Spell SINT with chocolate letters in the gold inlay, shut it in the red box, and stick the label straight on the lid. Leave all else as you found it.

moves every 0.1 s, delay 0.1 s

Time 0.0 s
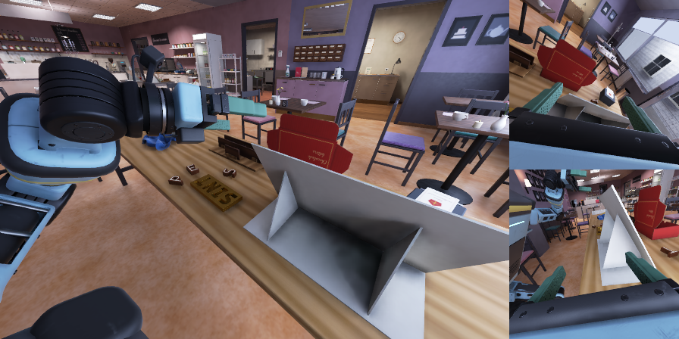C532 R584566255426516565565491576110e593612174 L497520333579523557561459432110e392553314 E531532

hold
E490505
E464517
E432532
E406543
E398547
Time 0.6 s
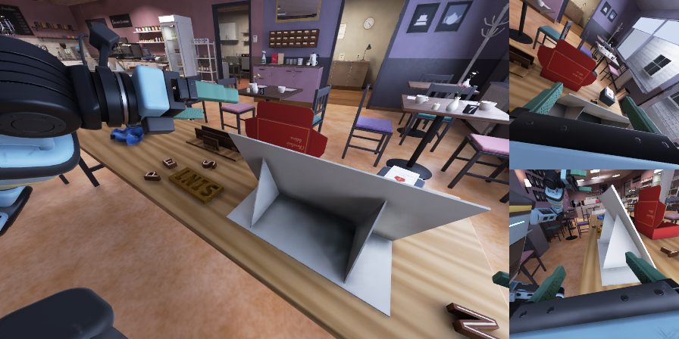C538 R576564274413516547546491588110e603610197 L473518330565523573574459447110e376551289 E518538

E411541
E442527
hold
hold
hold
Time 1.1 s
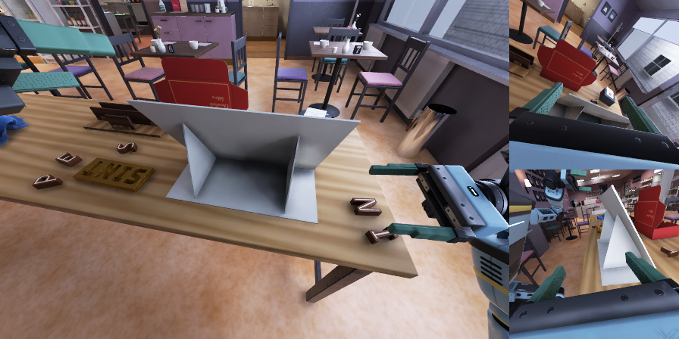C546 R558561296403516518517491598110e608607232 L443515318539523589587459473110e363548249 E500546

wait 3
R500499500 L500499500
R500494500e511489494 L500494499e500494499
R500486499e520475489 L500486499e500485497
R500479499e522466488 L500477499501500500500e500478497
R500475500e520464491 L500474499e501476499
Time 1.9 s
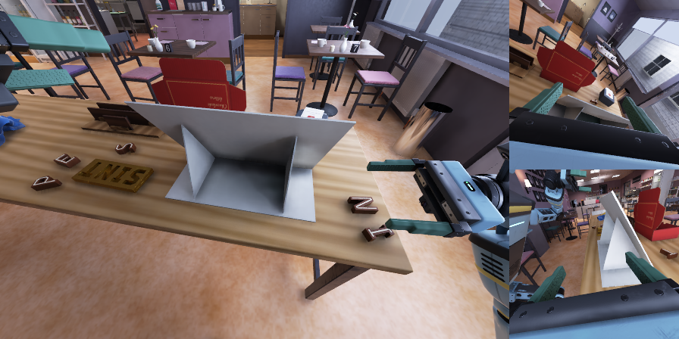C546 R558560298403516517516491598110e615602230 L443514319539523589587459473110e363546249 E500546

R500475500e518465492 L500476500e502477500
R500479500e515467492 L500480501e501479499
R500486500e512471490 L500486501e500482496
Re509481492 L500494501499500500500e499490497
L500500501
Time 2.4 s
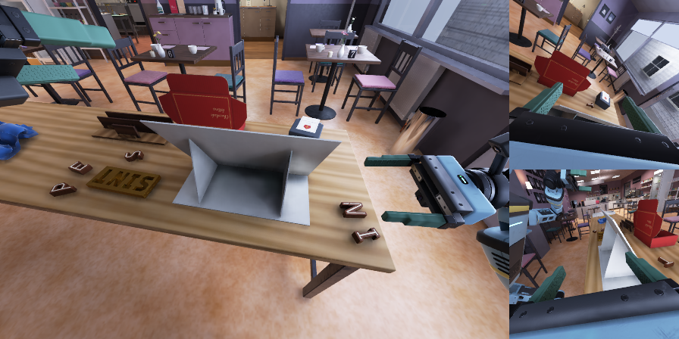C546 R558561301403516517516491598110e622597229 L443515322538523589587459473110e363548251 E500546

hold
hold
hold
R501503502499500498462
R502509504499499495500
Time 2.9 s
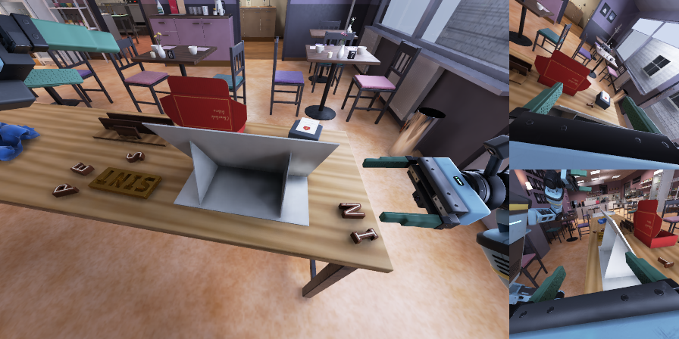C546 R558561301403516518516491598110e623597229 L443516323538523589587459473110e363548251 E500546

R504516507498499490500
R506523509497499485500
R508530512497498480500
R509535514496498477500
R511537515496498476500
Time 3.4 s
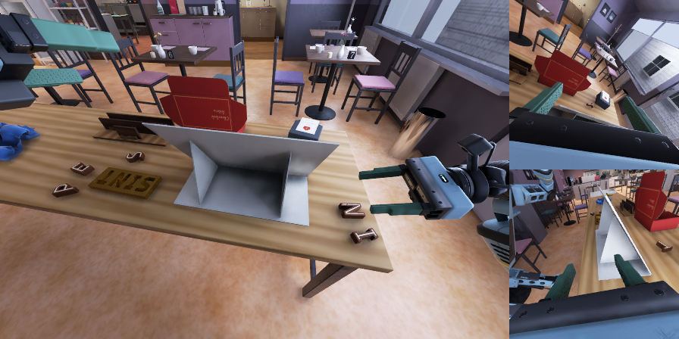C546 R561573306410541514511492599072e629588235 L443515323538523589587459473110e363548251 E500546

R512538515496498475500
R512537515495498475500
R512535514495498476500
R511530513497498478500
R509524511497498482500
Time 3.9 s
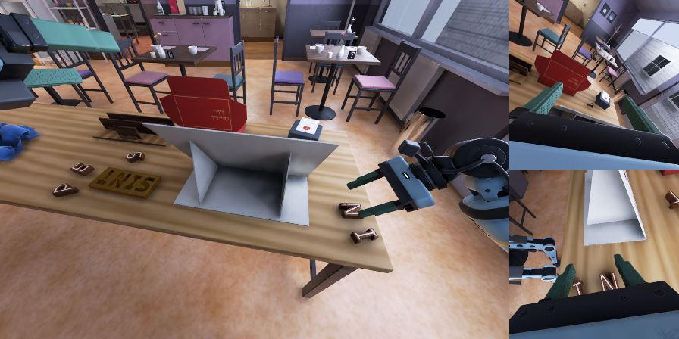C546 R567592314436577505505498600072e629581246 L443516323538523589587459473110e364548251 E500546

R507517507498499488500
R504511504499500492500
R502505502
hold
hold
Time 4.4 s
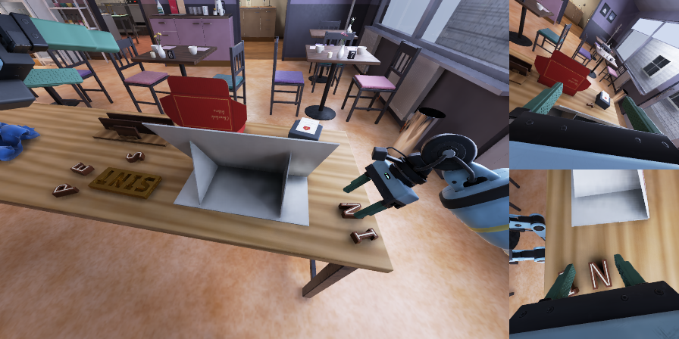C546 R570599316450586502504500600072e627580250 L443515323538523589587459473110e364548251 E500546

R502502500500500500488
R504504500
R506508501
R508510502
R509513502
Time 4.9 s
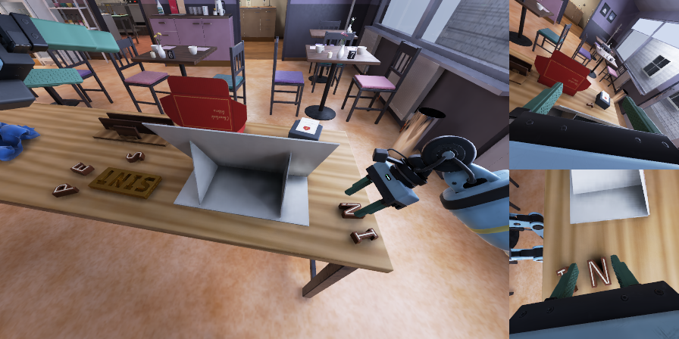C546 R572602317450587502504500600060e628580249 L443515323539523589587459473110e364548251 E500546

R508514501500501500500
R504513500
R502510500
R500507500
R500504500500500500479
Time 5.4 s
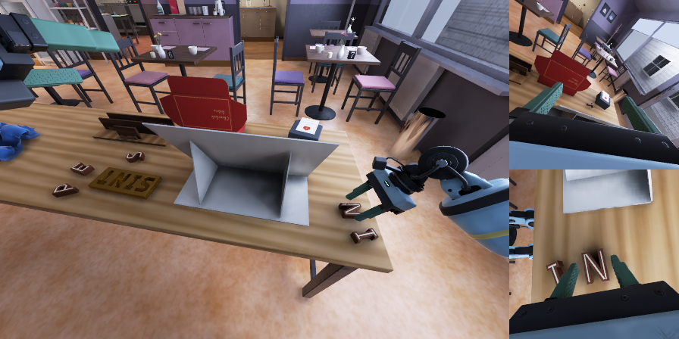C546 R575608317450587502505500600060e628581246 L443515323538523589587459473110e363548251 E500546

R500502500
hold
hold
hold
R500496500
R500491500
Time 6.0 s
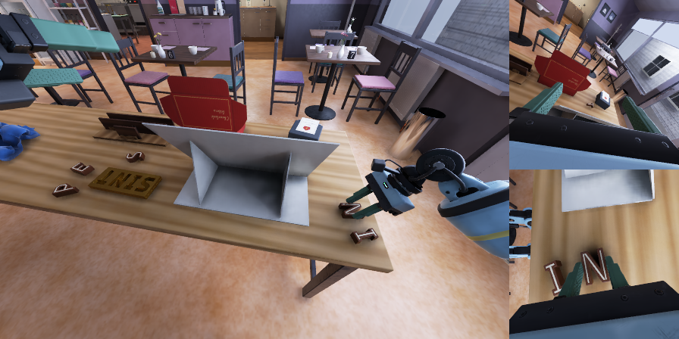C546 R575609317450586502505500600041e628581246 L443515323538523589587459473110e363548251 E500546

R500483500501501500500
R500475500501503500500
R500467500500508500500
R500461500499513500500
R499457499500518500500
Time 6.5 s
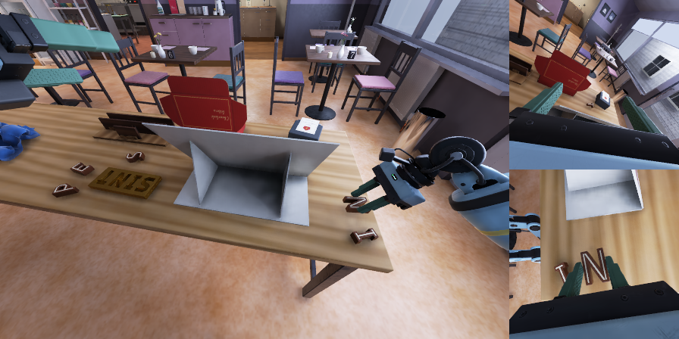C546 R575596317450587507513500599041e631577248 L443515323538523589587459473110e363548251 E500546

R499456498500522500500e506487501
R500456498500525500500e505487503
R501456498500526500500
R501455498500527500500
R500455498500527500500
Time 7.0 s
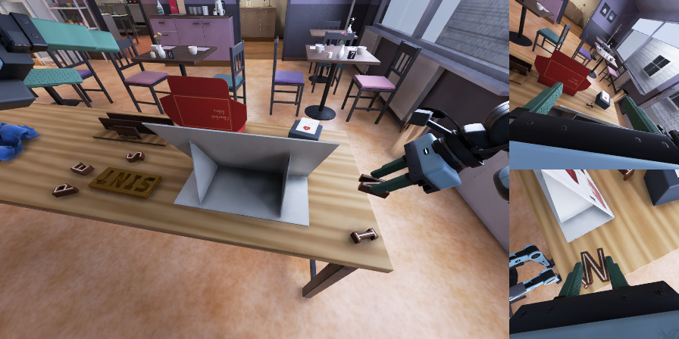C546 R575572316458587527554499584041e634568250 L443515323539523589587459473110e364548251 E500546

R501456497499527500500e504469512
R501456497499527500500e507458510
R502455497500527500500e506455509
R502457497500526500500e501457511
R501462497500523500500e499462510
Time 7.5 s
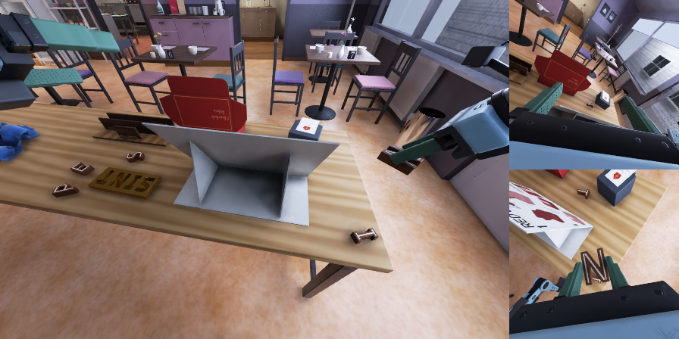C546 R575548314477587544588500548041e636548256 L443515323538523589587459473110e364548251 E500546

R501468497500519500500e498468508
R501477498500513500500e497477506
R501485499500508500500e496485505
R500493500500504500500e499494502
Re500497500
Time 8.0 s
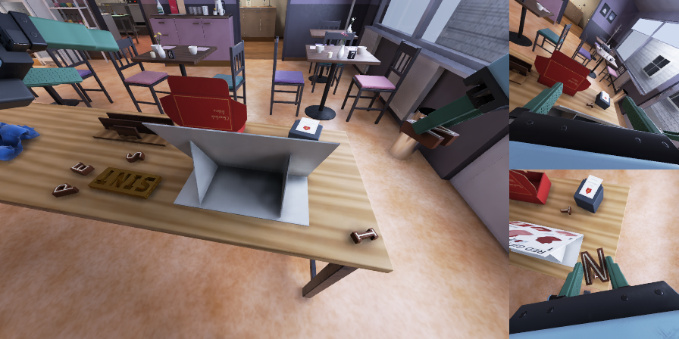C546 R576535313489587549597500523041e634537259 L443516323538523589587459473110e363548251 E500546

hold
hold
hold
B500501499
B500503499
R500500500 B500506498
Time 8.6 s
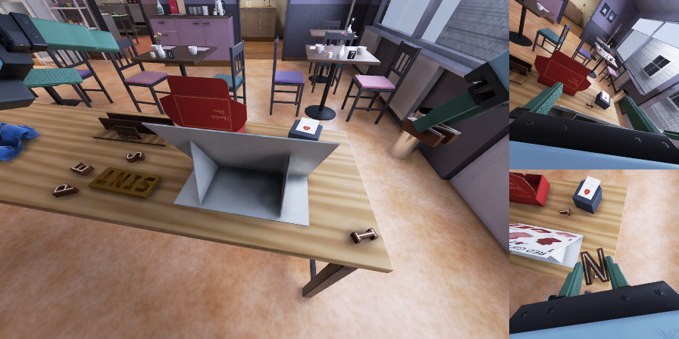C546 R575535313489587549597500522041e634536259 L443515323538523589587459473110e363548251 E500546

B500509496
B500511495
B501513494
B501515493
B500517492
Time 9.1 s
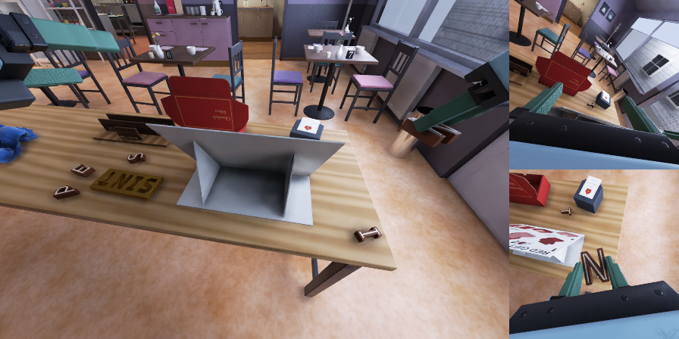C546 R576535313489587549597500522041e633536259 L443515323538523589587459473110e363548252 E500546

B500520492
B501522491
B501524489
B501526488
B501527488
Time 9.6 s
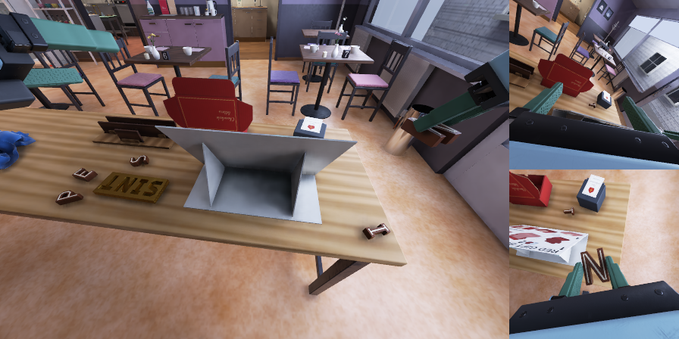C546 R576535313489587549597500522041e633536258 L443515323538524589587459473110e362548252 E500546

B501529487
B501531486
B501533485
B501534485
B501535485
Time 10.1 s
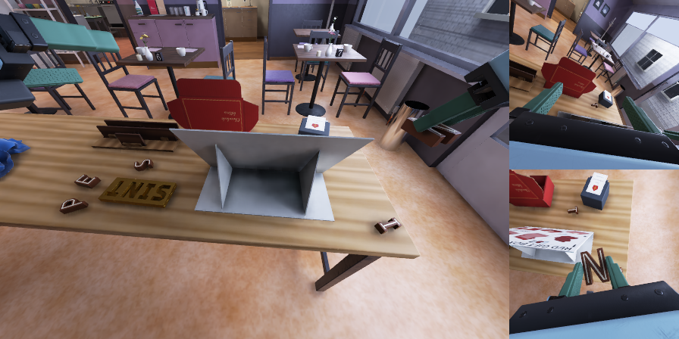C546 R576535313489587549597500522041e633536258 L443515323538523589587459473110e362548252 E500546

B501536484
B501537483
B501538483
B501539483
B502540482
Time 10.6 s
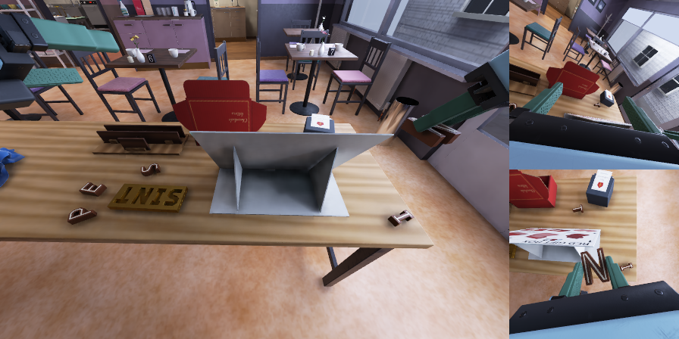C546 R576535313489587549597500522041e632536258 L443515323538523589587459473110e362548252 E500546

B502541482
B501541482
B501541482
B502541482
B502540482
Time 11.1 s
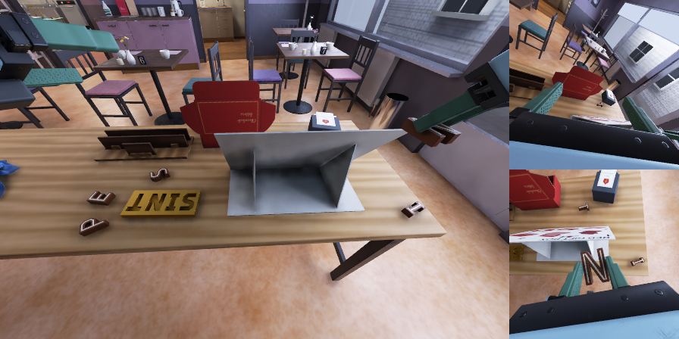C546 R576535313489587549597500522041e634536259 L443515323538523589587459473110e363548252 E500546

B501540482
B501540482
B501540482
B502539482
B502538483
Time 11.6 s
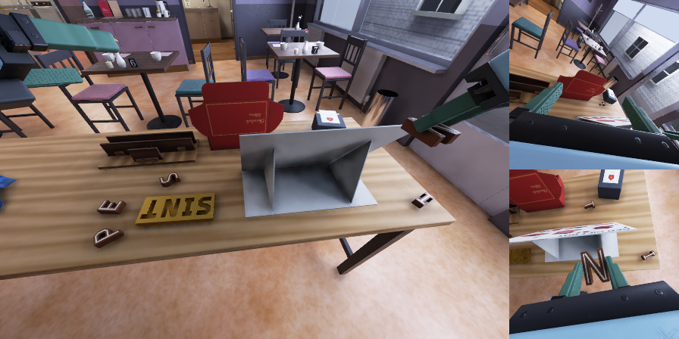C546 R576535313489587549597500522041e633536258 L443515323538523589587459473110e362548253 E500546

B501537484
B501536484
B501535484
B501534485
B501532486
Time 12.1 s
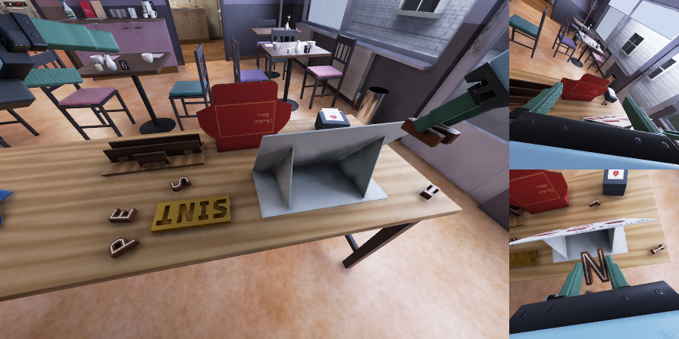C546 R576535313489587549597500522041e633536258 L443515323538523589587459473110e362548252 E500546

B501530486
B501529487
B501527488
B501525489
B501523490
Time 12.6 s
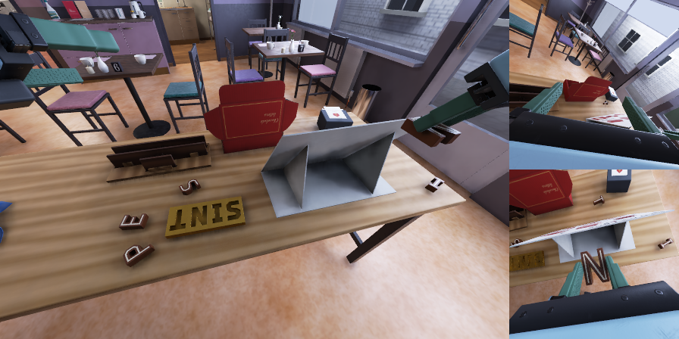C546 R576535313489587549597500522041e633536259 L443515323538523589587459473110e363548252 E500546

B500521491
B500519491
B500517492
B501515493
B501512495
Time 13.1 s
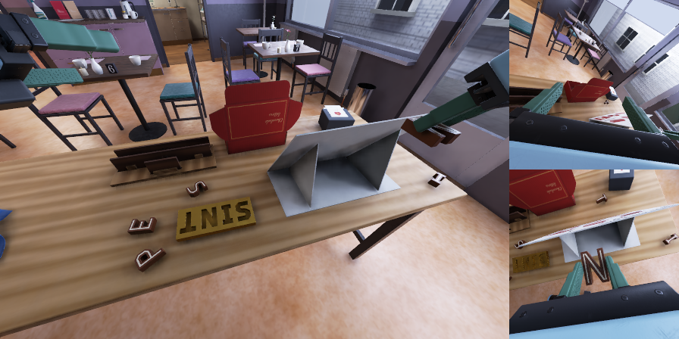C546 R576535313489587549597500522041e634536259 L443515323539523589587459473110e363548252 E500546

B500510496
B500508497
B500505497
B500503499
hold
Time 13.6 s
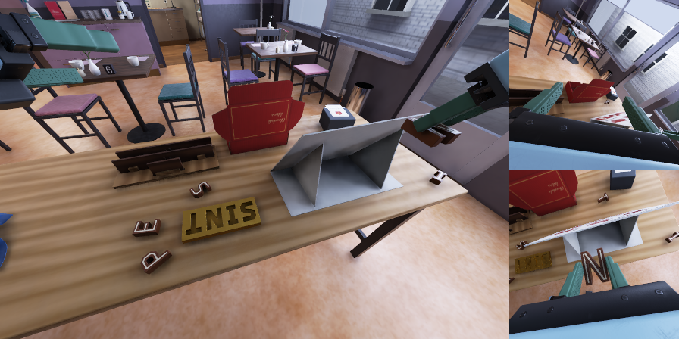C546 R576535313489587549597500522041e634536259 L443515323539523589587459473110e364548251 E500546

hold
hold
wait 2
L500498501501500499500
L501495503502500498500
L501491504504500496500
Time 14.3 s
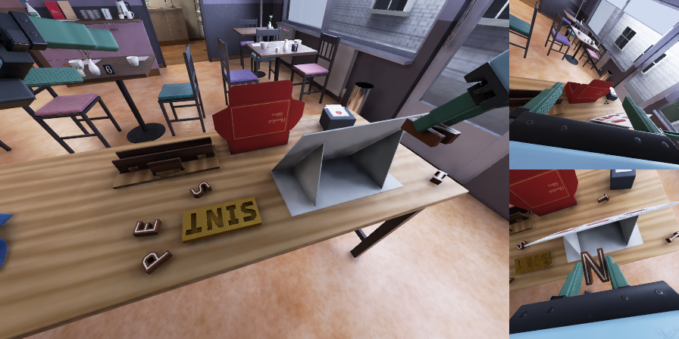C546 R576535313489587549597500522041e634536259 L443515323539522590587458473110e364548252 E500546

L502488506505500495500e500500501
L502485507507500493500e501500501
L502480508509500492500e502502503
L503477508510500491500e503502505
L504475508511501490500e502504505
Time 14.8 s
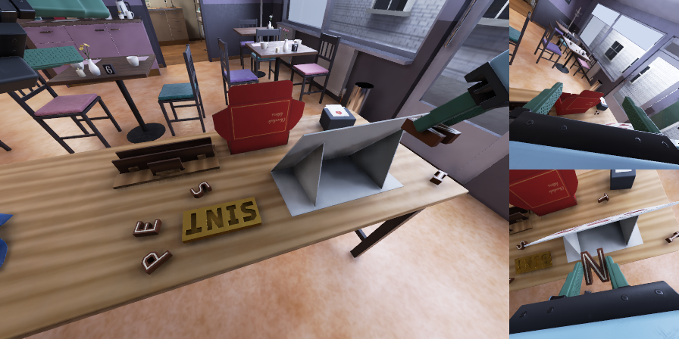C546 R576535313489587549597500522041e634536259 L445504327541501591580451465110e365549253 E500546

L504473507513502489500e502505504
L505471505514504489500e503504504
L506470503515505490500e503504505
L507470501516506490500e504504506
L508471497517507491500e505504506
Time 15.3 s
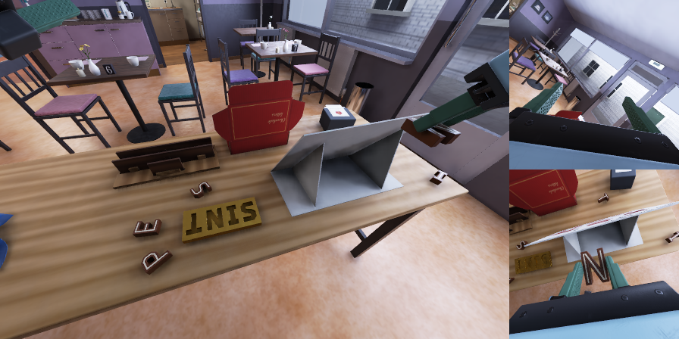C546 R576535313489587549597500522041e634536259 L447490329545473585567448447110e367551256 E500546

L510472494518509492500e505505506
L513476491518510494500e505507507
L516481489517512497500e506507508
L519486486516513500500e505506507
L522492484515514502500e507506508
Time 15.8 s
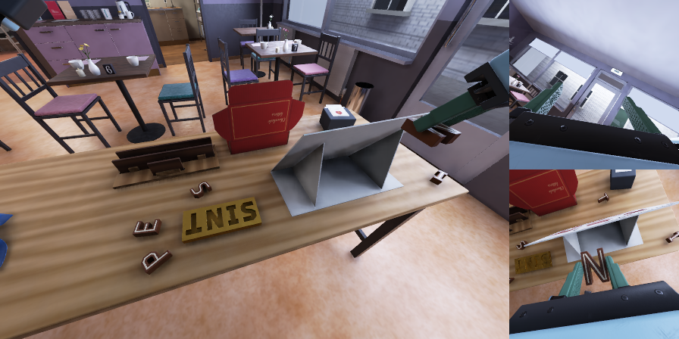C546 R576535313489587549597500522041e634536259 L455478324557445561550463421110e369553260 E500546

L525500483514515505500e507507508
L528509484513515509500e507507508
L530518485511515512500e507507508
L531526487509515515500e509507509
L531535490506513518500e508506508
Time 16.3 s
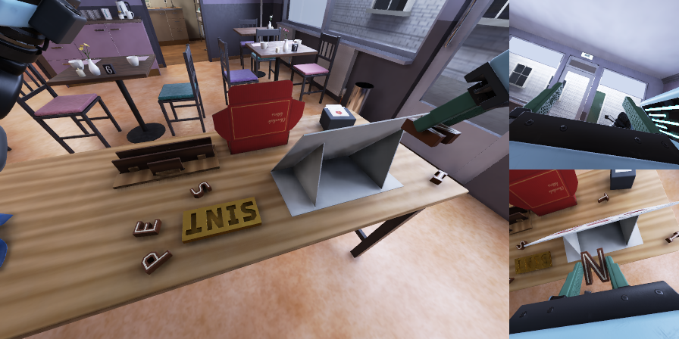C546 R576535313489587549597500522041e634536259 L470484316579447530529489405110e373557264 E500546

L529542494503511521500e507505507
L527549498501510523500e507505507
L524556503499508525500e508505507
L519561507497505526500e507505506
L513563511495502527500e507505506
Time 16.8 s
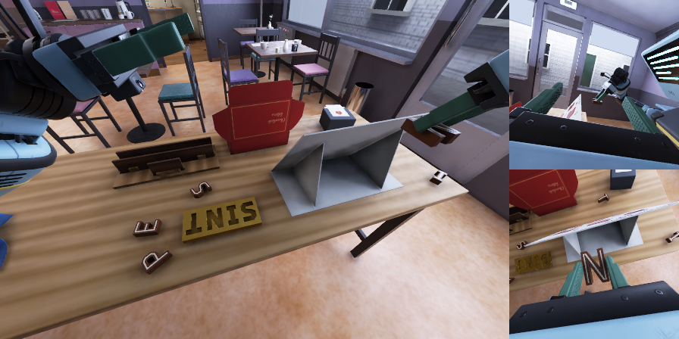C546 R576535313489587549597500522041e634536259 L484512315598485514514499401110e377561268 E500546

L508564514493500528500e507504507
L502564517492497528500e508504507
L496563519491495527500e507504506
L490559520491493526500e506503505
L486555519491491525500e506503505
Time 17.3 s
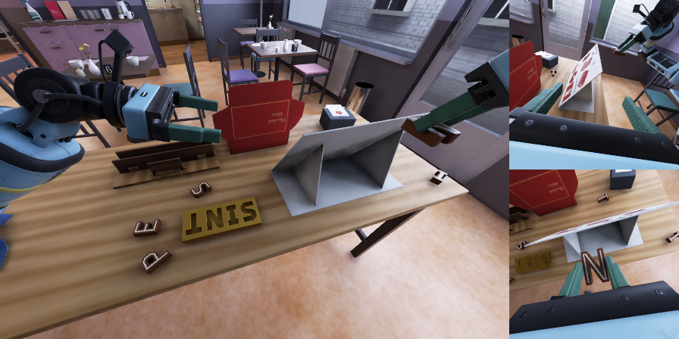C546 R576535313489587549597500522041e634536259 L484546324592536518522493403110e381563271 E500546

L482551519492489523500e506504504
L479547518492488522500e506504504
L478541517493488520500e506503504
L477535515493488518500e505502504
L477531513494488516500e505502504
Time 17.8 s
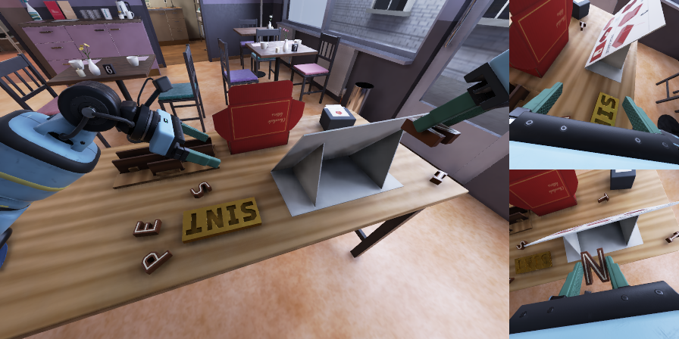C546 R576535313489587549597500522041e634536259 L473570334566570527545492411110e384565273 E500546

L478526512495489515500e504502503
L480521509496490513500e505502503
L483516507497491510500e504502502
L485513506497492508500e503502502
L488510505498493507500e502501502
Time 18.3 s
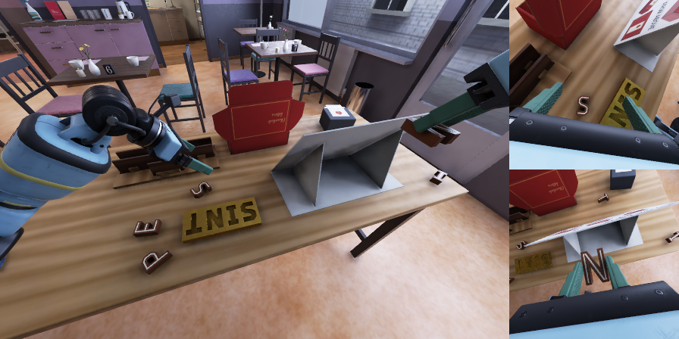C546 R576535313489587549597500522041e634536259 L462581339544584531561498421110e386567274 E500546

L492506503499495505500e501500501
L496503501e501500501
hold
hold
hold
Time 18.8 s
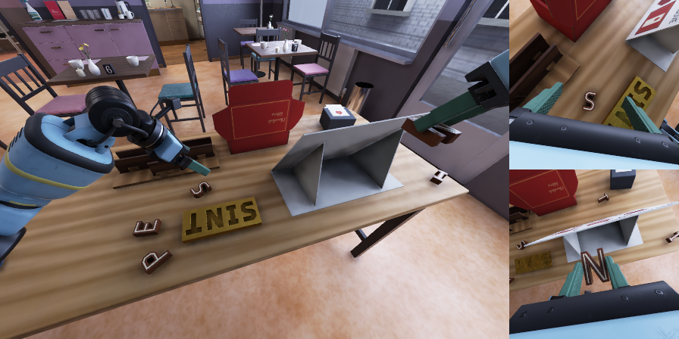C546 R576535313489587549597500522041e634536259 L460582339538586532565500424110e387567275 E500546

hold
L500505500500500500460
L500510500500500501460
L500519500500500501460
L500525500500500500473
L500528500
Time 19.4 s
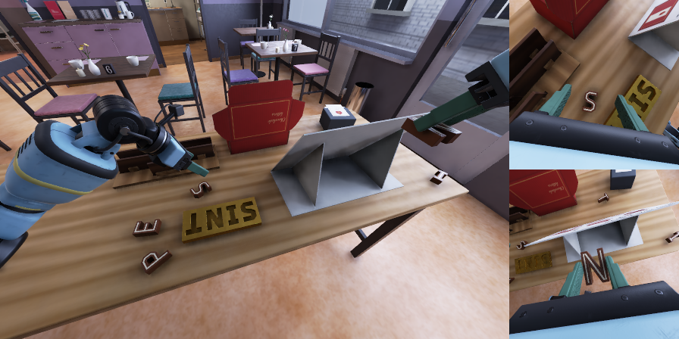C546 R576535313489587549597500522041e634536259 L460589339538587532565500424067e386570273 E500546

L500527500
L500521500
L500514500
L500506500
hold
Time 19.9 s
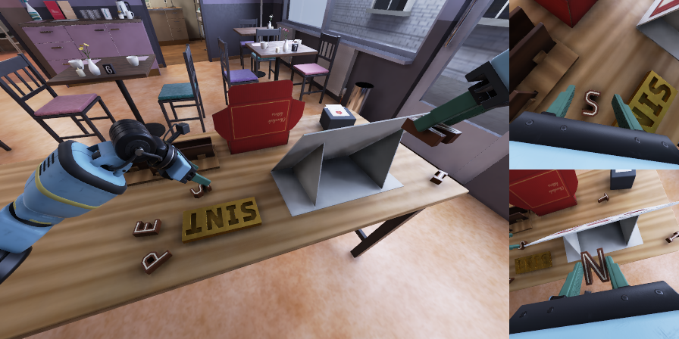C546 R576535313489587549597500522041e634536259 L460599339538587532565500424068e386574270 E500546

L500500500
hold
L500501500500500500488
L499502499
L498505498
L496509496500499500500
L496513495
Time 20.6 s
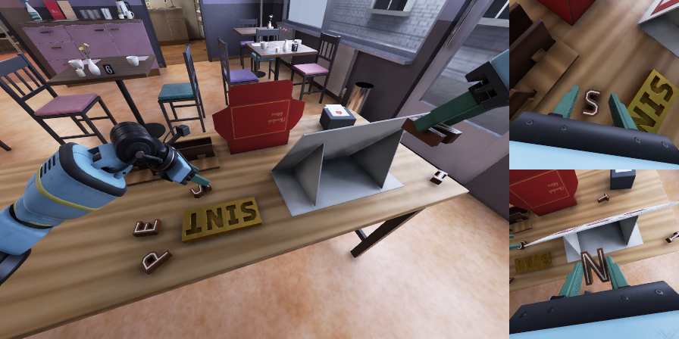C546 R576535313489587549597500522041e634536259 L460600339538587532565500424056e385574269 E500546

L496516495500499500500
L497517496
L498515498
L499511499
L499508500
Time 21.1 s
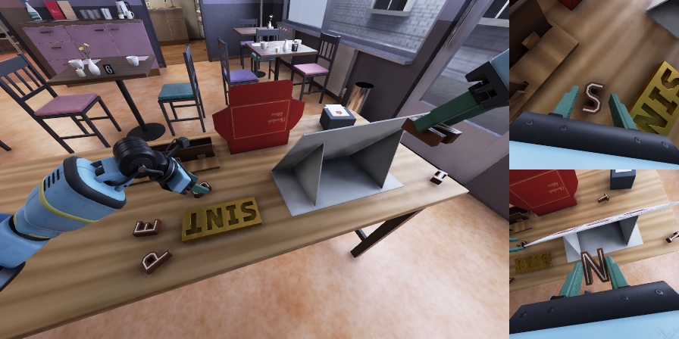C546 R576535313489587549597500522041e634536259 L458609337537587533566500425056e384577266 E500546

L499505500500499500473
hold
hold
hold
R499500500 L500499500
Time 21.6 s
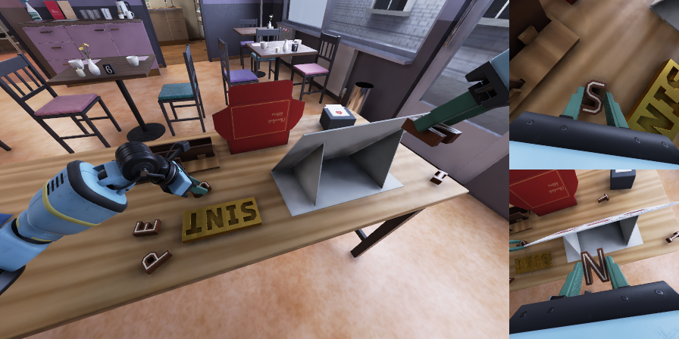C546 R576535313489587549597500522041e634536259 L458610337537587533567500425036e384578265 E500546

R494503500e500497500 L500496500
R486506500e498492502 L500492500
R474511499e496489506 L499485499500500500504
R463517499e488492516 L496479497500498500500
R453521499e479499528 L489474491500495500500
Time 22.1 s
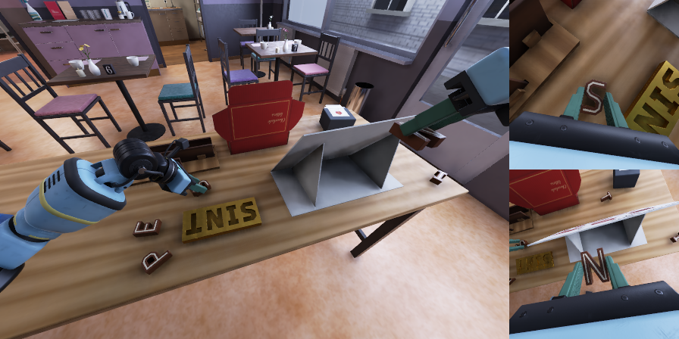C546 R567538313489587549598500522041e631533263 L457605336537587533567500426036e383576266 E500546

R445523499e470501536 L482471486500491500500
R442526498500499500500e464503538 L472474479500486500500
R442526498e465495533 L465476474500482500500
R444527498e463494530 L461477470500480500500
R445527498 L460478469499480500500
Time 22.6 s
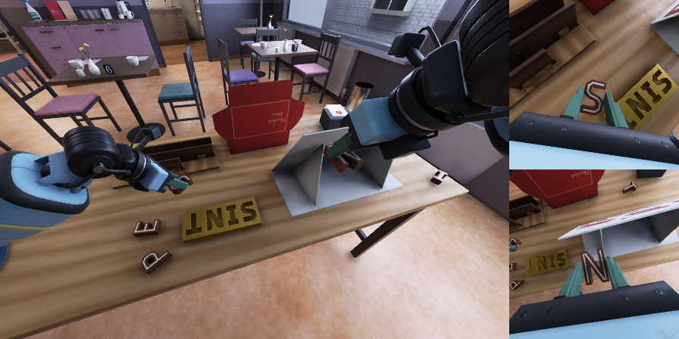C546 R538552313489587549597499523041e613532281 L444592326528586542583501444036e370567255 E500546

R447531499500499501500 L464482472499482500500
R449534499 L470485477499485500500
R451537499 L480489484500489500500
R451539499 L488493491500493500500
R452540499e456518513 L494497496
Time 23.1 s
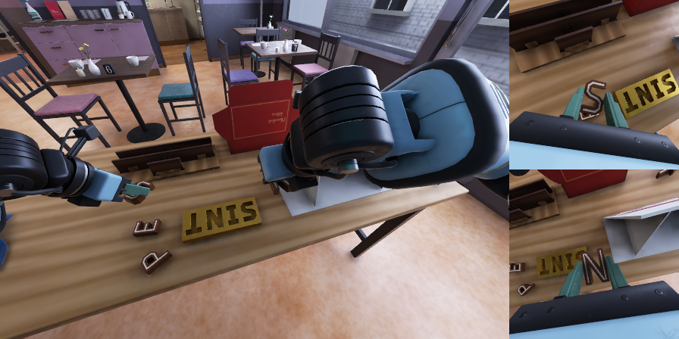C546 R510570313489587548597500523041e588540294 L428583314515587548595500469036e361558243 E500546

R452540499
R452540500500499501500
R453540499
R458535500
R464529500
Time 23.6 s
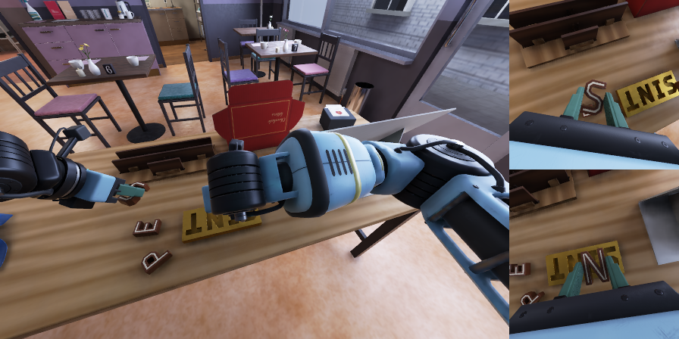C546 R484592313488587548597500524041e564551297 L427583314514587548595500470036e361558242 E500546

R475521500
R485514500501499500500
R493506501
hold
hold
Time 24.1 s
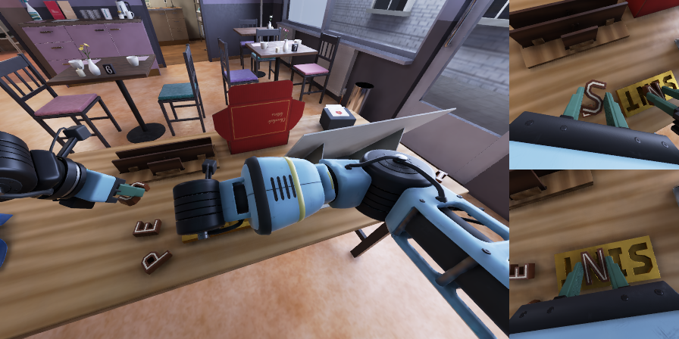C546 R474600313488586549597500525041e557554296 L427583314515587548595500470036e361557242 E500546

hold
R500501500
R499502499500501500500
R498504499
R498505499500501500500
R499507499500501500500
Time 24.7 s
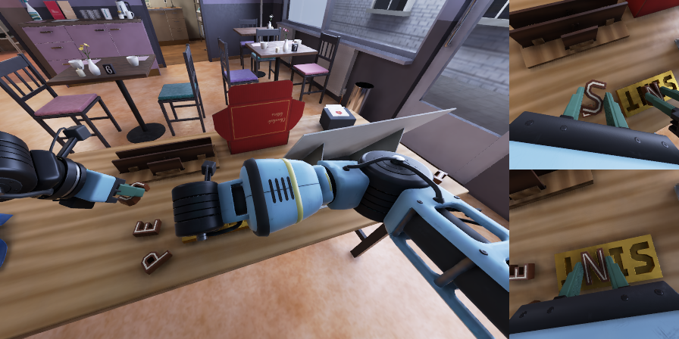C546 R474601313488586549597500524041e556555296 L427583314515587548595500470036e361557242 E500546

R499509499500501500500
R499509500
R499508500
R500506500
R500504500
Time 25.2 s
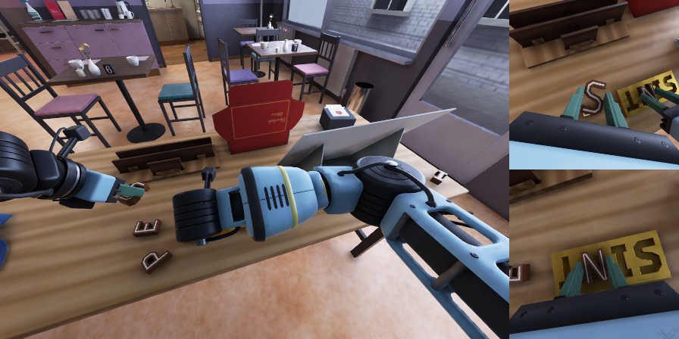C546 R473606312489587549597500523041e555558295 L427583314515587548595500470036e361557242 E500546

hold
hold
R500500500500500500509
Re500496501
hold
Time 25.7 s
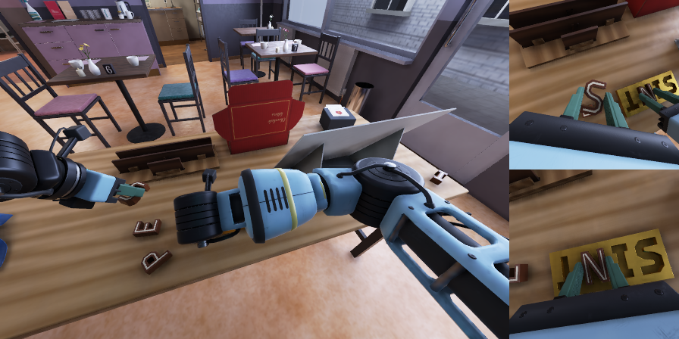C546 R473606312489586549597500523041e555557295 L427583314515587548595500470036e361557242 E500546

hold
hold
hold
hold
R500496500
R501491500500500500540 L501500500
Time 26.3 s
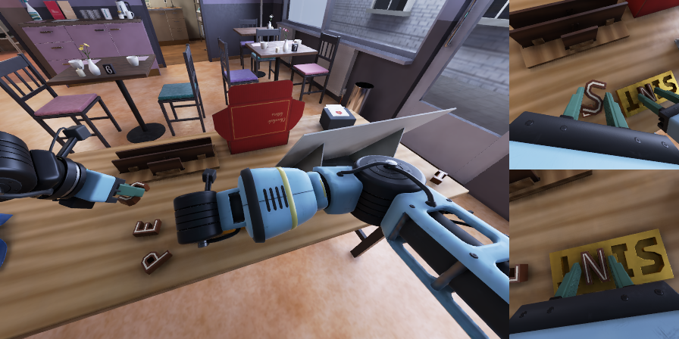C546 R473606312489586549597500523050e555557295 L427583314515587548595500470036e361557242 E500546

R506484500499501500500 L506502500500498500500
R514479500499502500500 L512503500500497500500
R526475501499504500500 L523505502500495500500
R537472501498505500500 L535508503500493500500
R548472501498506500500 L546511503500490500500
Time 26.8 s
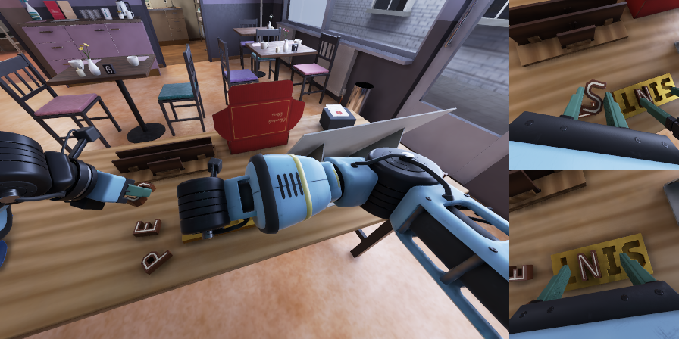C546 R481596312491587548598500519090e565552297 L435585314512587548597500476036e368565252 E500546

R555473501498507500500 L552512504500488500500
R558474501497507500500e550485495 L555513504500488500500e549514550
R559474502497508499500e551484491 L556513504500488500500e546494549
R559476501497508499500e553475487 L556512503500488500500e546481547
R559478501497507499500e554473482 L556513503500488500500e550476544
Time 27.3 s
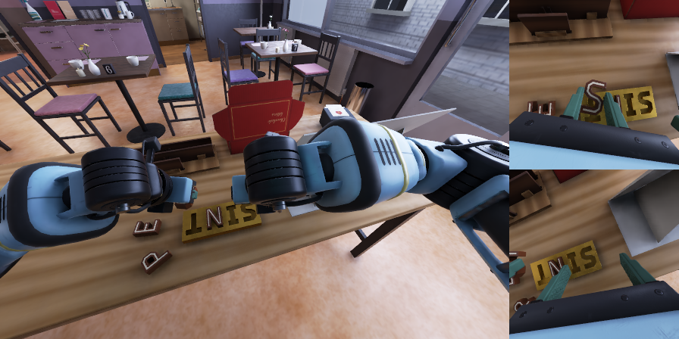C546 R511581312496589545600501506090e591543293 L463591316501587550600500497036e393568279 E500546

R561482501497508500500e554482476 L556513503500488499500e553474539
R561486501497508500500 L554513503499488499500e555471534
R562490501497507499500 L548511502499490499500e551471526
R563493500498507499500 L540508501500492500500e544478517
R563495500498508500500 L528506501500494500500e532486510
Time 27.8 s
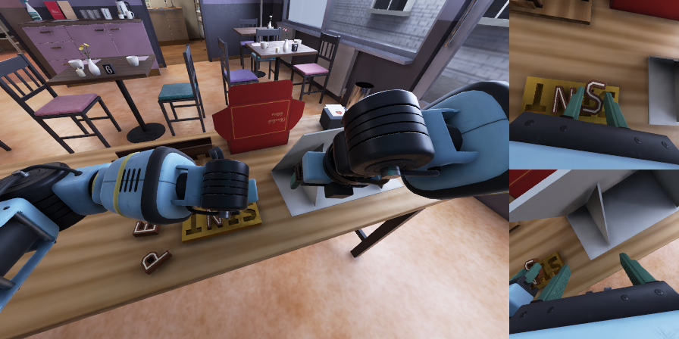C546 R544573312502591541600501493090e620537276 L490598318491587549598500518036e421554295 E500546

R561496501497508500500 L518504501500496499500e520492505
R555496501497507499500 L508502500e508496502
R547496501498505499500 L502500500
R534497500499504500500
R521499500
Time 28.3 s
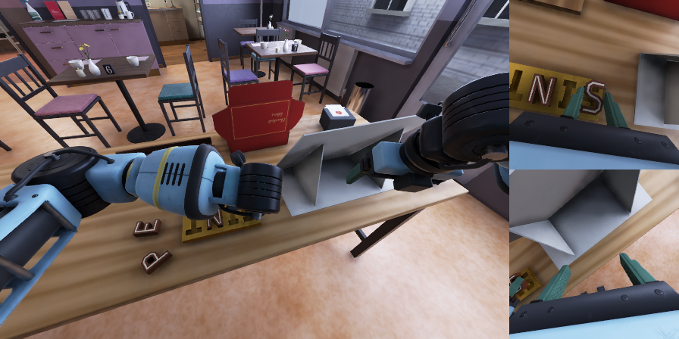C546 R573571312507593537598501481090e636538256 L497599318489587549597500523036e426552296 E500546

R510500501
R503500501500501499500
hold
hold
L500502499
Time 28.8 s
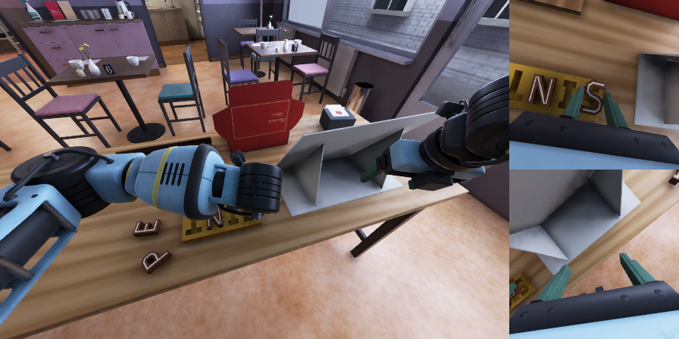C546 R577571312508593537598500479090e637538254 L497599318489587549597500523036e426552296 E500546

L499504498500499500500e501495501
L498507497500498500500e501493501
L498510497500498500500e501495501
L498512497500498500500
L499512498
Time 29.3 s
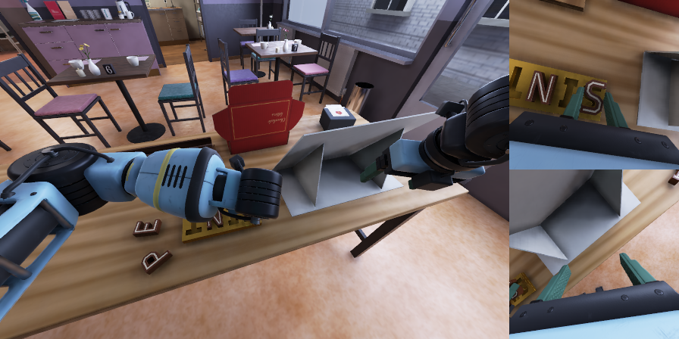C546 R577571312508593537598500479090e637538255 L496603317487587549597500525036e426551296 E500546

L500511499500499500500
L500509500
L500506500
L500504500
hold
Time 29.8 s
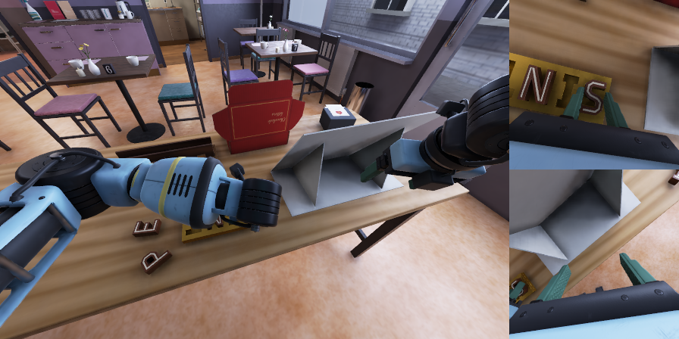C546 R577571312508593537598500479090e637538255 L496608316487587548596500526036e427553296 E500546

hold
hold
L500500500500500500510
hold
hold
hold
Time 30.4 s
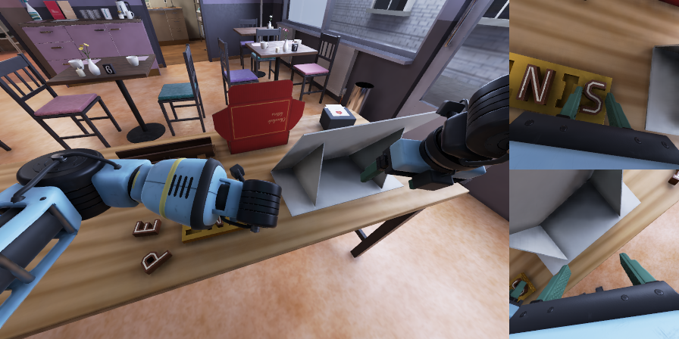C546 R577571312508593537598500479090e637538255 L496608316487587548596500526046e427553296 E500546

L500498500
L500494500
L498486500500502500518
L494477499500505500500
L488468499500510500500
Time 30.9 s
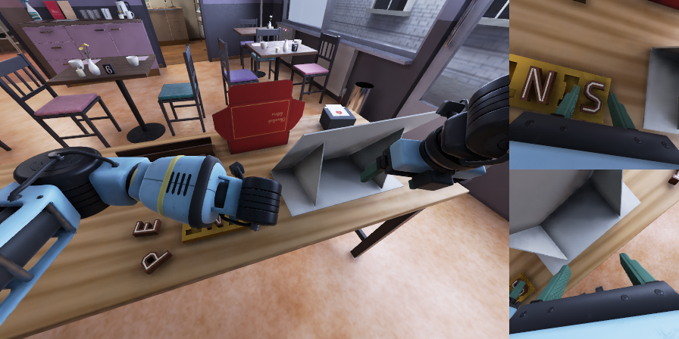C546 R577571312508593537598500479090e637538255 L495604316488586549597500524064e424550296 E500546

L482460500500516500500
L475456500500521500500e455470489
L470454499500526500500e445469481
L467452498500528500500
L467452497500529500500
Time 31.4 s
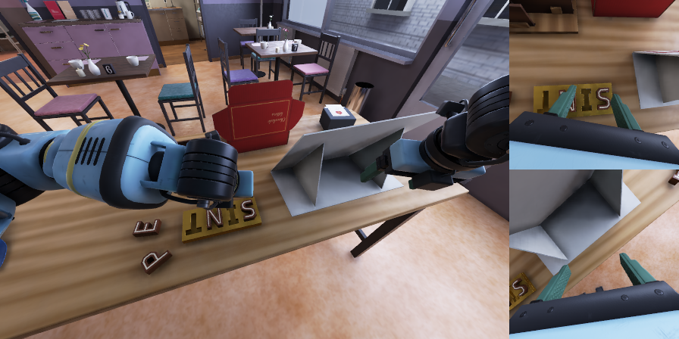C546 R577571312508593537598500479090e637538255 L483582316506586550599500488064e399536288 E500546

L467454497500529500500
L466456497500529501500
L465466497500529501500
L463482497500529500500
L460502496500529500500
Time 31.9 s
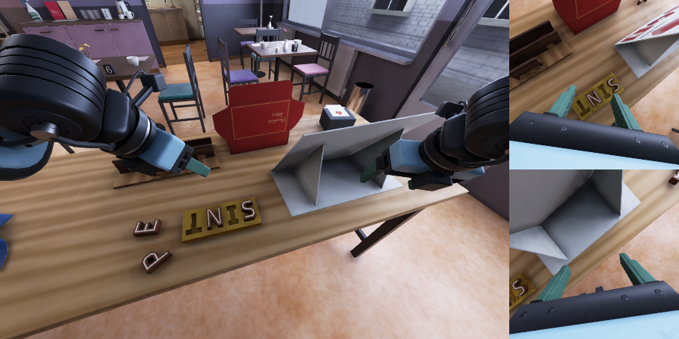C546 R577571312508593537598500479090e637538255 L465560314531587540579500439064e375533269 E500546

L457519496500529500500
L456531496500529501500e473515458
L455537496501529501500
L458536495501528500500
L462532495500525500500
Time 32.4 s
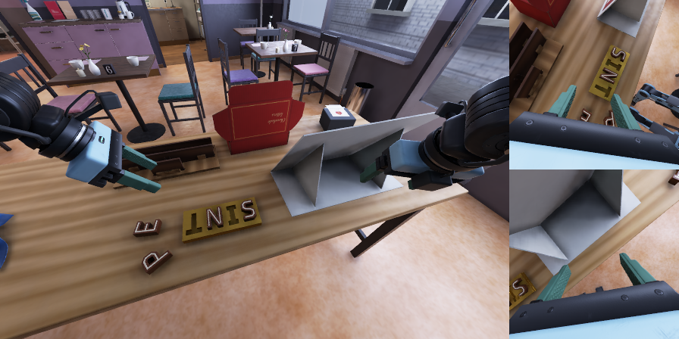C546 R577571312508593537598500479090e637538255 L442573312547586519537500407064e361541248 E500546

L470525496500520501500
L479517498500513501500
L489510499500507501500
L496504499
hold
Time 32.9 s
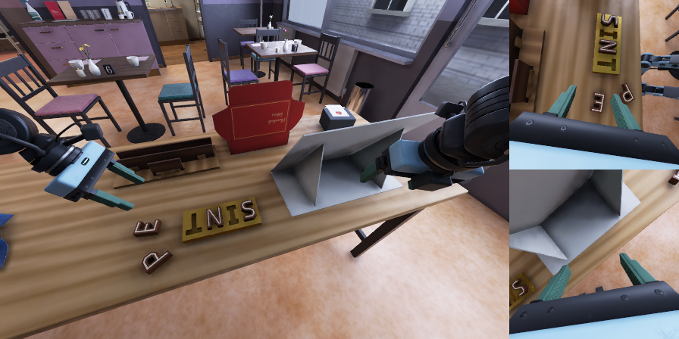C546 R577571312508593537598500479090e637538255 L430583310550587505511500401064e360543244 E500546

hold
hold
B500499500
B500497501
B500495502
B500494503
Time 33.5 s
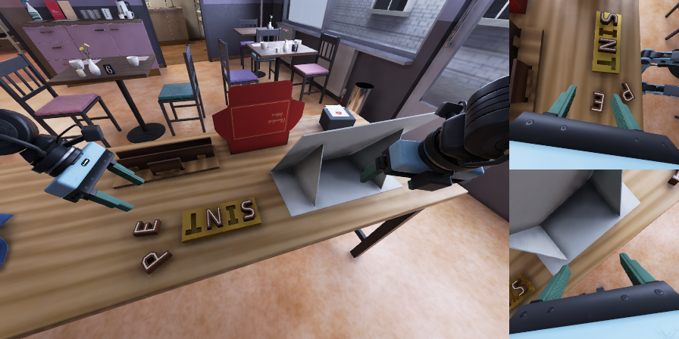C546 R577571312508593537598500479090e637538255 L430583310549587505511500401064e360543244 E500546

B500492503
B500490504
B500488504
B500486505
B500484506
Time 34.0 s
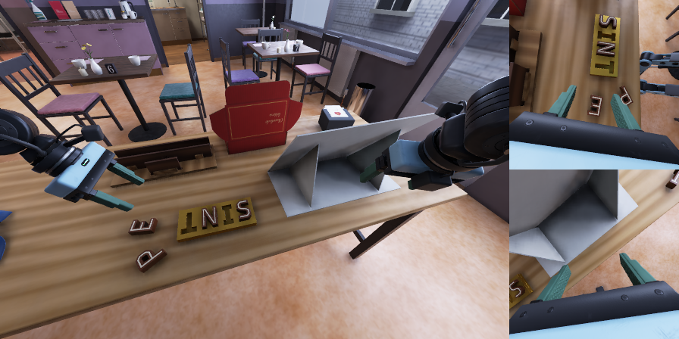C546 R577571312508593537598500479090e637538255 L430583310549587505511500401064e360543244 E500546

B500482507
B500481507
B500479508
B501478509
B501476509
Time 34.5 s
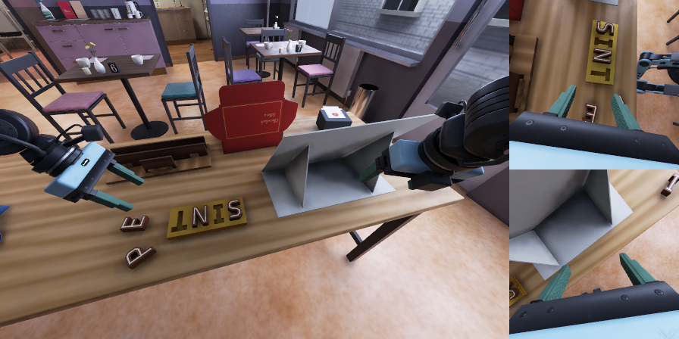C546 R577571312508593537598500479090e637538255 L430583310549587505511500401064e360543244 E500546

B500475509
B500473510
B500471511
B500470511
B501469512
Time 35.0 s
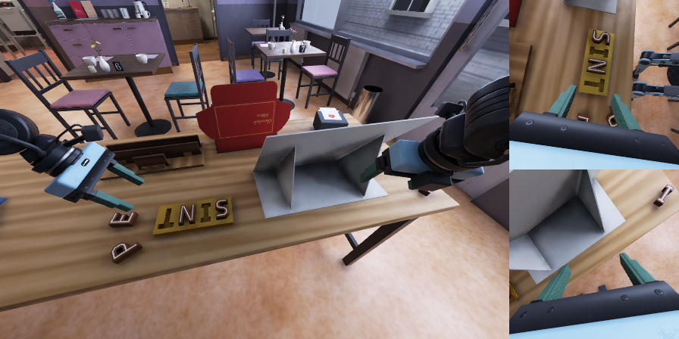C546 R577571312508593537598500479090e637538255 L430583310549587505511500401064e360543244 E500546

B501468512
B500467513
B500466513
B501464514
B501463514
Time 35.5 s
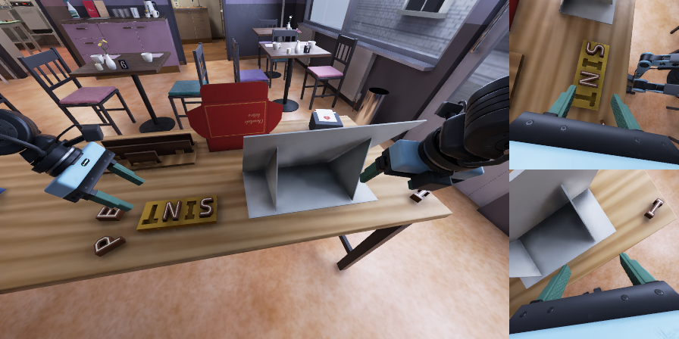C546 R577571312508593537598500479090e637538255 L430583311550587506511500401064e360543244 E500546

L500500501 B500462514
B500462514
B501461515
B501461515
B501460515
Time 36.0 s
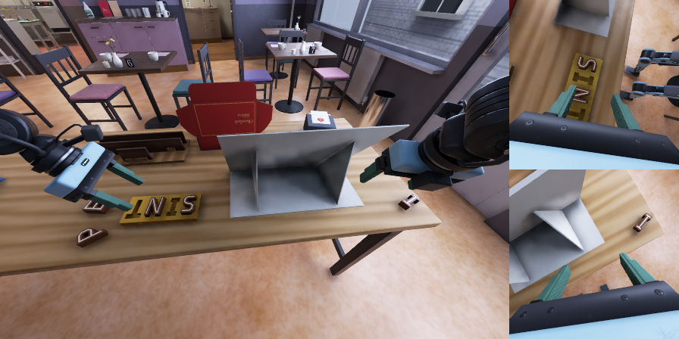C546 R577571312508593537598500479090e637538255 L430583311549587505511500401064e360543244 E500546

B500460515
B500459516
B501459516
B501459515
B501458515
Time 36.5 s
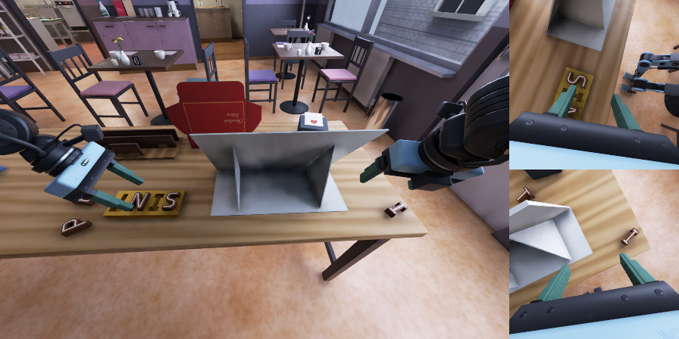C546 R577571312508593537598500479090e637538255 L430583311549587505511500401064e360543244 E500546

B501458516
B501459516
B500459516
B500459515
B501459515
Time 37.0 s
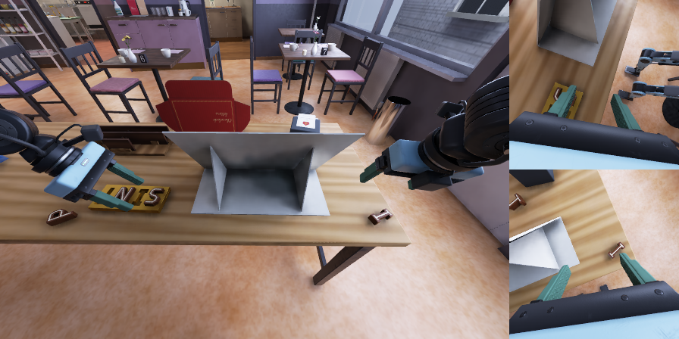C546 R577571312508593537598500479090e637538255 L430583311550587505511500401064e360543244 E500546

B501460515
B501461515
B500461515
B500461515
B500462514
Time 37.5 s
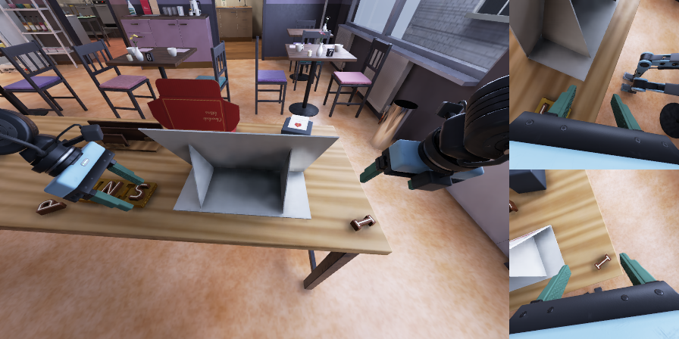C546 R577571312508593537598500479090e637538255 L430583311549587505511500401064e360543244 E500546

B501463514
B501464514
B501465513
B500467512
B500468512
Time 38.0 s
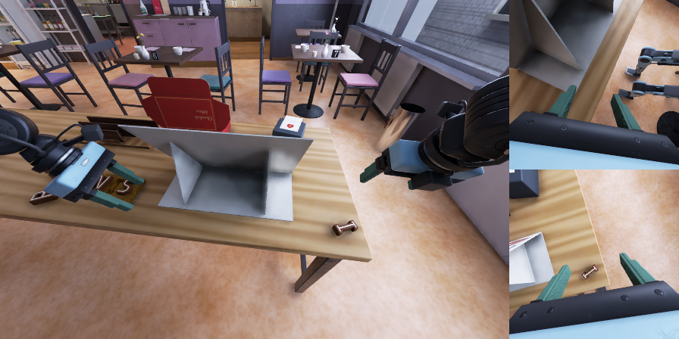C546 R577571312508593537598500479090e637538255 L430583311549587505511500401064e360543244 E500546

B500469512
B501469512
B501471511
B500472510
B500474510
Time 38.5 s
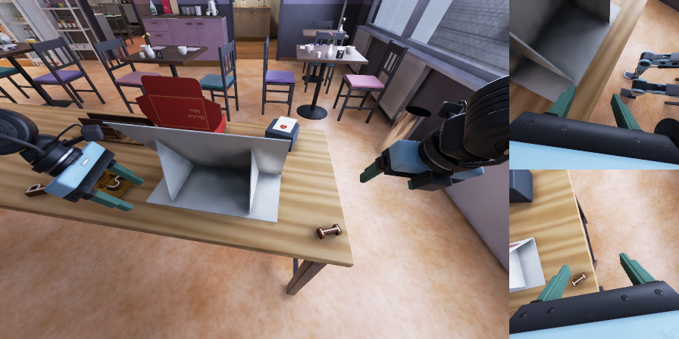C546 R577571312508593537598500479090e637538254 L430583310549587505511500401064e360543244 E500546

B500476510
B500477509
B500479508
B500480507
B500482507
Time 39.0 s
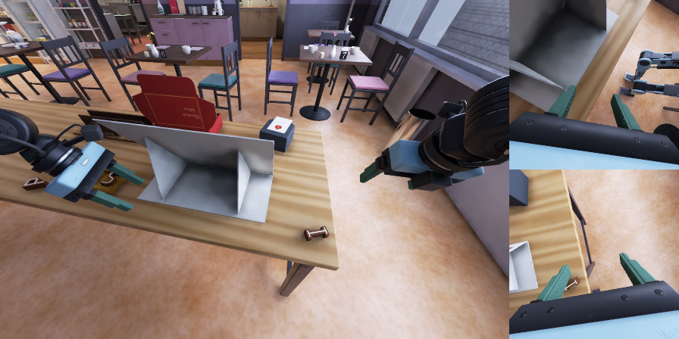C546 R577571312508593537598500479090e636538254 L430583311549587505511500401064e359543244 E500546

B501484506
B501486505
B500487505
B500489504
B500491503
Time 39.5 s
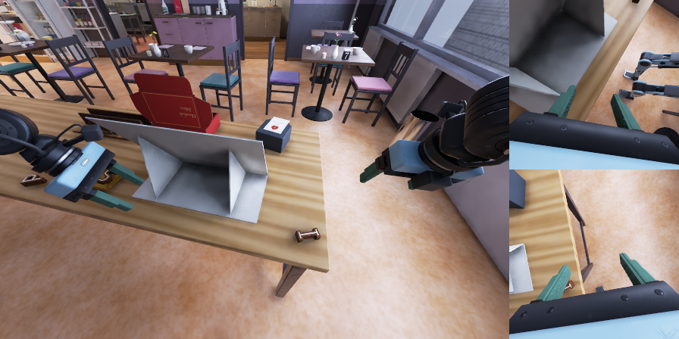C546 R577571312508593537598500479090e637538255 L430583311549587505511500401064e360543244 E500546

B500493503
B500495502
B500497501
hold
hold
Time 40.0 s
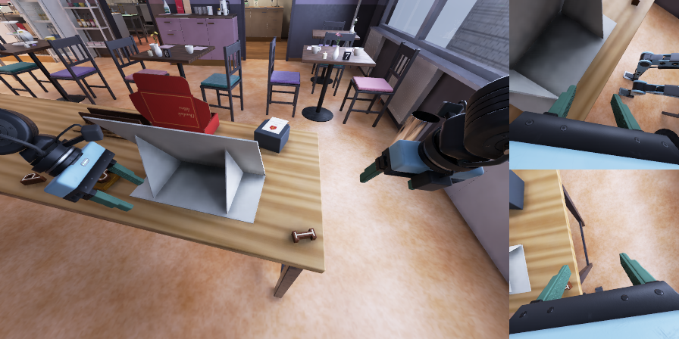C546 R577571312508593537598500479090e637538255 L430583311549587505511500401064e360543244 E500546

hold
L500494499
L502487498
L510480496
L520477495
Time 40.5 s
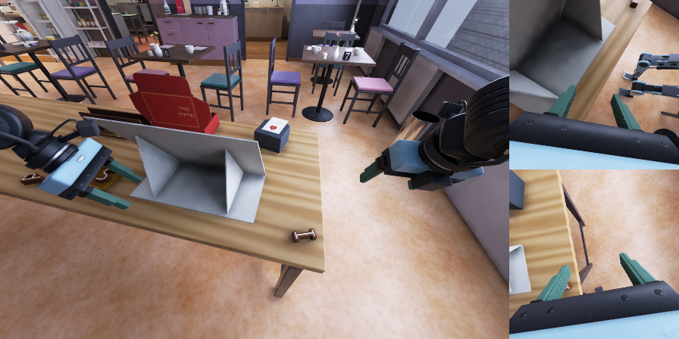C546 R577571312508593537598500479090e637538255 L433577309549587506511500401064e360542245 E500546

L533477495
L544478495
L553482495
L558485495e523491539
L560487495
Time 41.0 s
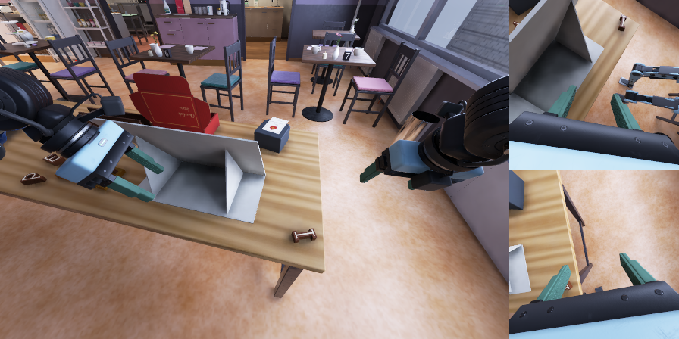C546 R577571312508593537598500479090e637538255 L456568307549587505511500401064e368540260 E500546

L559487495
L559487495500499499500
L560486495
L560487495e543486536
L560487495e548483533
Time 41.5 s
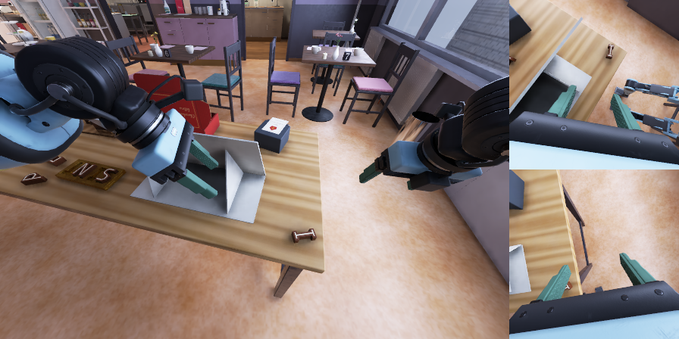C546 R577571312508593537598500479090e637538255 L488561304549587506512500401064e389534282 E500546

L559487496e551483529
L559486496e554484525
L559487495e554484521
L559488495e554484515
L555493495e552488511
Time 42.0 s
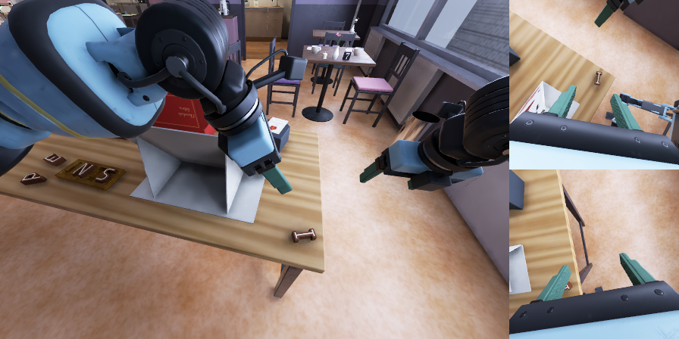C546 R577571313508593537598500479090e637538255 L520554302549587506512500401064e418525294 E500546

L548501496e546494507
L536515498e531504505
L524531499e519513505
L512545500500499499500
L504556500
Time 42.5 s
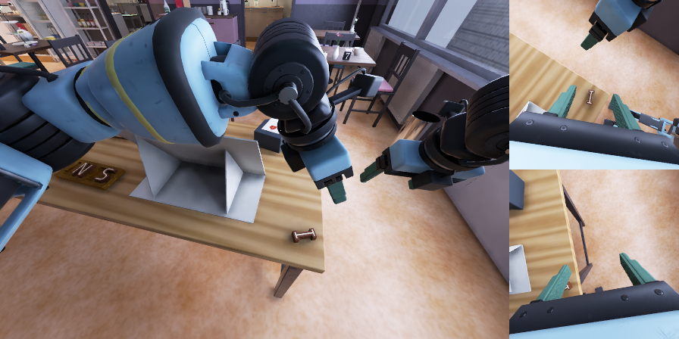C546 R577571312508593537598500479090e637538255 L537564300549587506513500401064e434528297 E500546

L500560501
L499560501
L499554500
L500545500
L500531500
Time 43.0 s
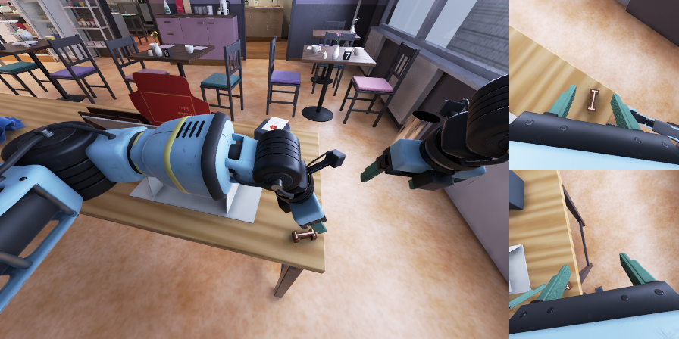C546 R577570312508593537598500479090e637538255 L537594300550587506513500401064e433545298 E500546

L500520500
L500509500
L500503500
hold
hold
L499502499500500500465e500496500
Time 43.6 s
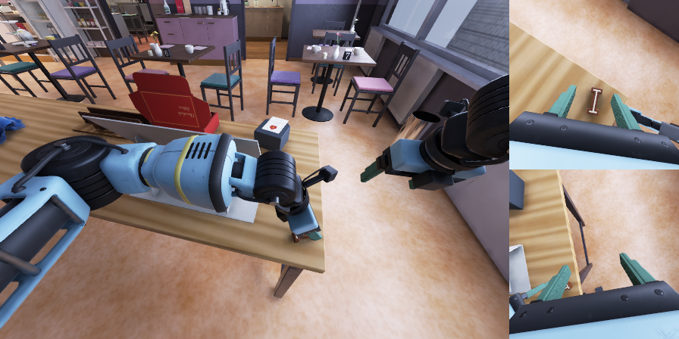C546 R577571312508593537598500479090e637538255 L537599300550587507513500401064e433548297 E500546

L498505498e499500499
L498509497500499500500e498504499
L497513495
L497516495
L497516497500499500500
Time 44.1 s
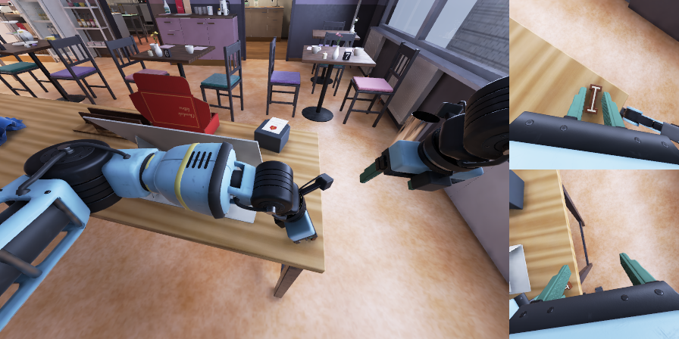C546 R577571312508593537598500479090e637538255 L536605298550587507514500401029e432551297 E500546

L498514498
L499511499
L500507500
L500504500500500500477
hold
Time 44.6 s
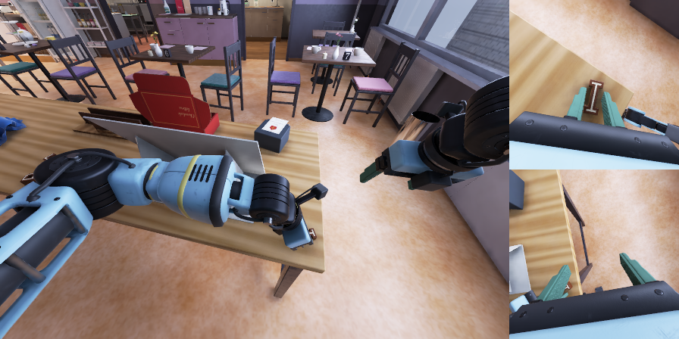C546 R577571312508593537598500479090e637538255 L535610298550587507515500401024e431554296 E500546

hold
hold
hold
L500496501
L500490500
L498482499
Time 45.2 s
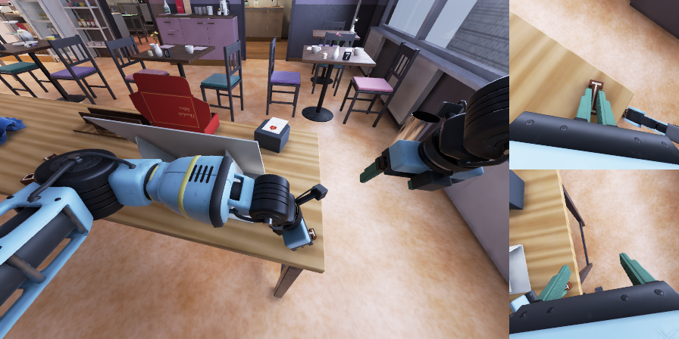C546 R577571312508593537598500479090e637538255 L535609298549587507515500401010e431553297 E500546

L494476497500499500500
L485470494500497500500
L475468491500495500500e477478499
L463472491500494501500e466479496
L454478494499492501500e456484491
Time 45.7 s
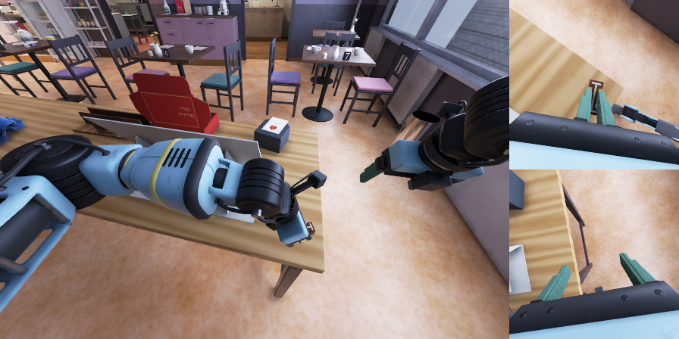C546 R577571312508593537598500479090e637538255 L525593294549587511521501402010e421544296 E500546

L446486500499491500500e449490485
L443492505500490500500e445494480
L440497510500490500500e442497473
L439498513500489500500
L439500513499489501500
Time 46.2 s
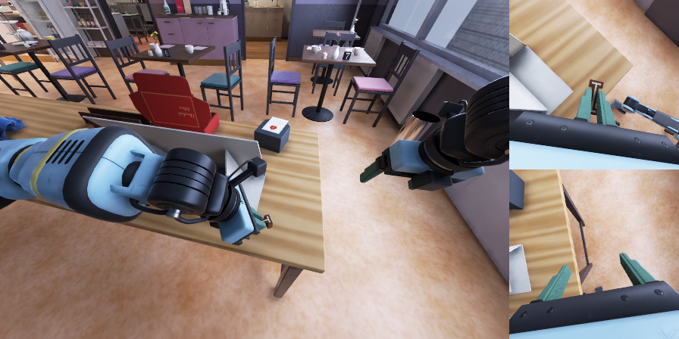C546 R577571313508593537598500479090e637538255 L498589297547586519537500407010e392541284 E500546

L439500513499489501500
L439499514500490500500e454497455
L439499514500490500500e459496453
L440499514500489501500e464498453
L439499514500489501500e471499453
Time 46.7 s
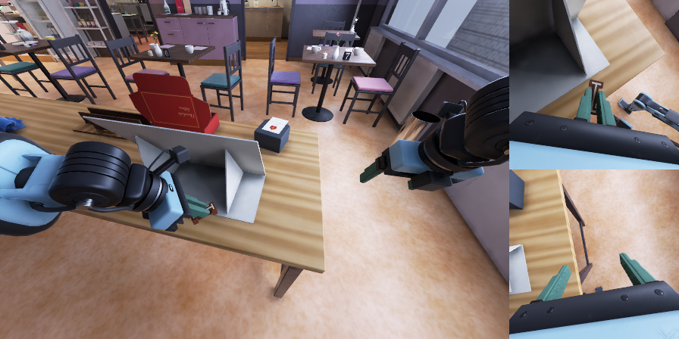C546 R577571312508593537598500479090e637538255 L465588304542587527554500416010e368540260 E500546

L439499514500489500500e476499453
L439500514500489500500
L439500513500490500500
L439499513500490501500
L439499513500489501500
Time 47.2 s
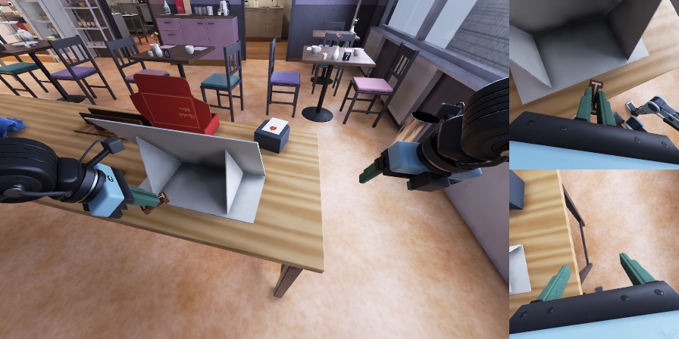C546 R577572313508593537598500479090e637538255 L432589312536587534570499428010e357540236 E500546

L440498514500489500500
L439499513500489500500
L439499513500489500500
L439499513500489500500
L440499514500490501500
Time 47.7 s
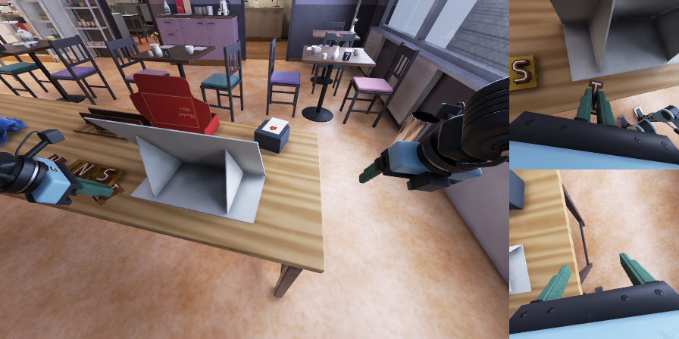C546 R577572313508593537598500479090e637538255 L400588319529587541583499444010e355540224 E500546

L443501518500490501500
L448504523500490500500
L455508532501490500500
L462512540501491501500
L468515547500492501500e509502542
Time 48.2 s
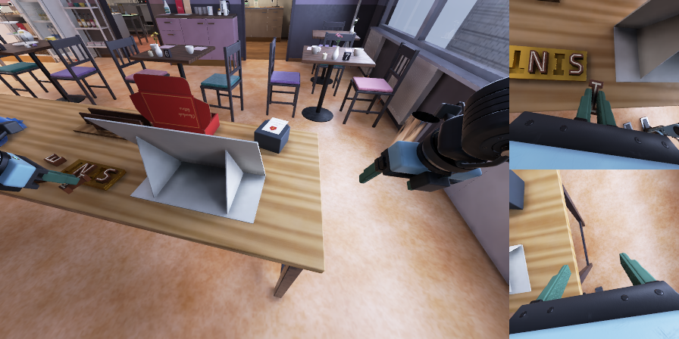C546 R577572313508593537598500479090e637538255 L372590332521587545591499460010e356541232 E500546

L472517550500492501500
L476514547501493501500
L481514539500494501500
L487510528500495501500
L493506518
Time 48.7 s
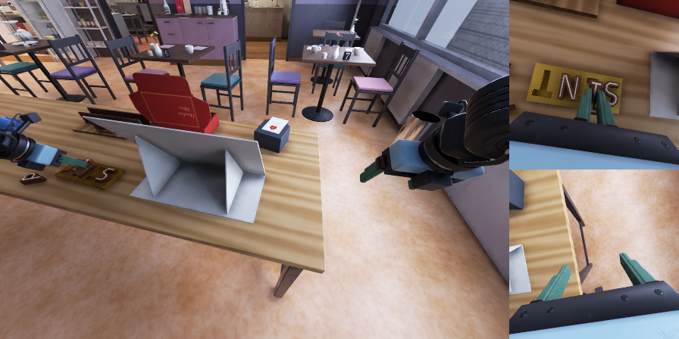C546 R577571312508593537598500479090e637538255 L358597355515587547596500471010e365543254 E500546

L497503509501499500500
hold
hold
hold
hold
hold
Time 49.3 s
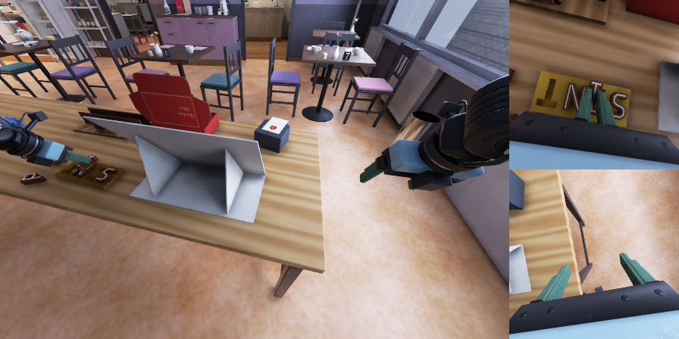C546 R577571312508593537598500479090e637538255 L357599358514587548596500473010e366544256 E500546

L501501499
L502503498
L503506496500499500500
L505508495
L506511494
L505512494
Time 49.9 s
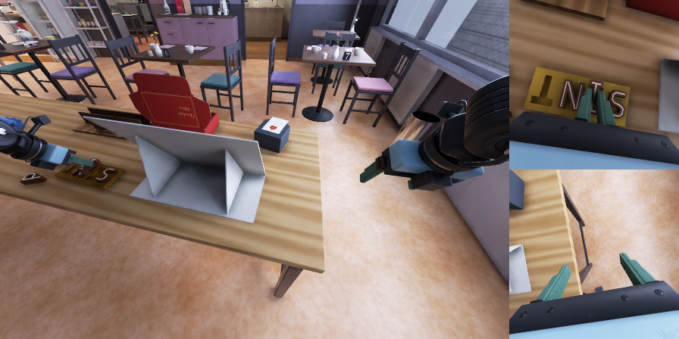C546 R577571312508593537598500479090e637538255 L359602356513587548596500474010e364544254 E500546

L504512496
L502510498500499500500
L501509499
L500507499
L500504500
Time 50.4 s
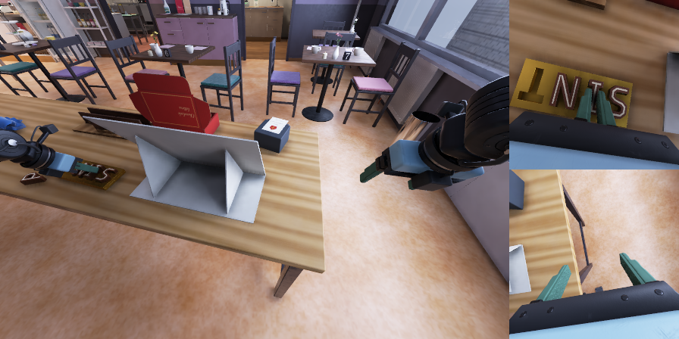C546 R577571312508593537598500479090e637538255 L360608354513587548597500474010e364546253 E500546

L500502501
L500501500
hold
hold
hold
L500500500500500500510
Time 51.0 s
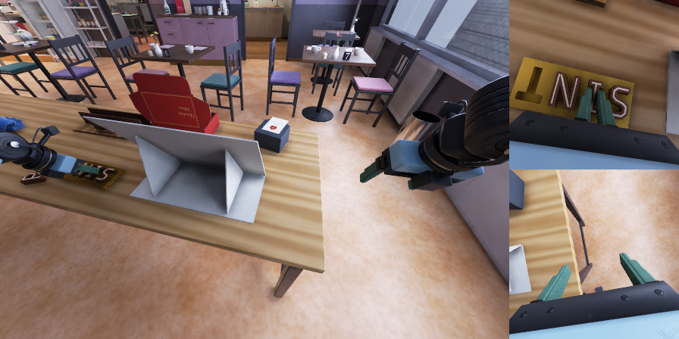C546 R577571312508593537598500479090e637538255 L360608355513587548597500474012e364546253 E500546

L500500500500500500509
hold
hold
R503500502500502500500 L500498500
R508500505500505500500 L500495500
R517500510501509499500 L501489498
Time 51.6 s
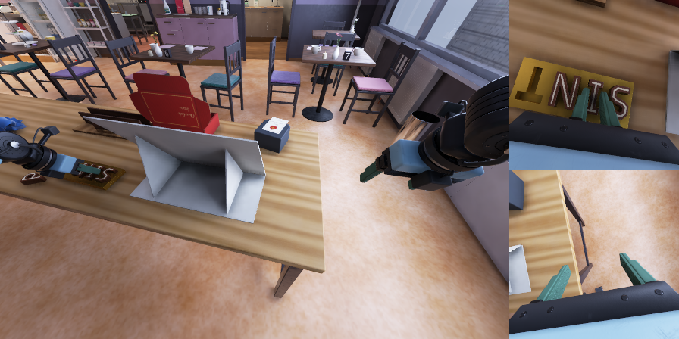C546 R578571313509593536597500477090e637538254 L360608355513587548597500474019e364546253 E500546

R527500516501515499500 L503483494
R537500521501521499500 L507477486
R545500526501526499500 L513474476
R548500528502528498500 L518473467
R549500529502528498500e496498507 L523474460
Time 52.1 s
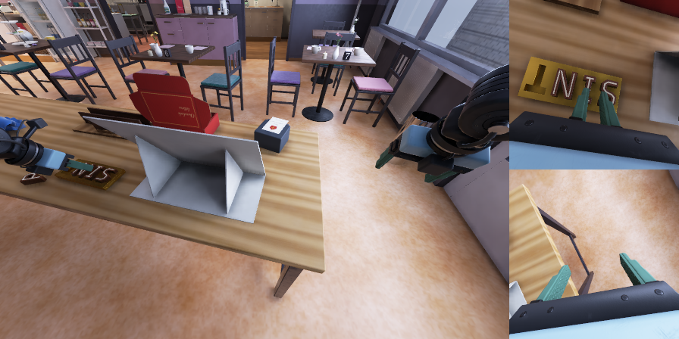C546 R596571323522592532583499444090e637539254 L364597347513587548597500475019e359541241 E500546

R549500528502528498500e494497510 L530478458
R549499528502528498500e493498512 L536482462
R546500526502527498500 L543487469
R541499524502524498500 L550491476499499500500
R531499519502518498500 L556494480
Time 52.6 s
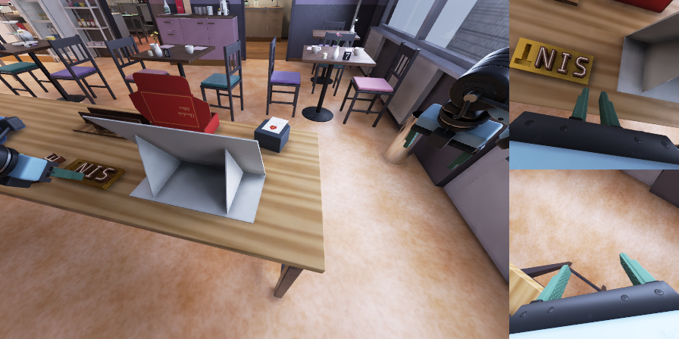C546 R622571337538591518545499411090e633538261 L383586327512586549597501475019e355539226 E500546

R520499512501512498500 L557497482499499499500
R511499507501507499500 L557497483500499499500e501497513
R504499503 L558496483500499499500e504496520
L554496484500499500500e505496524
L546498486499499500500
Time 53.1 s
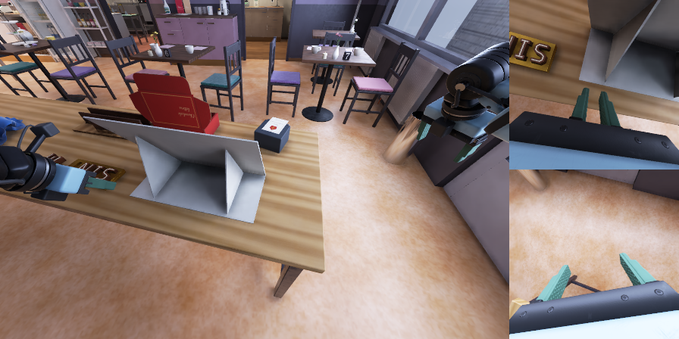C546 R630571342542590513530500404090e631538264 L413584318511586549597500478019e357539234 E500546

L535498490
L524499493
L514499496
hold
hold
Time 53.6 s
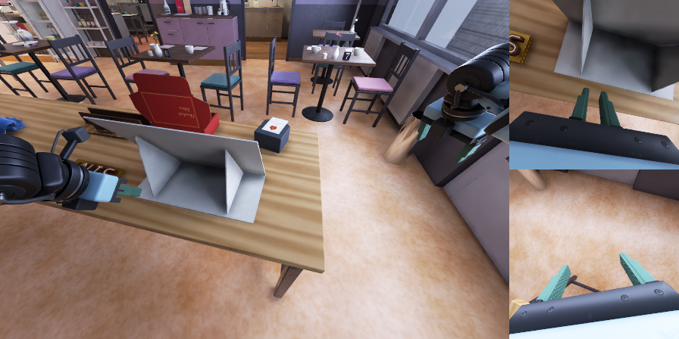C546 R630571342542590513530500405090e631538264 L427583314510587549598500478019e359538242 E500546

hold
B500499501
B499497505
B498494510
B497491515
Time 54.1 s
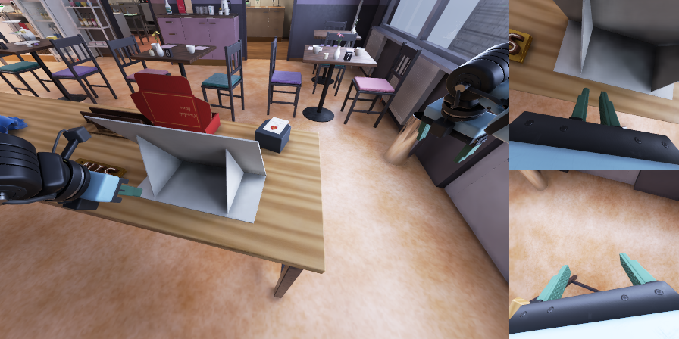C546 R630571342542590513530500405090e631538263 L427584314511587548598500478019e359538241 E500546

B496488520
B495484525
B494481530
B493479535
B492476539
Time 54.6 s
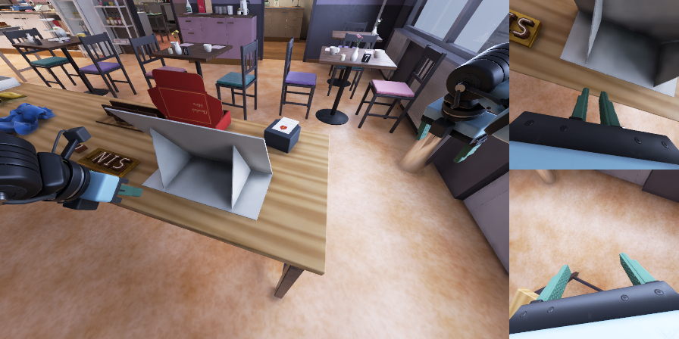C546 R630571342542590513530500405090e631538264 L427584314511587548598500478019e359538241 E500546

B492473543
B491471547
B490469551
B490467554
B490465557
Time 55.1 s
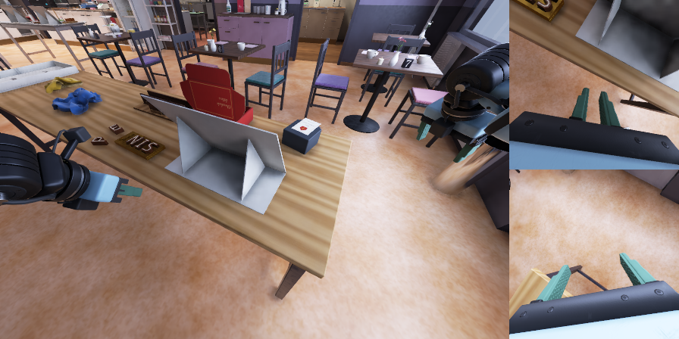C546 R630571342542590513530500405090e631538264 L427584314511587548598500478019e359538242 E500546

B490463559
B489462562
L500500500500499500500 B488461564
L500500500 B488460564
L500500500500500500500 B489460565
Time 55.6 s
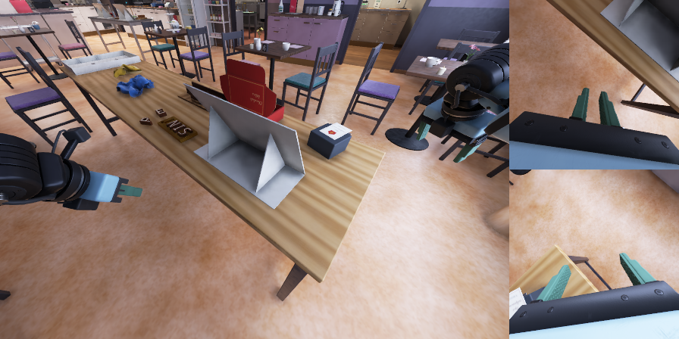C546 R630571342542590513530500405090e631538264 L427584314510587549598500479019e359539242 E500546

B489460566
B488459566
B488459565
B488460564
B489461564
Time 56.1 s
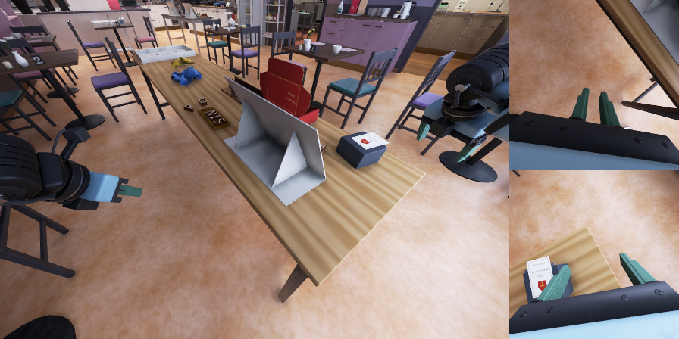C546 R630571342542590513530500405090e631538264 L427583314511587549598500479019e359539242 E500546

B489462562
B489463560
B490465557
B490467555
B491468552
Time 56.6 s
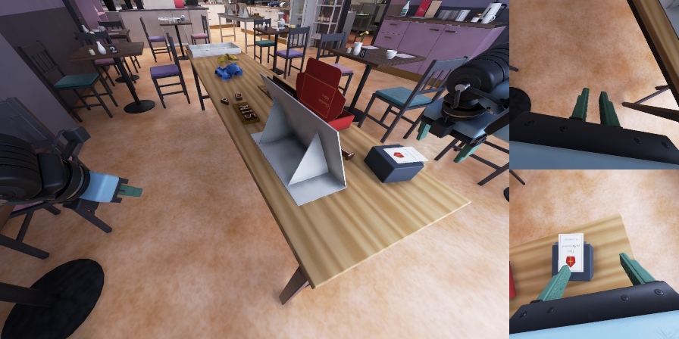C546 R630571342542590513530500405090e631538264 L427583314511587549598500479019e359539241 E500546

B491470548
B491473544
B492476540
B493478536
B494481531
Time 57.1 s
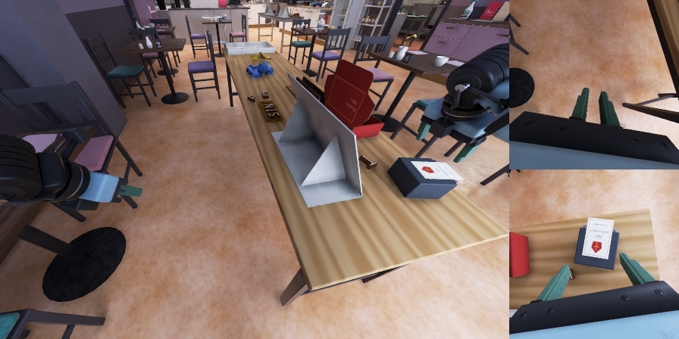C546 R630571342542590513530500405090e631538264 L427583314511587549598500479019e359539241 E500546

B495484526
B496487521
B497490517
B498493511
B498496506
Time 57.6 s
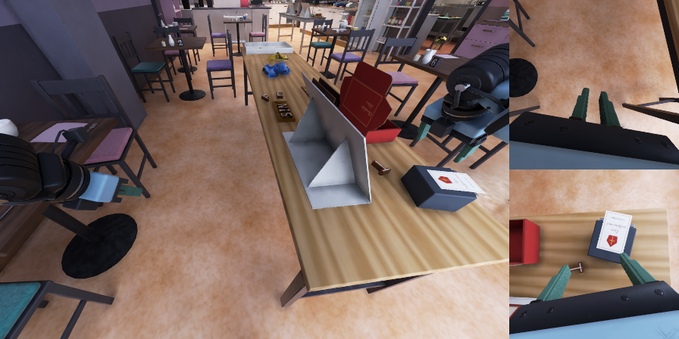C546 R630571342542590513530500405090e631538264 L427583314511587549598500479019e359538241 E500546

hold
hold
hold
hold
L501500500
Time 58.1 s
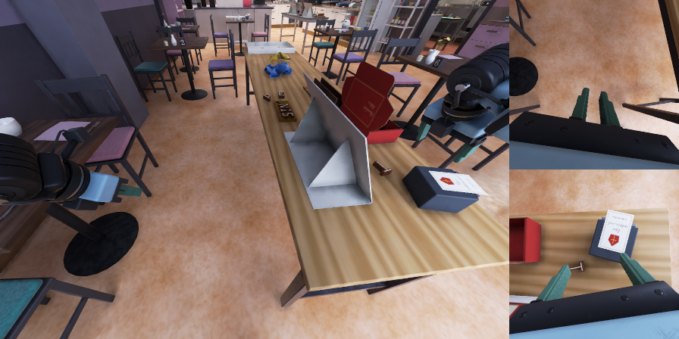C546 R630571342542590513530500405090e631538263 L427584314511587549598500479019e359538241 E500546

hold
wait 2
R499505504
R497511508
R495521515
R492529522
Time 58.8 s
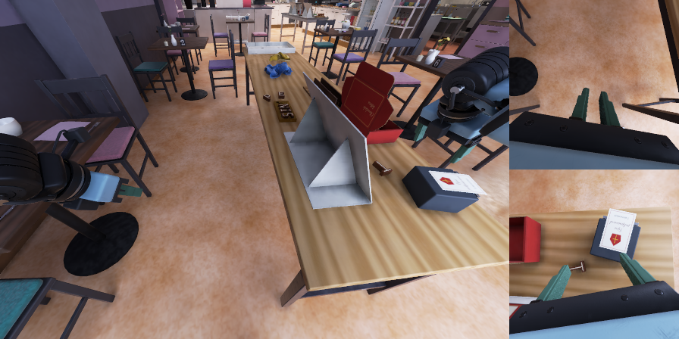C546 R629574344542590513530500404090e629540266 L427584314511587549598500479019e359538242 E500546

R490538529
R489542532
R490540530
R492533526
R494523518
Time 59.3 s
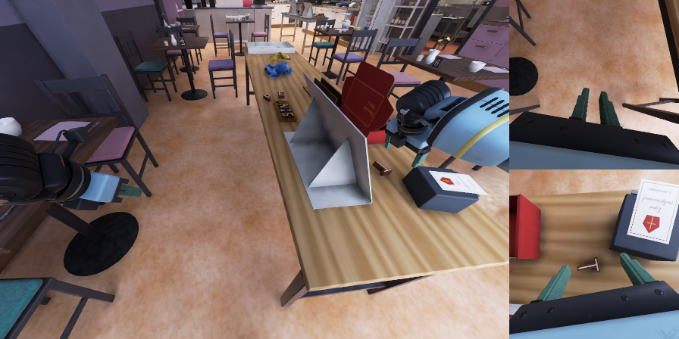C546 R624594359542590512529499404090e617547278 L427584314510587549598500479019e359538242 E500546

R496514511
R498507505
hold
hold
R500500500500499500500
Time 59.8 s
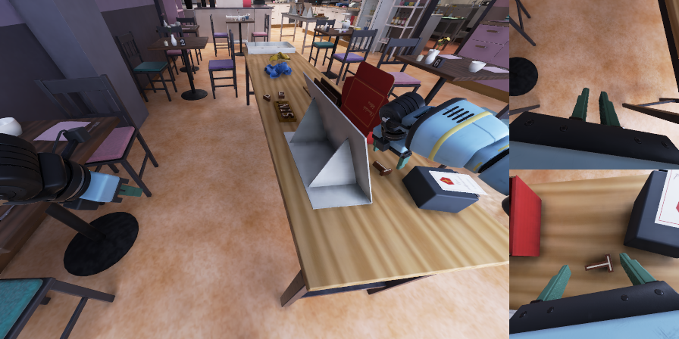C546 R623600363542590513530500404090e613549281 L427584314511587549598500479019e359538242 E500546

hold
hold
R500502500500500500488
R500504499
R500508498
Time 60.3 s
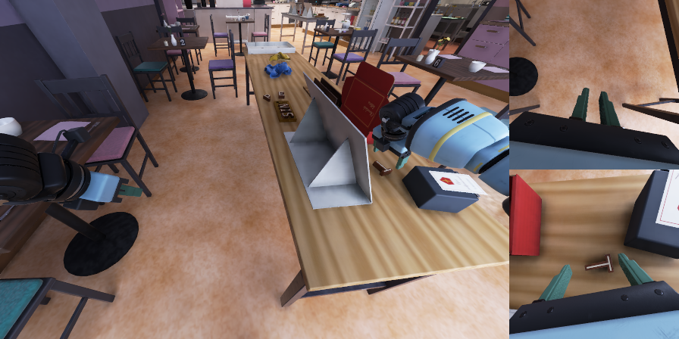C546 R623601363542590513530500405078e614549280 L427584314511587549598500479019e359539242 E500546

R500511498
R500513498
R500514498
R500512498
R500509499
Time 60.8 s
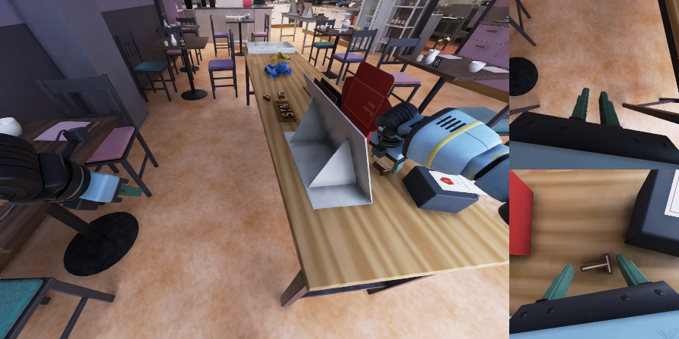C546 R623607362542590513530500405078e614552280 L427584314511587549598500479019e359539242 E500546

R500506500
R500504500500500500473
R500502500
hold
hold
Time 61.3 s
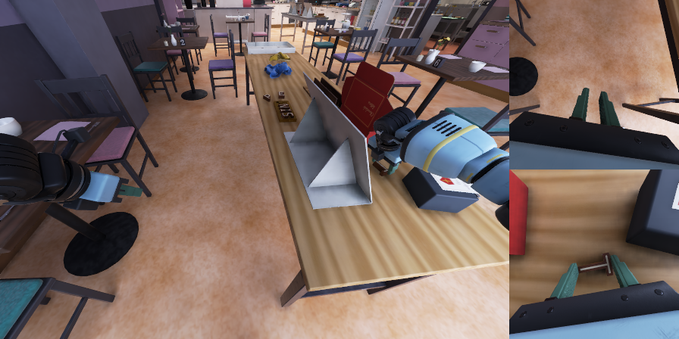C546 R623609362542590513530500405059e614553280 L427584314511587549598500479019e359538242 E500546

R499499500
R500496500
R500490500
R500482499500498500500
R499476497500496500500
R498474492500491500500
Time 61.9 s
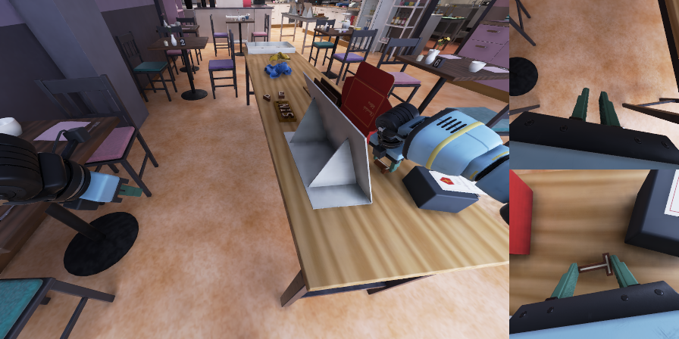C546 R623602362542590515533500406059e616550278 L427584314511587549598500479019e359539242 E500546

R496474488500485501500
R496478483500478501500
R494481480500474500500e529489471 L500499500
R493483478499472500500 L501494499
R492484478499472501500 L501488499
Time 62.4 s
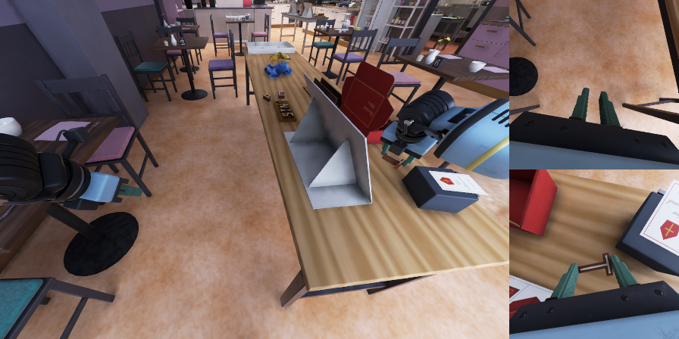C546 R620591354534590528564500423059e630545265 L427583314511587549598500479019e359538242 E500546

R492484477499472501500 L502478498501500500500
R492484477500471501500 L504468497502500500500
R492484477500471501500 L505457495502500499500
R492484477500472500500 L505450494502500499500
R492483476500472500500 L505446494502500500500
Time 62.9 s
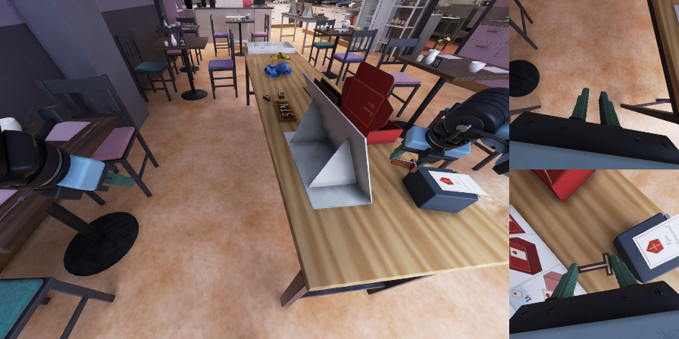C546 R616583342515590541594500466059e640542248 L429567312511585551598500479019e359534243 E500546

R492483476499471501500 L506445495502500500500e505480509
R492484476499471501500 L506446495502500499500
R492484476500472500500 L505447495503500499500
R492483475500472500500 L505454495
R492483475500472500500 L504463496501500500500
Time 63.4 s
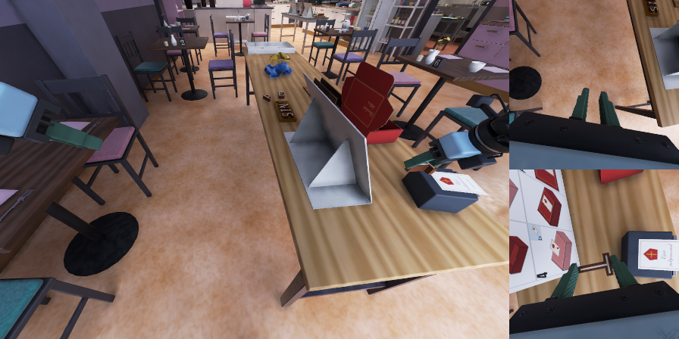C546 R611574329492590543598500518059e645540234 L432538309512583555598500479019e363524248 E500546

R493486477499474501500 L503475498501500500500
R494488481499478501500 L502484499
R496491487500485500500 L501492500
R498494492500491500500 L500498500
R499498496499495500500
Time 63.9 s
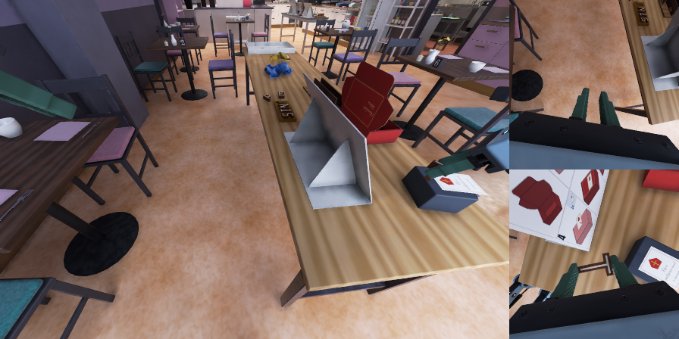C546 R608567318476590537583500555059e646538229 L433528308512582556598500479019e365520250 E500546

hold
hold
R500500500
B500498498
B500495496
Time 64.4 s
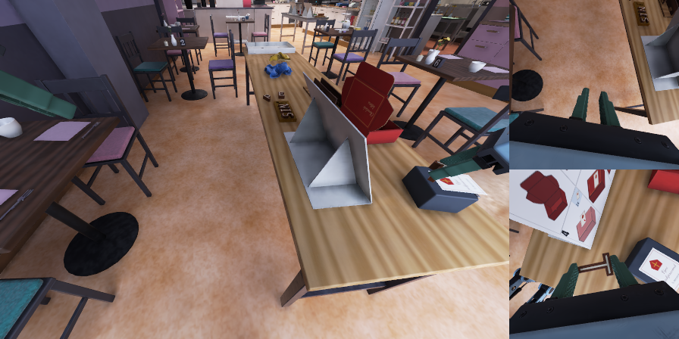C546 R608567318475590536582500557059e646538229 L433528308512582556598500479019e365521250 E500546

B499492493
B499488490
B498485487
B498482484
B498479481
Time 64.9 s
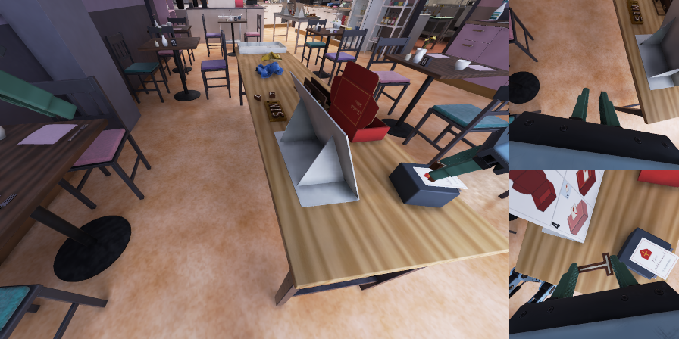C546 R608567318475590536582500557059e646538229 L433528308512582556598500479019e365521250 E500546

B498476479
B497473477
B496471474
B496468472
B496466471
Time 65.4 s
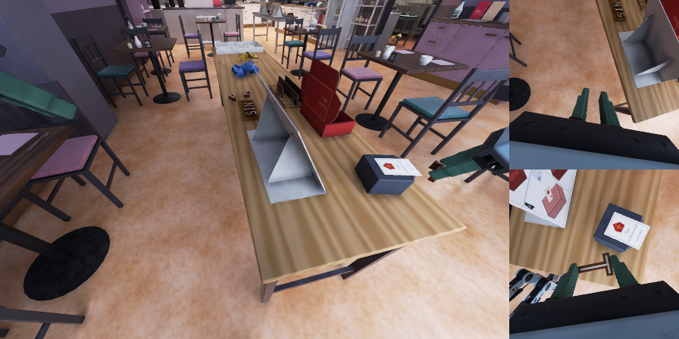C546 R608567318475590536582500557059e646538229 L433528308512582556598500479019e365521250 E500546

B496465469
B496464468
B496463467
B495461466
B495461465
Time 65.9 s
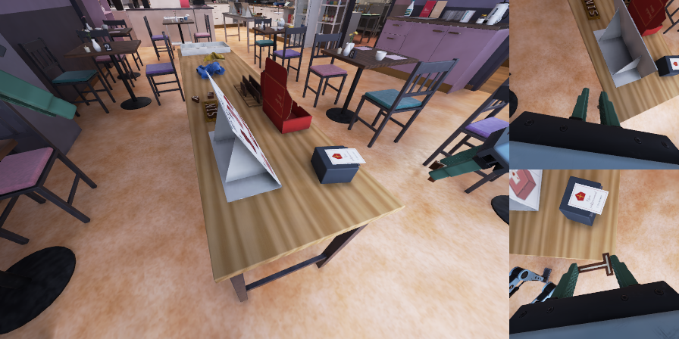C546 R608567318475590536582500557059e644538231 L433528308512582556598500479019e362521248 E500546

B495461465
B495461466
B496461466
B496461467
B496462467
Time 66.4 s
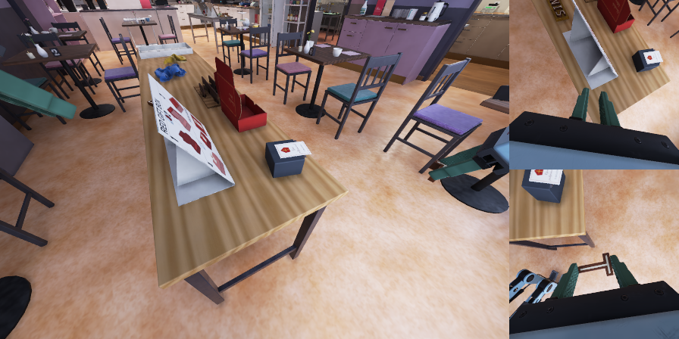C546 R608567318475590536582500557059e644538230 L433528308512582556598500479019e362521248 E500546

B495464468
B496466470
B496468472
B497469473
B497472475
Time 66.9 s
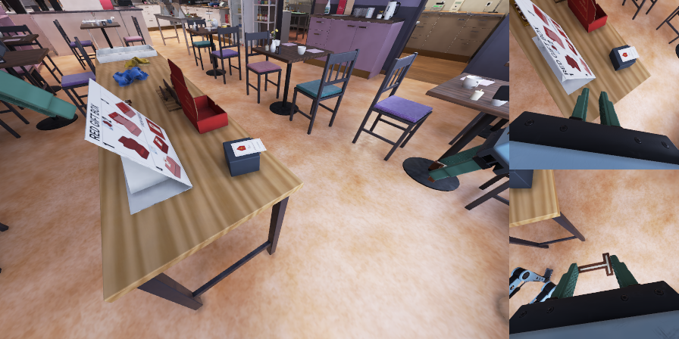C546 R608567318475590536582500557059e646538229 L433528308512582556598500479019e365521250 E500546

B497474477
B497477480
B498480482
B498483485
L499500500 B499486488
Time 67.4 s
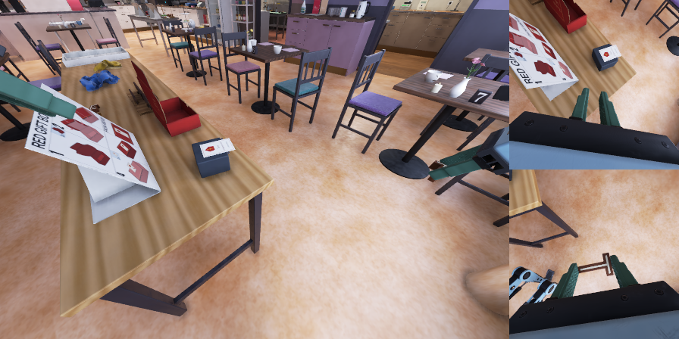C546 R608567318475590536582500557059e646538229 L433528308512582556598500479019e365521250 E500546

B499490491
B499493494
hold
B501498500
B503498501
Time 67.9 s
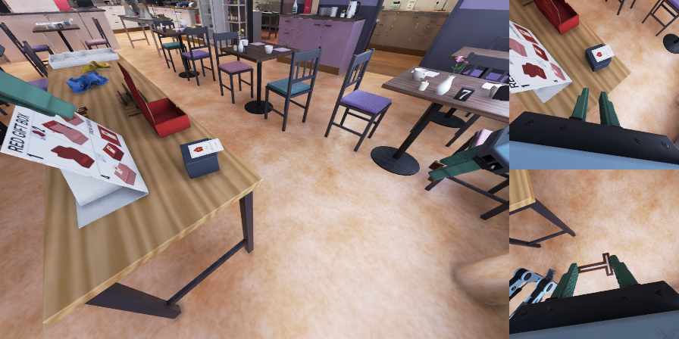C546 R608567318475590536582500557059e646538229 L433528308512582556598500479019e365521250 E500546

B504495502
B506492504
B509489505
B511487507
B513485508
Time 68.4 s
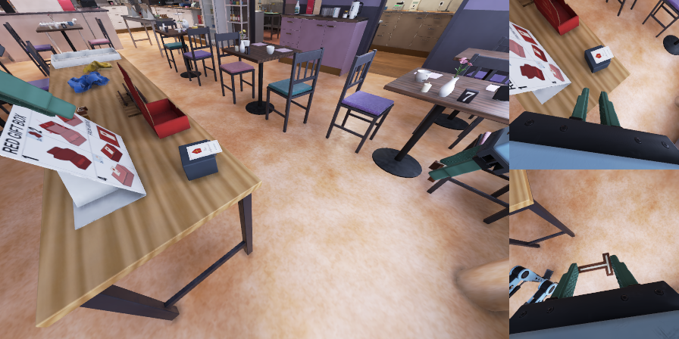C546 R608567318475590536582500557059e646538229 L433528308512582556598500479019e365521250 E500546

B516483509
B518480510
B519478512
B521476513
B523474514
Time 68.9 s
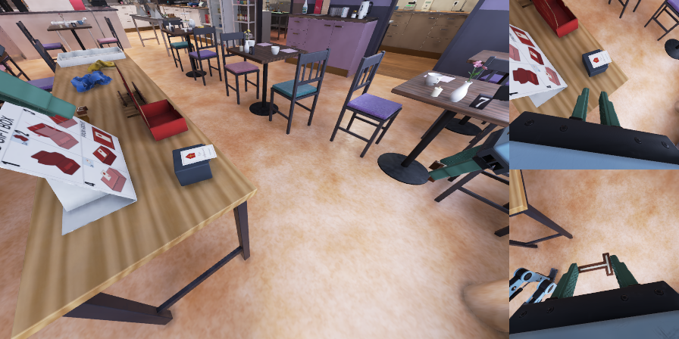C546 R608567318475590536582500557059e646538229 L433528308512582556598500479019e365521250 E500546

B524472515
B526470516
B528469517
B529467518
B530466518
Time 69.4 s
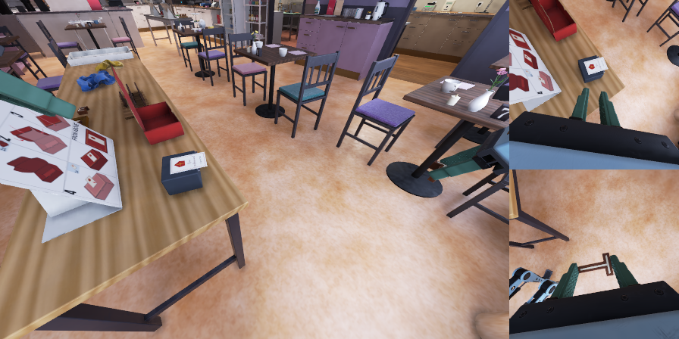C546 R608567318475590536582500557059e646538229 L433528308512582556598500479019e365521250 E500546

B532464519
B533463520
B533462520
B534462520
B535462521
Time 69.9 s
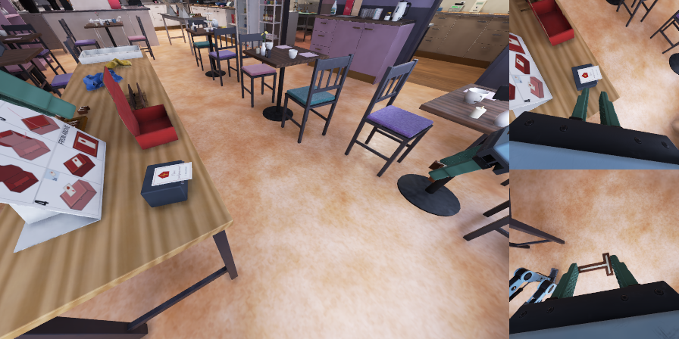C546 R608567318475590536582500557059e646538229 L433528308512582556598500479019e365521250 E500546

B535461522
B535460522
B536460521
B536460521
B535460521
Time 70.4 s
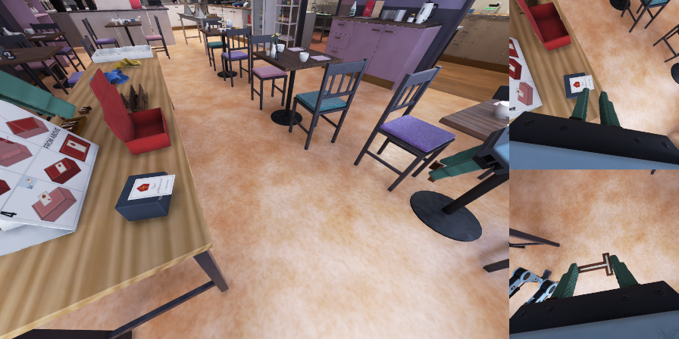C546 R608567318475590536582500557059e646538229 L433528308512582556598500479019e365521250 E500546

B535460521
B535461521
B534462521
B534463521
B533463520
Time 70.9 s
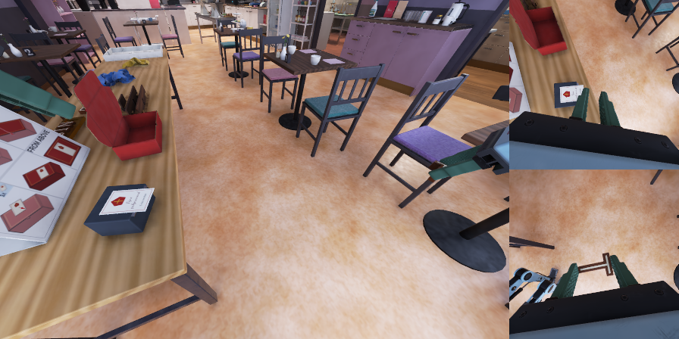C546 R608567318475590536582500557059e646538229 L433528308512582556598500479019e365521250 E500546

B532464519
B530465518
R500500500501500500500 B529467518
B528469517
B526470516
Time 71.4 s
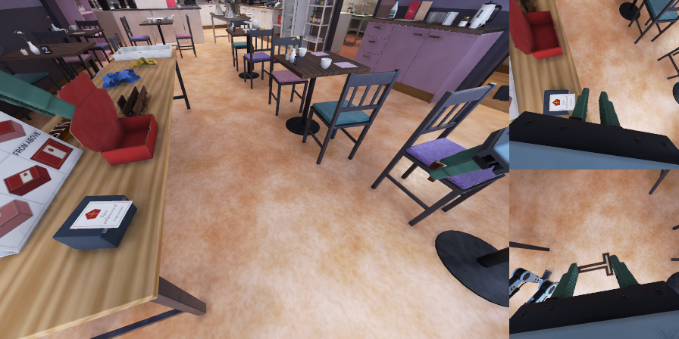C546 R608567318475590536582500557059e646538228 L433528308512582556598500479019e365521250 E500546

B525472515
R500499499 B523474514
B521476513
B519478512
B518480511
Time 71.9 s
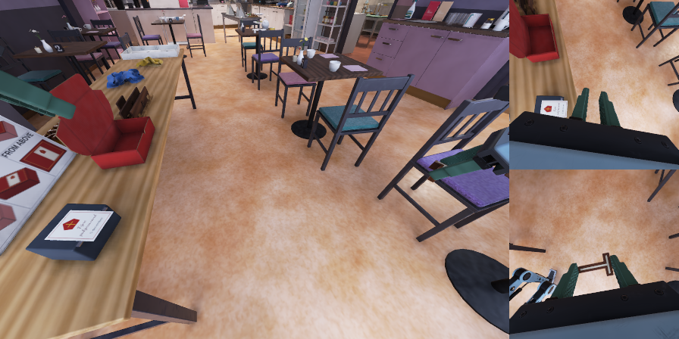C546 R608567318475590536582500557059e646538228 L433528308512582556598500479019e365521250 E500546

B516482509
B513484508
B511487507
B509490506
B507492504
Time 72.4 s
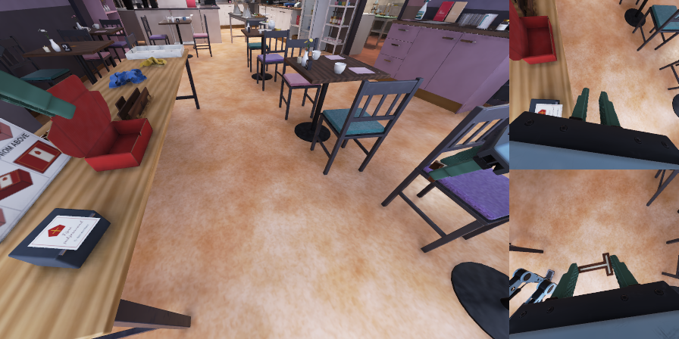C546 R608567318475590536582500557059e646538228 L433528308512582556598500479019e365521250 E500546

R499500500 B505494503
hold
B502499501
B504498502
B509497505
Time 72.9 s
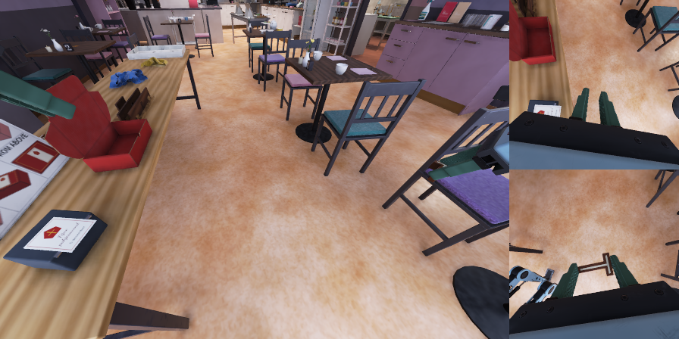C546 R608567318475590537582500557059e646538228 L433528308512582556598500479019e365521250 E500546

B514495508
B519493511
B524491514
B528489516
B532488518
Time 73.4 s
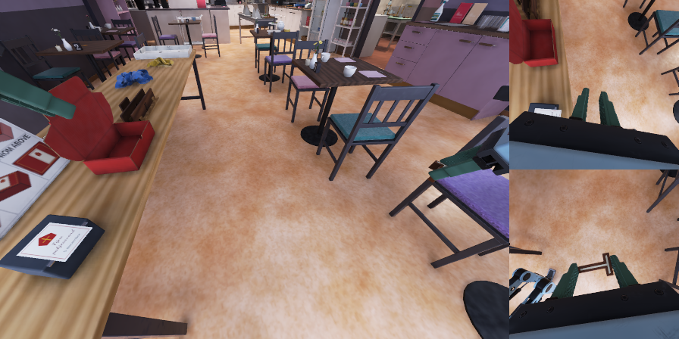C546 R608567318475590536582500557059e646538229 L433528308512582556598500479019e365521250 E500546

B536486521
B541485524
B545484526
B548483527
B552481529
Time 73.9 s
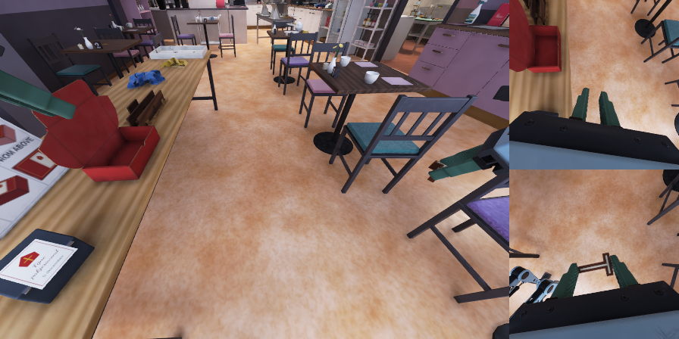C546 R608567318475590536582500557059e646538228 L433528308512582556598500479019e365521250 E500546

B555480532
B558479534
B560479535
B563478536
B565477537
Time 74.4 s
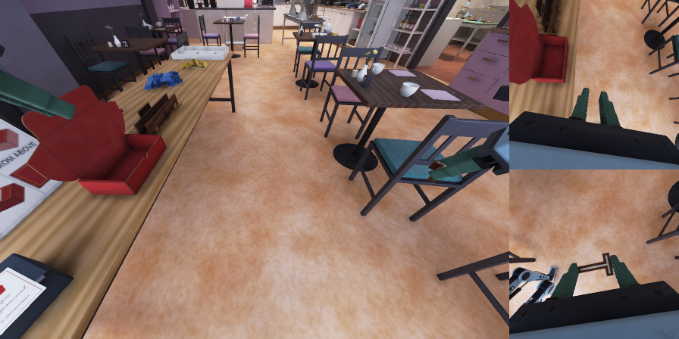C546 R608567318475590536582500557059e646538229 L433528308512582556598500479019e365521250 E500546

B567476538
B569476539
B570476540
B571476541
B572475541
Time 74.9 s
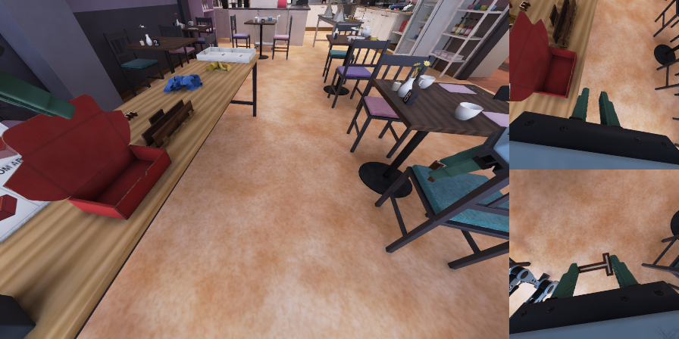C546 R608567318475590536582500557059e646538228 L433528308512582556598500479019e365521250 E500546

B572475541
B571475541
B571475540
B570475540
B569476539
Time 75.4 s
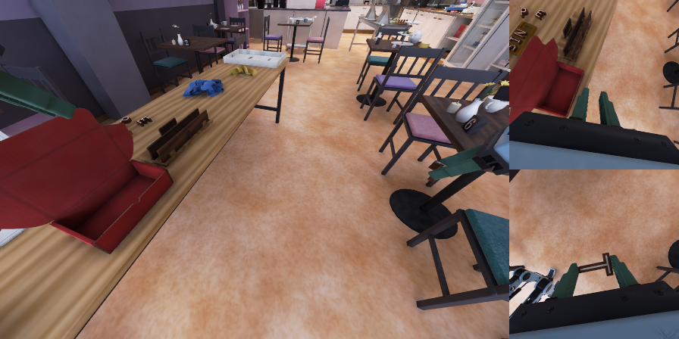C546 R608567318475590536582500557059e646538228 L433528308512582556598500479019e365521250 E500546

B567477539
B566477538
B564478537
B561478535
B558479533
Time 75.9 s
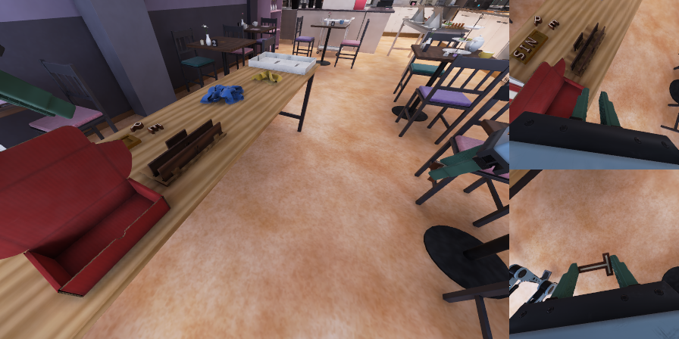C546 R608567318475590536582500557059e646538228 L433528308512582556598500479019e365520250 E500546

B556480532
B553481530
B549482528
B545484526
B541485524
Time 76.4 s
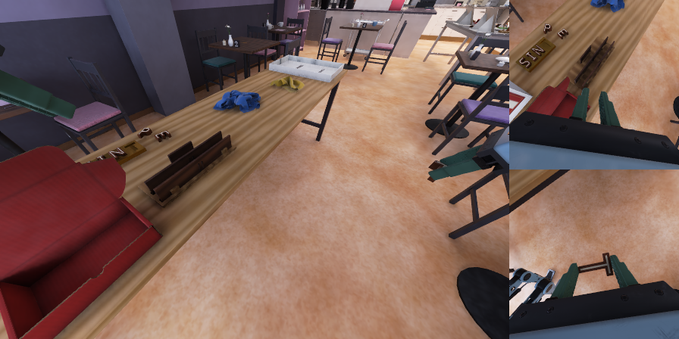C546 R608567318475590536582500557059e646538228 L433528308512582556598500479019e364520250 E500546

B537486522
B533488519
B529489516
B524491514
B520493512
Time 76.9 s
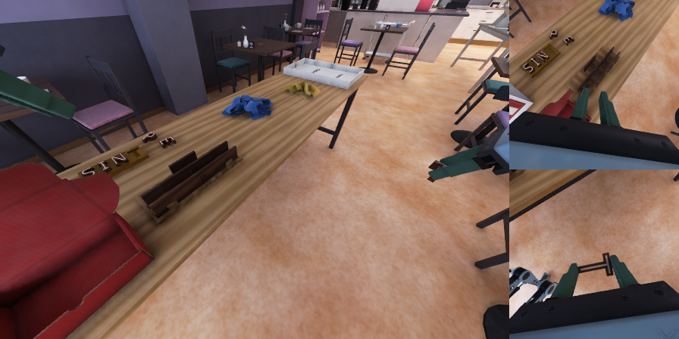C546 R608567318475590536582500557059e646538228 L433528308512582556598500479019e365520250 E500546

B515494509
B510496506
B505498503
B502499502
B501497507
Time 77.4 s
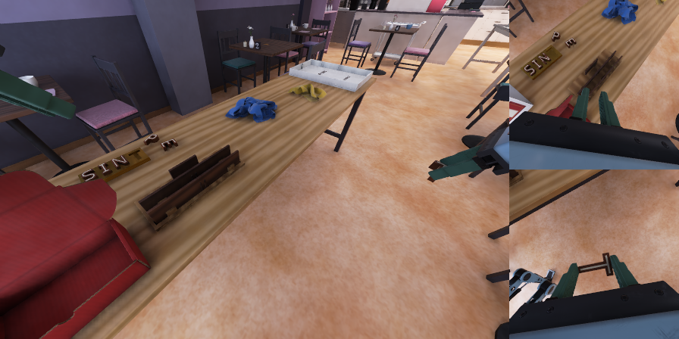C546 R608567318475590536582500557059e646538228 L433528308512582556598500479019e365521250 E500546

B501494516
B503490525
B504487533
B505484540
B505481548
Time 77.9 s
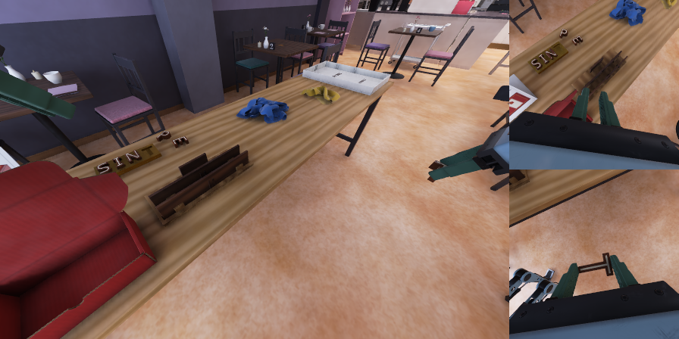C546 R608567318475590536582500557059e646538226 L433528308512582556598500479019e365521252 E500546

B506479555
B507476561
B508474566
B509473571
B510471576
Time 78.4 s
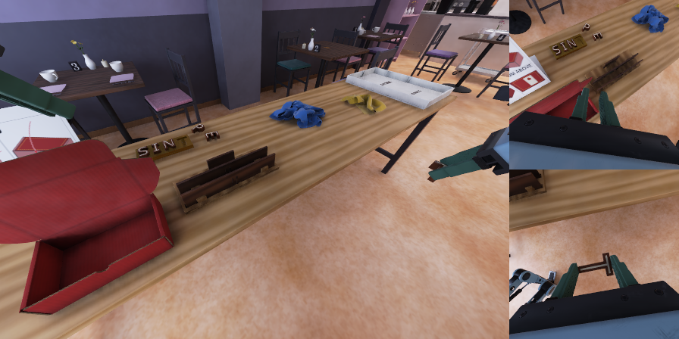C546 R608567318475590536582500557059e646538228 L433528308512582556598500479019e365521250 E500546

B510470579
B510469581
B510468583
B510468584
B510468584
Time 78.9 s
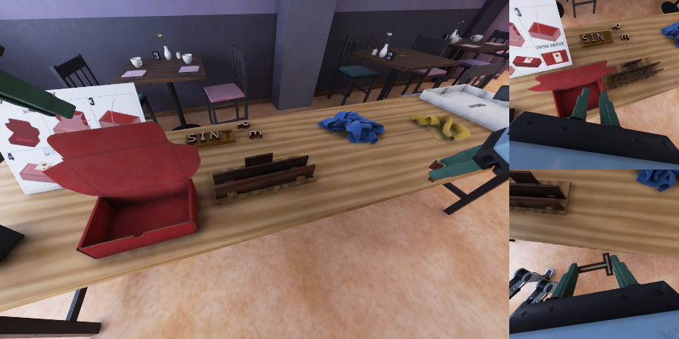C546 R608567318475590536582500557059e646538229 L433528308512582556598500479019e365521250 E500546

B510468583
B510469580
B510470578
B510472574
B509473570
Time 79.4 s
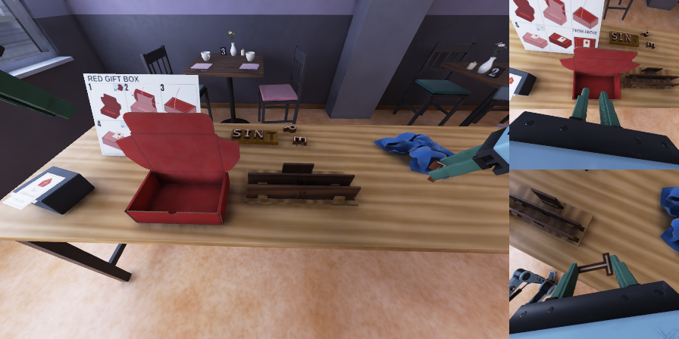C546 R608567318475590536582500557059e646538228 L433528308512582556598500479019e365521250 E500546

B507475565
B506477559
B506480553
B506483546
B504485539
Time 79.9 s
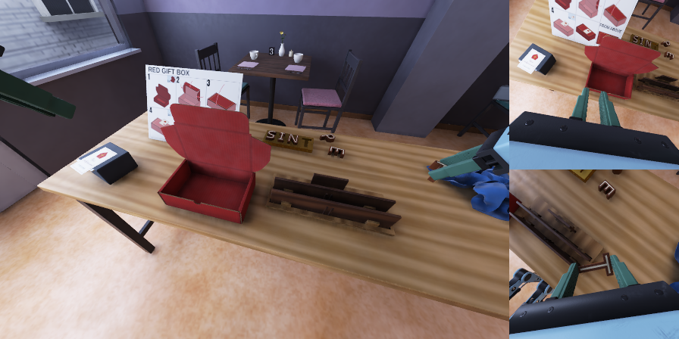C546 R608567318475590536582500557059e646538226 L433528308512582556598500479019e365521251 E500546

B503488530
B502491522
B501495514
hold
hold
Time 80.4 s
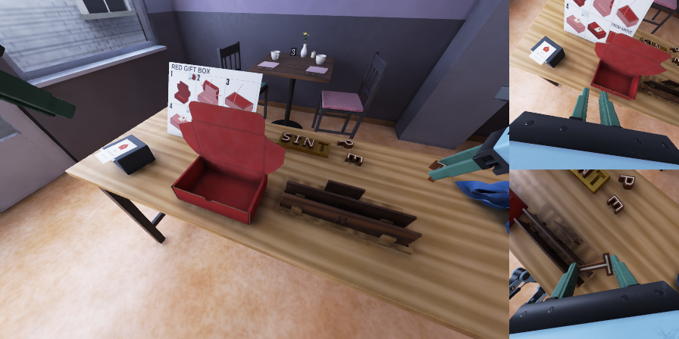C546 R608567318475590536582500557059e646538228 L433528308512582556598500479019e365521250 E500546

hold
hold
hold
B501499504
B502496515
B504493531
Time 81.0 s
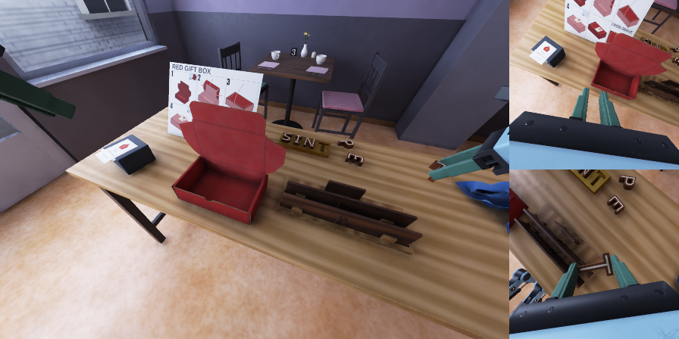C546 R608567318475590536582500557059e646538230 L433528308512582556598500479019e365521249 E500546

B507489546
B509486558
B510484566
B510484570
B510484570
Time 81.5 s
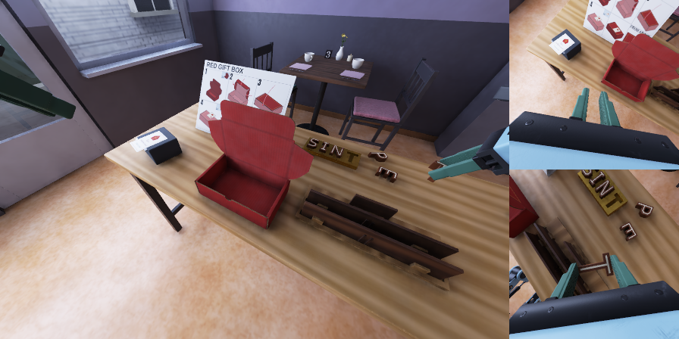C546 R608567318475590536582500557059e646538233 L433528308512582556598500479019e364521247 E500546

B510485565
B509487556
B507489544
B504493529
B501497513
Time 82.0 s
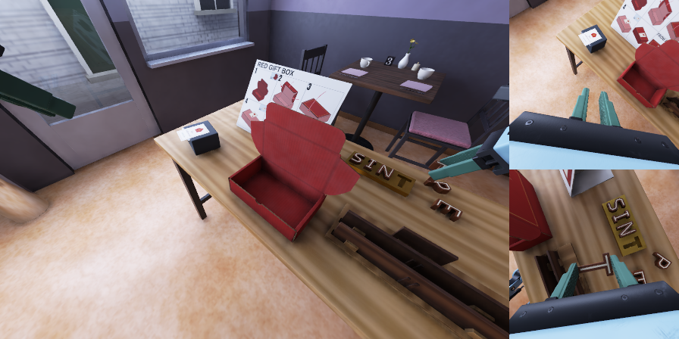C546 R608567318475590536582500557059e646538228 L433528308512582556598500479019e364521250 E500546

hold
hold
hold
hold
hold
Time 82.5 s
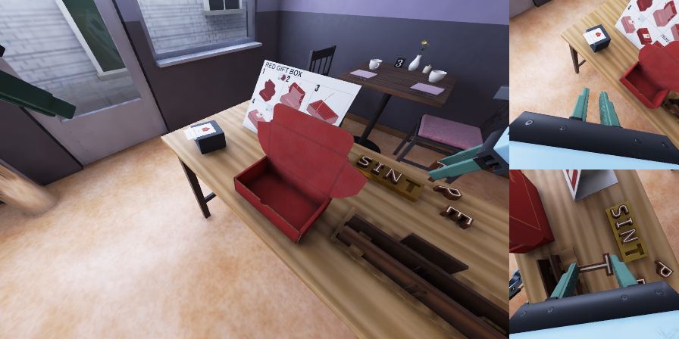C546 R608567318475590536582500557059e646538228 L433528308512582556598500479019e365521250 E500546

hold
R503504502
R507509506500499500500
R513517511500498500500
R518524516500497500500
R524531521500497500500
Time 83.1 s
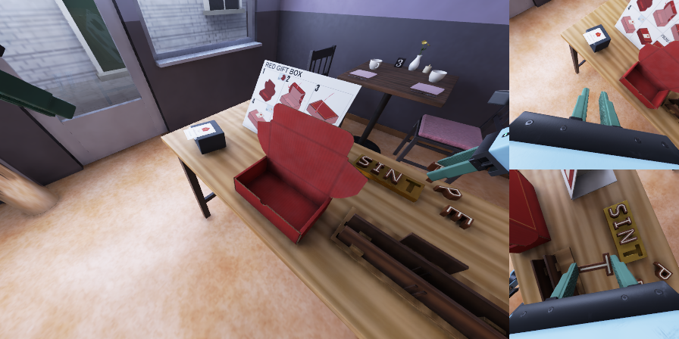C546 R613574322474590535581500559059e646540230 L433528308512582556598500479019e365521250 E500546

R528536524500497500500
R530539525500496500500
R531539525501496500500
R527534523501497499500
R522528519501498499500
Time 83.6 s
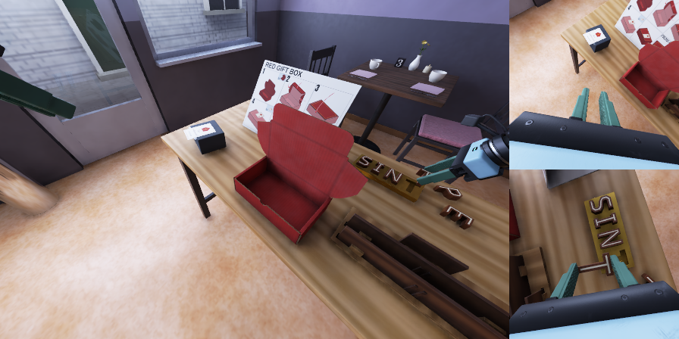C546 R627592334471590533577501564059e643545240 L433528308512582556598500479019e365521250 E500546

R515520513500498499500
R510512508
R504505504
hold
hold
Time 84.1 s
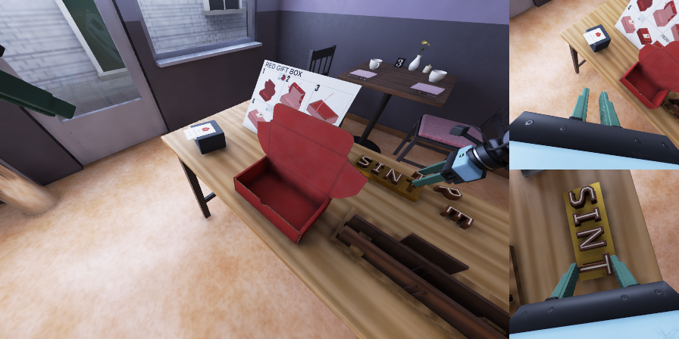C546 R633599339471590533575500566059e641548244 L433528308512582556598500479019e365521250 E500546

hold
R501501500
R501503500
R500506501
R500508501
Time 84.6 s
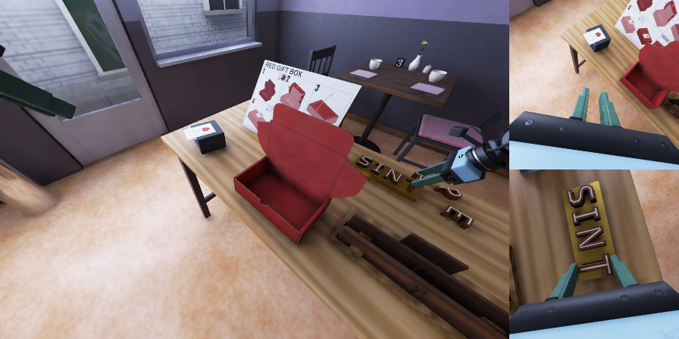C546 R633601339471590533575500566059e641548245 L433528308512582556598500479019e365521250 E500546

R500509501
R500510500
R500510500
R500509500
R500506500
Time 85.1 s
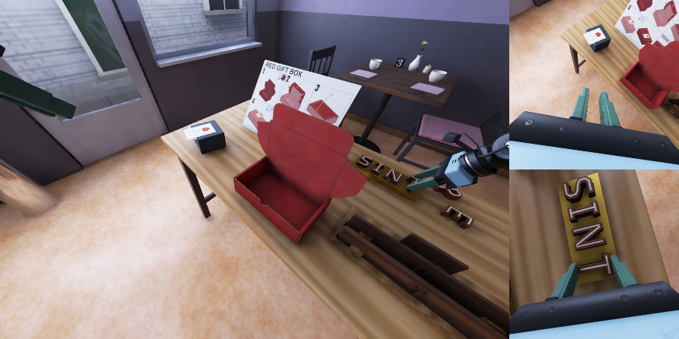C546 R633606339471590533575500566059e641550245 L433528308512582556598500479019e365521250 E500546

R500503500
R500501500
hold
hold
R500500500500499500510
hold
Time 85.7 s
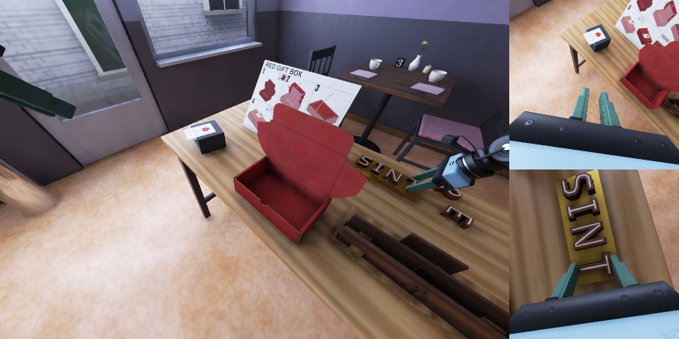C546 R633607339471590533575500566059e641550245 L433528308512582556598500479019e365521250 E500546

hold
hold
R500498500
R500495500
R499491502500500500537
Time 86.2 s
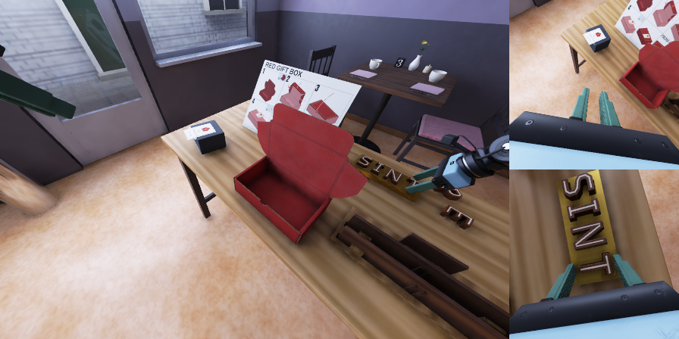C546 R633606339471590533575500566069e641550245 L433528308512582556598500479019e365521250 E500546

R496488505499500499500e498494505
R490487510497500498500e495493512
R484488517495500496500
R479493522494500494500
R477497525494500494500
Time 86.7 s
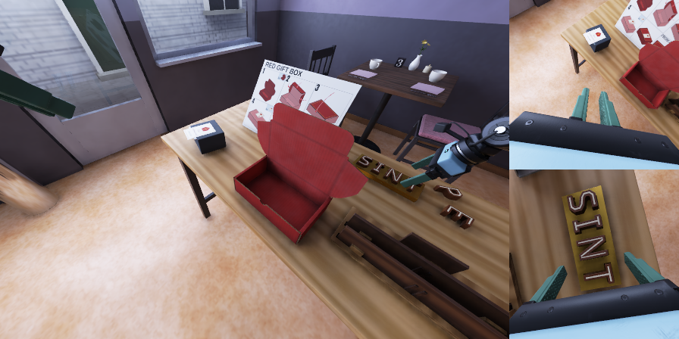C546 R626600347477594526575500566106e637547254 L433527308512582556598500479019e365520250 E500546

R480501521495500495500
R486502515496500496500
R492501508
hold
hold
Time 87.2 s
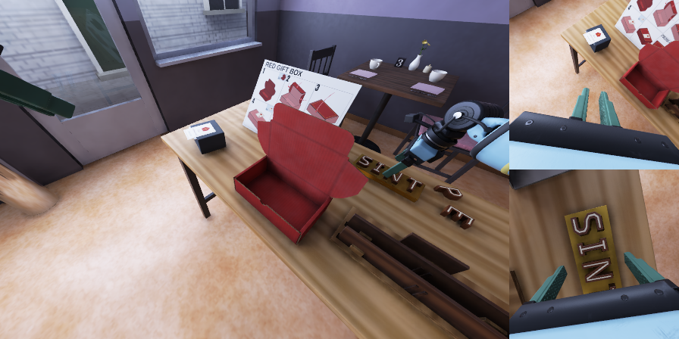C546 R620600353481596521575500566106e630547265 L433527308512582556598500479019e365520250 E500546

hold
R500503500
R500507500
R500511500499500499500
R500514500
R499516500
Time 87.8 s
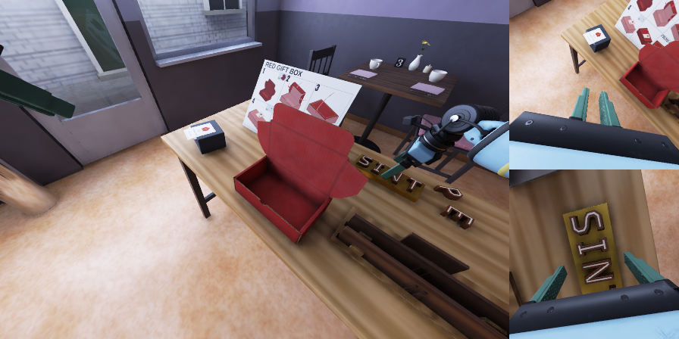C546 R620603353482596520575500566106e629549265 L433527308512582556598500479019e365520250 E500546

R500517500500501500500
R500514500
R500511500
R500508499
R500505500
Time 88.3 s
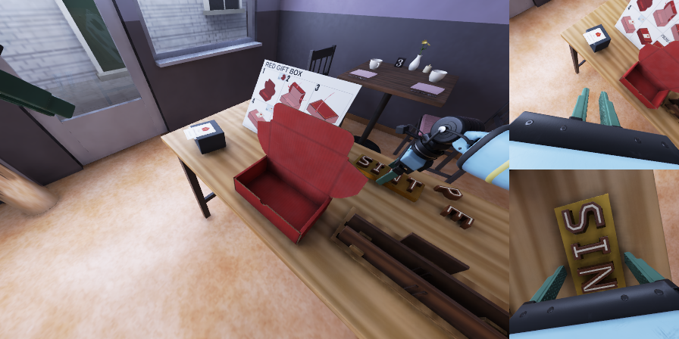C546 R620611353482596520576500566106e629551265 L433527308512582556598500479019e365520250 E500546

hold
hold
R500500500500500500474
hold
hold
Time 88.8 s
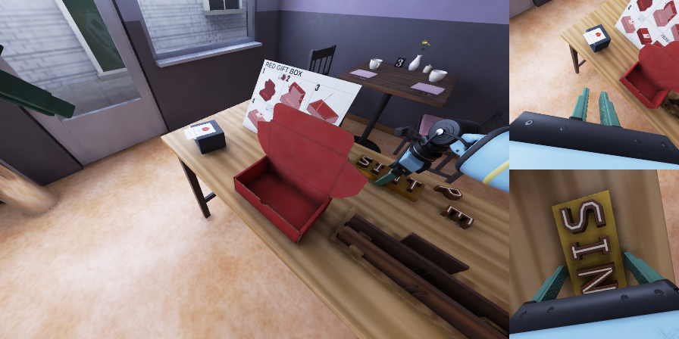C546 R620612353482596521576500566091e629552265 L433527308512582556598500479019e365520250 E500546

hold
R500499500
R500497500
R500493500
R500485500
R500479500
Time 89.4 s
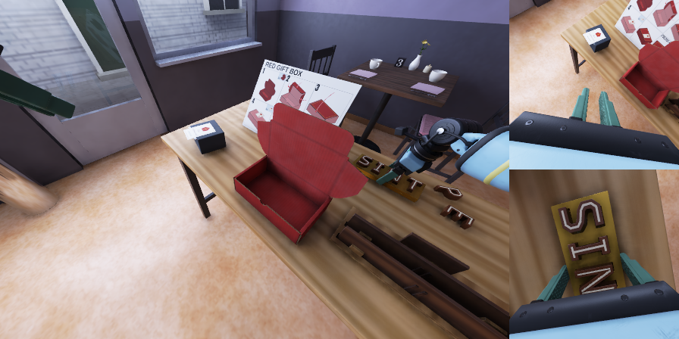C546 R620610353482596520576500566089e629551265 L433527308512582556598500479019e365520250 E500546

R498473499500499500500
R497469497500498500500
R494467494500497500500
R490468491500495500500
R485469487500494500500
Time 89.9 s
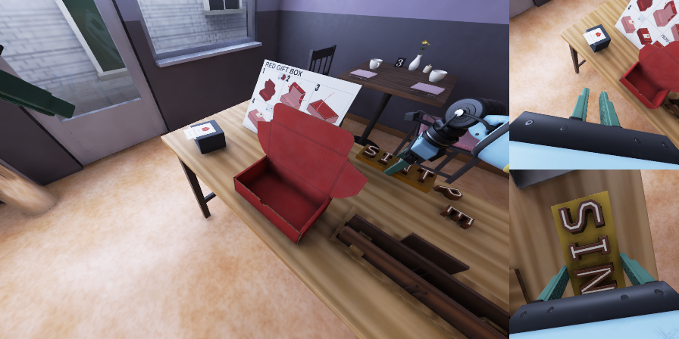C546 R618595351481596520573500568089e631545263 L433527308512582556598500479019e365520250 E500546

R483470484500493500500
R484473485500493500500
R487478488500493500500
R490485491499495501500
R494490494499497501500
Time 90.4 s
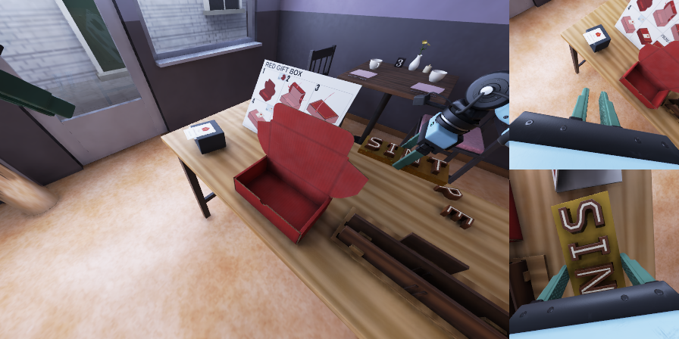C546 R610581344480596518564499577089e634541259 L433527308512582556598500479019e365520250 E500546

R498495498500499500500
hold
hold
hold
B500502498
B500505494
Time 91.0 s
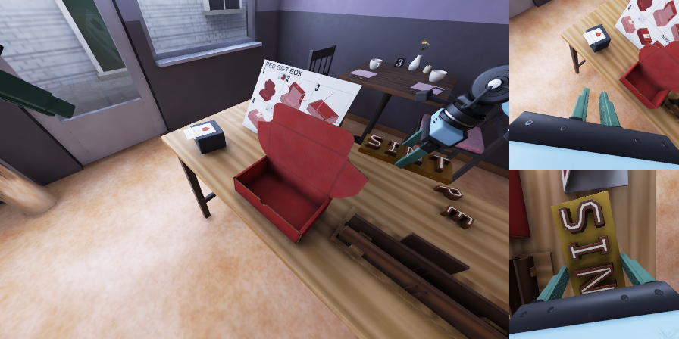C546 R609579343479596517563500578089e634541259 L433527308512582556598500479019e365520250 E500546

B500508490
B500512486
B500515482
B500518478
B500521475
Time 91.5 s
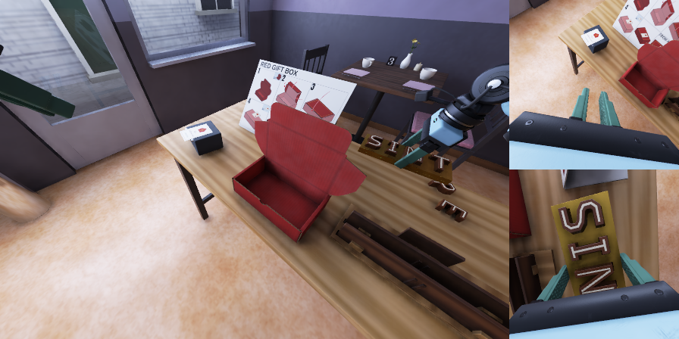C546 R609580343479596517563500578089e634541258 L433527308512582556598500479019e364520251 E500546

B500525472
B500527468
B500529465
B501531463
B501534460
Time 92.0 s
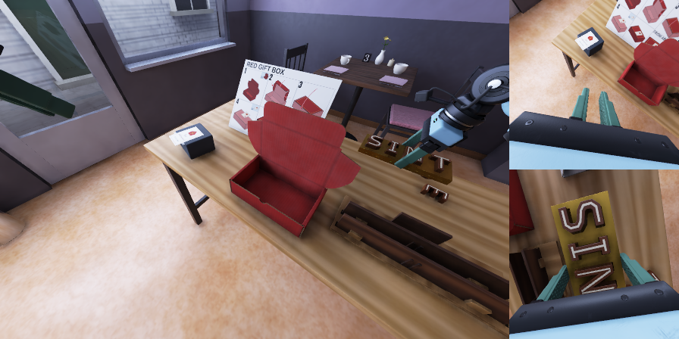C546 R609579343479596517563500578089e633541257 L433527308512582556598500479019e364520252 E500546

B501535458
B501537456
B501538455
B501539454
B501539454
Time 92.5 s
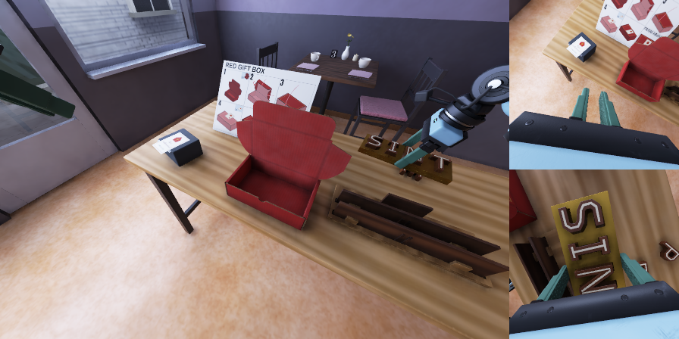C546 R609579343479596517563500578089e633541257 L433527308512582556598500479019e364520252 E500546

B501539453
B501539453
B501539453
B501539454
B501538455
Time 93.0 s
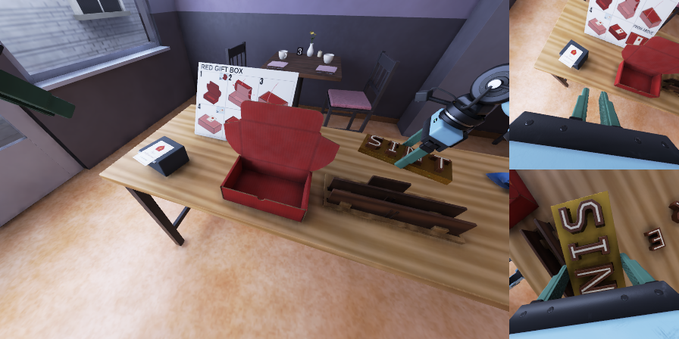C546 R609579343479596517563500578089e633541257 L433527308512582556598500479019e364520252 E500546

B500536457
B500534459
B501533461
B501531463
B500528466
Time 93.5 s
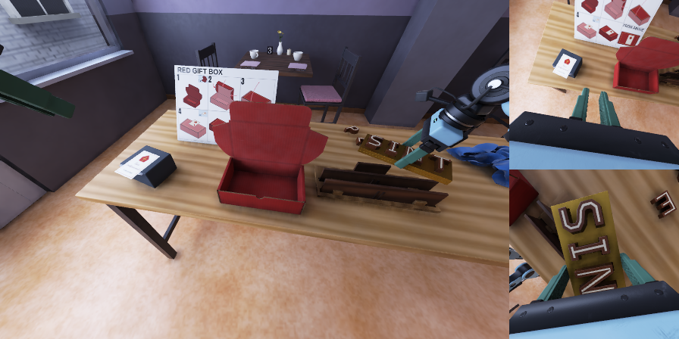C546 R609579343479596517563500578089e633541258 L433527308512582556598500479019e364520252 E500546

B500526469
B500523473
B500520476
B500517479
B500515483
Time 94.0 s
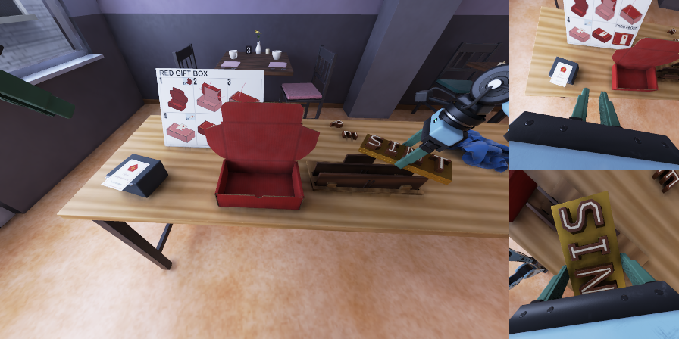C546 R609579343479596517563500578089e634541258 L433527308512582556598500479019e365520251 E500546

B500511488
B500507492
B500504495
hold
hold
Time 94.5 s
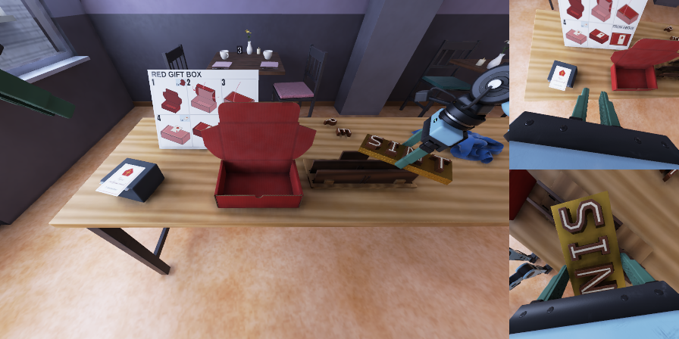C546 R609580343479596517563500578089e634541259 L433527308512582556598500479019e365520250 E500546

hold
R494500497500499500500
R485501494500497500500
R472502489500495500500
R460503484500493500500
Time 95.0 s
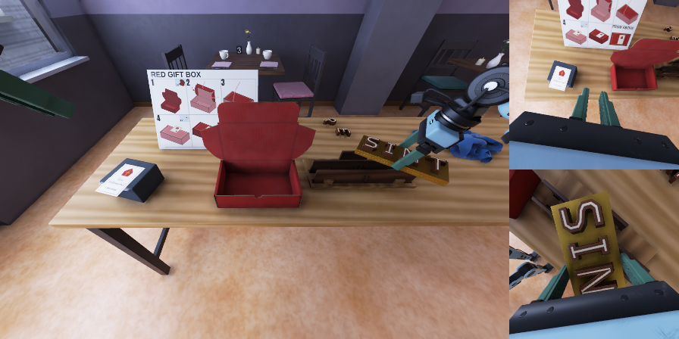C546 R603580341479596516560500580089e634542259 L433527308512582556598500479019e365520250 E500546

R450504480500490501500
R444504477500489501500
R441505476500489501500
R440505476499488501500e491501513
R440505480499488501500e485501520
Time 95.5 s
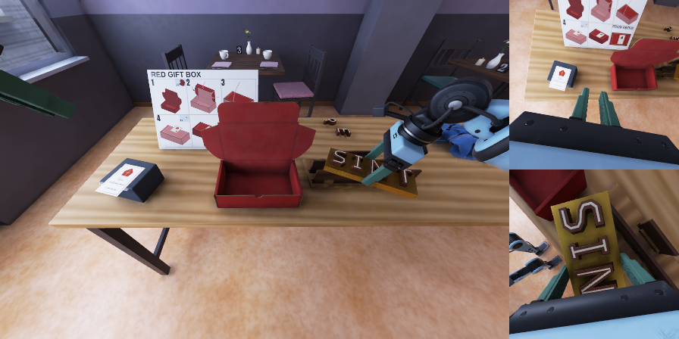C546 R573583329475596512543500590089e632543262 L433527308512582556598500479019e365520250 E500546

R440505486500489500500e480502525
R440506494500489500500e473504531
R439505502500489500500e466503535
R439504510500489501500
R439504515500488501500
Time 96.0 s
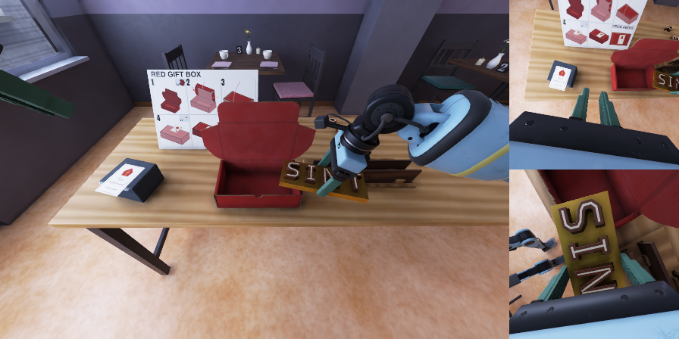C546 R541586328474596506523500597089e616545279 L433527308512582556598500479019e365520250 E500546

R439506517500488500500
R440506517501489500500
R446504515501491501500
R455503513501492501500
R468502510501494500500
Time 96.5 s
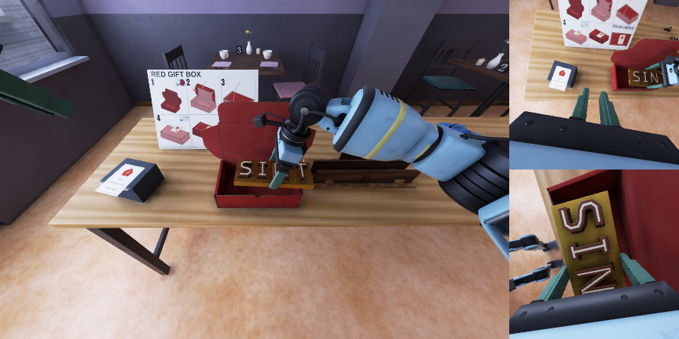C546 R511589336472596501504500600089e589547293 L433527308512582556598500479019e365520250 E500546

R480501507501496500500
R491500503
R498500501
hold
hold
R500502501
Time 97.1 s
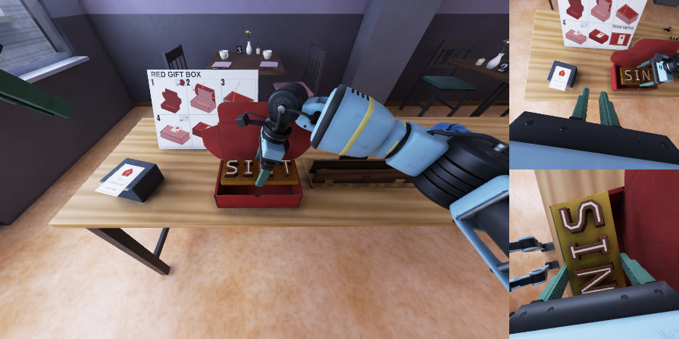C546 R505589338473596501501500600089e583547295 L433527308512582556598500479019e365520250 E500546

R499505502
R499512503
R499519503
R499526502
R499529502
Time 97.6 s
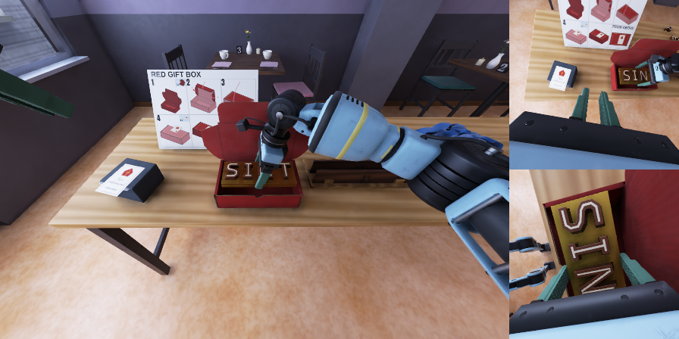C546 R505596339473596500501500600089e582551295 L433527308512582556598500479019e365520250 E500546

R500528500
R500524500
R500518500
R500512500
R500506500e500500500
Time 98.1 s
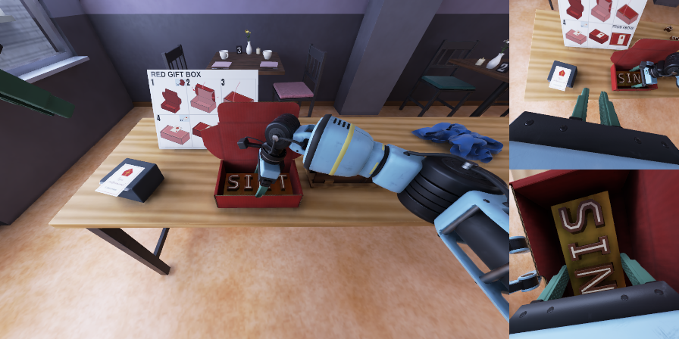C546 R505609340473596500501500600089e581557294 L433527308512582556598500479019e365520250 E500546

R500503500e500498500
hold
hold
hold
R500500500500500500510
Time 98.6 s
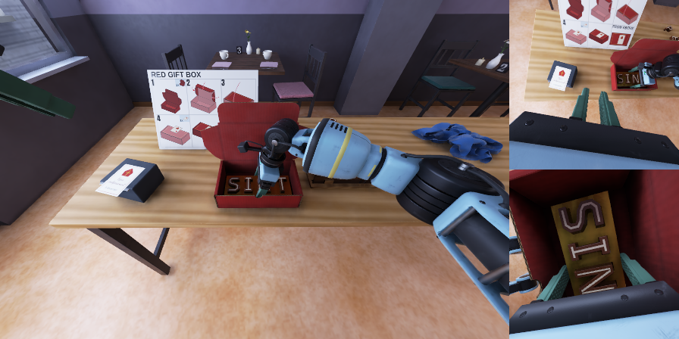C546 R505611340473596501501500600089e581557294 L433528308512582556598500479019e365520250 E500546

R500500500500500500508
hold
hold
R501498500 L501501502500502500508
R501494500 L504503505499504501500
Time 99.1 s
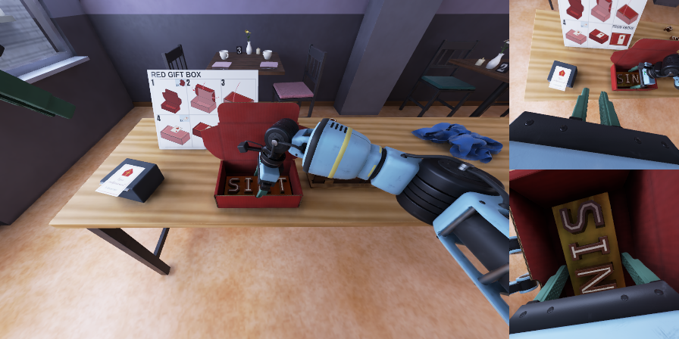C546 R505611340473596501501500600097e581556294 L433528308513582556597500478028e365521250 E500546

R500488500 L508508510498509503500
R500481500 L513512516497515504500
R501474500499500500460 L518516521496520505500
R502468499500500501460 L521519525495524507500
R506465495500500503460 L523521527494526508500
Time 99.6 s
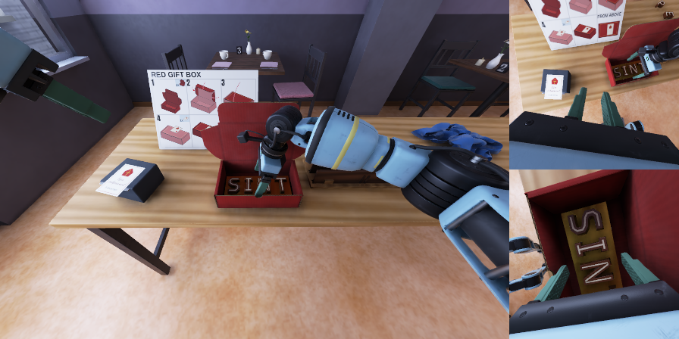C546 R505599340472596500501500600081e583551295 L441535317521587545586505450027e370522259 E500546

R512463491500500505460 L523522528494527507500
R519461486499500509461 L522521528495527507500
R525460480499500512500 L522521527495527507500e525501528
R530459480499500514500 L522521527495527508500e529500529
R533459486500500515500 L522520527495527508500
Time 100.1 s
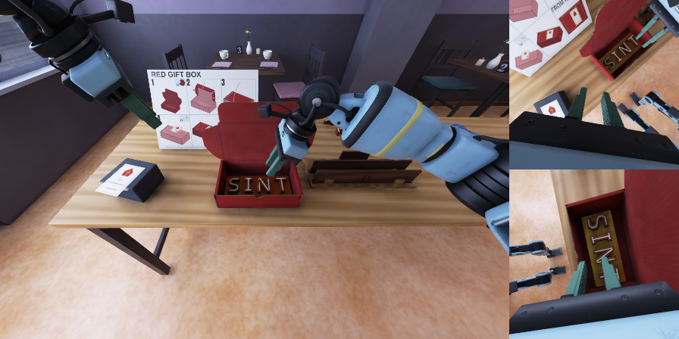C546 R516578331456590501501500600028e601547288 L453546332525594522550507414027e383524275 E500546

R532460498500500516500 L521521527495526507500
R531461512499500516500 L520522528495526507500
R530462524499500516500 L517520530495524507500
R529463532499500515500 L514518533496520506500
R524467537499500513500 L510516533498514504500
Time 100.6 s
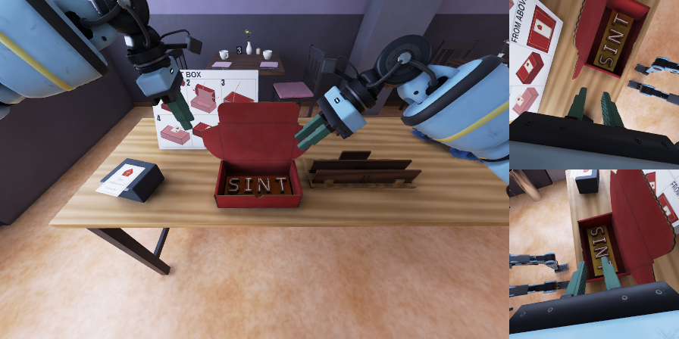C546 R533557339432573501501500600028e613546281 L462557348519598502506501400027e405526290 E500546

R516472539500500511500 L506512532499508502500
R507482537500500507500 L502508527500503501500
R500490534500500504500 L500505519
R496496526 L499502511
R495499518
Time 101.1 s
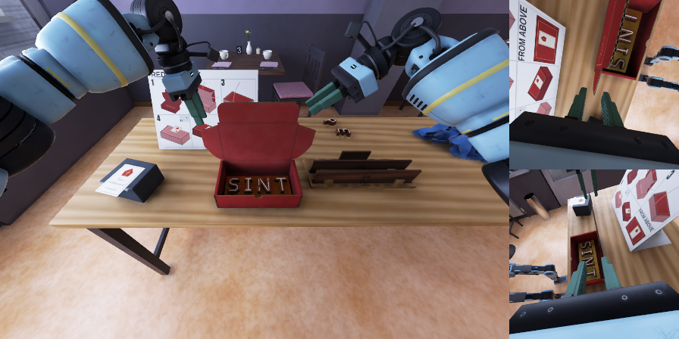C546 R537547356423564500500501600028e601541289 L464561360517598499499499400027e419526294 E500546

R497500510 L500499501
hold
hold
R499501500
hold
hold
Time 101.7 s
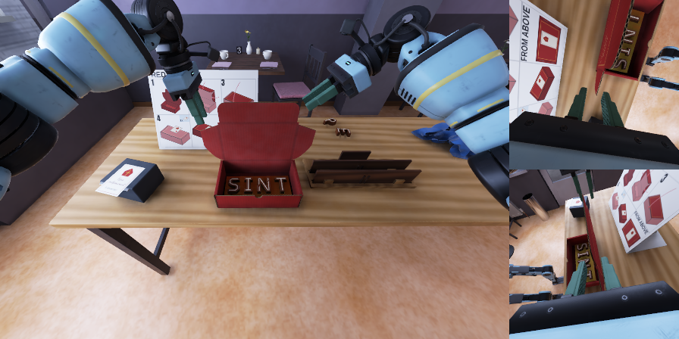C546 R536548359423564500501501600028e598540290 L464561360517599500499500400027e419526295 E500546

R498501500 L500502499
R497502500501501500500 L499504498
R494505499 L499508497
R491507498 L499511496
R488510498 L500515496
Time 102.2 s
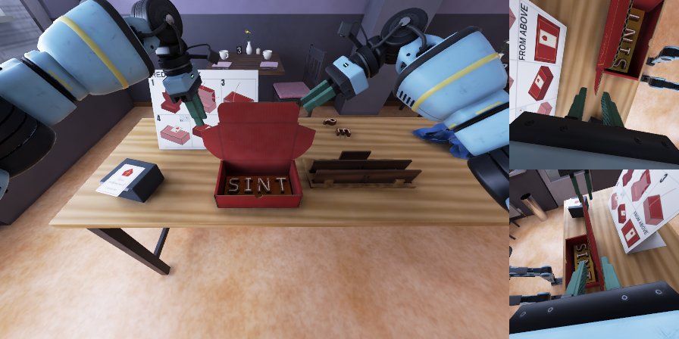C546 R534549359423564501502500600028e599542290 L464563359517599500499500400027e416528294 E500546

R487511499 L500516497500499500500
R488510499 L501515498
R490507500 L501512499
R494505500 L501508500
R496504500500500500472 L501505500500500500472
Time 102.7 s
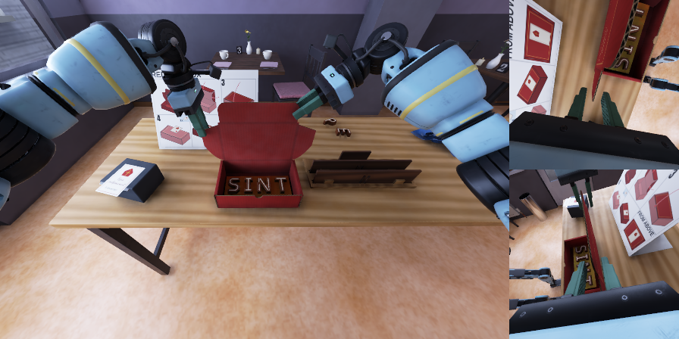C546 R528554359423564501502500600028e597545291 L464571358517599500500500400027e414532294 E500546

L501503500
hold
hold
hold
hold
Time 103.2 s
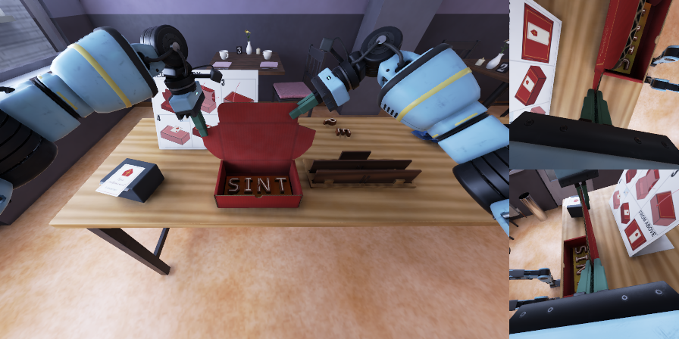C546 R528555359423564501502500600002e597545291 L465572358517599500500500400002e414532294 E500546

R500499500501500500500
R500500499503500500500
R500500499506500500500e509501496
R501500498510500500500
R500500496515500500500
R500501495520500500500
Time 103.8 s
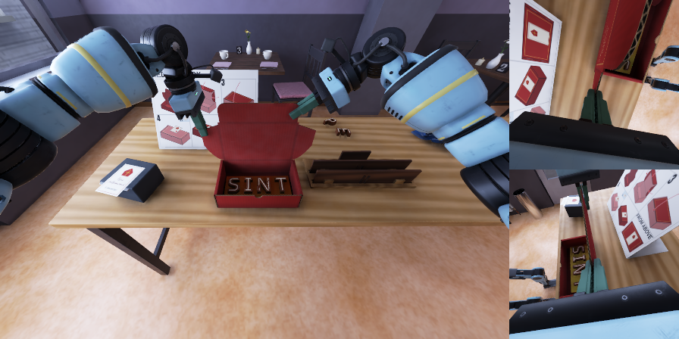C546 R528555358424564509502488599002e603547288 L465572358517599500500500400002e414532294 E500546

R500501494523499501500
R500502495525499501500
R500503495525499501500
R500503495525499501500
R500504495524499501500
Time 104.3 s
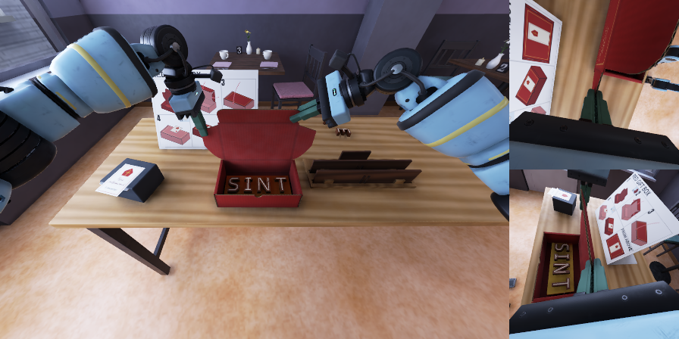C546 R528555355424555535502448585002e615554279 L465572358517599501500501400002e414532294 E500546

R500504496524499501500e516514483
R500504496524499501500e515513483
R499505496525499501500e513514483
R499505496525499501500
R499505497524499501500
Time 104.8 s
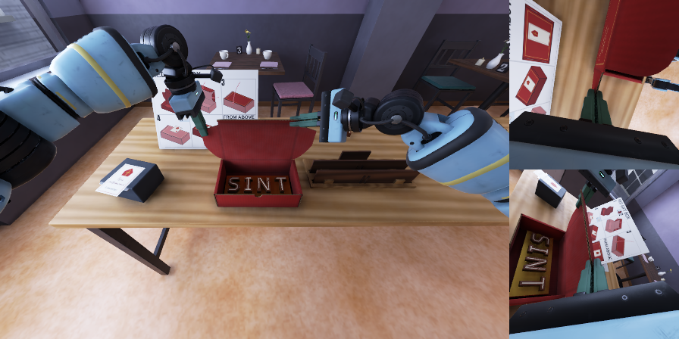C546 R528557353425534556501415553002e622561270 L465572358517599501500501400002e414532294 E500546

R499505497524498501500
R499505497524498501500
R499506497524499501500
R499505498522499500500
R499505498520499500500
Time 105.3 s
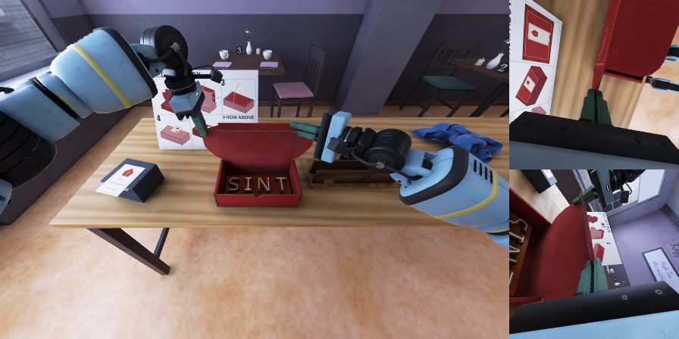C546 R528560352425507566500401511002e623572263 L465572358517599501500501400002e414532294 E500546

R499504499513499501500
hold
R499500499495499500500
R499498500487499500520
R499497500481499500500
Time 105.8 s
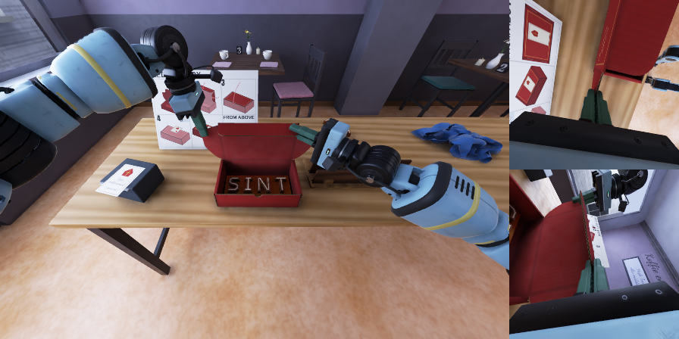C546 R528561353425501566500400502003e623572263 L465572358517599501500501400002e414532294 E500546

R500496500478499500500e503478510
R500496501476499500500
R501495502475500499500 L500500499
R502495501476500499500
R504493500477500500508
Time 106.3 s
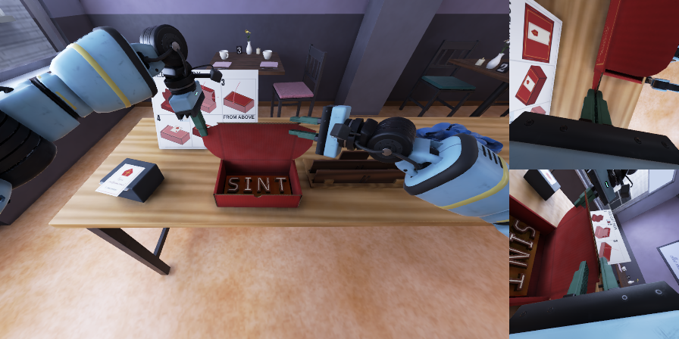C546 R528558353424527559501410543022e623561269 L464572358517599500500500400002e414532294 E500546

R509490498479500500500
R514488495481500499500
R518489495482502496500
R519492497482503493500
R518497502482504489500
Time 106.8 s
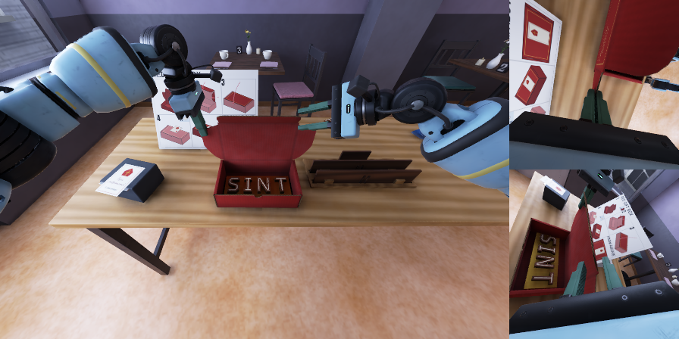C546 R534553351426549546500432573030e623552272 L464572358517599500500500400002e414532294 E500546

R516503506482506486500
R514506508481507483500
R514507510481507481500
R514506510481507481500
R514507509481507481500
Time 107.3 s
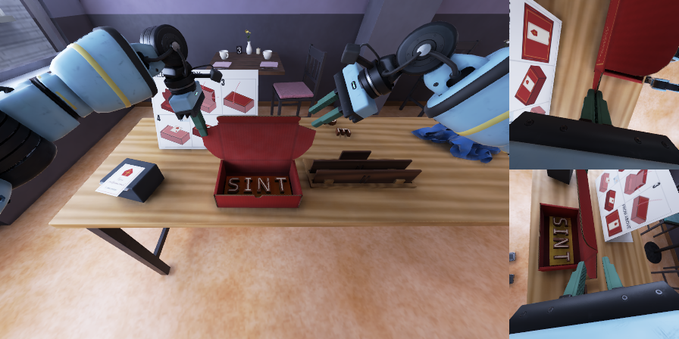C546 R543555354449580530495462592030e612539283 L465572358517599500500500400002e414532294 E500546

R513507508481507481500
R510507508482507482500
R506508506485506485500
R502509504489504488500
R498509503494502492500
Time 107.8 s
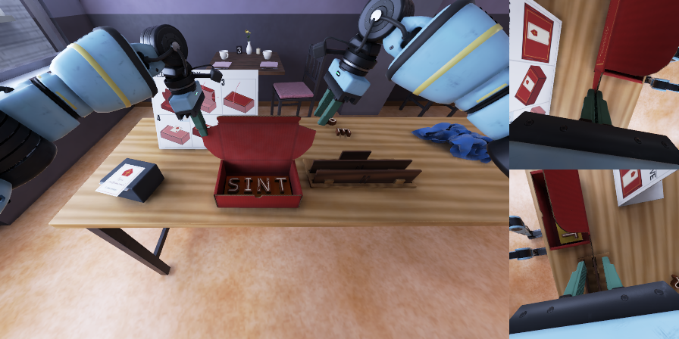C546 R548559358477597505500495600030e593530292 L465572358517599500500500400002e414532294 E500546

R496507502497501496500
hold
R499502500
hold
hold
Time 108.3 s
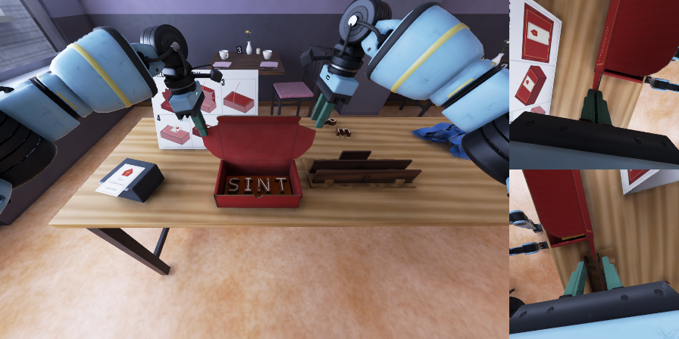C546 R546561358483598500501500600030e590530293 L464572358517599500500500400002e414532294 E500546

R500502500
R499506499
R498511498500501500500
R498514498
R498515499
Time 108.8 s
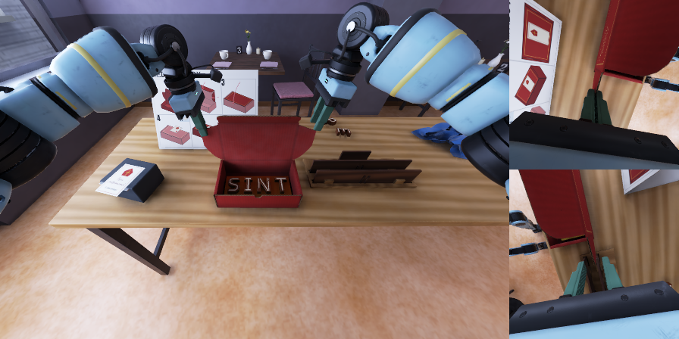C546 R546564358483598501502500600030e591532293 L465572358517599500500500400002e414532294 E500546

R498515500
R499511500
R499507499500500500469
hold
R500501500
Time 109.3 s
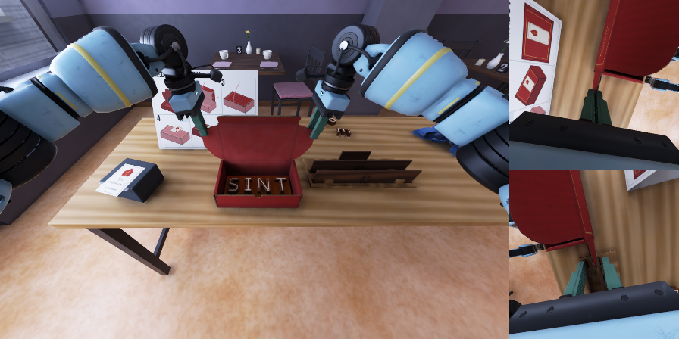C546 R545570357483599501502500600017e592535293 L464572358517599500500500400002e414532294 E500546

hold
R500500500500501500500
R500500499500503500500 L500500499500498500500
R500500498500505500500 L500500498500495500500
R499500496500510500500 L501500496499490499500
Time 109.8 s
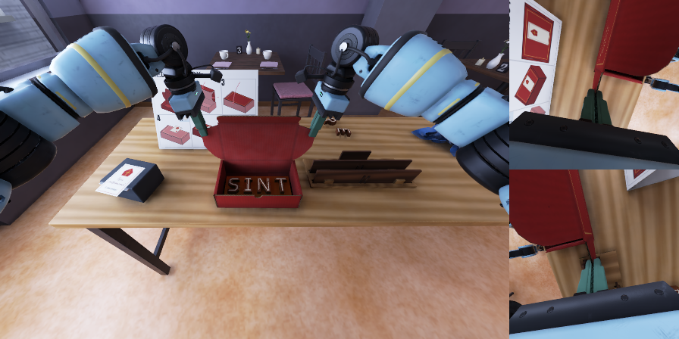C546 R545570357483599501505500600002e593535292 L465572357517599501502500400002e413532294 E500546

R499500494500515500500 L501500495499485499500
R498500493500519500500 L502500494500481499500
R497500492500522500500e511499495 L503500493500478499500
R496500491500523500500e510498496 L504500492499476499500
R496500492500524500500e508498496 L505500492499476499500e492496497
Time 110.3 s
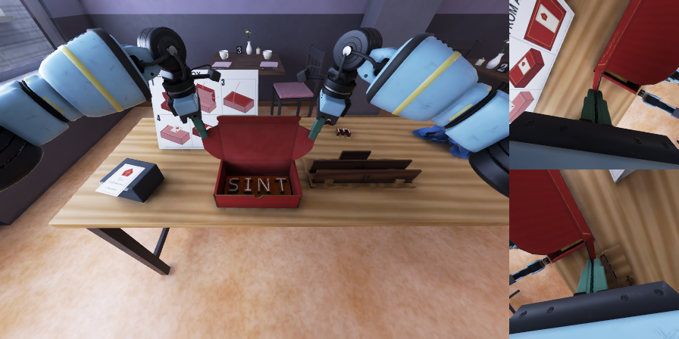C546 R544570354484598507536499593002e598535290 L465572354516598506534500406002e408532292 E500546

R495500492500524500500 L505500492500477499500
R494500493500523500500 L506500493500477499500
R494500493500523500500 L507500493499476499500
R493500493500523500500 L507500494499476499500
R492500494500523500500 L507500495499477499500
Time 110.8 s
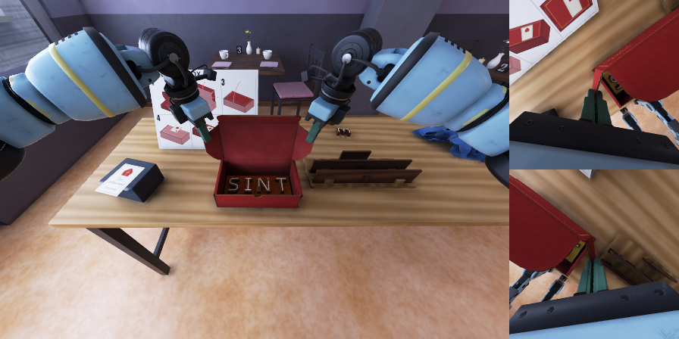C546 R542570350488598513573499569002e600534289 L468571350512598513571500430002e406530291 E500546

R492500495500523500500 L508500495499477499500
R491500496500523500500 L508500495500477500500
R491500496500523500500 L509500496500477500500
R491500497500523500500 L509500497499477499500
R491500498500523500500 L509500497499477499500
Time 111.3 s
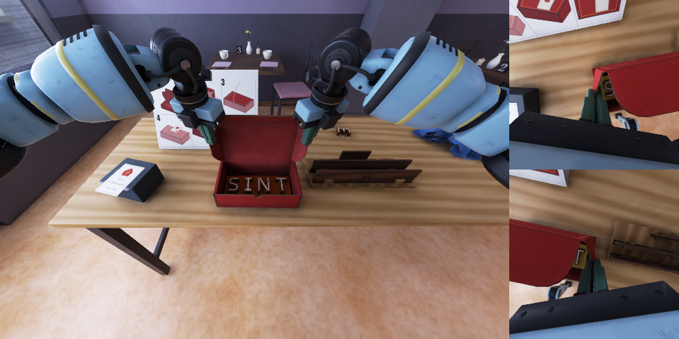C546 R538570347495598517595500532002e598534290 L472572348506598517594501466002e409529292 E500546

R491500499500523499500 L509500498499478499500
R492500499500522499500 L509500498500479499500
R493501498502517500500 L507501497502483499500
R495502496504512500500 L505502496504487499500
R497504492508507500500 L503504493508493499500
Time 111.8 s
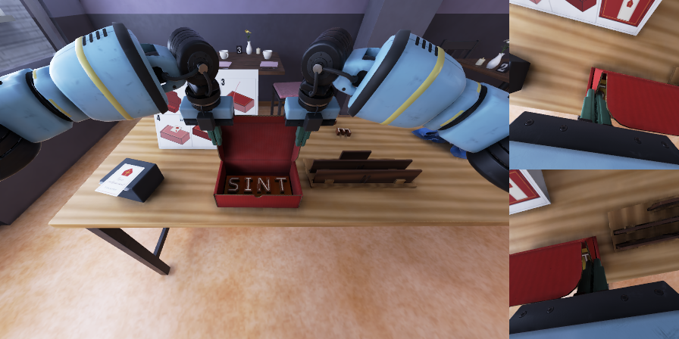C546 R534570346501598520600500495002e594533292 L476572346499598520600500503002e412528293 E500546

R499506489512503500500 L501506490512497499500
R499509486515500500500 L500509487515500500500
R500510484517499500500e519503491 L500511485517501500500
R500512484518499499500 L500512485518501500500
R500513485517499499500 L500513486517501500500
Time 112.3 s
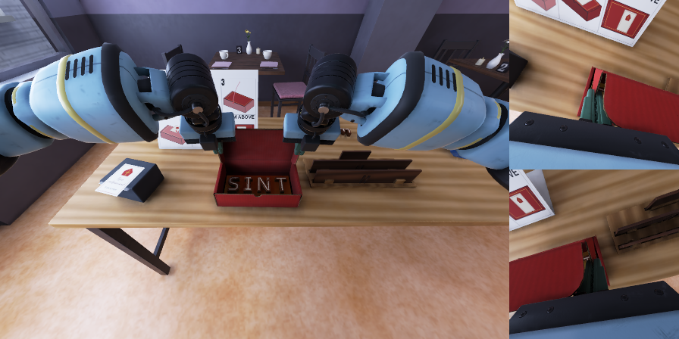C546 R533574340503589546600502491002e604536288 L476576340499589546600498506002e403530290 E500546

R500514487517499500500 L500515487517501500500e490507496
R500514488518498500500 L500515488518501501500
R500515488518498499500 L500516488518501501500
R500516489517499499500 L499517490517501501500
R499514492515499500500 L499515492515501501500
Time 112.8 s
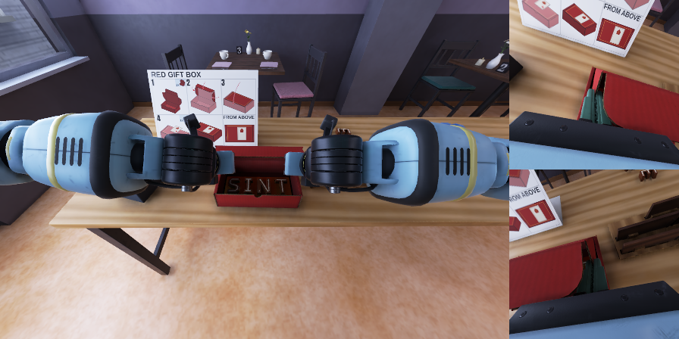C546 R533582333503568573600502493002e608544285 L476584334500568573600497503002e400536289 E500546

R499512494513499500500 L500513493513501501500
R500509495509499500500 L501510495509501501500
R500505497506499500500 L501507497506501501500
R499502498
hold
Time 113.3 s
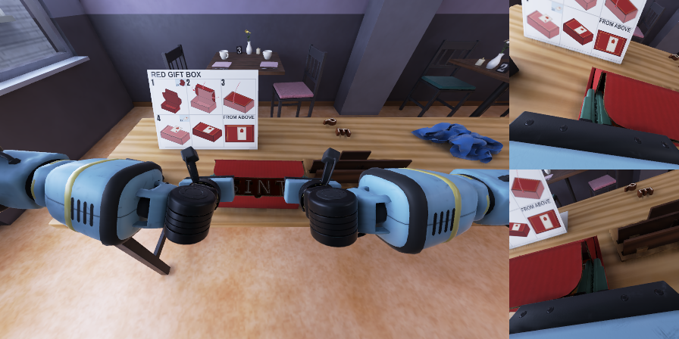C546 R534587331503553585600503495002e608549284 L476588331500553585600497501002e401542289 E500546

L500501501500500500500
Le503496501
Re499495501
hold
hold
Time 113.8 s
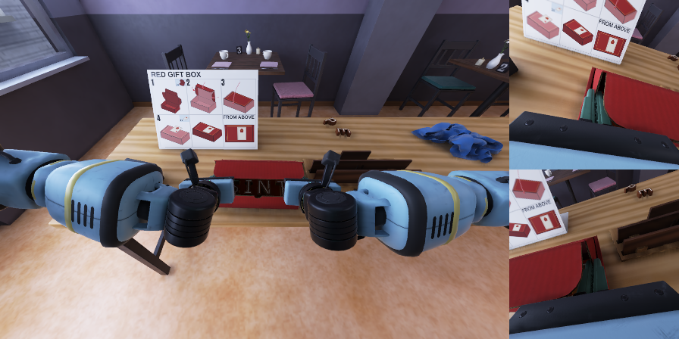C546 R533587330503553585600503495002e608548285 L476588331501553585600496501002e401540289 E500546

R499500501500499500510 L500501501500500501500
R499500501500499500509
hold
hold
R500499500
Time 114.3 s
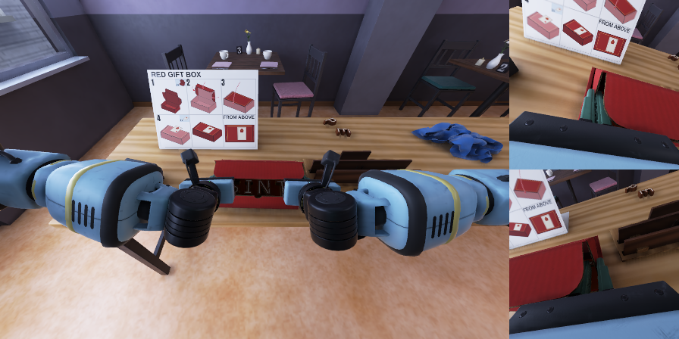C546 R533587331503553585600503495012e608548285 L476588331501552585600497501002e401540289 E500546

R500498498
R500496494499499499500
R502494490499498498500
R506492487499496497500
R511492487499493495500
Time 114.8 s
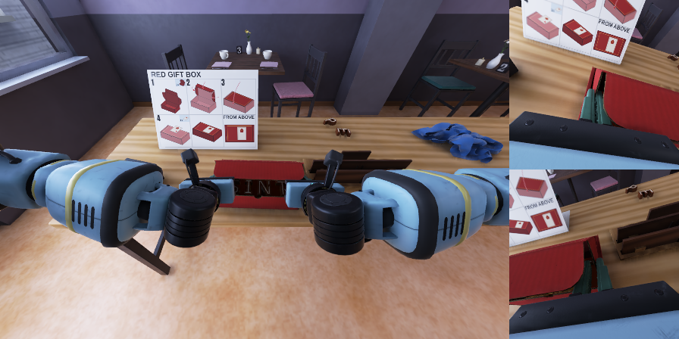C546 R534585327501554584600500498011e610547284 L476588331501552585600497501002e401540289 E500546

R516493488499491492500
R520494492498489490500
R522493496498487489500
R520489499498486488500
R515485502497486488500e521478478
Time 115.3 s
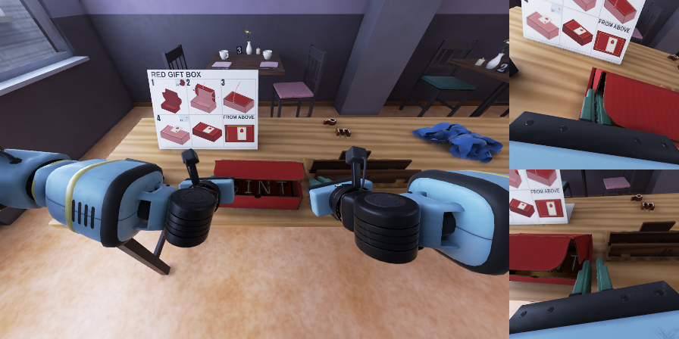C546 R544580323494557582596482520011e624540272 L476589331501552585600497501002e401540289 E500546

R510479505497486488500e515475482
R506475508498486487529e512477486
R504473509498486487500e507479488
R501473509498486488500e505480491
R495477506498486488500e497480498
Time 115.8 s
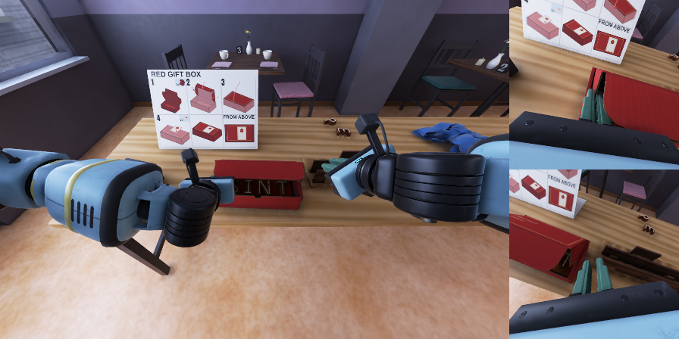C546 R547567326487563577581463545011e629527265 L476588331501552585600497501002e401540289 E500546

R487479504498486488500
R478483501498486487500
R471486499498486487500
R467489498498486488500
R465491498498486488500e470480520
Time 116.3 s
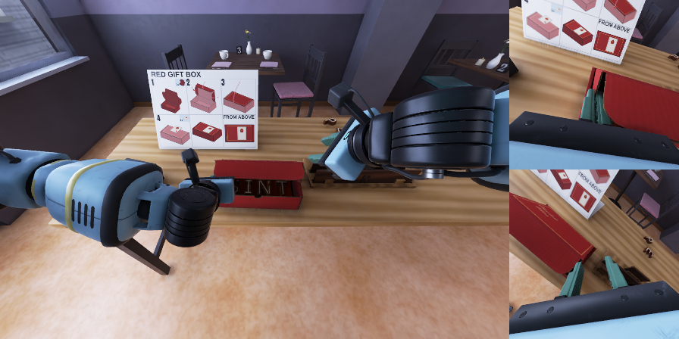C546 R535558327483569570556449565040e620517272 L476588331501552585600497501002e401540289 E500546

R465495498498486488500e468480519
R465499498498486488500
R465504499498486488500
R465507499498486488500
R468511500498486488500
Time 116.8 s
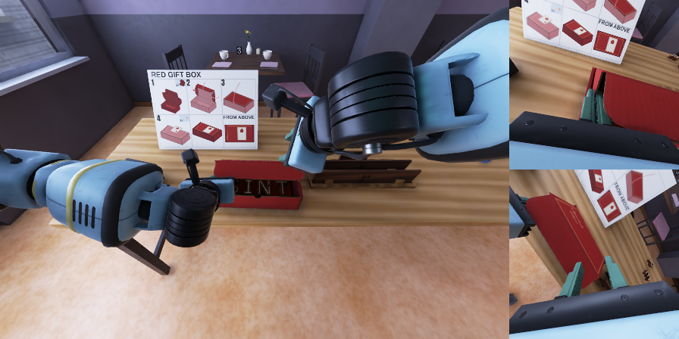C546 R516558326482576562525442578040e602510283 L476589331501552585600497501002e401541289 E500546

R472514501498487489500e469496513
R478517501498490491500
R484519501499492493500
R491519500499495496500
R496516500499497498500
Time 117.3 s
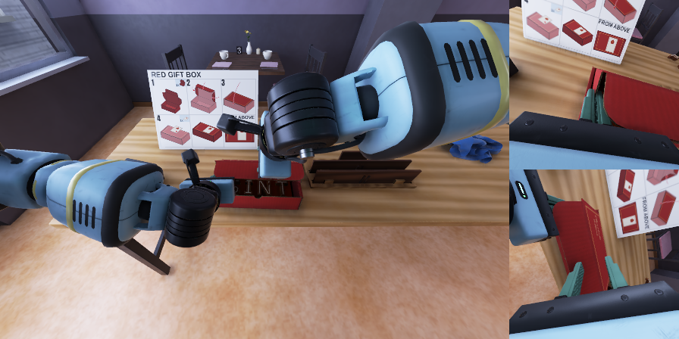C546 R505567326484581557502443582040e589511288 L476589331501552585600497501002e401541289 E500546

R499511500
R499507500 L500500500500500500510
R500505500 L500500500499499500509
hold
hold
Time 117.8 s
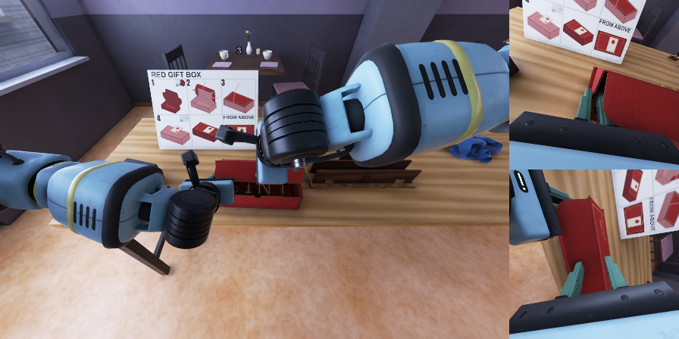C546 R505570326484581556500443582039e589512289 L476589331500552585600497502010e401541289 E500546

hold
L501496498
L501494494
L498492490499502501500
L495492488498504502500
L489493489497507503500
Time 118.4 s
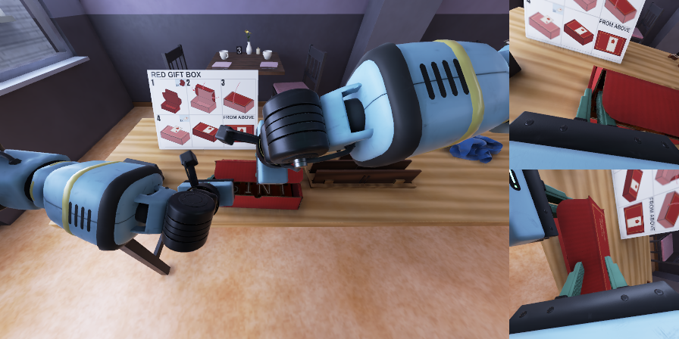C546 R505570326484581556500443582039e589512289 L475587328501553585600499500011e399539288 E500546

L484496491497511504500
L480500494496514504500
L479502497495516505500
L482503500495518505500
L487503503495518505500e471487472
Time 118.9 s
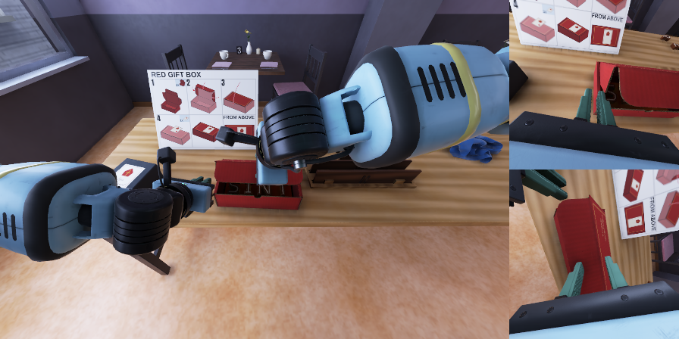C546 R505571326484581556501443582040e589513289 L466586324516559579597506476011e381535275 E500546

L492502506495517505500
L496502508495517505500
L499503508494518506500
L499502508494518506500
L500501508495517505500
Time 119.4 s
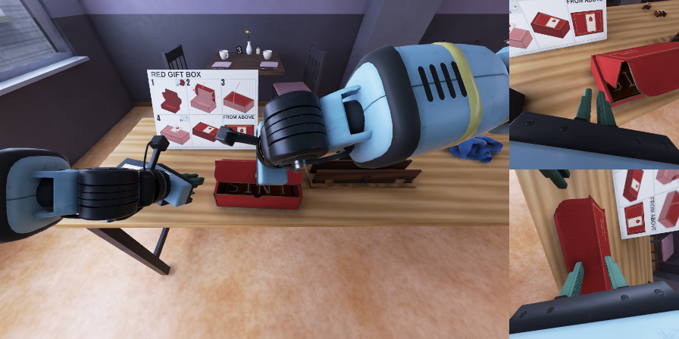C546 R505570326484581556501443582040e589513289 L463588328533569564583511445011e374528268 E500546

L499502508495517505540e503483499
L499502508495518505540e505483501
L499501508496518505540e505493503
L500501508495517506540e506496506
L500502508495517506538
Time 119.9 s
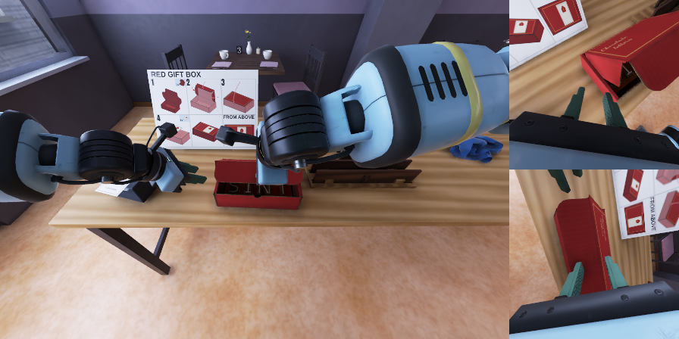C546 R505570326484581556501443582040e589513289 L462588332544578545560511421049e376522268 E500546

L501502509495518505500
L501502508495518505500
L501501508495518506500
L500501508496518506500
L500502508495518505500
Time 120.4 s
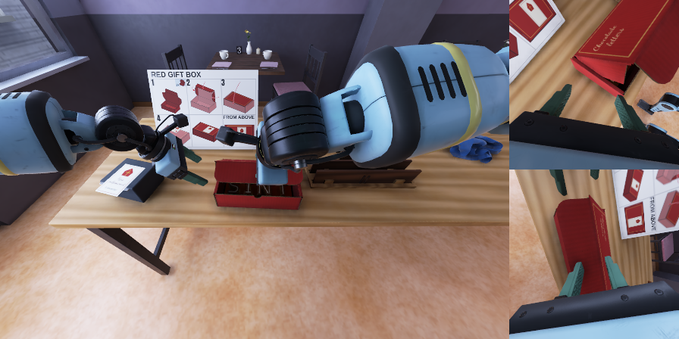C546 R505570326484581556501443582040e589513289 L463589337547586522530508405079e382524275 E500546

L500502508495517505500
L500501507496515504500
L500501506497513504500
L500501504498509503500
L500501503498506502500
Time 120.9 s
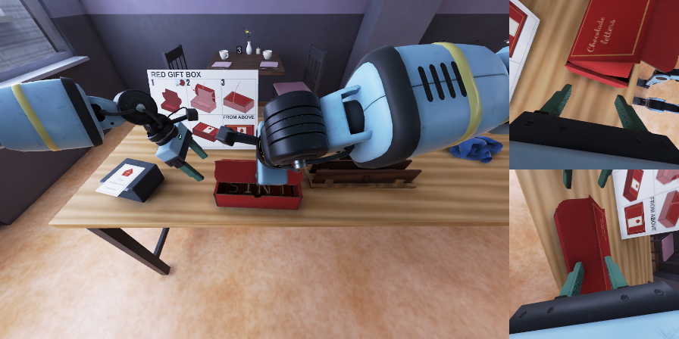C546 R505570326484581556501443582040e589513289 L463590340543590503502502400079e390527282 E500546

hold
hold
hold
L503502501
L507505501500501500500
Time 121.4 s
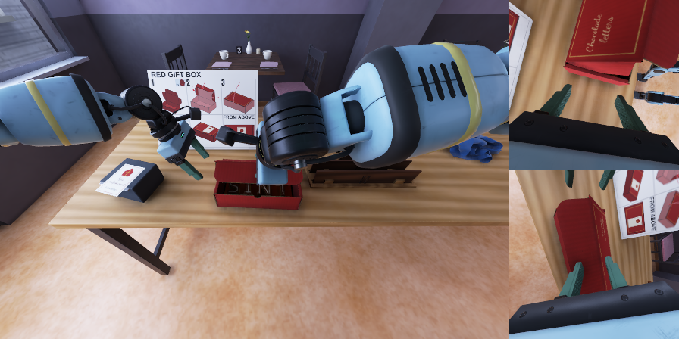C546 R505570326484581556501443582040e589513289 L464590341542591500499500400079e391527283 E500546

L513509501500502500500
L517512502500502500500
L517515502500502501500
L514517501e512505508
R500502500 L509517500500501500500e508504505
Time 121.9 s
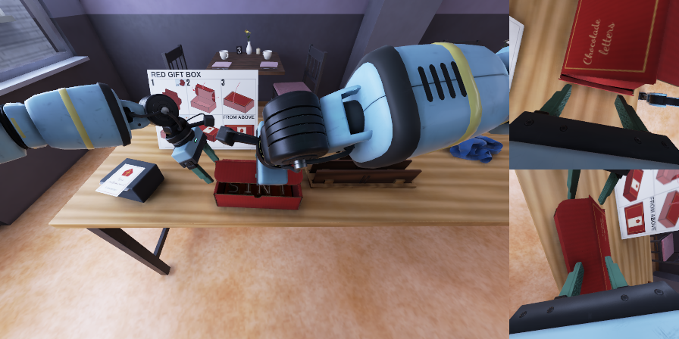C546 R505570326484581556501443582040e589512289 L471597342542591498495500400079e397530287 E500546

R500503499501501500500 L504515501
R500505498501502500500 L500514500
R500508498500502500500 L500517500
R500509499500502500500 L500518500
R500511499500502501500
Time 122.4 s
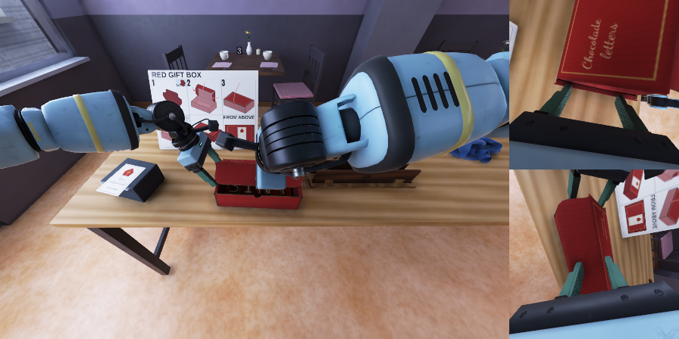C546 R505573325486580558503442582040e588514291 L472599342544590497495500400080e398532288 E500546

R499514500500502501500e496503502
R499516501
R499517503
R500518506
R500518510
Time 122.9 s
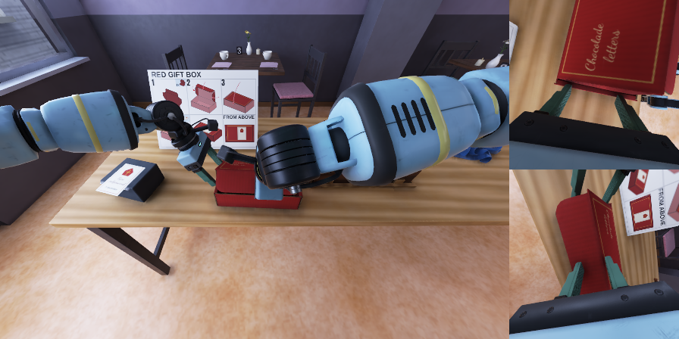C546 R505580325486580558505442581040e586517292 L472598342544590497495500400080e398532288 E500546

R501517513500501500506
R501518512
R500518509500500500500
R500516503
R500513498
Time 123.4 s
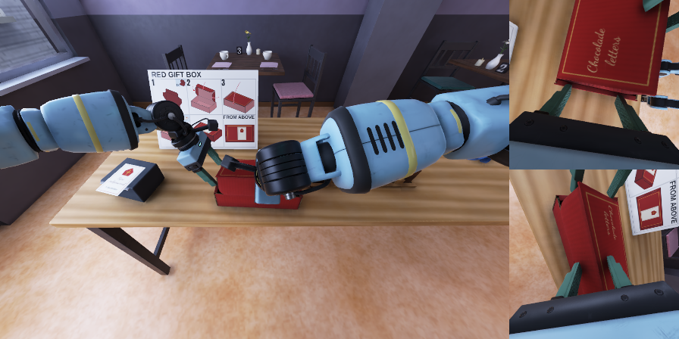C546 R505588328486580559505441581049e586522294 L472598342544590497495500400080e398532288 E500546

R500514492
R500514487
R500516484e498505502
R500520483e497504502 L500518501
R500526486e496510503 L499517501
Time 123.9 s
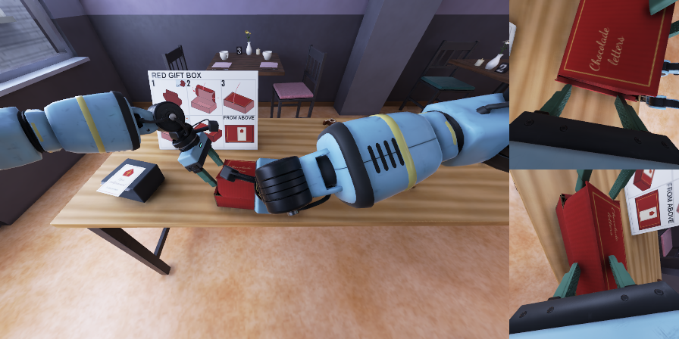C546 R504590325486577562506438578055e585523294 L472600342544590496494498400080e399533289 E500546

R500531488 L498515501
R500536489 L498509501
R500540490 L497502501
R499502503500500500500 L500502502499500500500
hold
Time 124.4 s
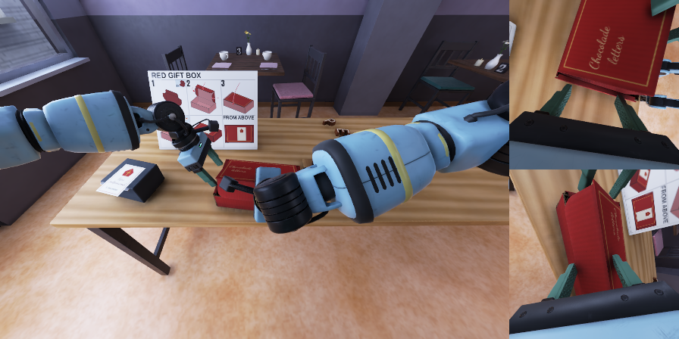C546 R504593322487574566505434575046e583526294 L472599342544590495495497400080e399532288 E500546

L500501502501500500500
hold
R501501500
hold
hold
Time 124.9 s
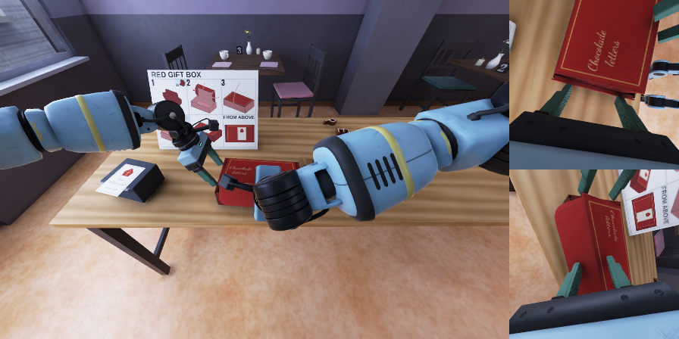C546 R504590323486574566506434575046e584525294 L472599342544590495495497400079e399532288 E500546

R501500500
R501498500498501500508
R501494499497502499500
R501491499496502499512
R501489499495501500500
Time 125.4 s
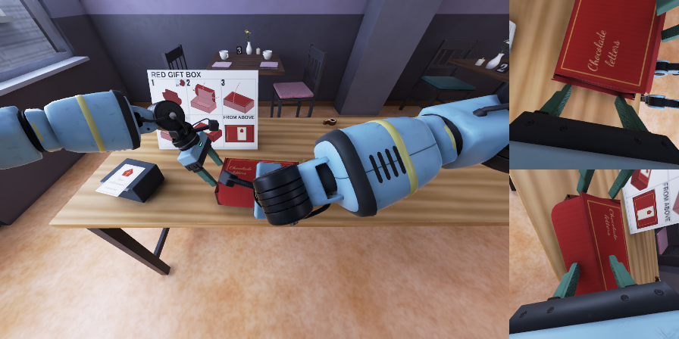C546 R505588323488577563508437578060e584523293 L472599342544590495495497400079e399532288 E500546

R501487499494501500500
R501485501495501500500 L500500500
R500485502496500500500e502487496 L500499500
R500487502497500500500e502490497 L501496501501501500500
R500488502498500500500e502494498 L501493501
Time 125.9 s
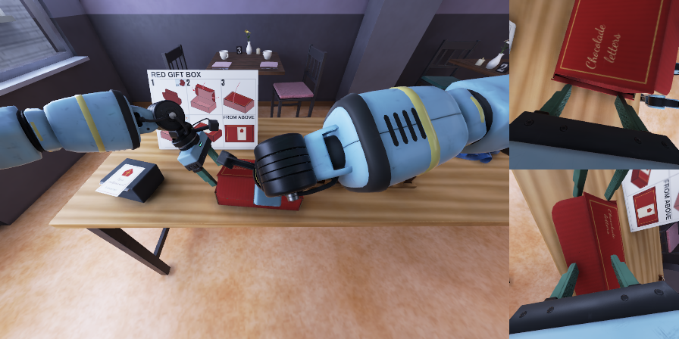C546 R505580323489582556508444583060e586518292 L472599342544590495494498400079e399532288 E500546

R500492502498500500500e503495498 L502492502501502501500
R500495502 L502494502502502501500
R500497501 L502495501502502501500
L501496501501502501500
hold
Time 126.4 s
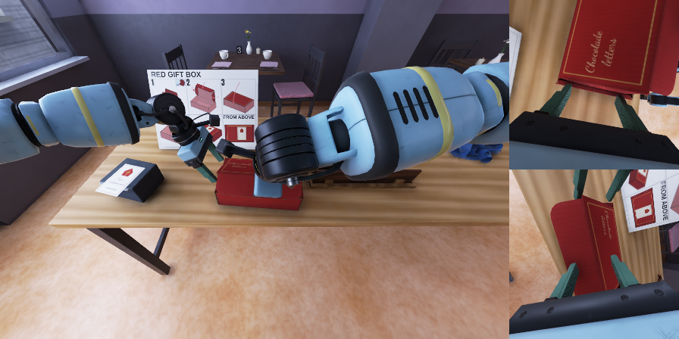C546 R505577324488583555508446584060e586516291 L473595343542591496491500400079e400530288 E500546

L500500501
hold
L500500500
R500500500499500501507
R499501498496500501500 L500501500
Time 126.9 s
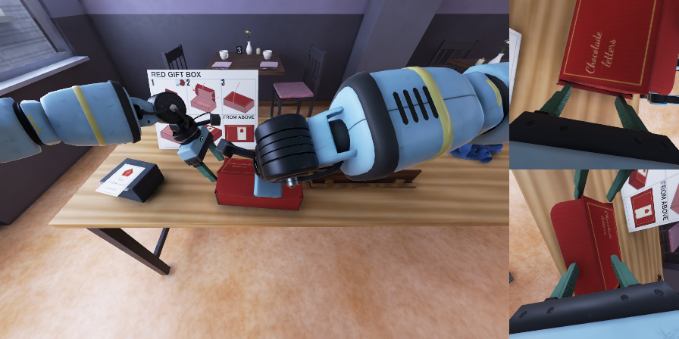C546 R505577324488583554509446584063e587516291 L473595343542591496491500400079e400530288 E500546

R499502495492501501512 L500503500
R498503493489501501500 L500506500
R499503492489500501506 L500508500
R499504493489500501500 L501510500
R500506494489500501506 L501512500
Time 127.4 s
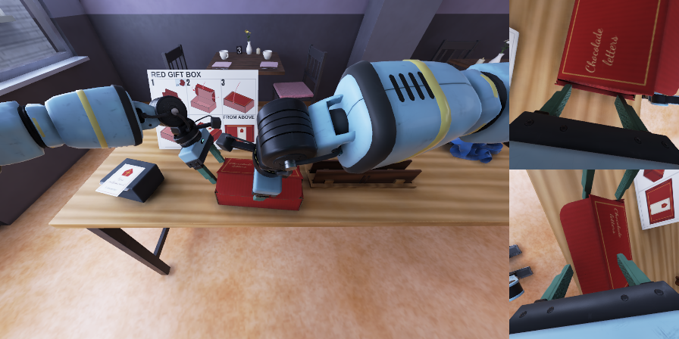C546 R504579320487591539510462592081e587518291 L473598343542591496491500400079e400532289 E500546

R500507497489500501500 L500513500
R500509501490500501504 L500515500
R500511505491500501500 L500517500
R500511507491500501504 L499519500
R500511508492500501500
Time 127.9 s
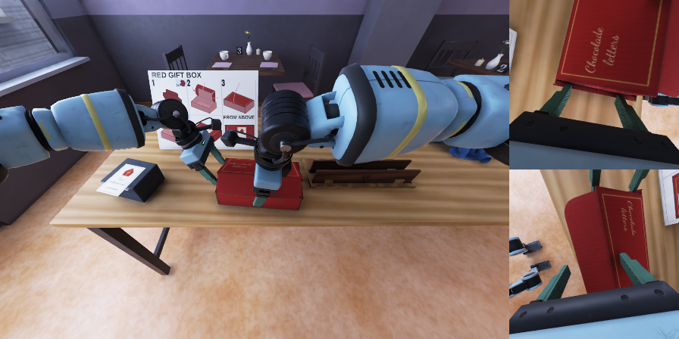C546 R504583321485596522511480597095e587523293 L474599344544590496490500400080e400533289 E500546

R500510509493500501503
R500508510495500500500
R501507512
R501506513499500500500
R501504513500500500503
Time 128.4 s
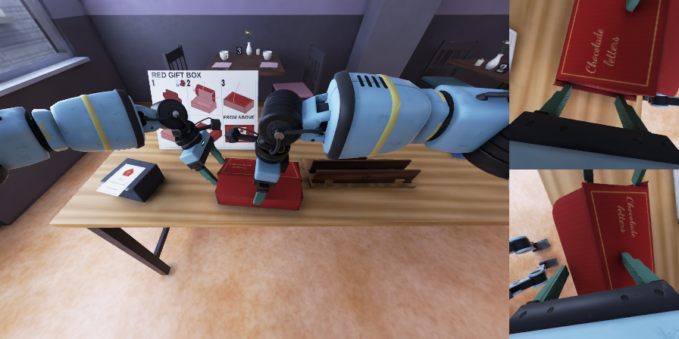C546 R505587326484598514511487599102e586527294 L474599344544590495491500400080e400533289 E500546

R501503513
R501503513501500500500
R501505514
R501506514501500500500e497501501
R501507514e496499501
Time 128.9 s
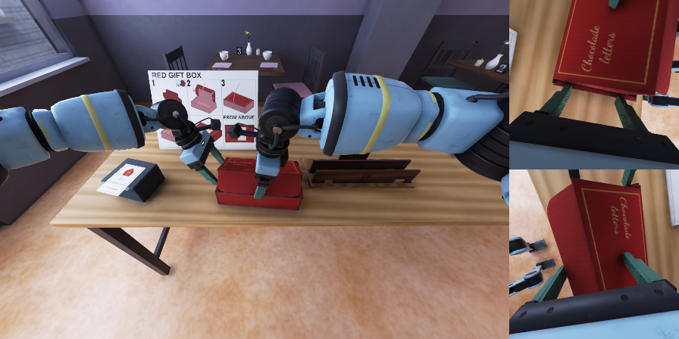C546 R505588331484597516510485598102e585528295 L473599344544590496491500400079e400533290 E500546

R501508514500501500496e497502501
R501508513500501500500
R501508512501500500490
R501509510502500500490
R501510507503500500490
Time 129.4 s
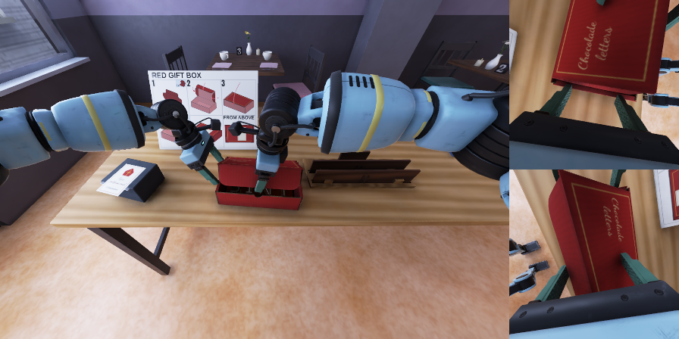C546 R506588336485596522510479597092e584528295 L473599344544590496491500400079e400533290 E500546

R501510505504500500490
R500510502504501500490
R501510502505501499490
R501511501505500499490
R501509501502500500500
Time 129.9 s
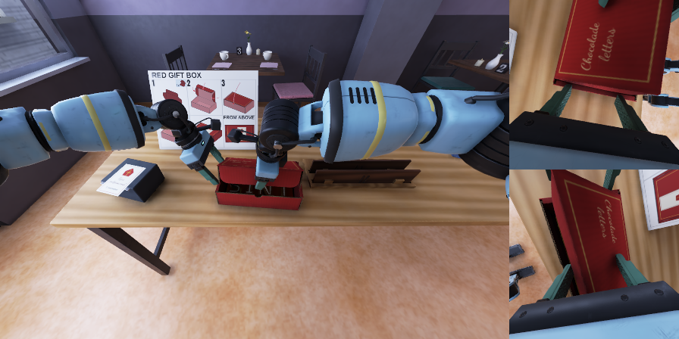C546 R506590337487592536510465593073e585527295 L474599344544590496491500400079e400533290 E500546

R500508500
hold
hold
R501511500499500500490
R501514500501500500490
R500516499502501500492
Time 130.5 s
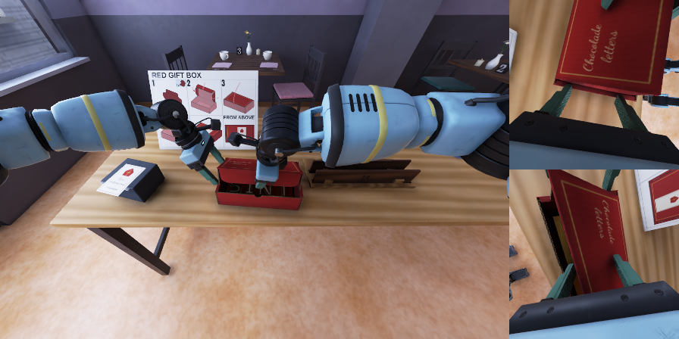C546 R506591337486591539509462592065e586527295 L474599344544590496491500400079e400533290 E500546

R500516501502501500487
R501515500502500500500
R501515500500500500500
hold
R501512500495500500492
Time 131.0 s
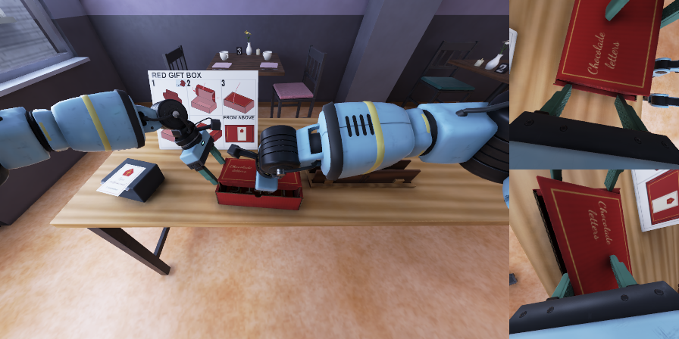C546 R506594337487587548510453588057e586529295 L473599344544590496491500400079e400533290 E500546

R501511500493500500500
R501510500491500500500
R501509500490500500500
R501508499490500500500
R500507497490500500500
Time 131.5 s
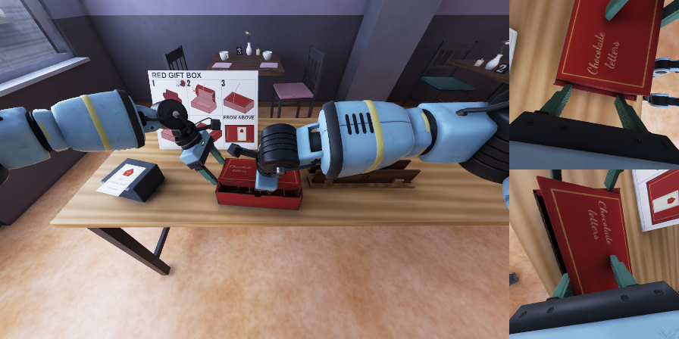C546 R506594337487588545510456589057e586529295 L473599344544590496491500400079e400533290 E500546

R500506495490500500500e499498500
R500505493491500500500
R500504491492500500500
R499502488492500500500
R499501487
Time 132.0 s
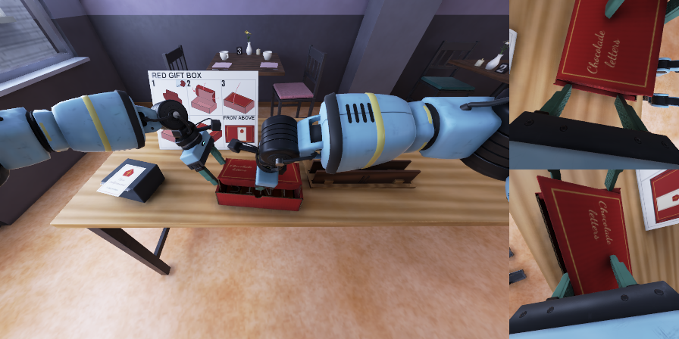C546 R506593336487591540511461591057e585527294 L474599343544590495490499400080e400534289 E500546

R498502486494498501490 L499518500
R497502486496498501500
R497503486497497500490
R497504485497497500490
R497505485498498500490
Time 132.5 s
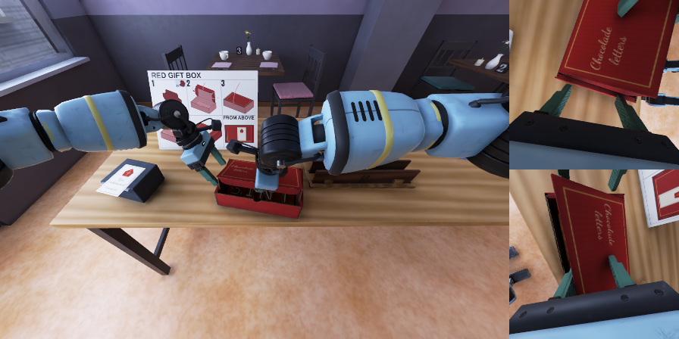C546 R506591332487591540512461591051e586526294 L474599343544590493490497401080e401534290 E500546

R497506485499498500490
R497506485499498500500
R497505486500498500500
R497504488502498500500
R498503489503498500500
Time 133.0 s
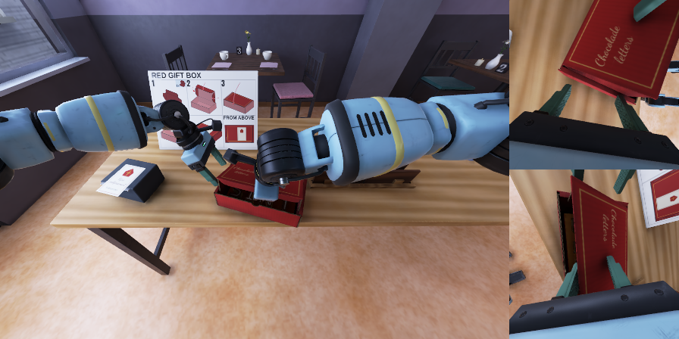C546 R505591327488587547511454588045e586525294 L474600343544589493490497401080e401534290 E500546

R498502490504498499500
R499501492504499499500
R499501496502500500500
R500502499500500500500
hold
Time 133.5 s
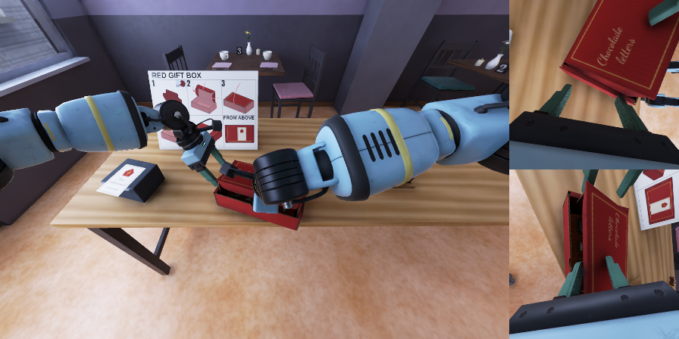C546 R505591323488583554510447584042e585524294 L474600343544589493491497400080e401534290 E500546

hold
R500502499493500500500e502497499
R500502498486500501505
R499502497484500501500
R499502498485500502507
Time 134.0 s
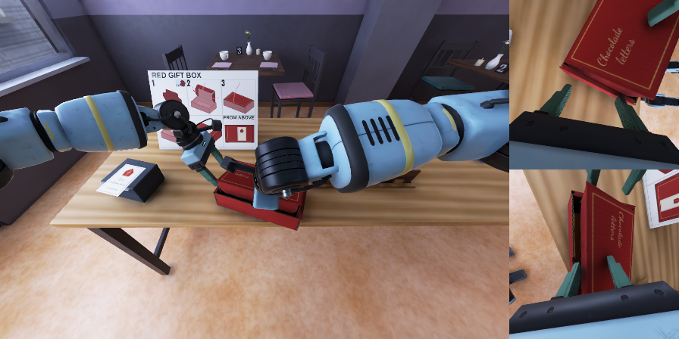C546 R504590322487590541510460591049e586524294 L474599343544589493491497400080e401534290 E500546

R499503497486500502500
R500503498488500501506
R500504496490500500500
R500504497493500500504
R499505496
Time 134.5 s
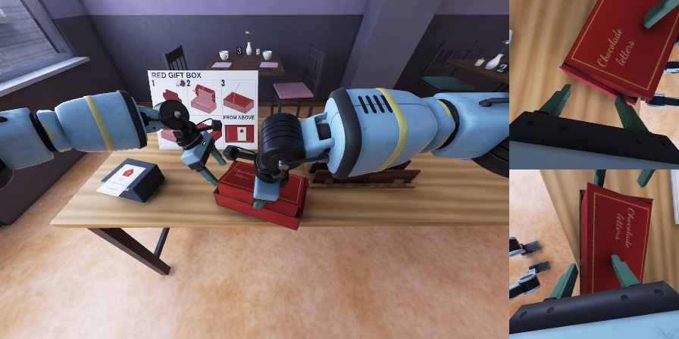C546 R504591319485596523510478597067e587526294 L474599343544589493491497400080e401534290 E500546

R499506497
R499507497502500500500
R499508498504500500500
R500510499506500499500e497499501
R500511501507500499500e496498501
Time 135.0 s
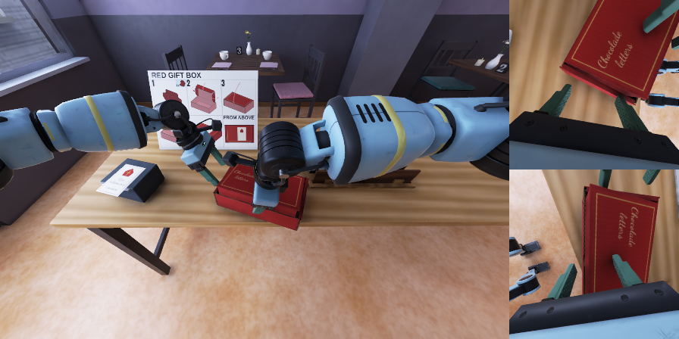C546 R504594318485595528510473596066e586527294 L474599343544589493491497400080e401534290 E500546

R500512502507500499500
R500512502507500499497
R500511502506500499497
R500511502504500500500
R500510502503500500500
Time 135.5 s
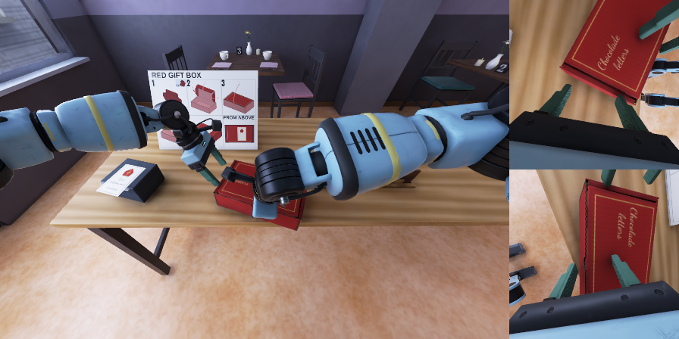C546 R504599318486591540510461592063e585528295 L474599343544589493491497400080e401534290 E500546

R500510502502501500500
hold
R500506502
R500505504
R501505506
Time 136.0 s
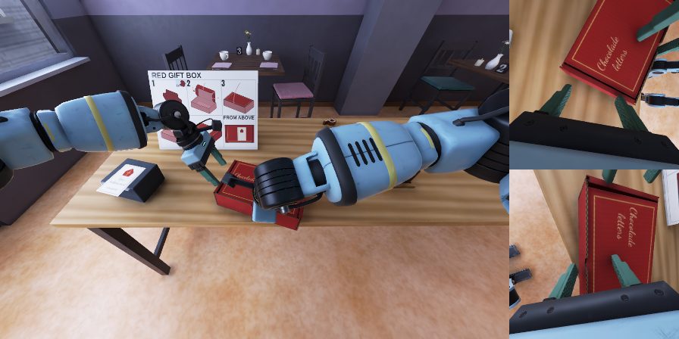C546 R504600319487590542510459591062e584529295 L474599343544589493491497400080e401534290 E500546

R501504510
R502504514499500500500
R502505515
R501505514
R501504513
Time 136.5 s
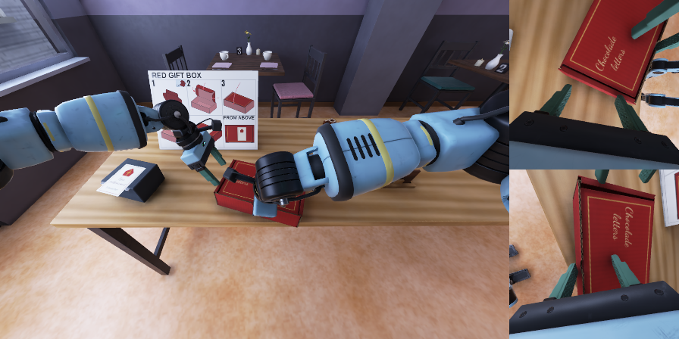C546 R504600323487590542510459591063e585529295 L474599343544590494491497400079e401534290 E500546

R501503510
R501500508 L498514501
R501495506 L498511501
R500487504e501489499 L497504501
R499479501e500484497 L496496501
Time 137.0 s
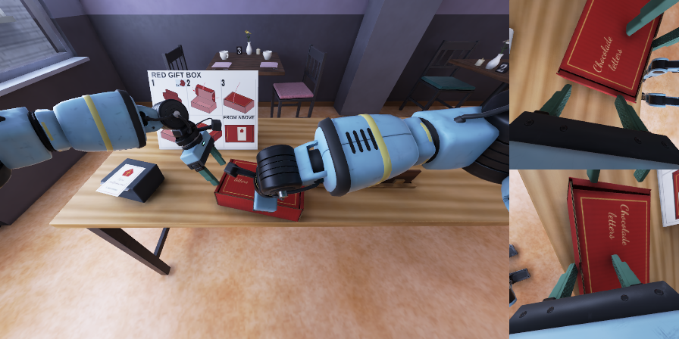C546 R505598324487590541510460591063e585527294 L473599343543590494491497400079e401533289 E500546

R499476499 L494486501
R500477498 L492477501
R500482499 L491476501e493485495
R500490500 L491480501
R500496501 L493486501
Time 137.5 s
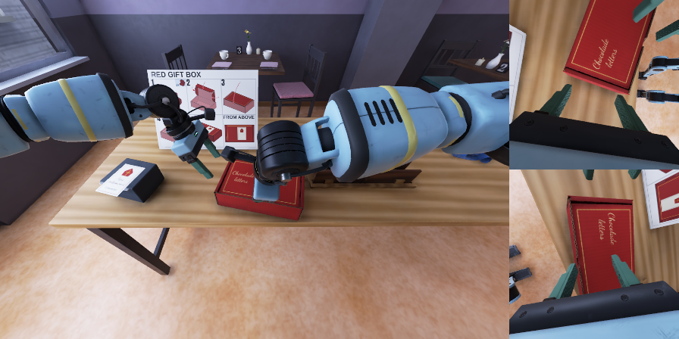C546 R504587324487590541510460591063e586521292 L469589343542591496491500400079e398527287 E500546

R500499500 L495492501
L498497500
L499499500
L500500500
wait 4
L501501500
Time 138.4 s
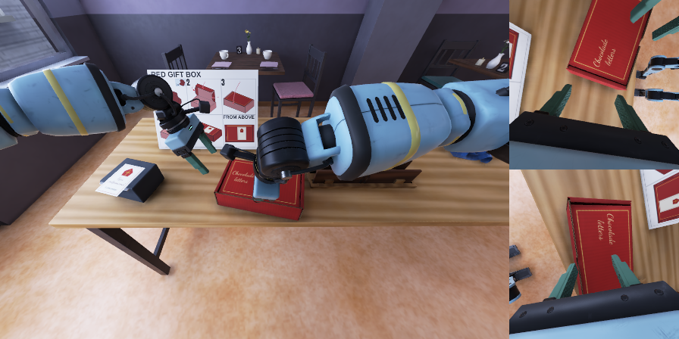C546 R504586324487590541510460591063e586521292 L468587343542591496491500400079e397526286 E500546

hold
hold
hold
R505500502498500502460 L495501499502500499460
R511500505496500505460 L488501497504501498460
R519499509493501509460 L478501493507502497460
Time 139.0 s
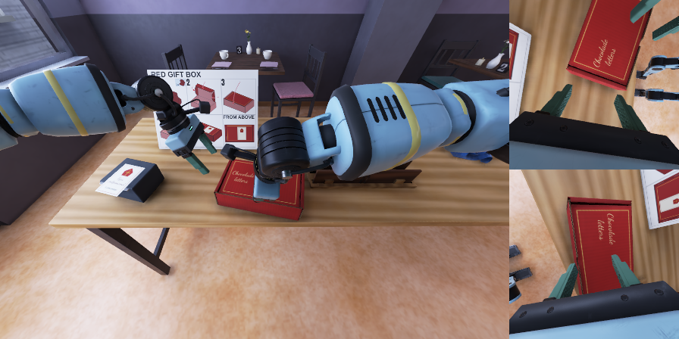C546 R506587324485591540511462592055e590522291 L467587343543590498490502400063e394527284 E500546

R527498512490501512470 L468502491511503496500
R535498515487502516500 L458503488514503495500
R540498517485502518500e549521476 L452503486516504495500e451510455
R538498517486502518500e538519478 L449503485518505494500e454512449
R532498515489501515500 L448503484518505494500e459516444
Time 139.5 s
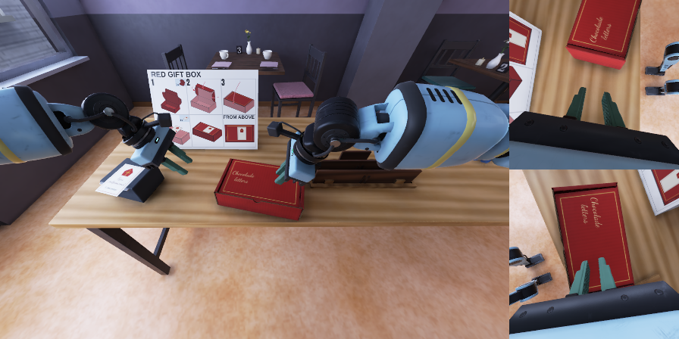C546 R523586332461590521521486597018e613532281 L447588337551585516485527405030e371532264 E500546

R522499510492501511500 L446503484518505494500e465517443
R514499506495501506500 L447502484518505493500
R507499503498500503500 L447503484517505493500
L448502484517505494500
L448502484518504494500
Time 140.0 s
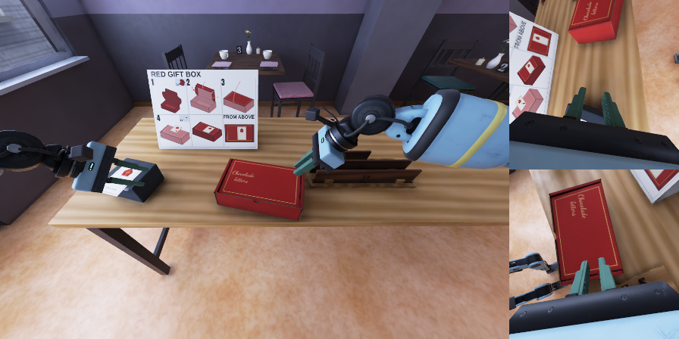C546 R532585335448585512522500597018e618536278 L418589329563568537483558421030e357540234 E500546

L449502484518504494500
L455501486516504495500
L464501488513504496500
L475501492509503497500
L484500495506502499500
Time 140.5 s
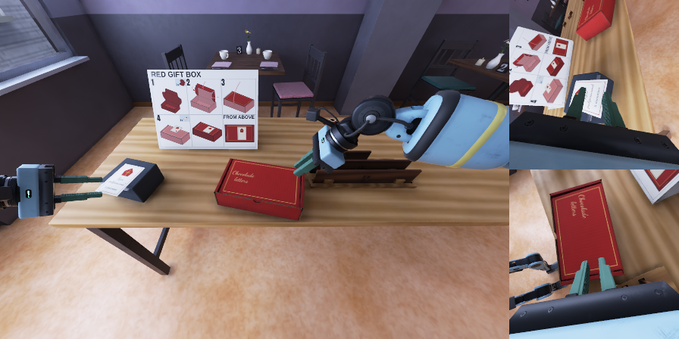C546 R532585335448585512522499597018e618536278 L395590321572549549486580441030e355541220 E500546

L493500498
hold
hold
hold
L502502500
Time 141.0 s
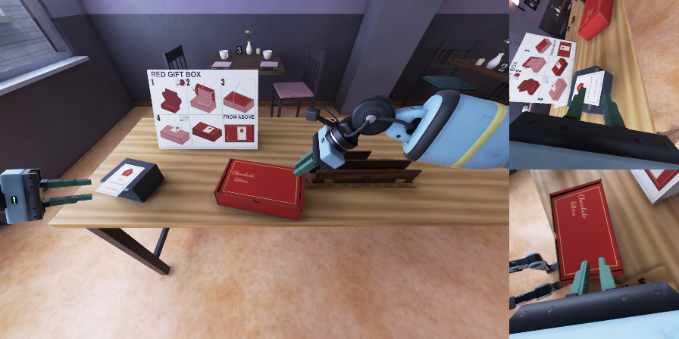C546 R532585335448585512522499597018e618536278 L392590320573547550485582444030e355541219 E500546

L504505501
L507508503500500499500
L509509505
L511508506
L511506507
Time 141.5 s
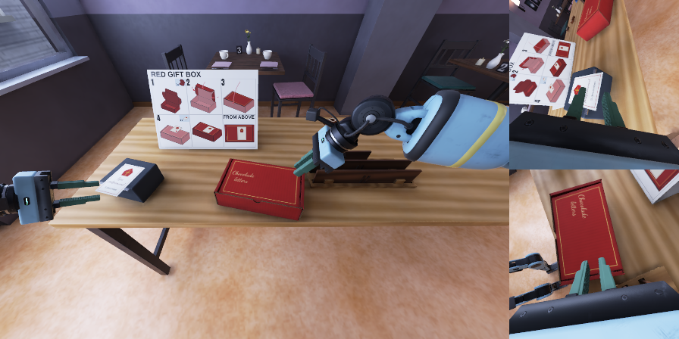C546 R532585335448585512522499597018e618536278 L397594322573547550486582445030e355542222 E500546

L509502506
L505498504
L503496502
L501496502500500500469
L500498501
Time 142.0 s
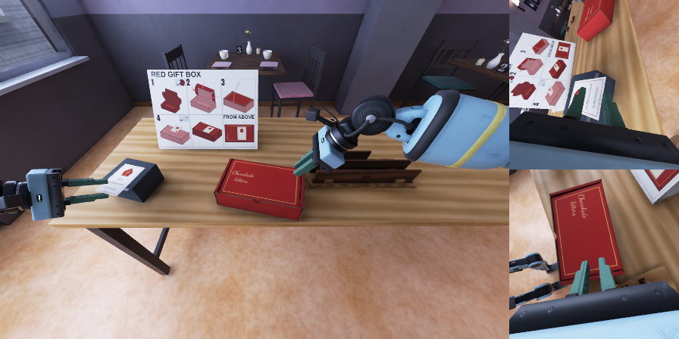C546 R532585335448585512522499597018e618536278 L399593324573547550486582444030e355542224 E500546

hold
hold
hold
hold
L500505503
L500503504
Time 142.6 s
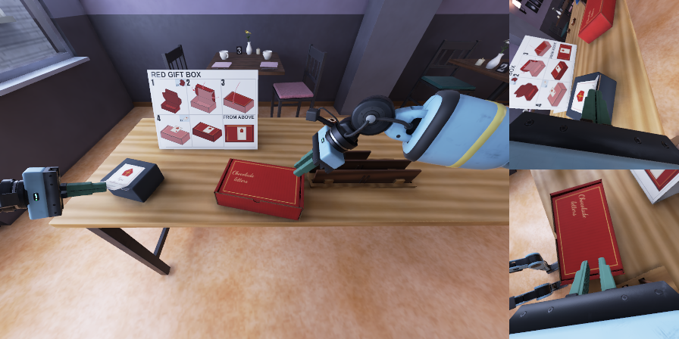C546 R532585335448585512522499597018e618536278 L399592324574546550486583445000e355542224 E500546

L501499505
L501492508
L502483510
L504477510
L503473509
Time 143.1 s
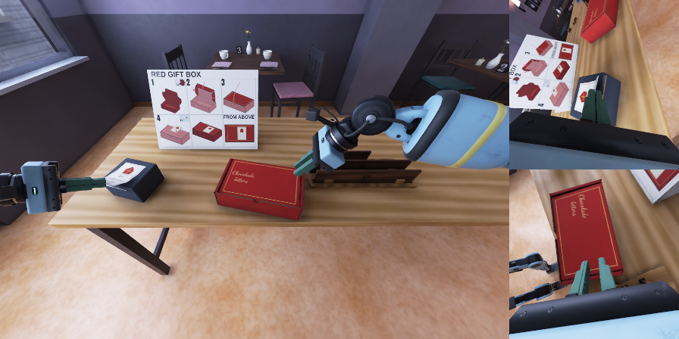C546 R532585335448585512522500597018e618536277 L399587326573547550486582444000e355541224 E500546

L503470508
L504470506
L513472504
L524477502
L538484502
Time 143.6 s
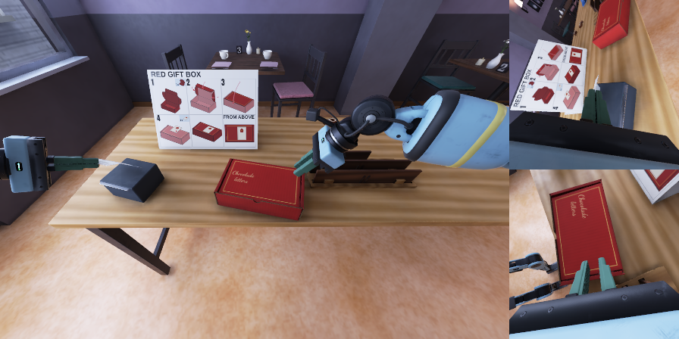C546 R532585335448585512522499597018e618536278 L404572330573547550486582444000e355540226 E500546

L549492502e501496511
L557498501e502495517
L561500501e503495521
L563502501500499500500e506494528
L563501501
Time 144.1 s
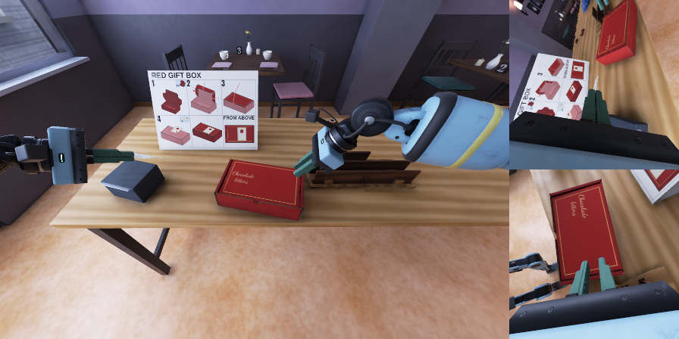C546 R532586335448585512522500597018e618536278 L432569331573547550486582444000e357538236 E500546

L562501500
Re500499500 L561502500e517482540
L555501501500499499500e519479539
L548500501e519487535
Re500500500 L547502500e520505535
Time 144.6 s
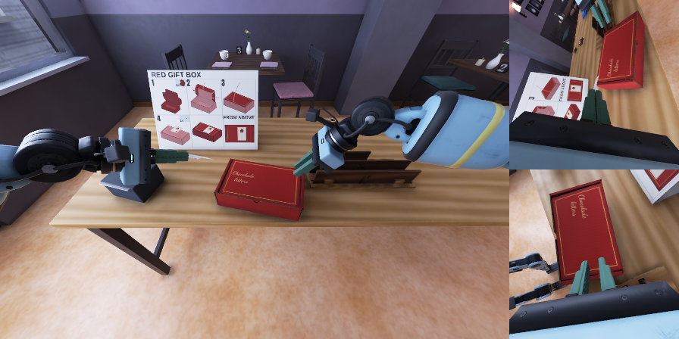C546 R532585335448585512522499597018e618536278 L464570331572547551486582444000e366531257 E500546

Re500499500 L553502500e525517539
L558502502
L561501502500499500500
L560501502e544515542
L554501501e542511535
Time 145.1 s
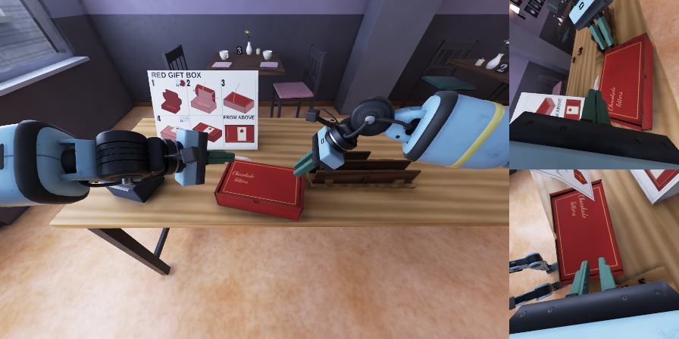C546 R532585335448585512522499597018e618536278 L494571331572547551486582444000e385539279 E500546

L543501501500499499500e536509526
L529500501
L517500500
L508500500
hold
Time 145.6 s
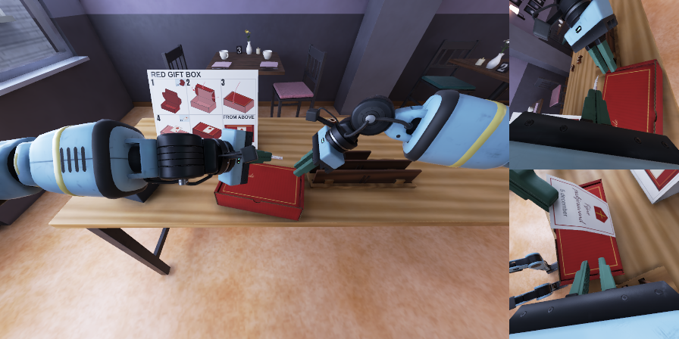C546 R532585335448585512522499597018e618535278 L512571331572547552488582444000e397542287 E500546

hold
L500502499
L500504498
L500506497500499501500
L499509496
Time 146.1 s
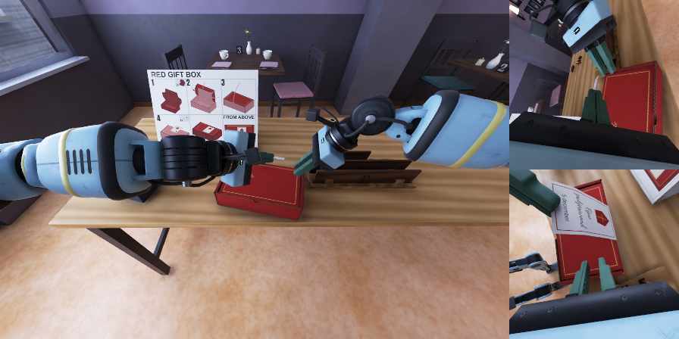C546 R532585335448585512522499597018e618535278 L512572331571547552488582444000e397543287 E500546

L500513495499499501500
R499501500 L500516495498499501500
R497502502499500500500 L500516494496500501500
R495503504 L499516494493500502500
R490505506 L498516494489500502500e504492502
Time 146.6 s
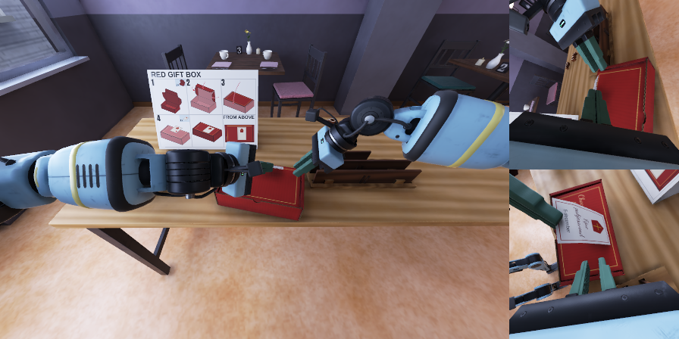C546 R531586336448585512522500597018e617536279 L512579328570550551487579440000e397547287 E500546

R487507507500501500500 L499516493486500503500
R483509508 L499516494484500503500
R481510508 L499516495483500504500
R480510507 L499514497485500503500
R481509505 L500510498489500502500
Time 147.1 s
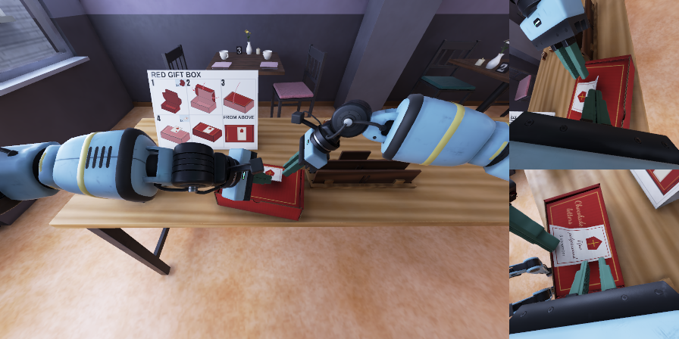C546 R523590340448585512523501597018e609538284 L511588325566566535483559421000e400541289 E500546

R485509503 L500508498492500502500
R490509502 L500505499495500502500
R495509501 L500502499497500501500
R498508500
R499506500
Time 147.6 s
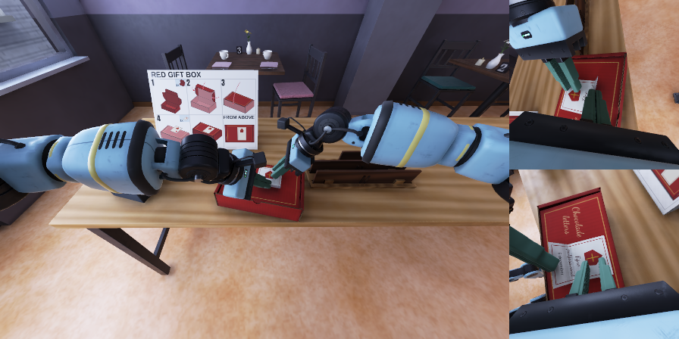C546 R517595341448585512523501597018e605540287 L511591325564572527481549415000e402541290 E500546

R499506500
hold
hold
L500499500500500500517
hold
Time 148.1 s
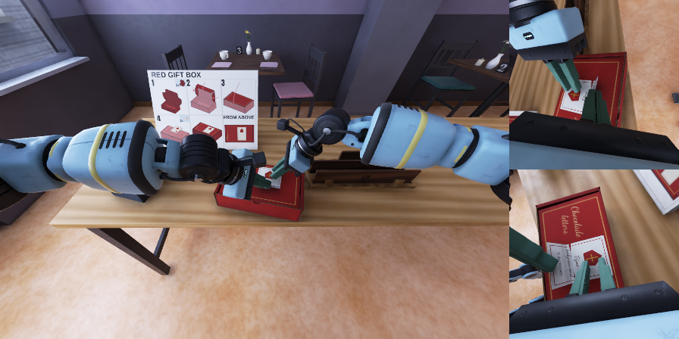C546 R517595342448585512523500597017e605540287 L511591325564571528481549415003e402541290 E500546

hold
hold
L499499499
L498500498
L497499495
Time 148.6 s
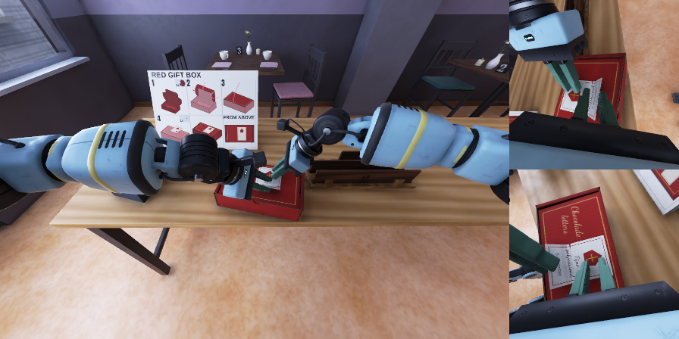C546 R517595342448585513523500597017e605540287 L511591324564571528481550415017e401541290 E500546

L495497490
L493495486500500499528e491495495
L491493483
L487488484500498499500
L481482488499496499500
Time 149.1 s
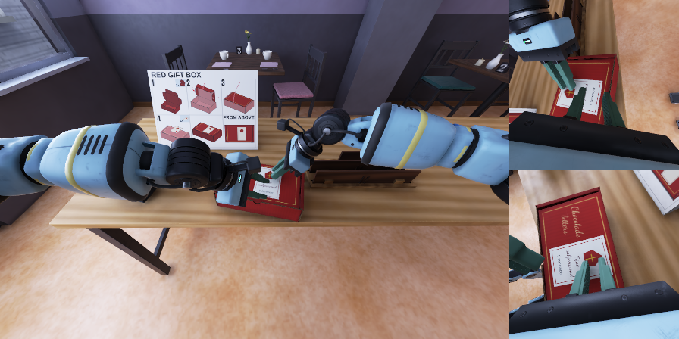C546 R517595342448585513523500597017e605540287 L507588317565571528482550415044e395539287 E500546

L475474493497493499500
L469466498496491499500
R499503500e498502501 L464460502496489499500e472477476
R500497499499500499500e499497501 L461457504496488498500e472476474
R490494502 L460456504495488498500
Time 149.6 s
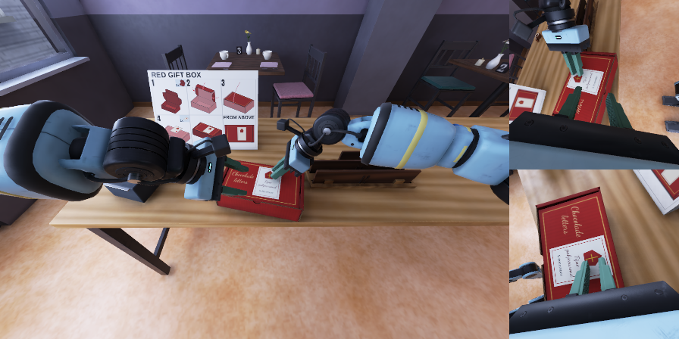C546 R517595342449585512523500597018e605540287 L491571315562571535498546411045e381529275 E500546

R473494506 L460456503495488498500
R470501507 L460461504496488498500
R483510504 L459470504496488498500
R497511501500500500500 L458484504495488499500e479498471
R501506500 L457499504495488499500e481503471
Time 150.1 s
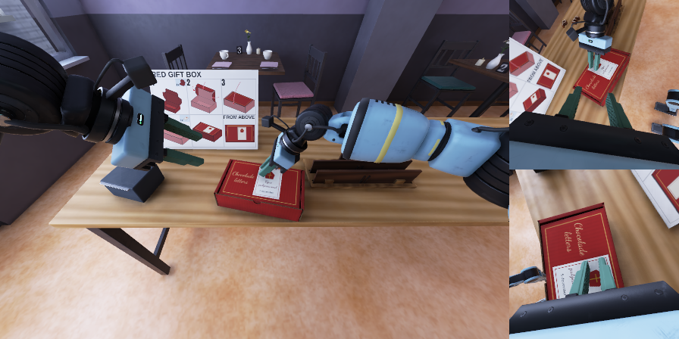C546 R508595344449585512523500597018e597540291 L470551317556571542520538410045e369525259 E500546

R502503500 L455516505496488498500
R502497499 L454530506496487498500
R500493492 L454537505496487498500
R497493480 L454538504496488499500
R494498470 L457535503496489499500
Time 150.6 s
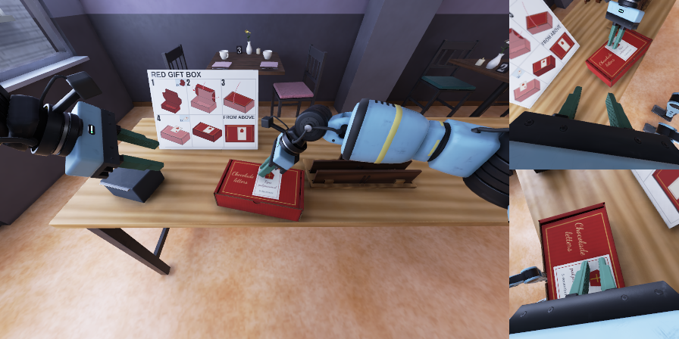C546 R507593341449585512523501597018e598539290 L445563319548573548542530414045e359534242 E500546

R493502467 L462530503496490499500
R495507476e504496498 L471524503497492499500
R498512489 L481516502498495499500
R500511498 L490509501499497500500
L496503500
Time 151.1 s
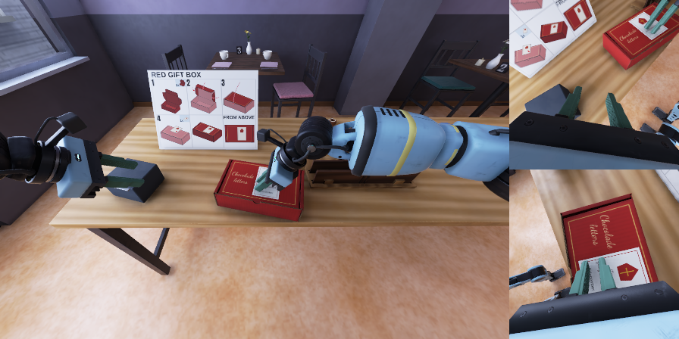C546 R505596330449585512523500597018e601538289 L429576321542575551554524419045e357538234 E500546

R500504499
R500498499
R510495497 L500500501
R526495494
R530501493
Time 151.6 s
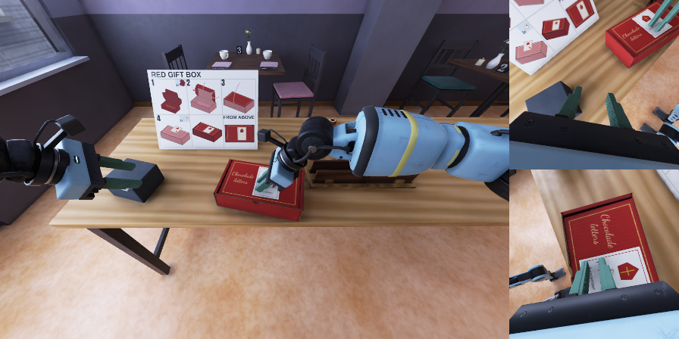C546 R508594329449585512523500597018e605537287 L429577321541575551554524420045e357538233 E500546

R517509496
R504511500
R499507501
R499504501 L500501501
R499498501
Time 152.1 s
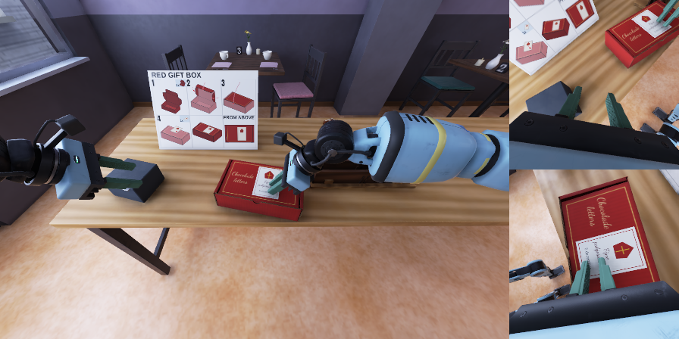C546 R514596328449585512523500597017e609539285 L429576321541575551554525420045e357538234 E500546

R500492499499500500527
R502487497500500500500
R510484495500501500500
R519481493500504500500e516488488
R531480493500507500500e527486479
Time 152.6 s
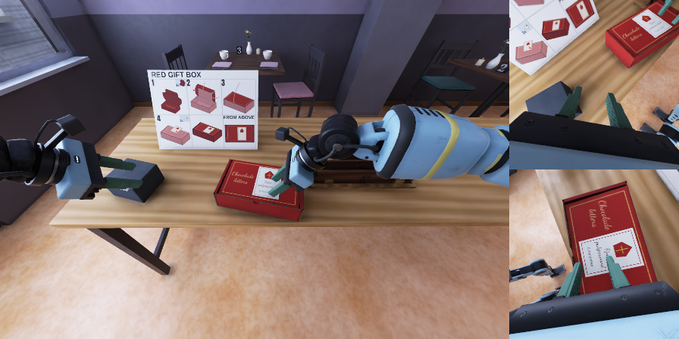C546 R517590326449585512525501597045e613535281 L429577321541575551554524420045e357538233 E500546

R543482492500511500500e532489472
R553486493499515499500e538495464
R559490494499517499500e539497458
R561493495499518499500e536500455
R562495495499518499500e532504453
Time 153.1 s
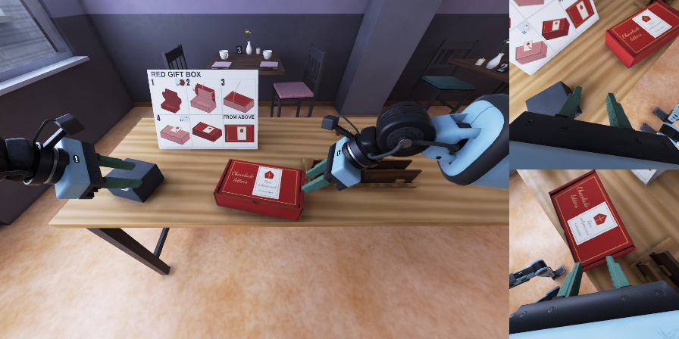C546 R543582322454585524548501588045e632532261 L429576321541575551554524420045e357538233 E500546

R559495495499517499500e526505455
R552495496500515500500e520504460
R540496497500511500500
R527497498499508499500
R515498499
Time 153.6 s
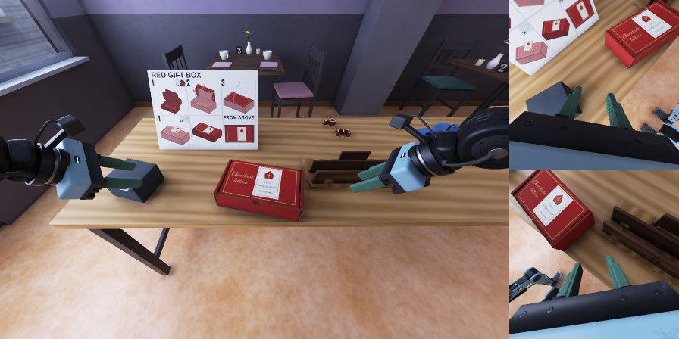C546 R570580319462586535570501572045e642534243 L429577321541575551554524420045e356538233 E500546

hold
R501500500500500500500
hold
hold
hold
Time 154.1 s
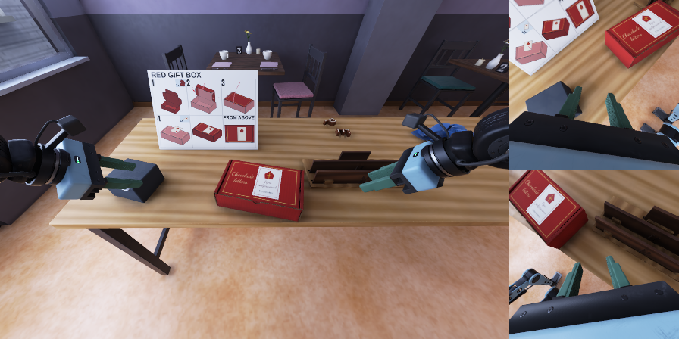C546 R573579319464586535571501570045e643535241 L429577321541575551554524420045e357538233 E500546

hold
hold
hold
hold
hold
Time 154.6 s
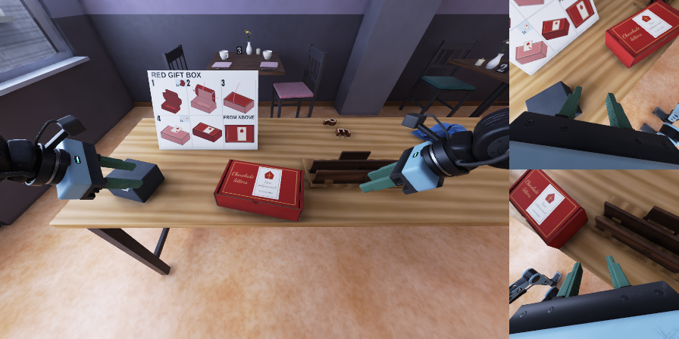C546 R573579319464586535571501570045e643535242 L429577321541575551554524420045e357538233 E500546

done
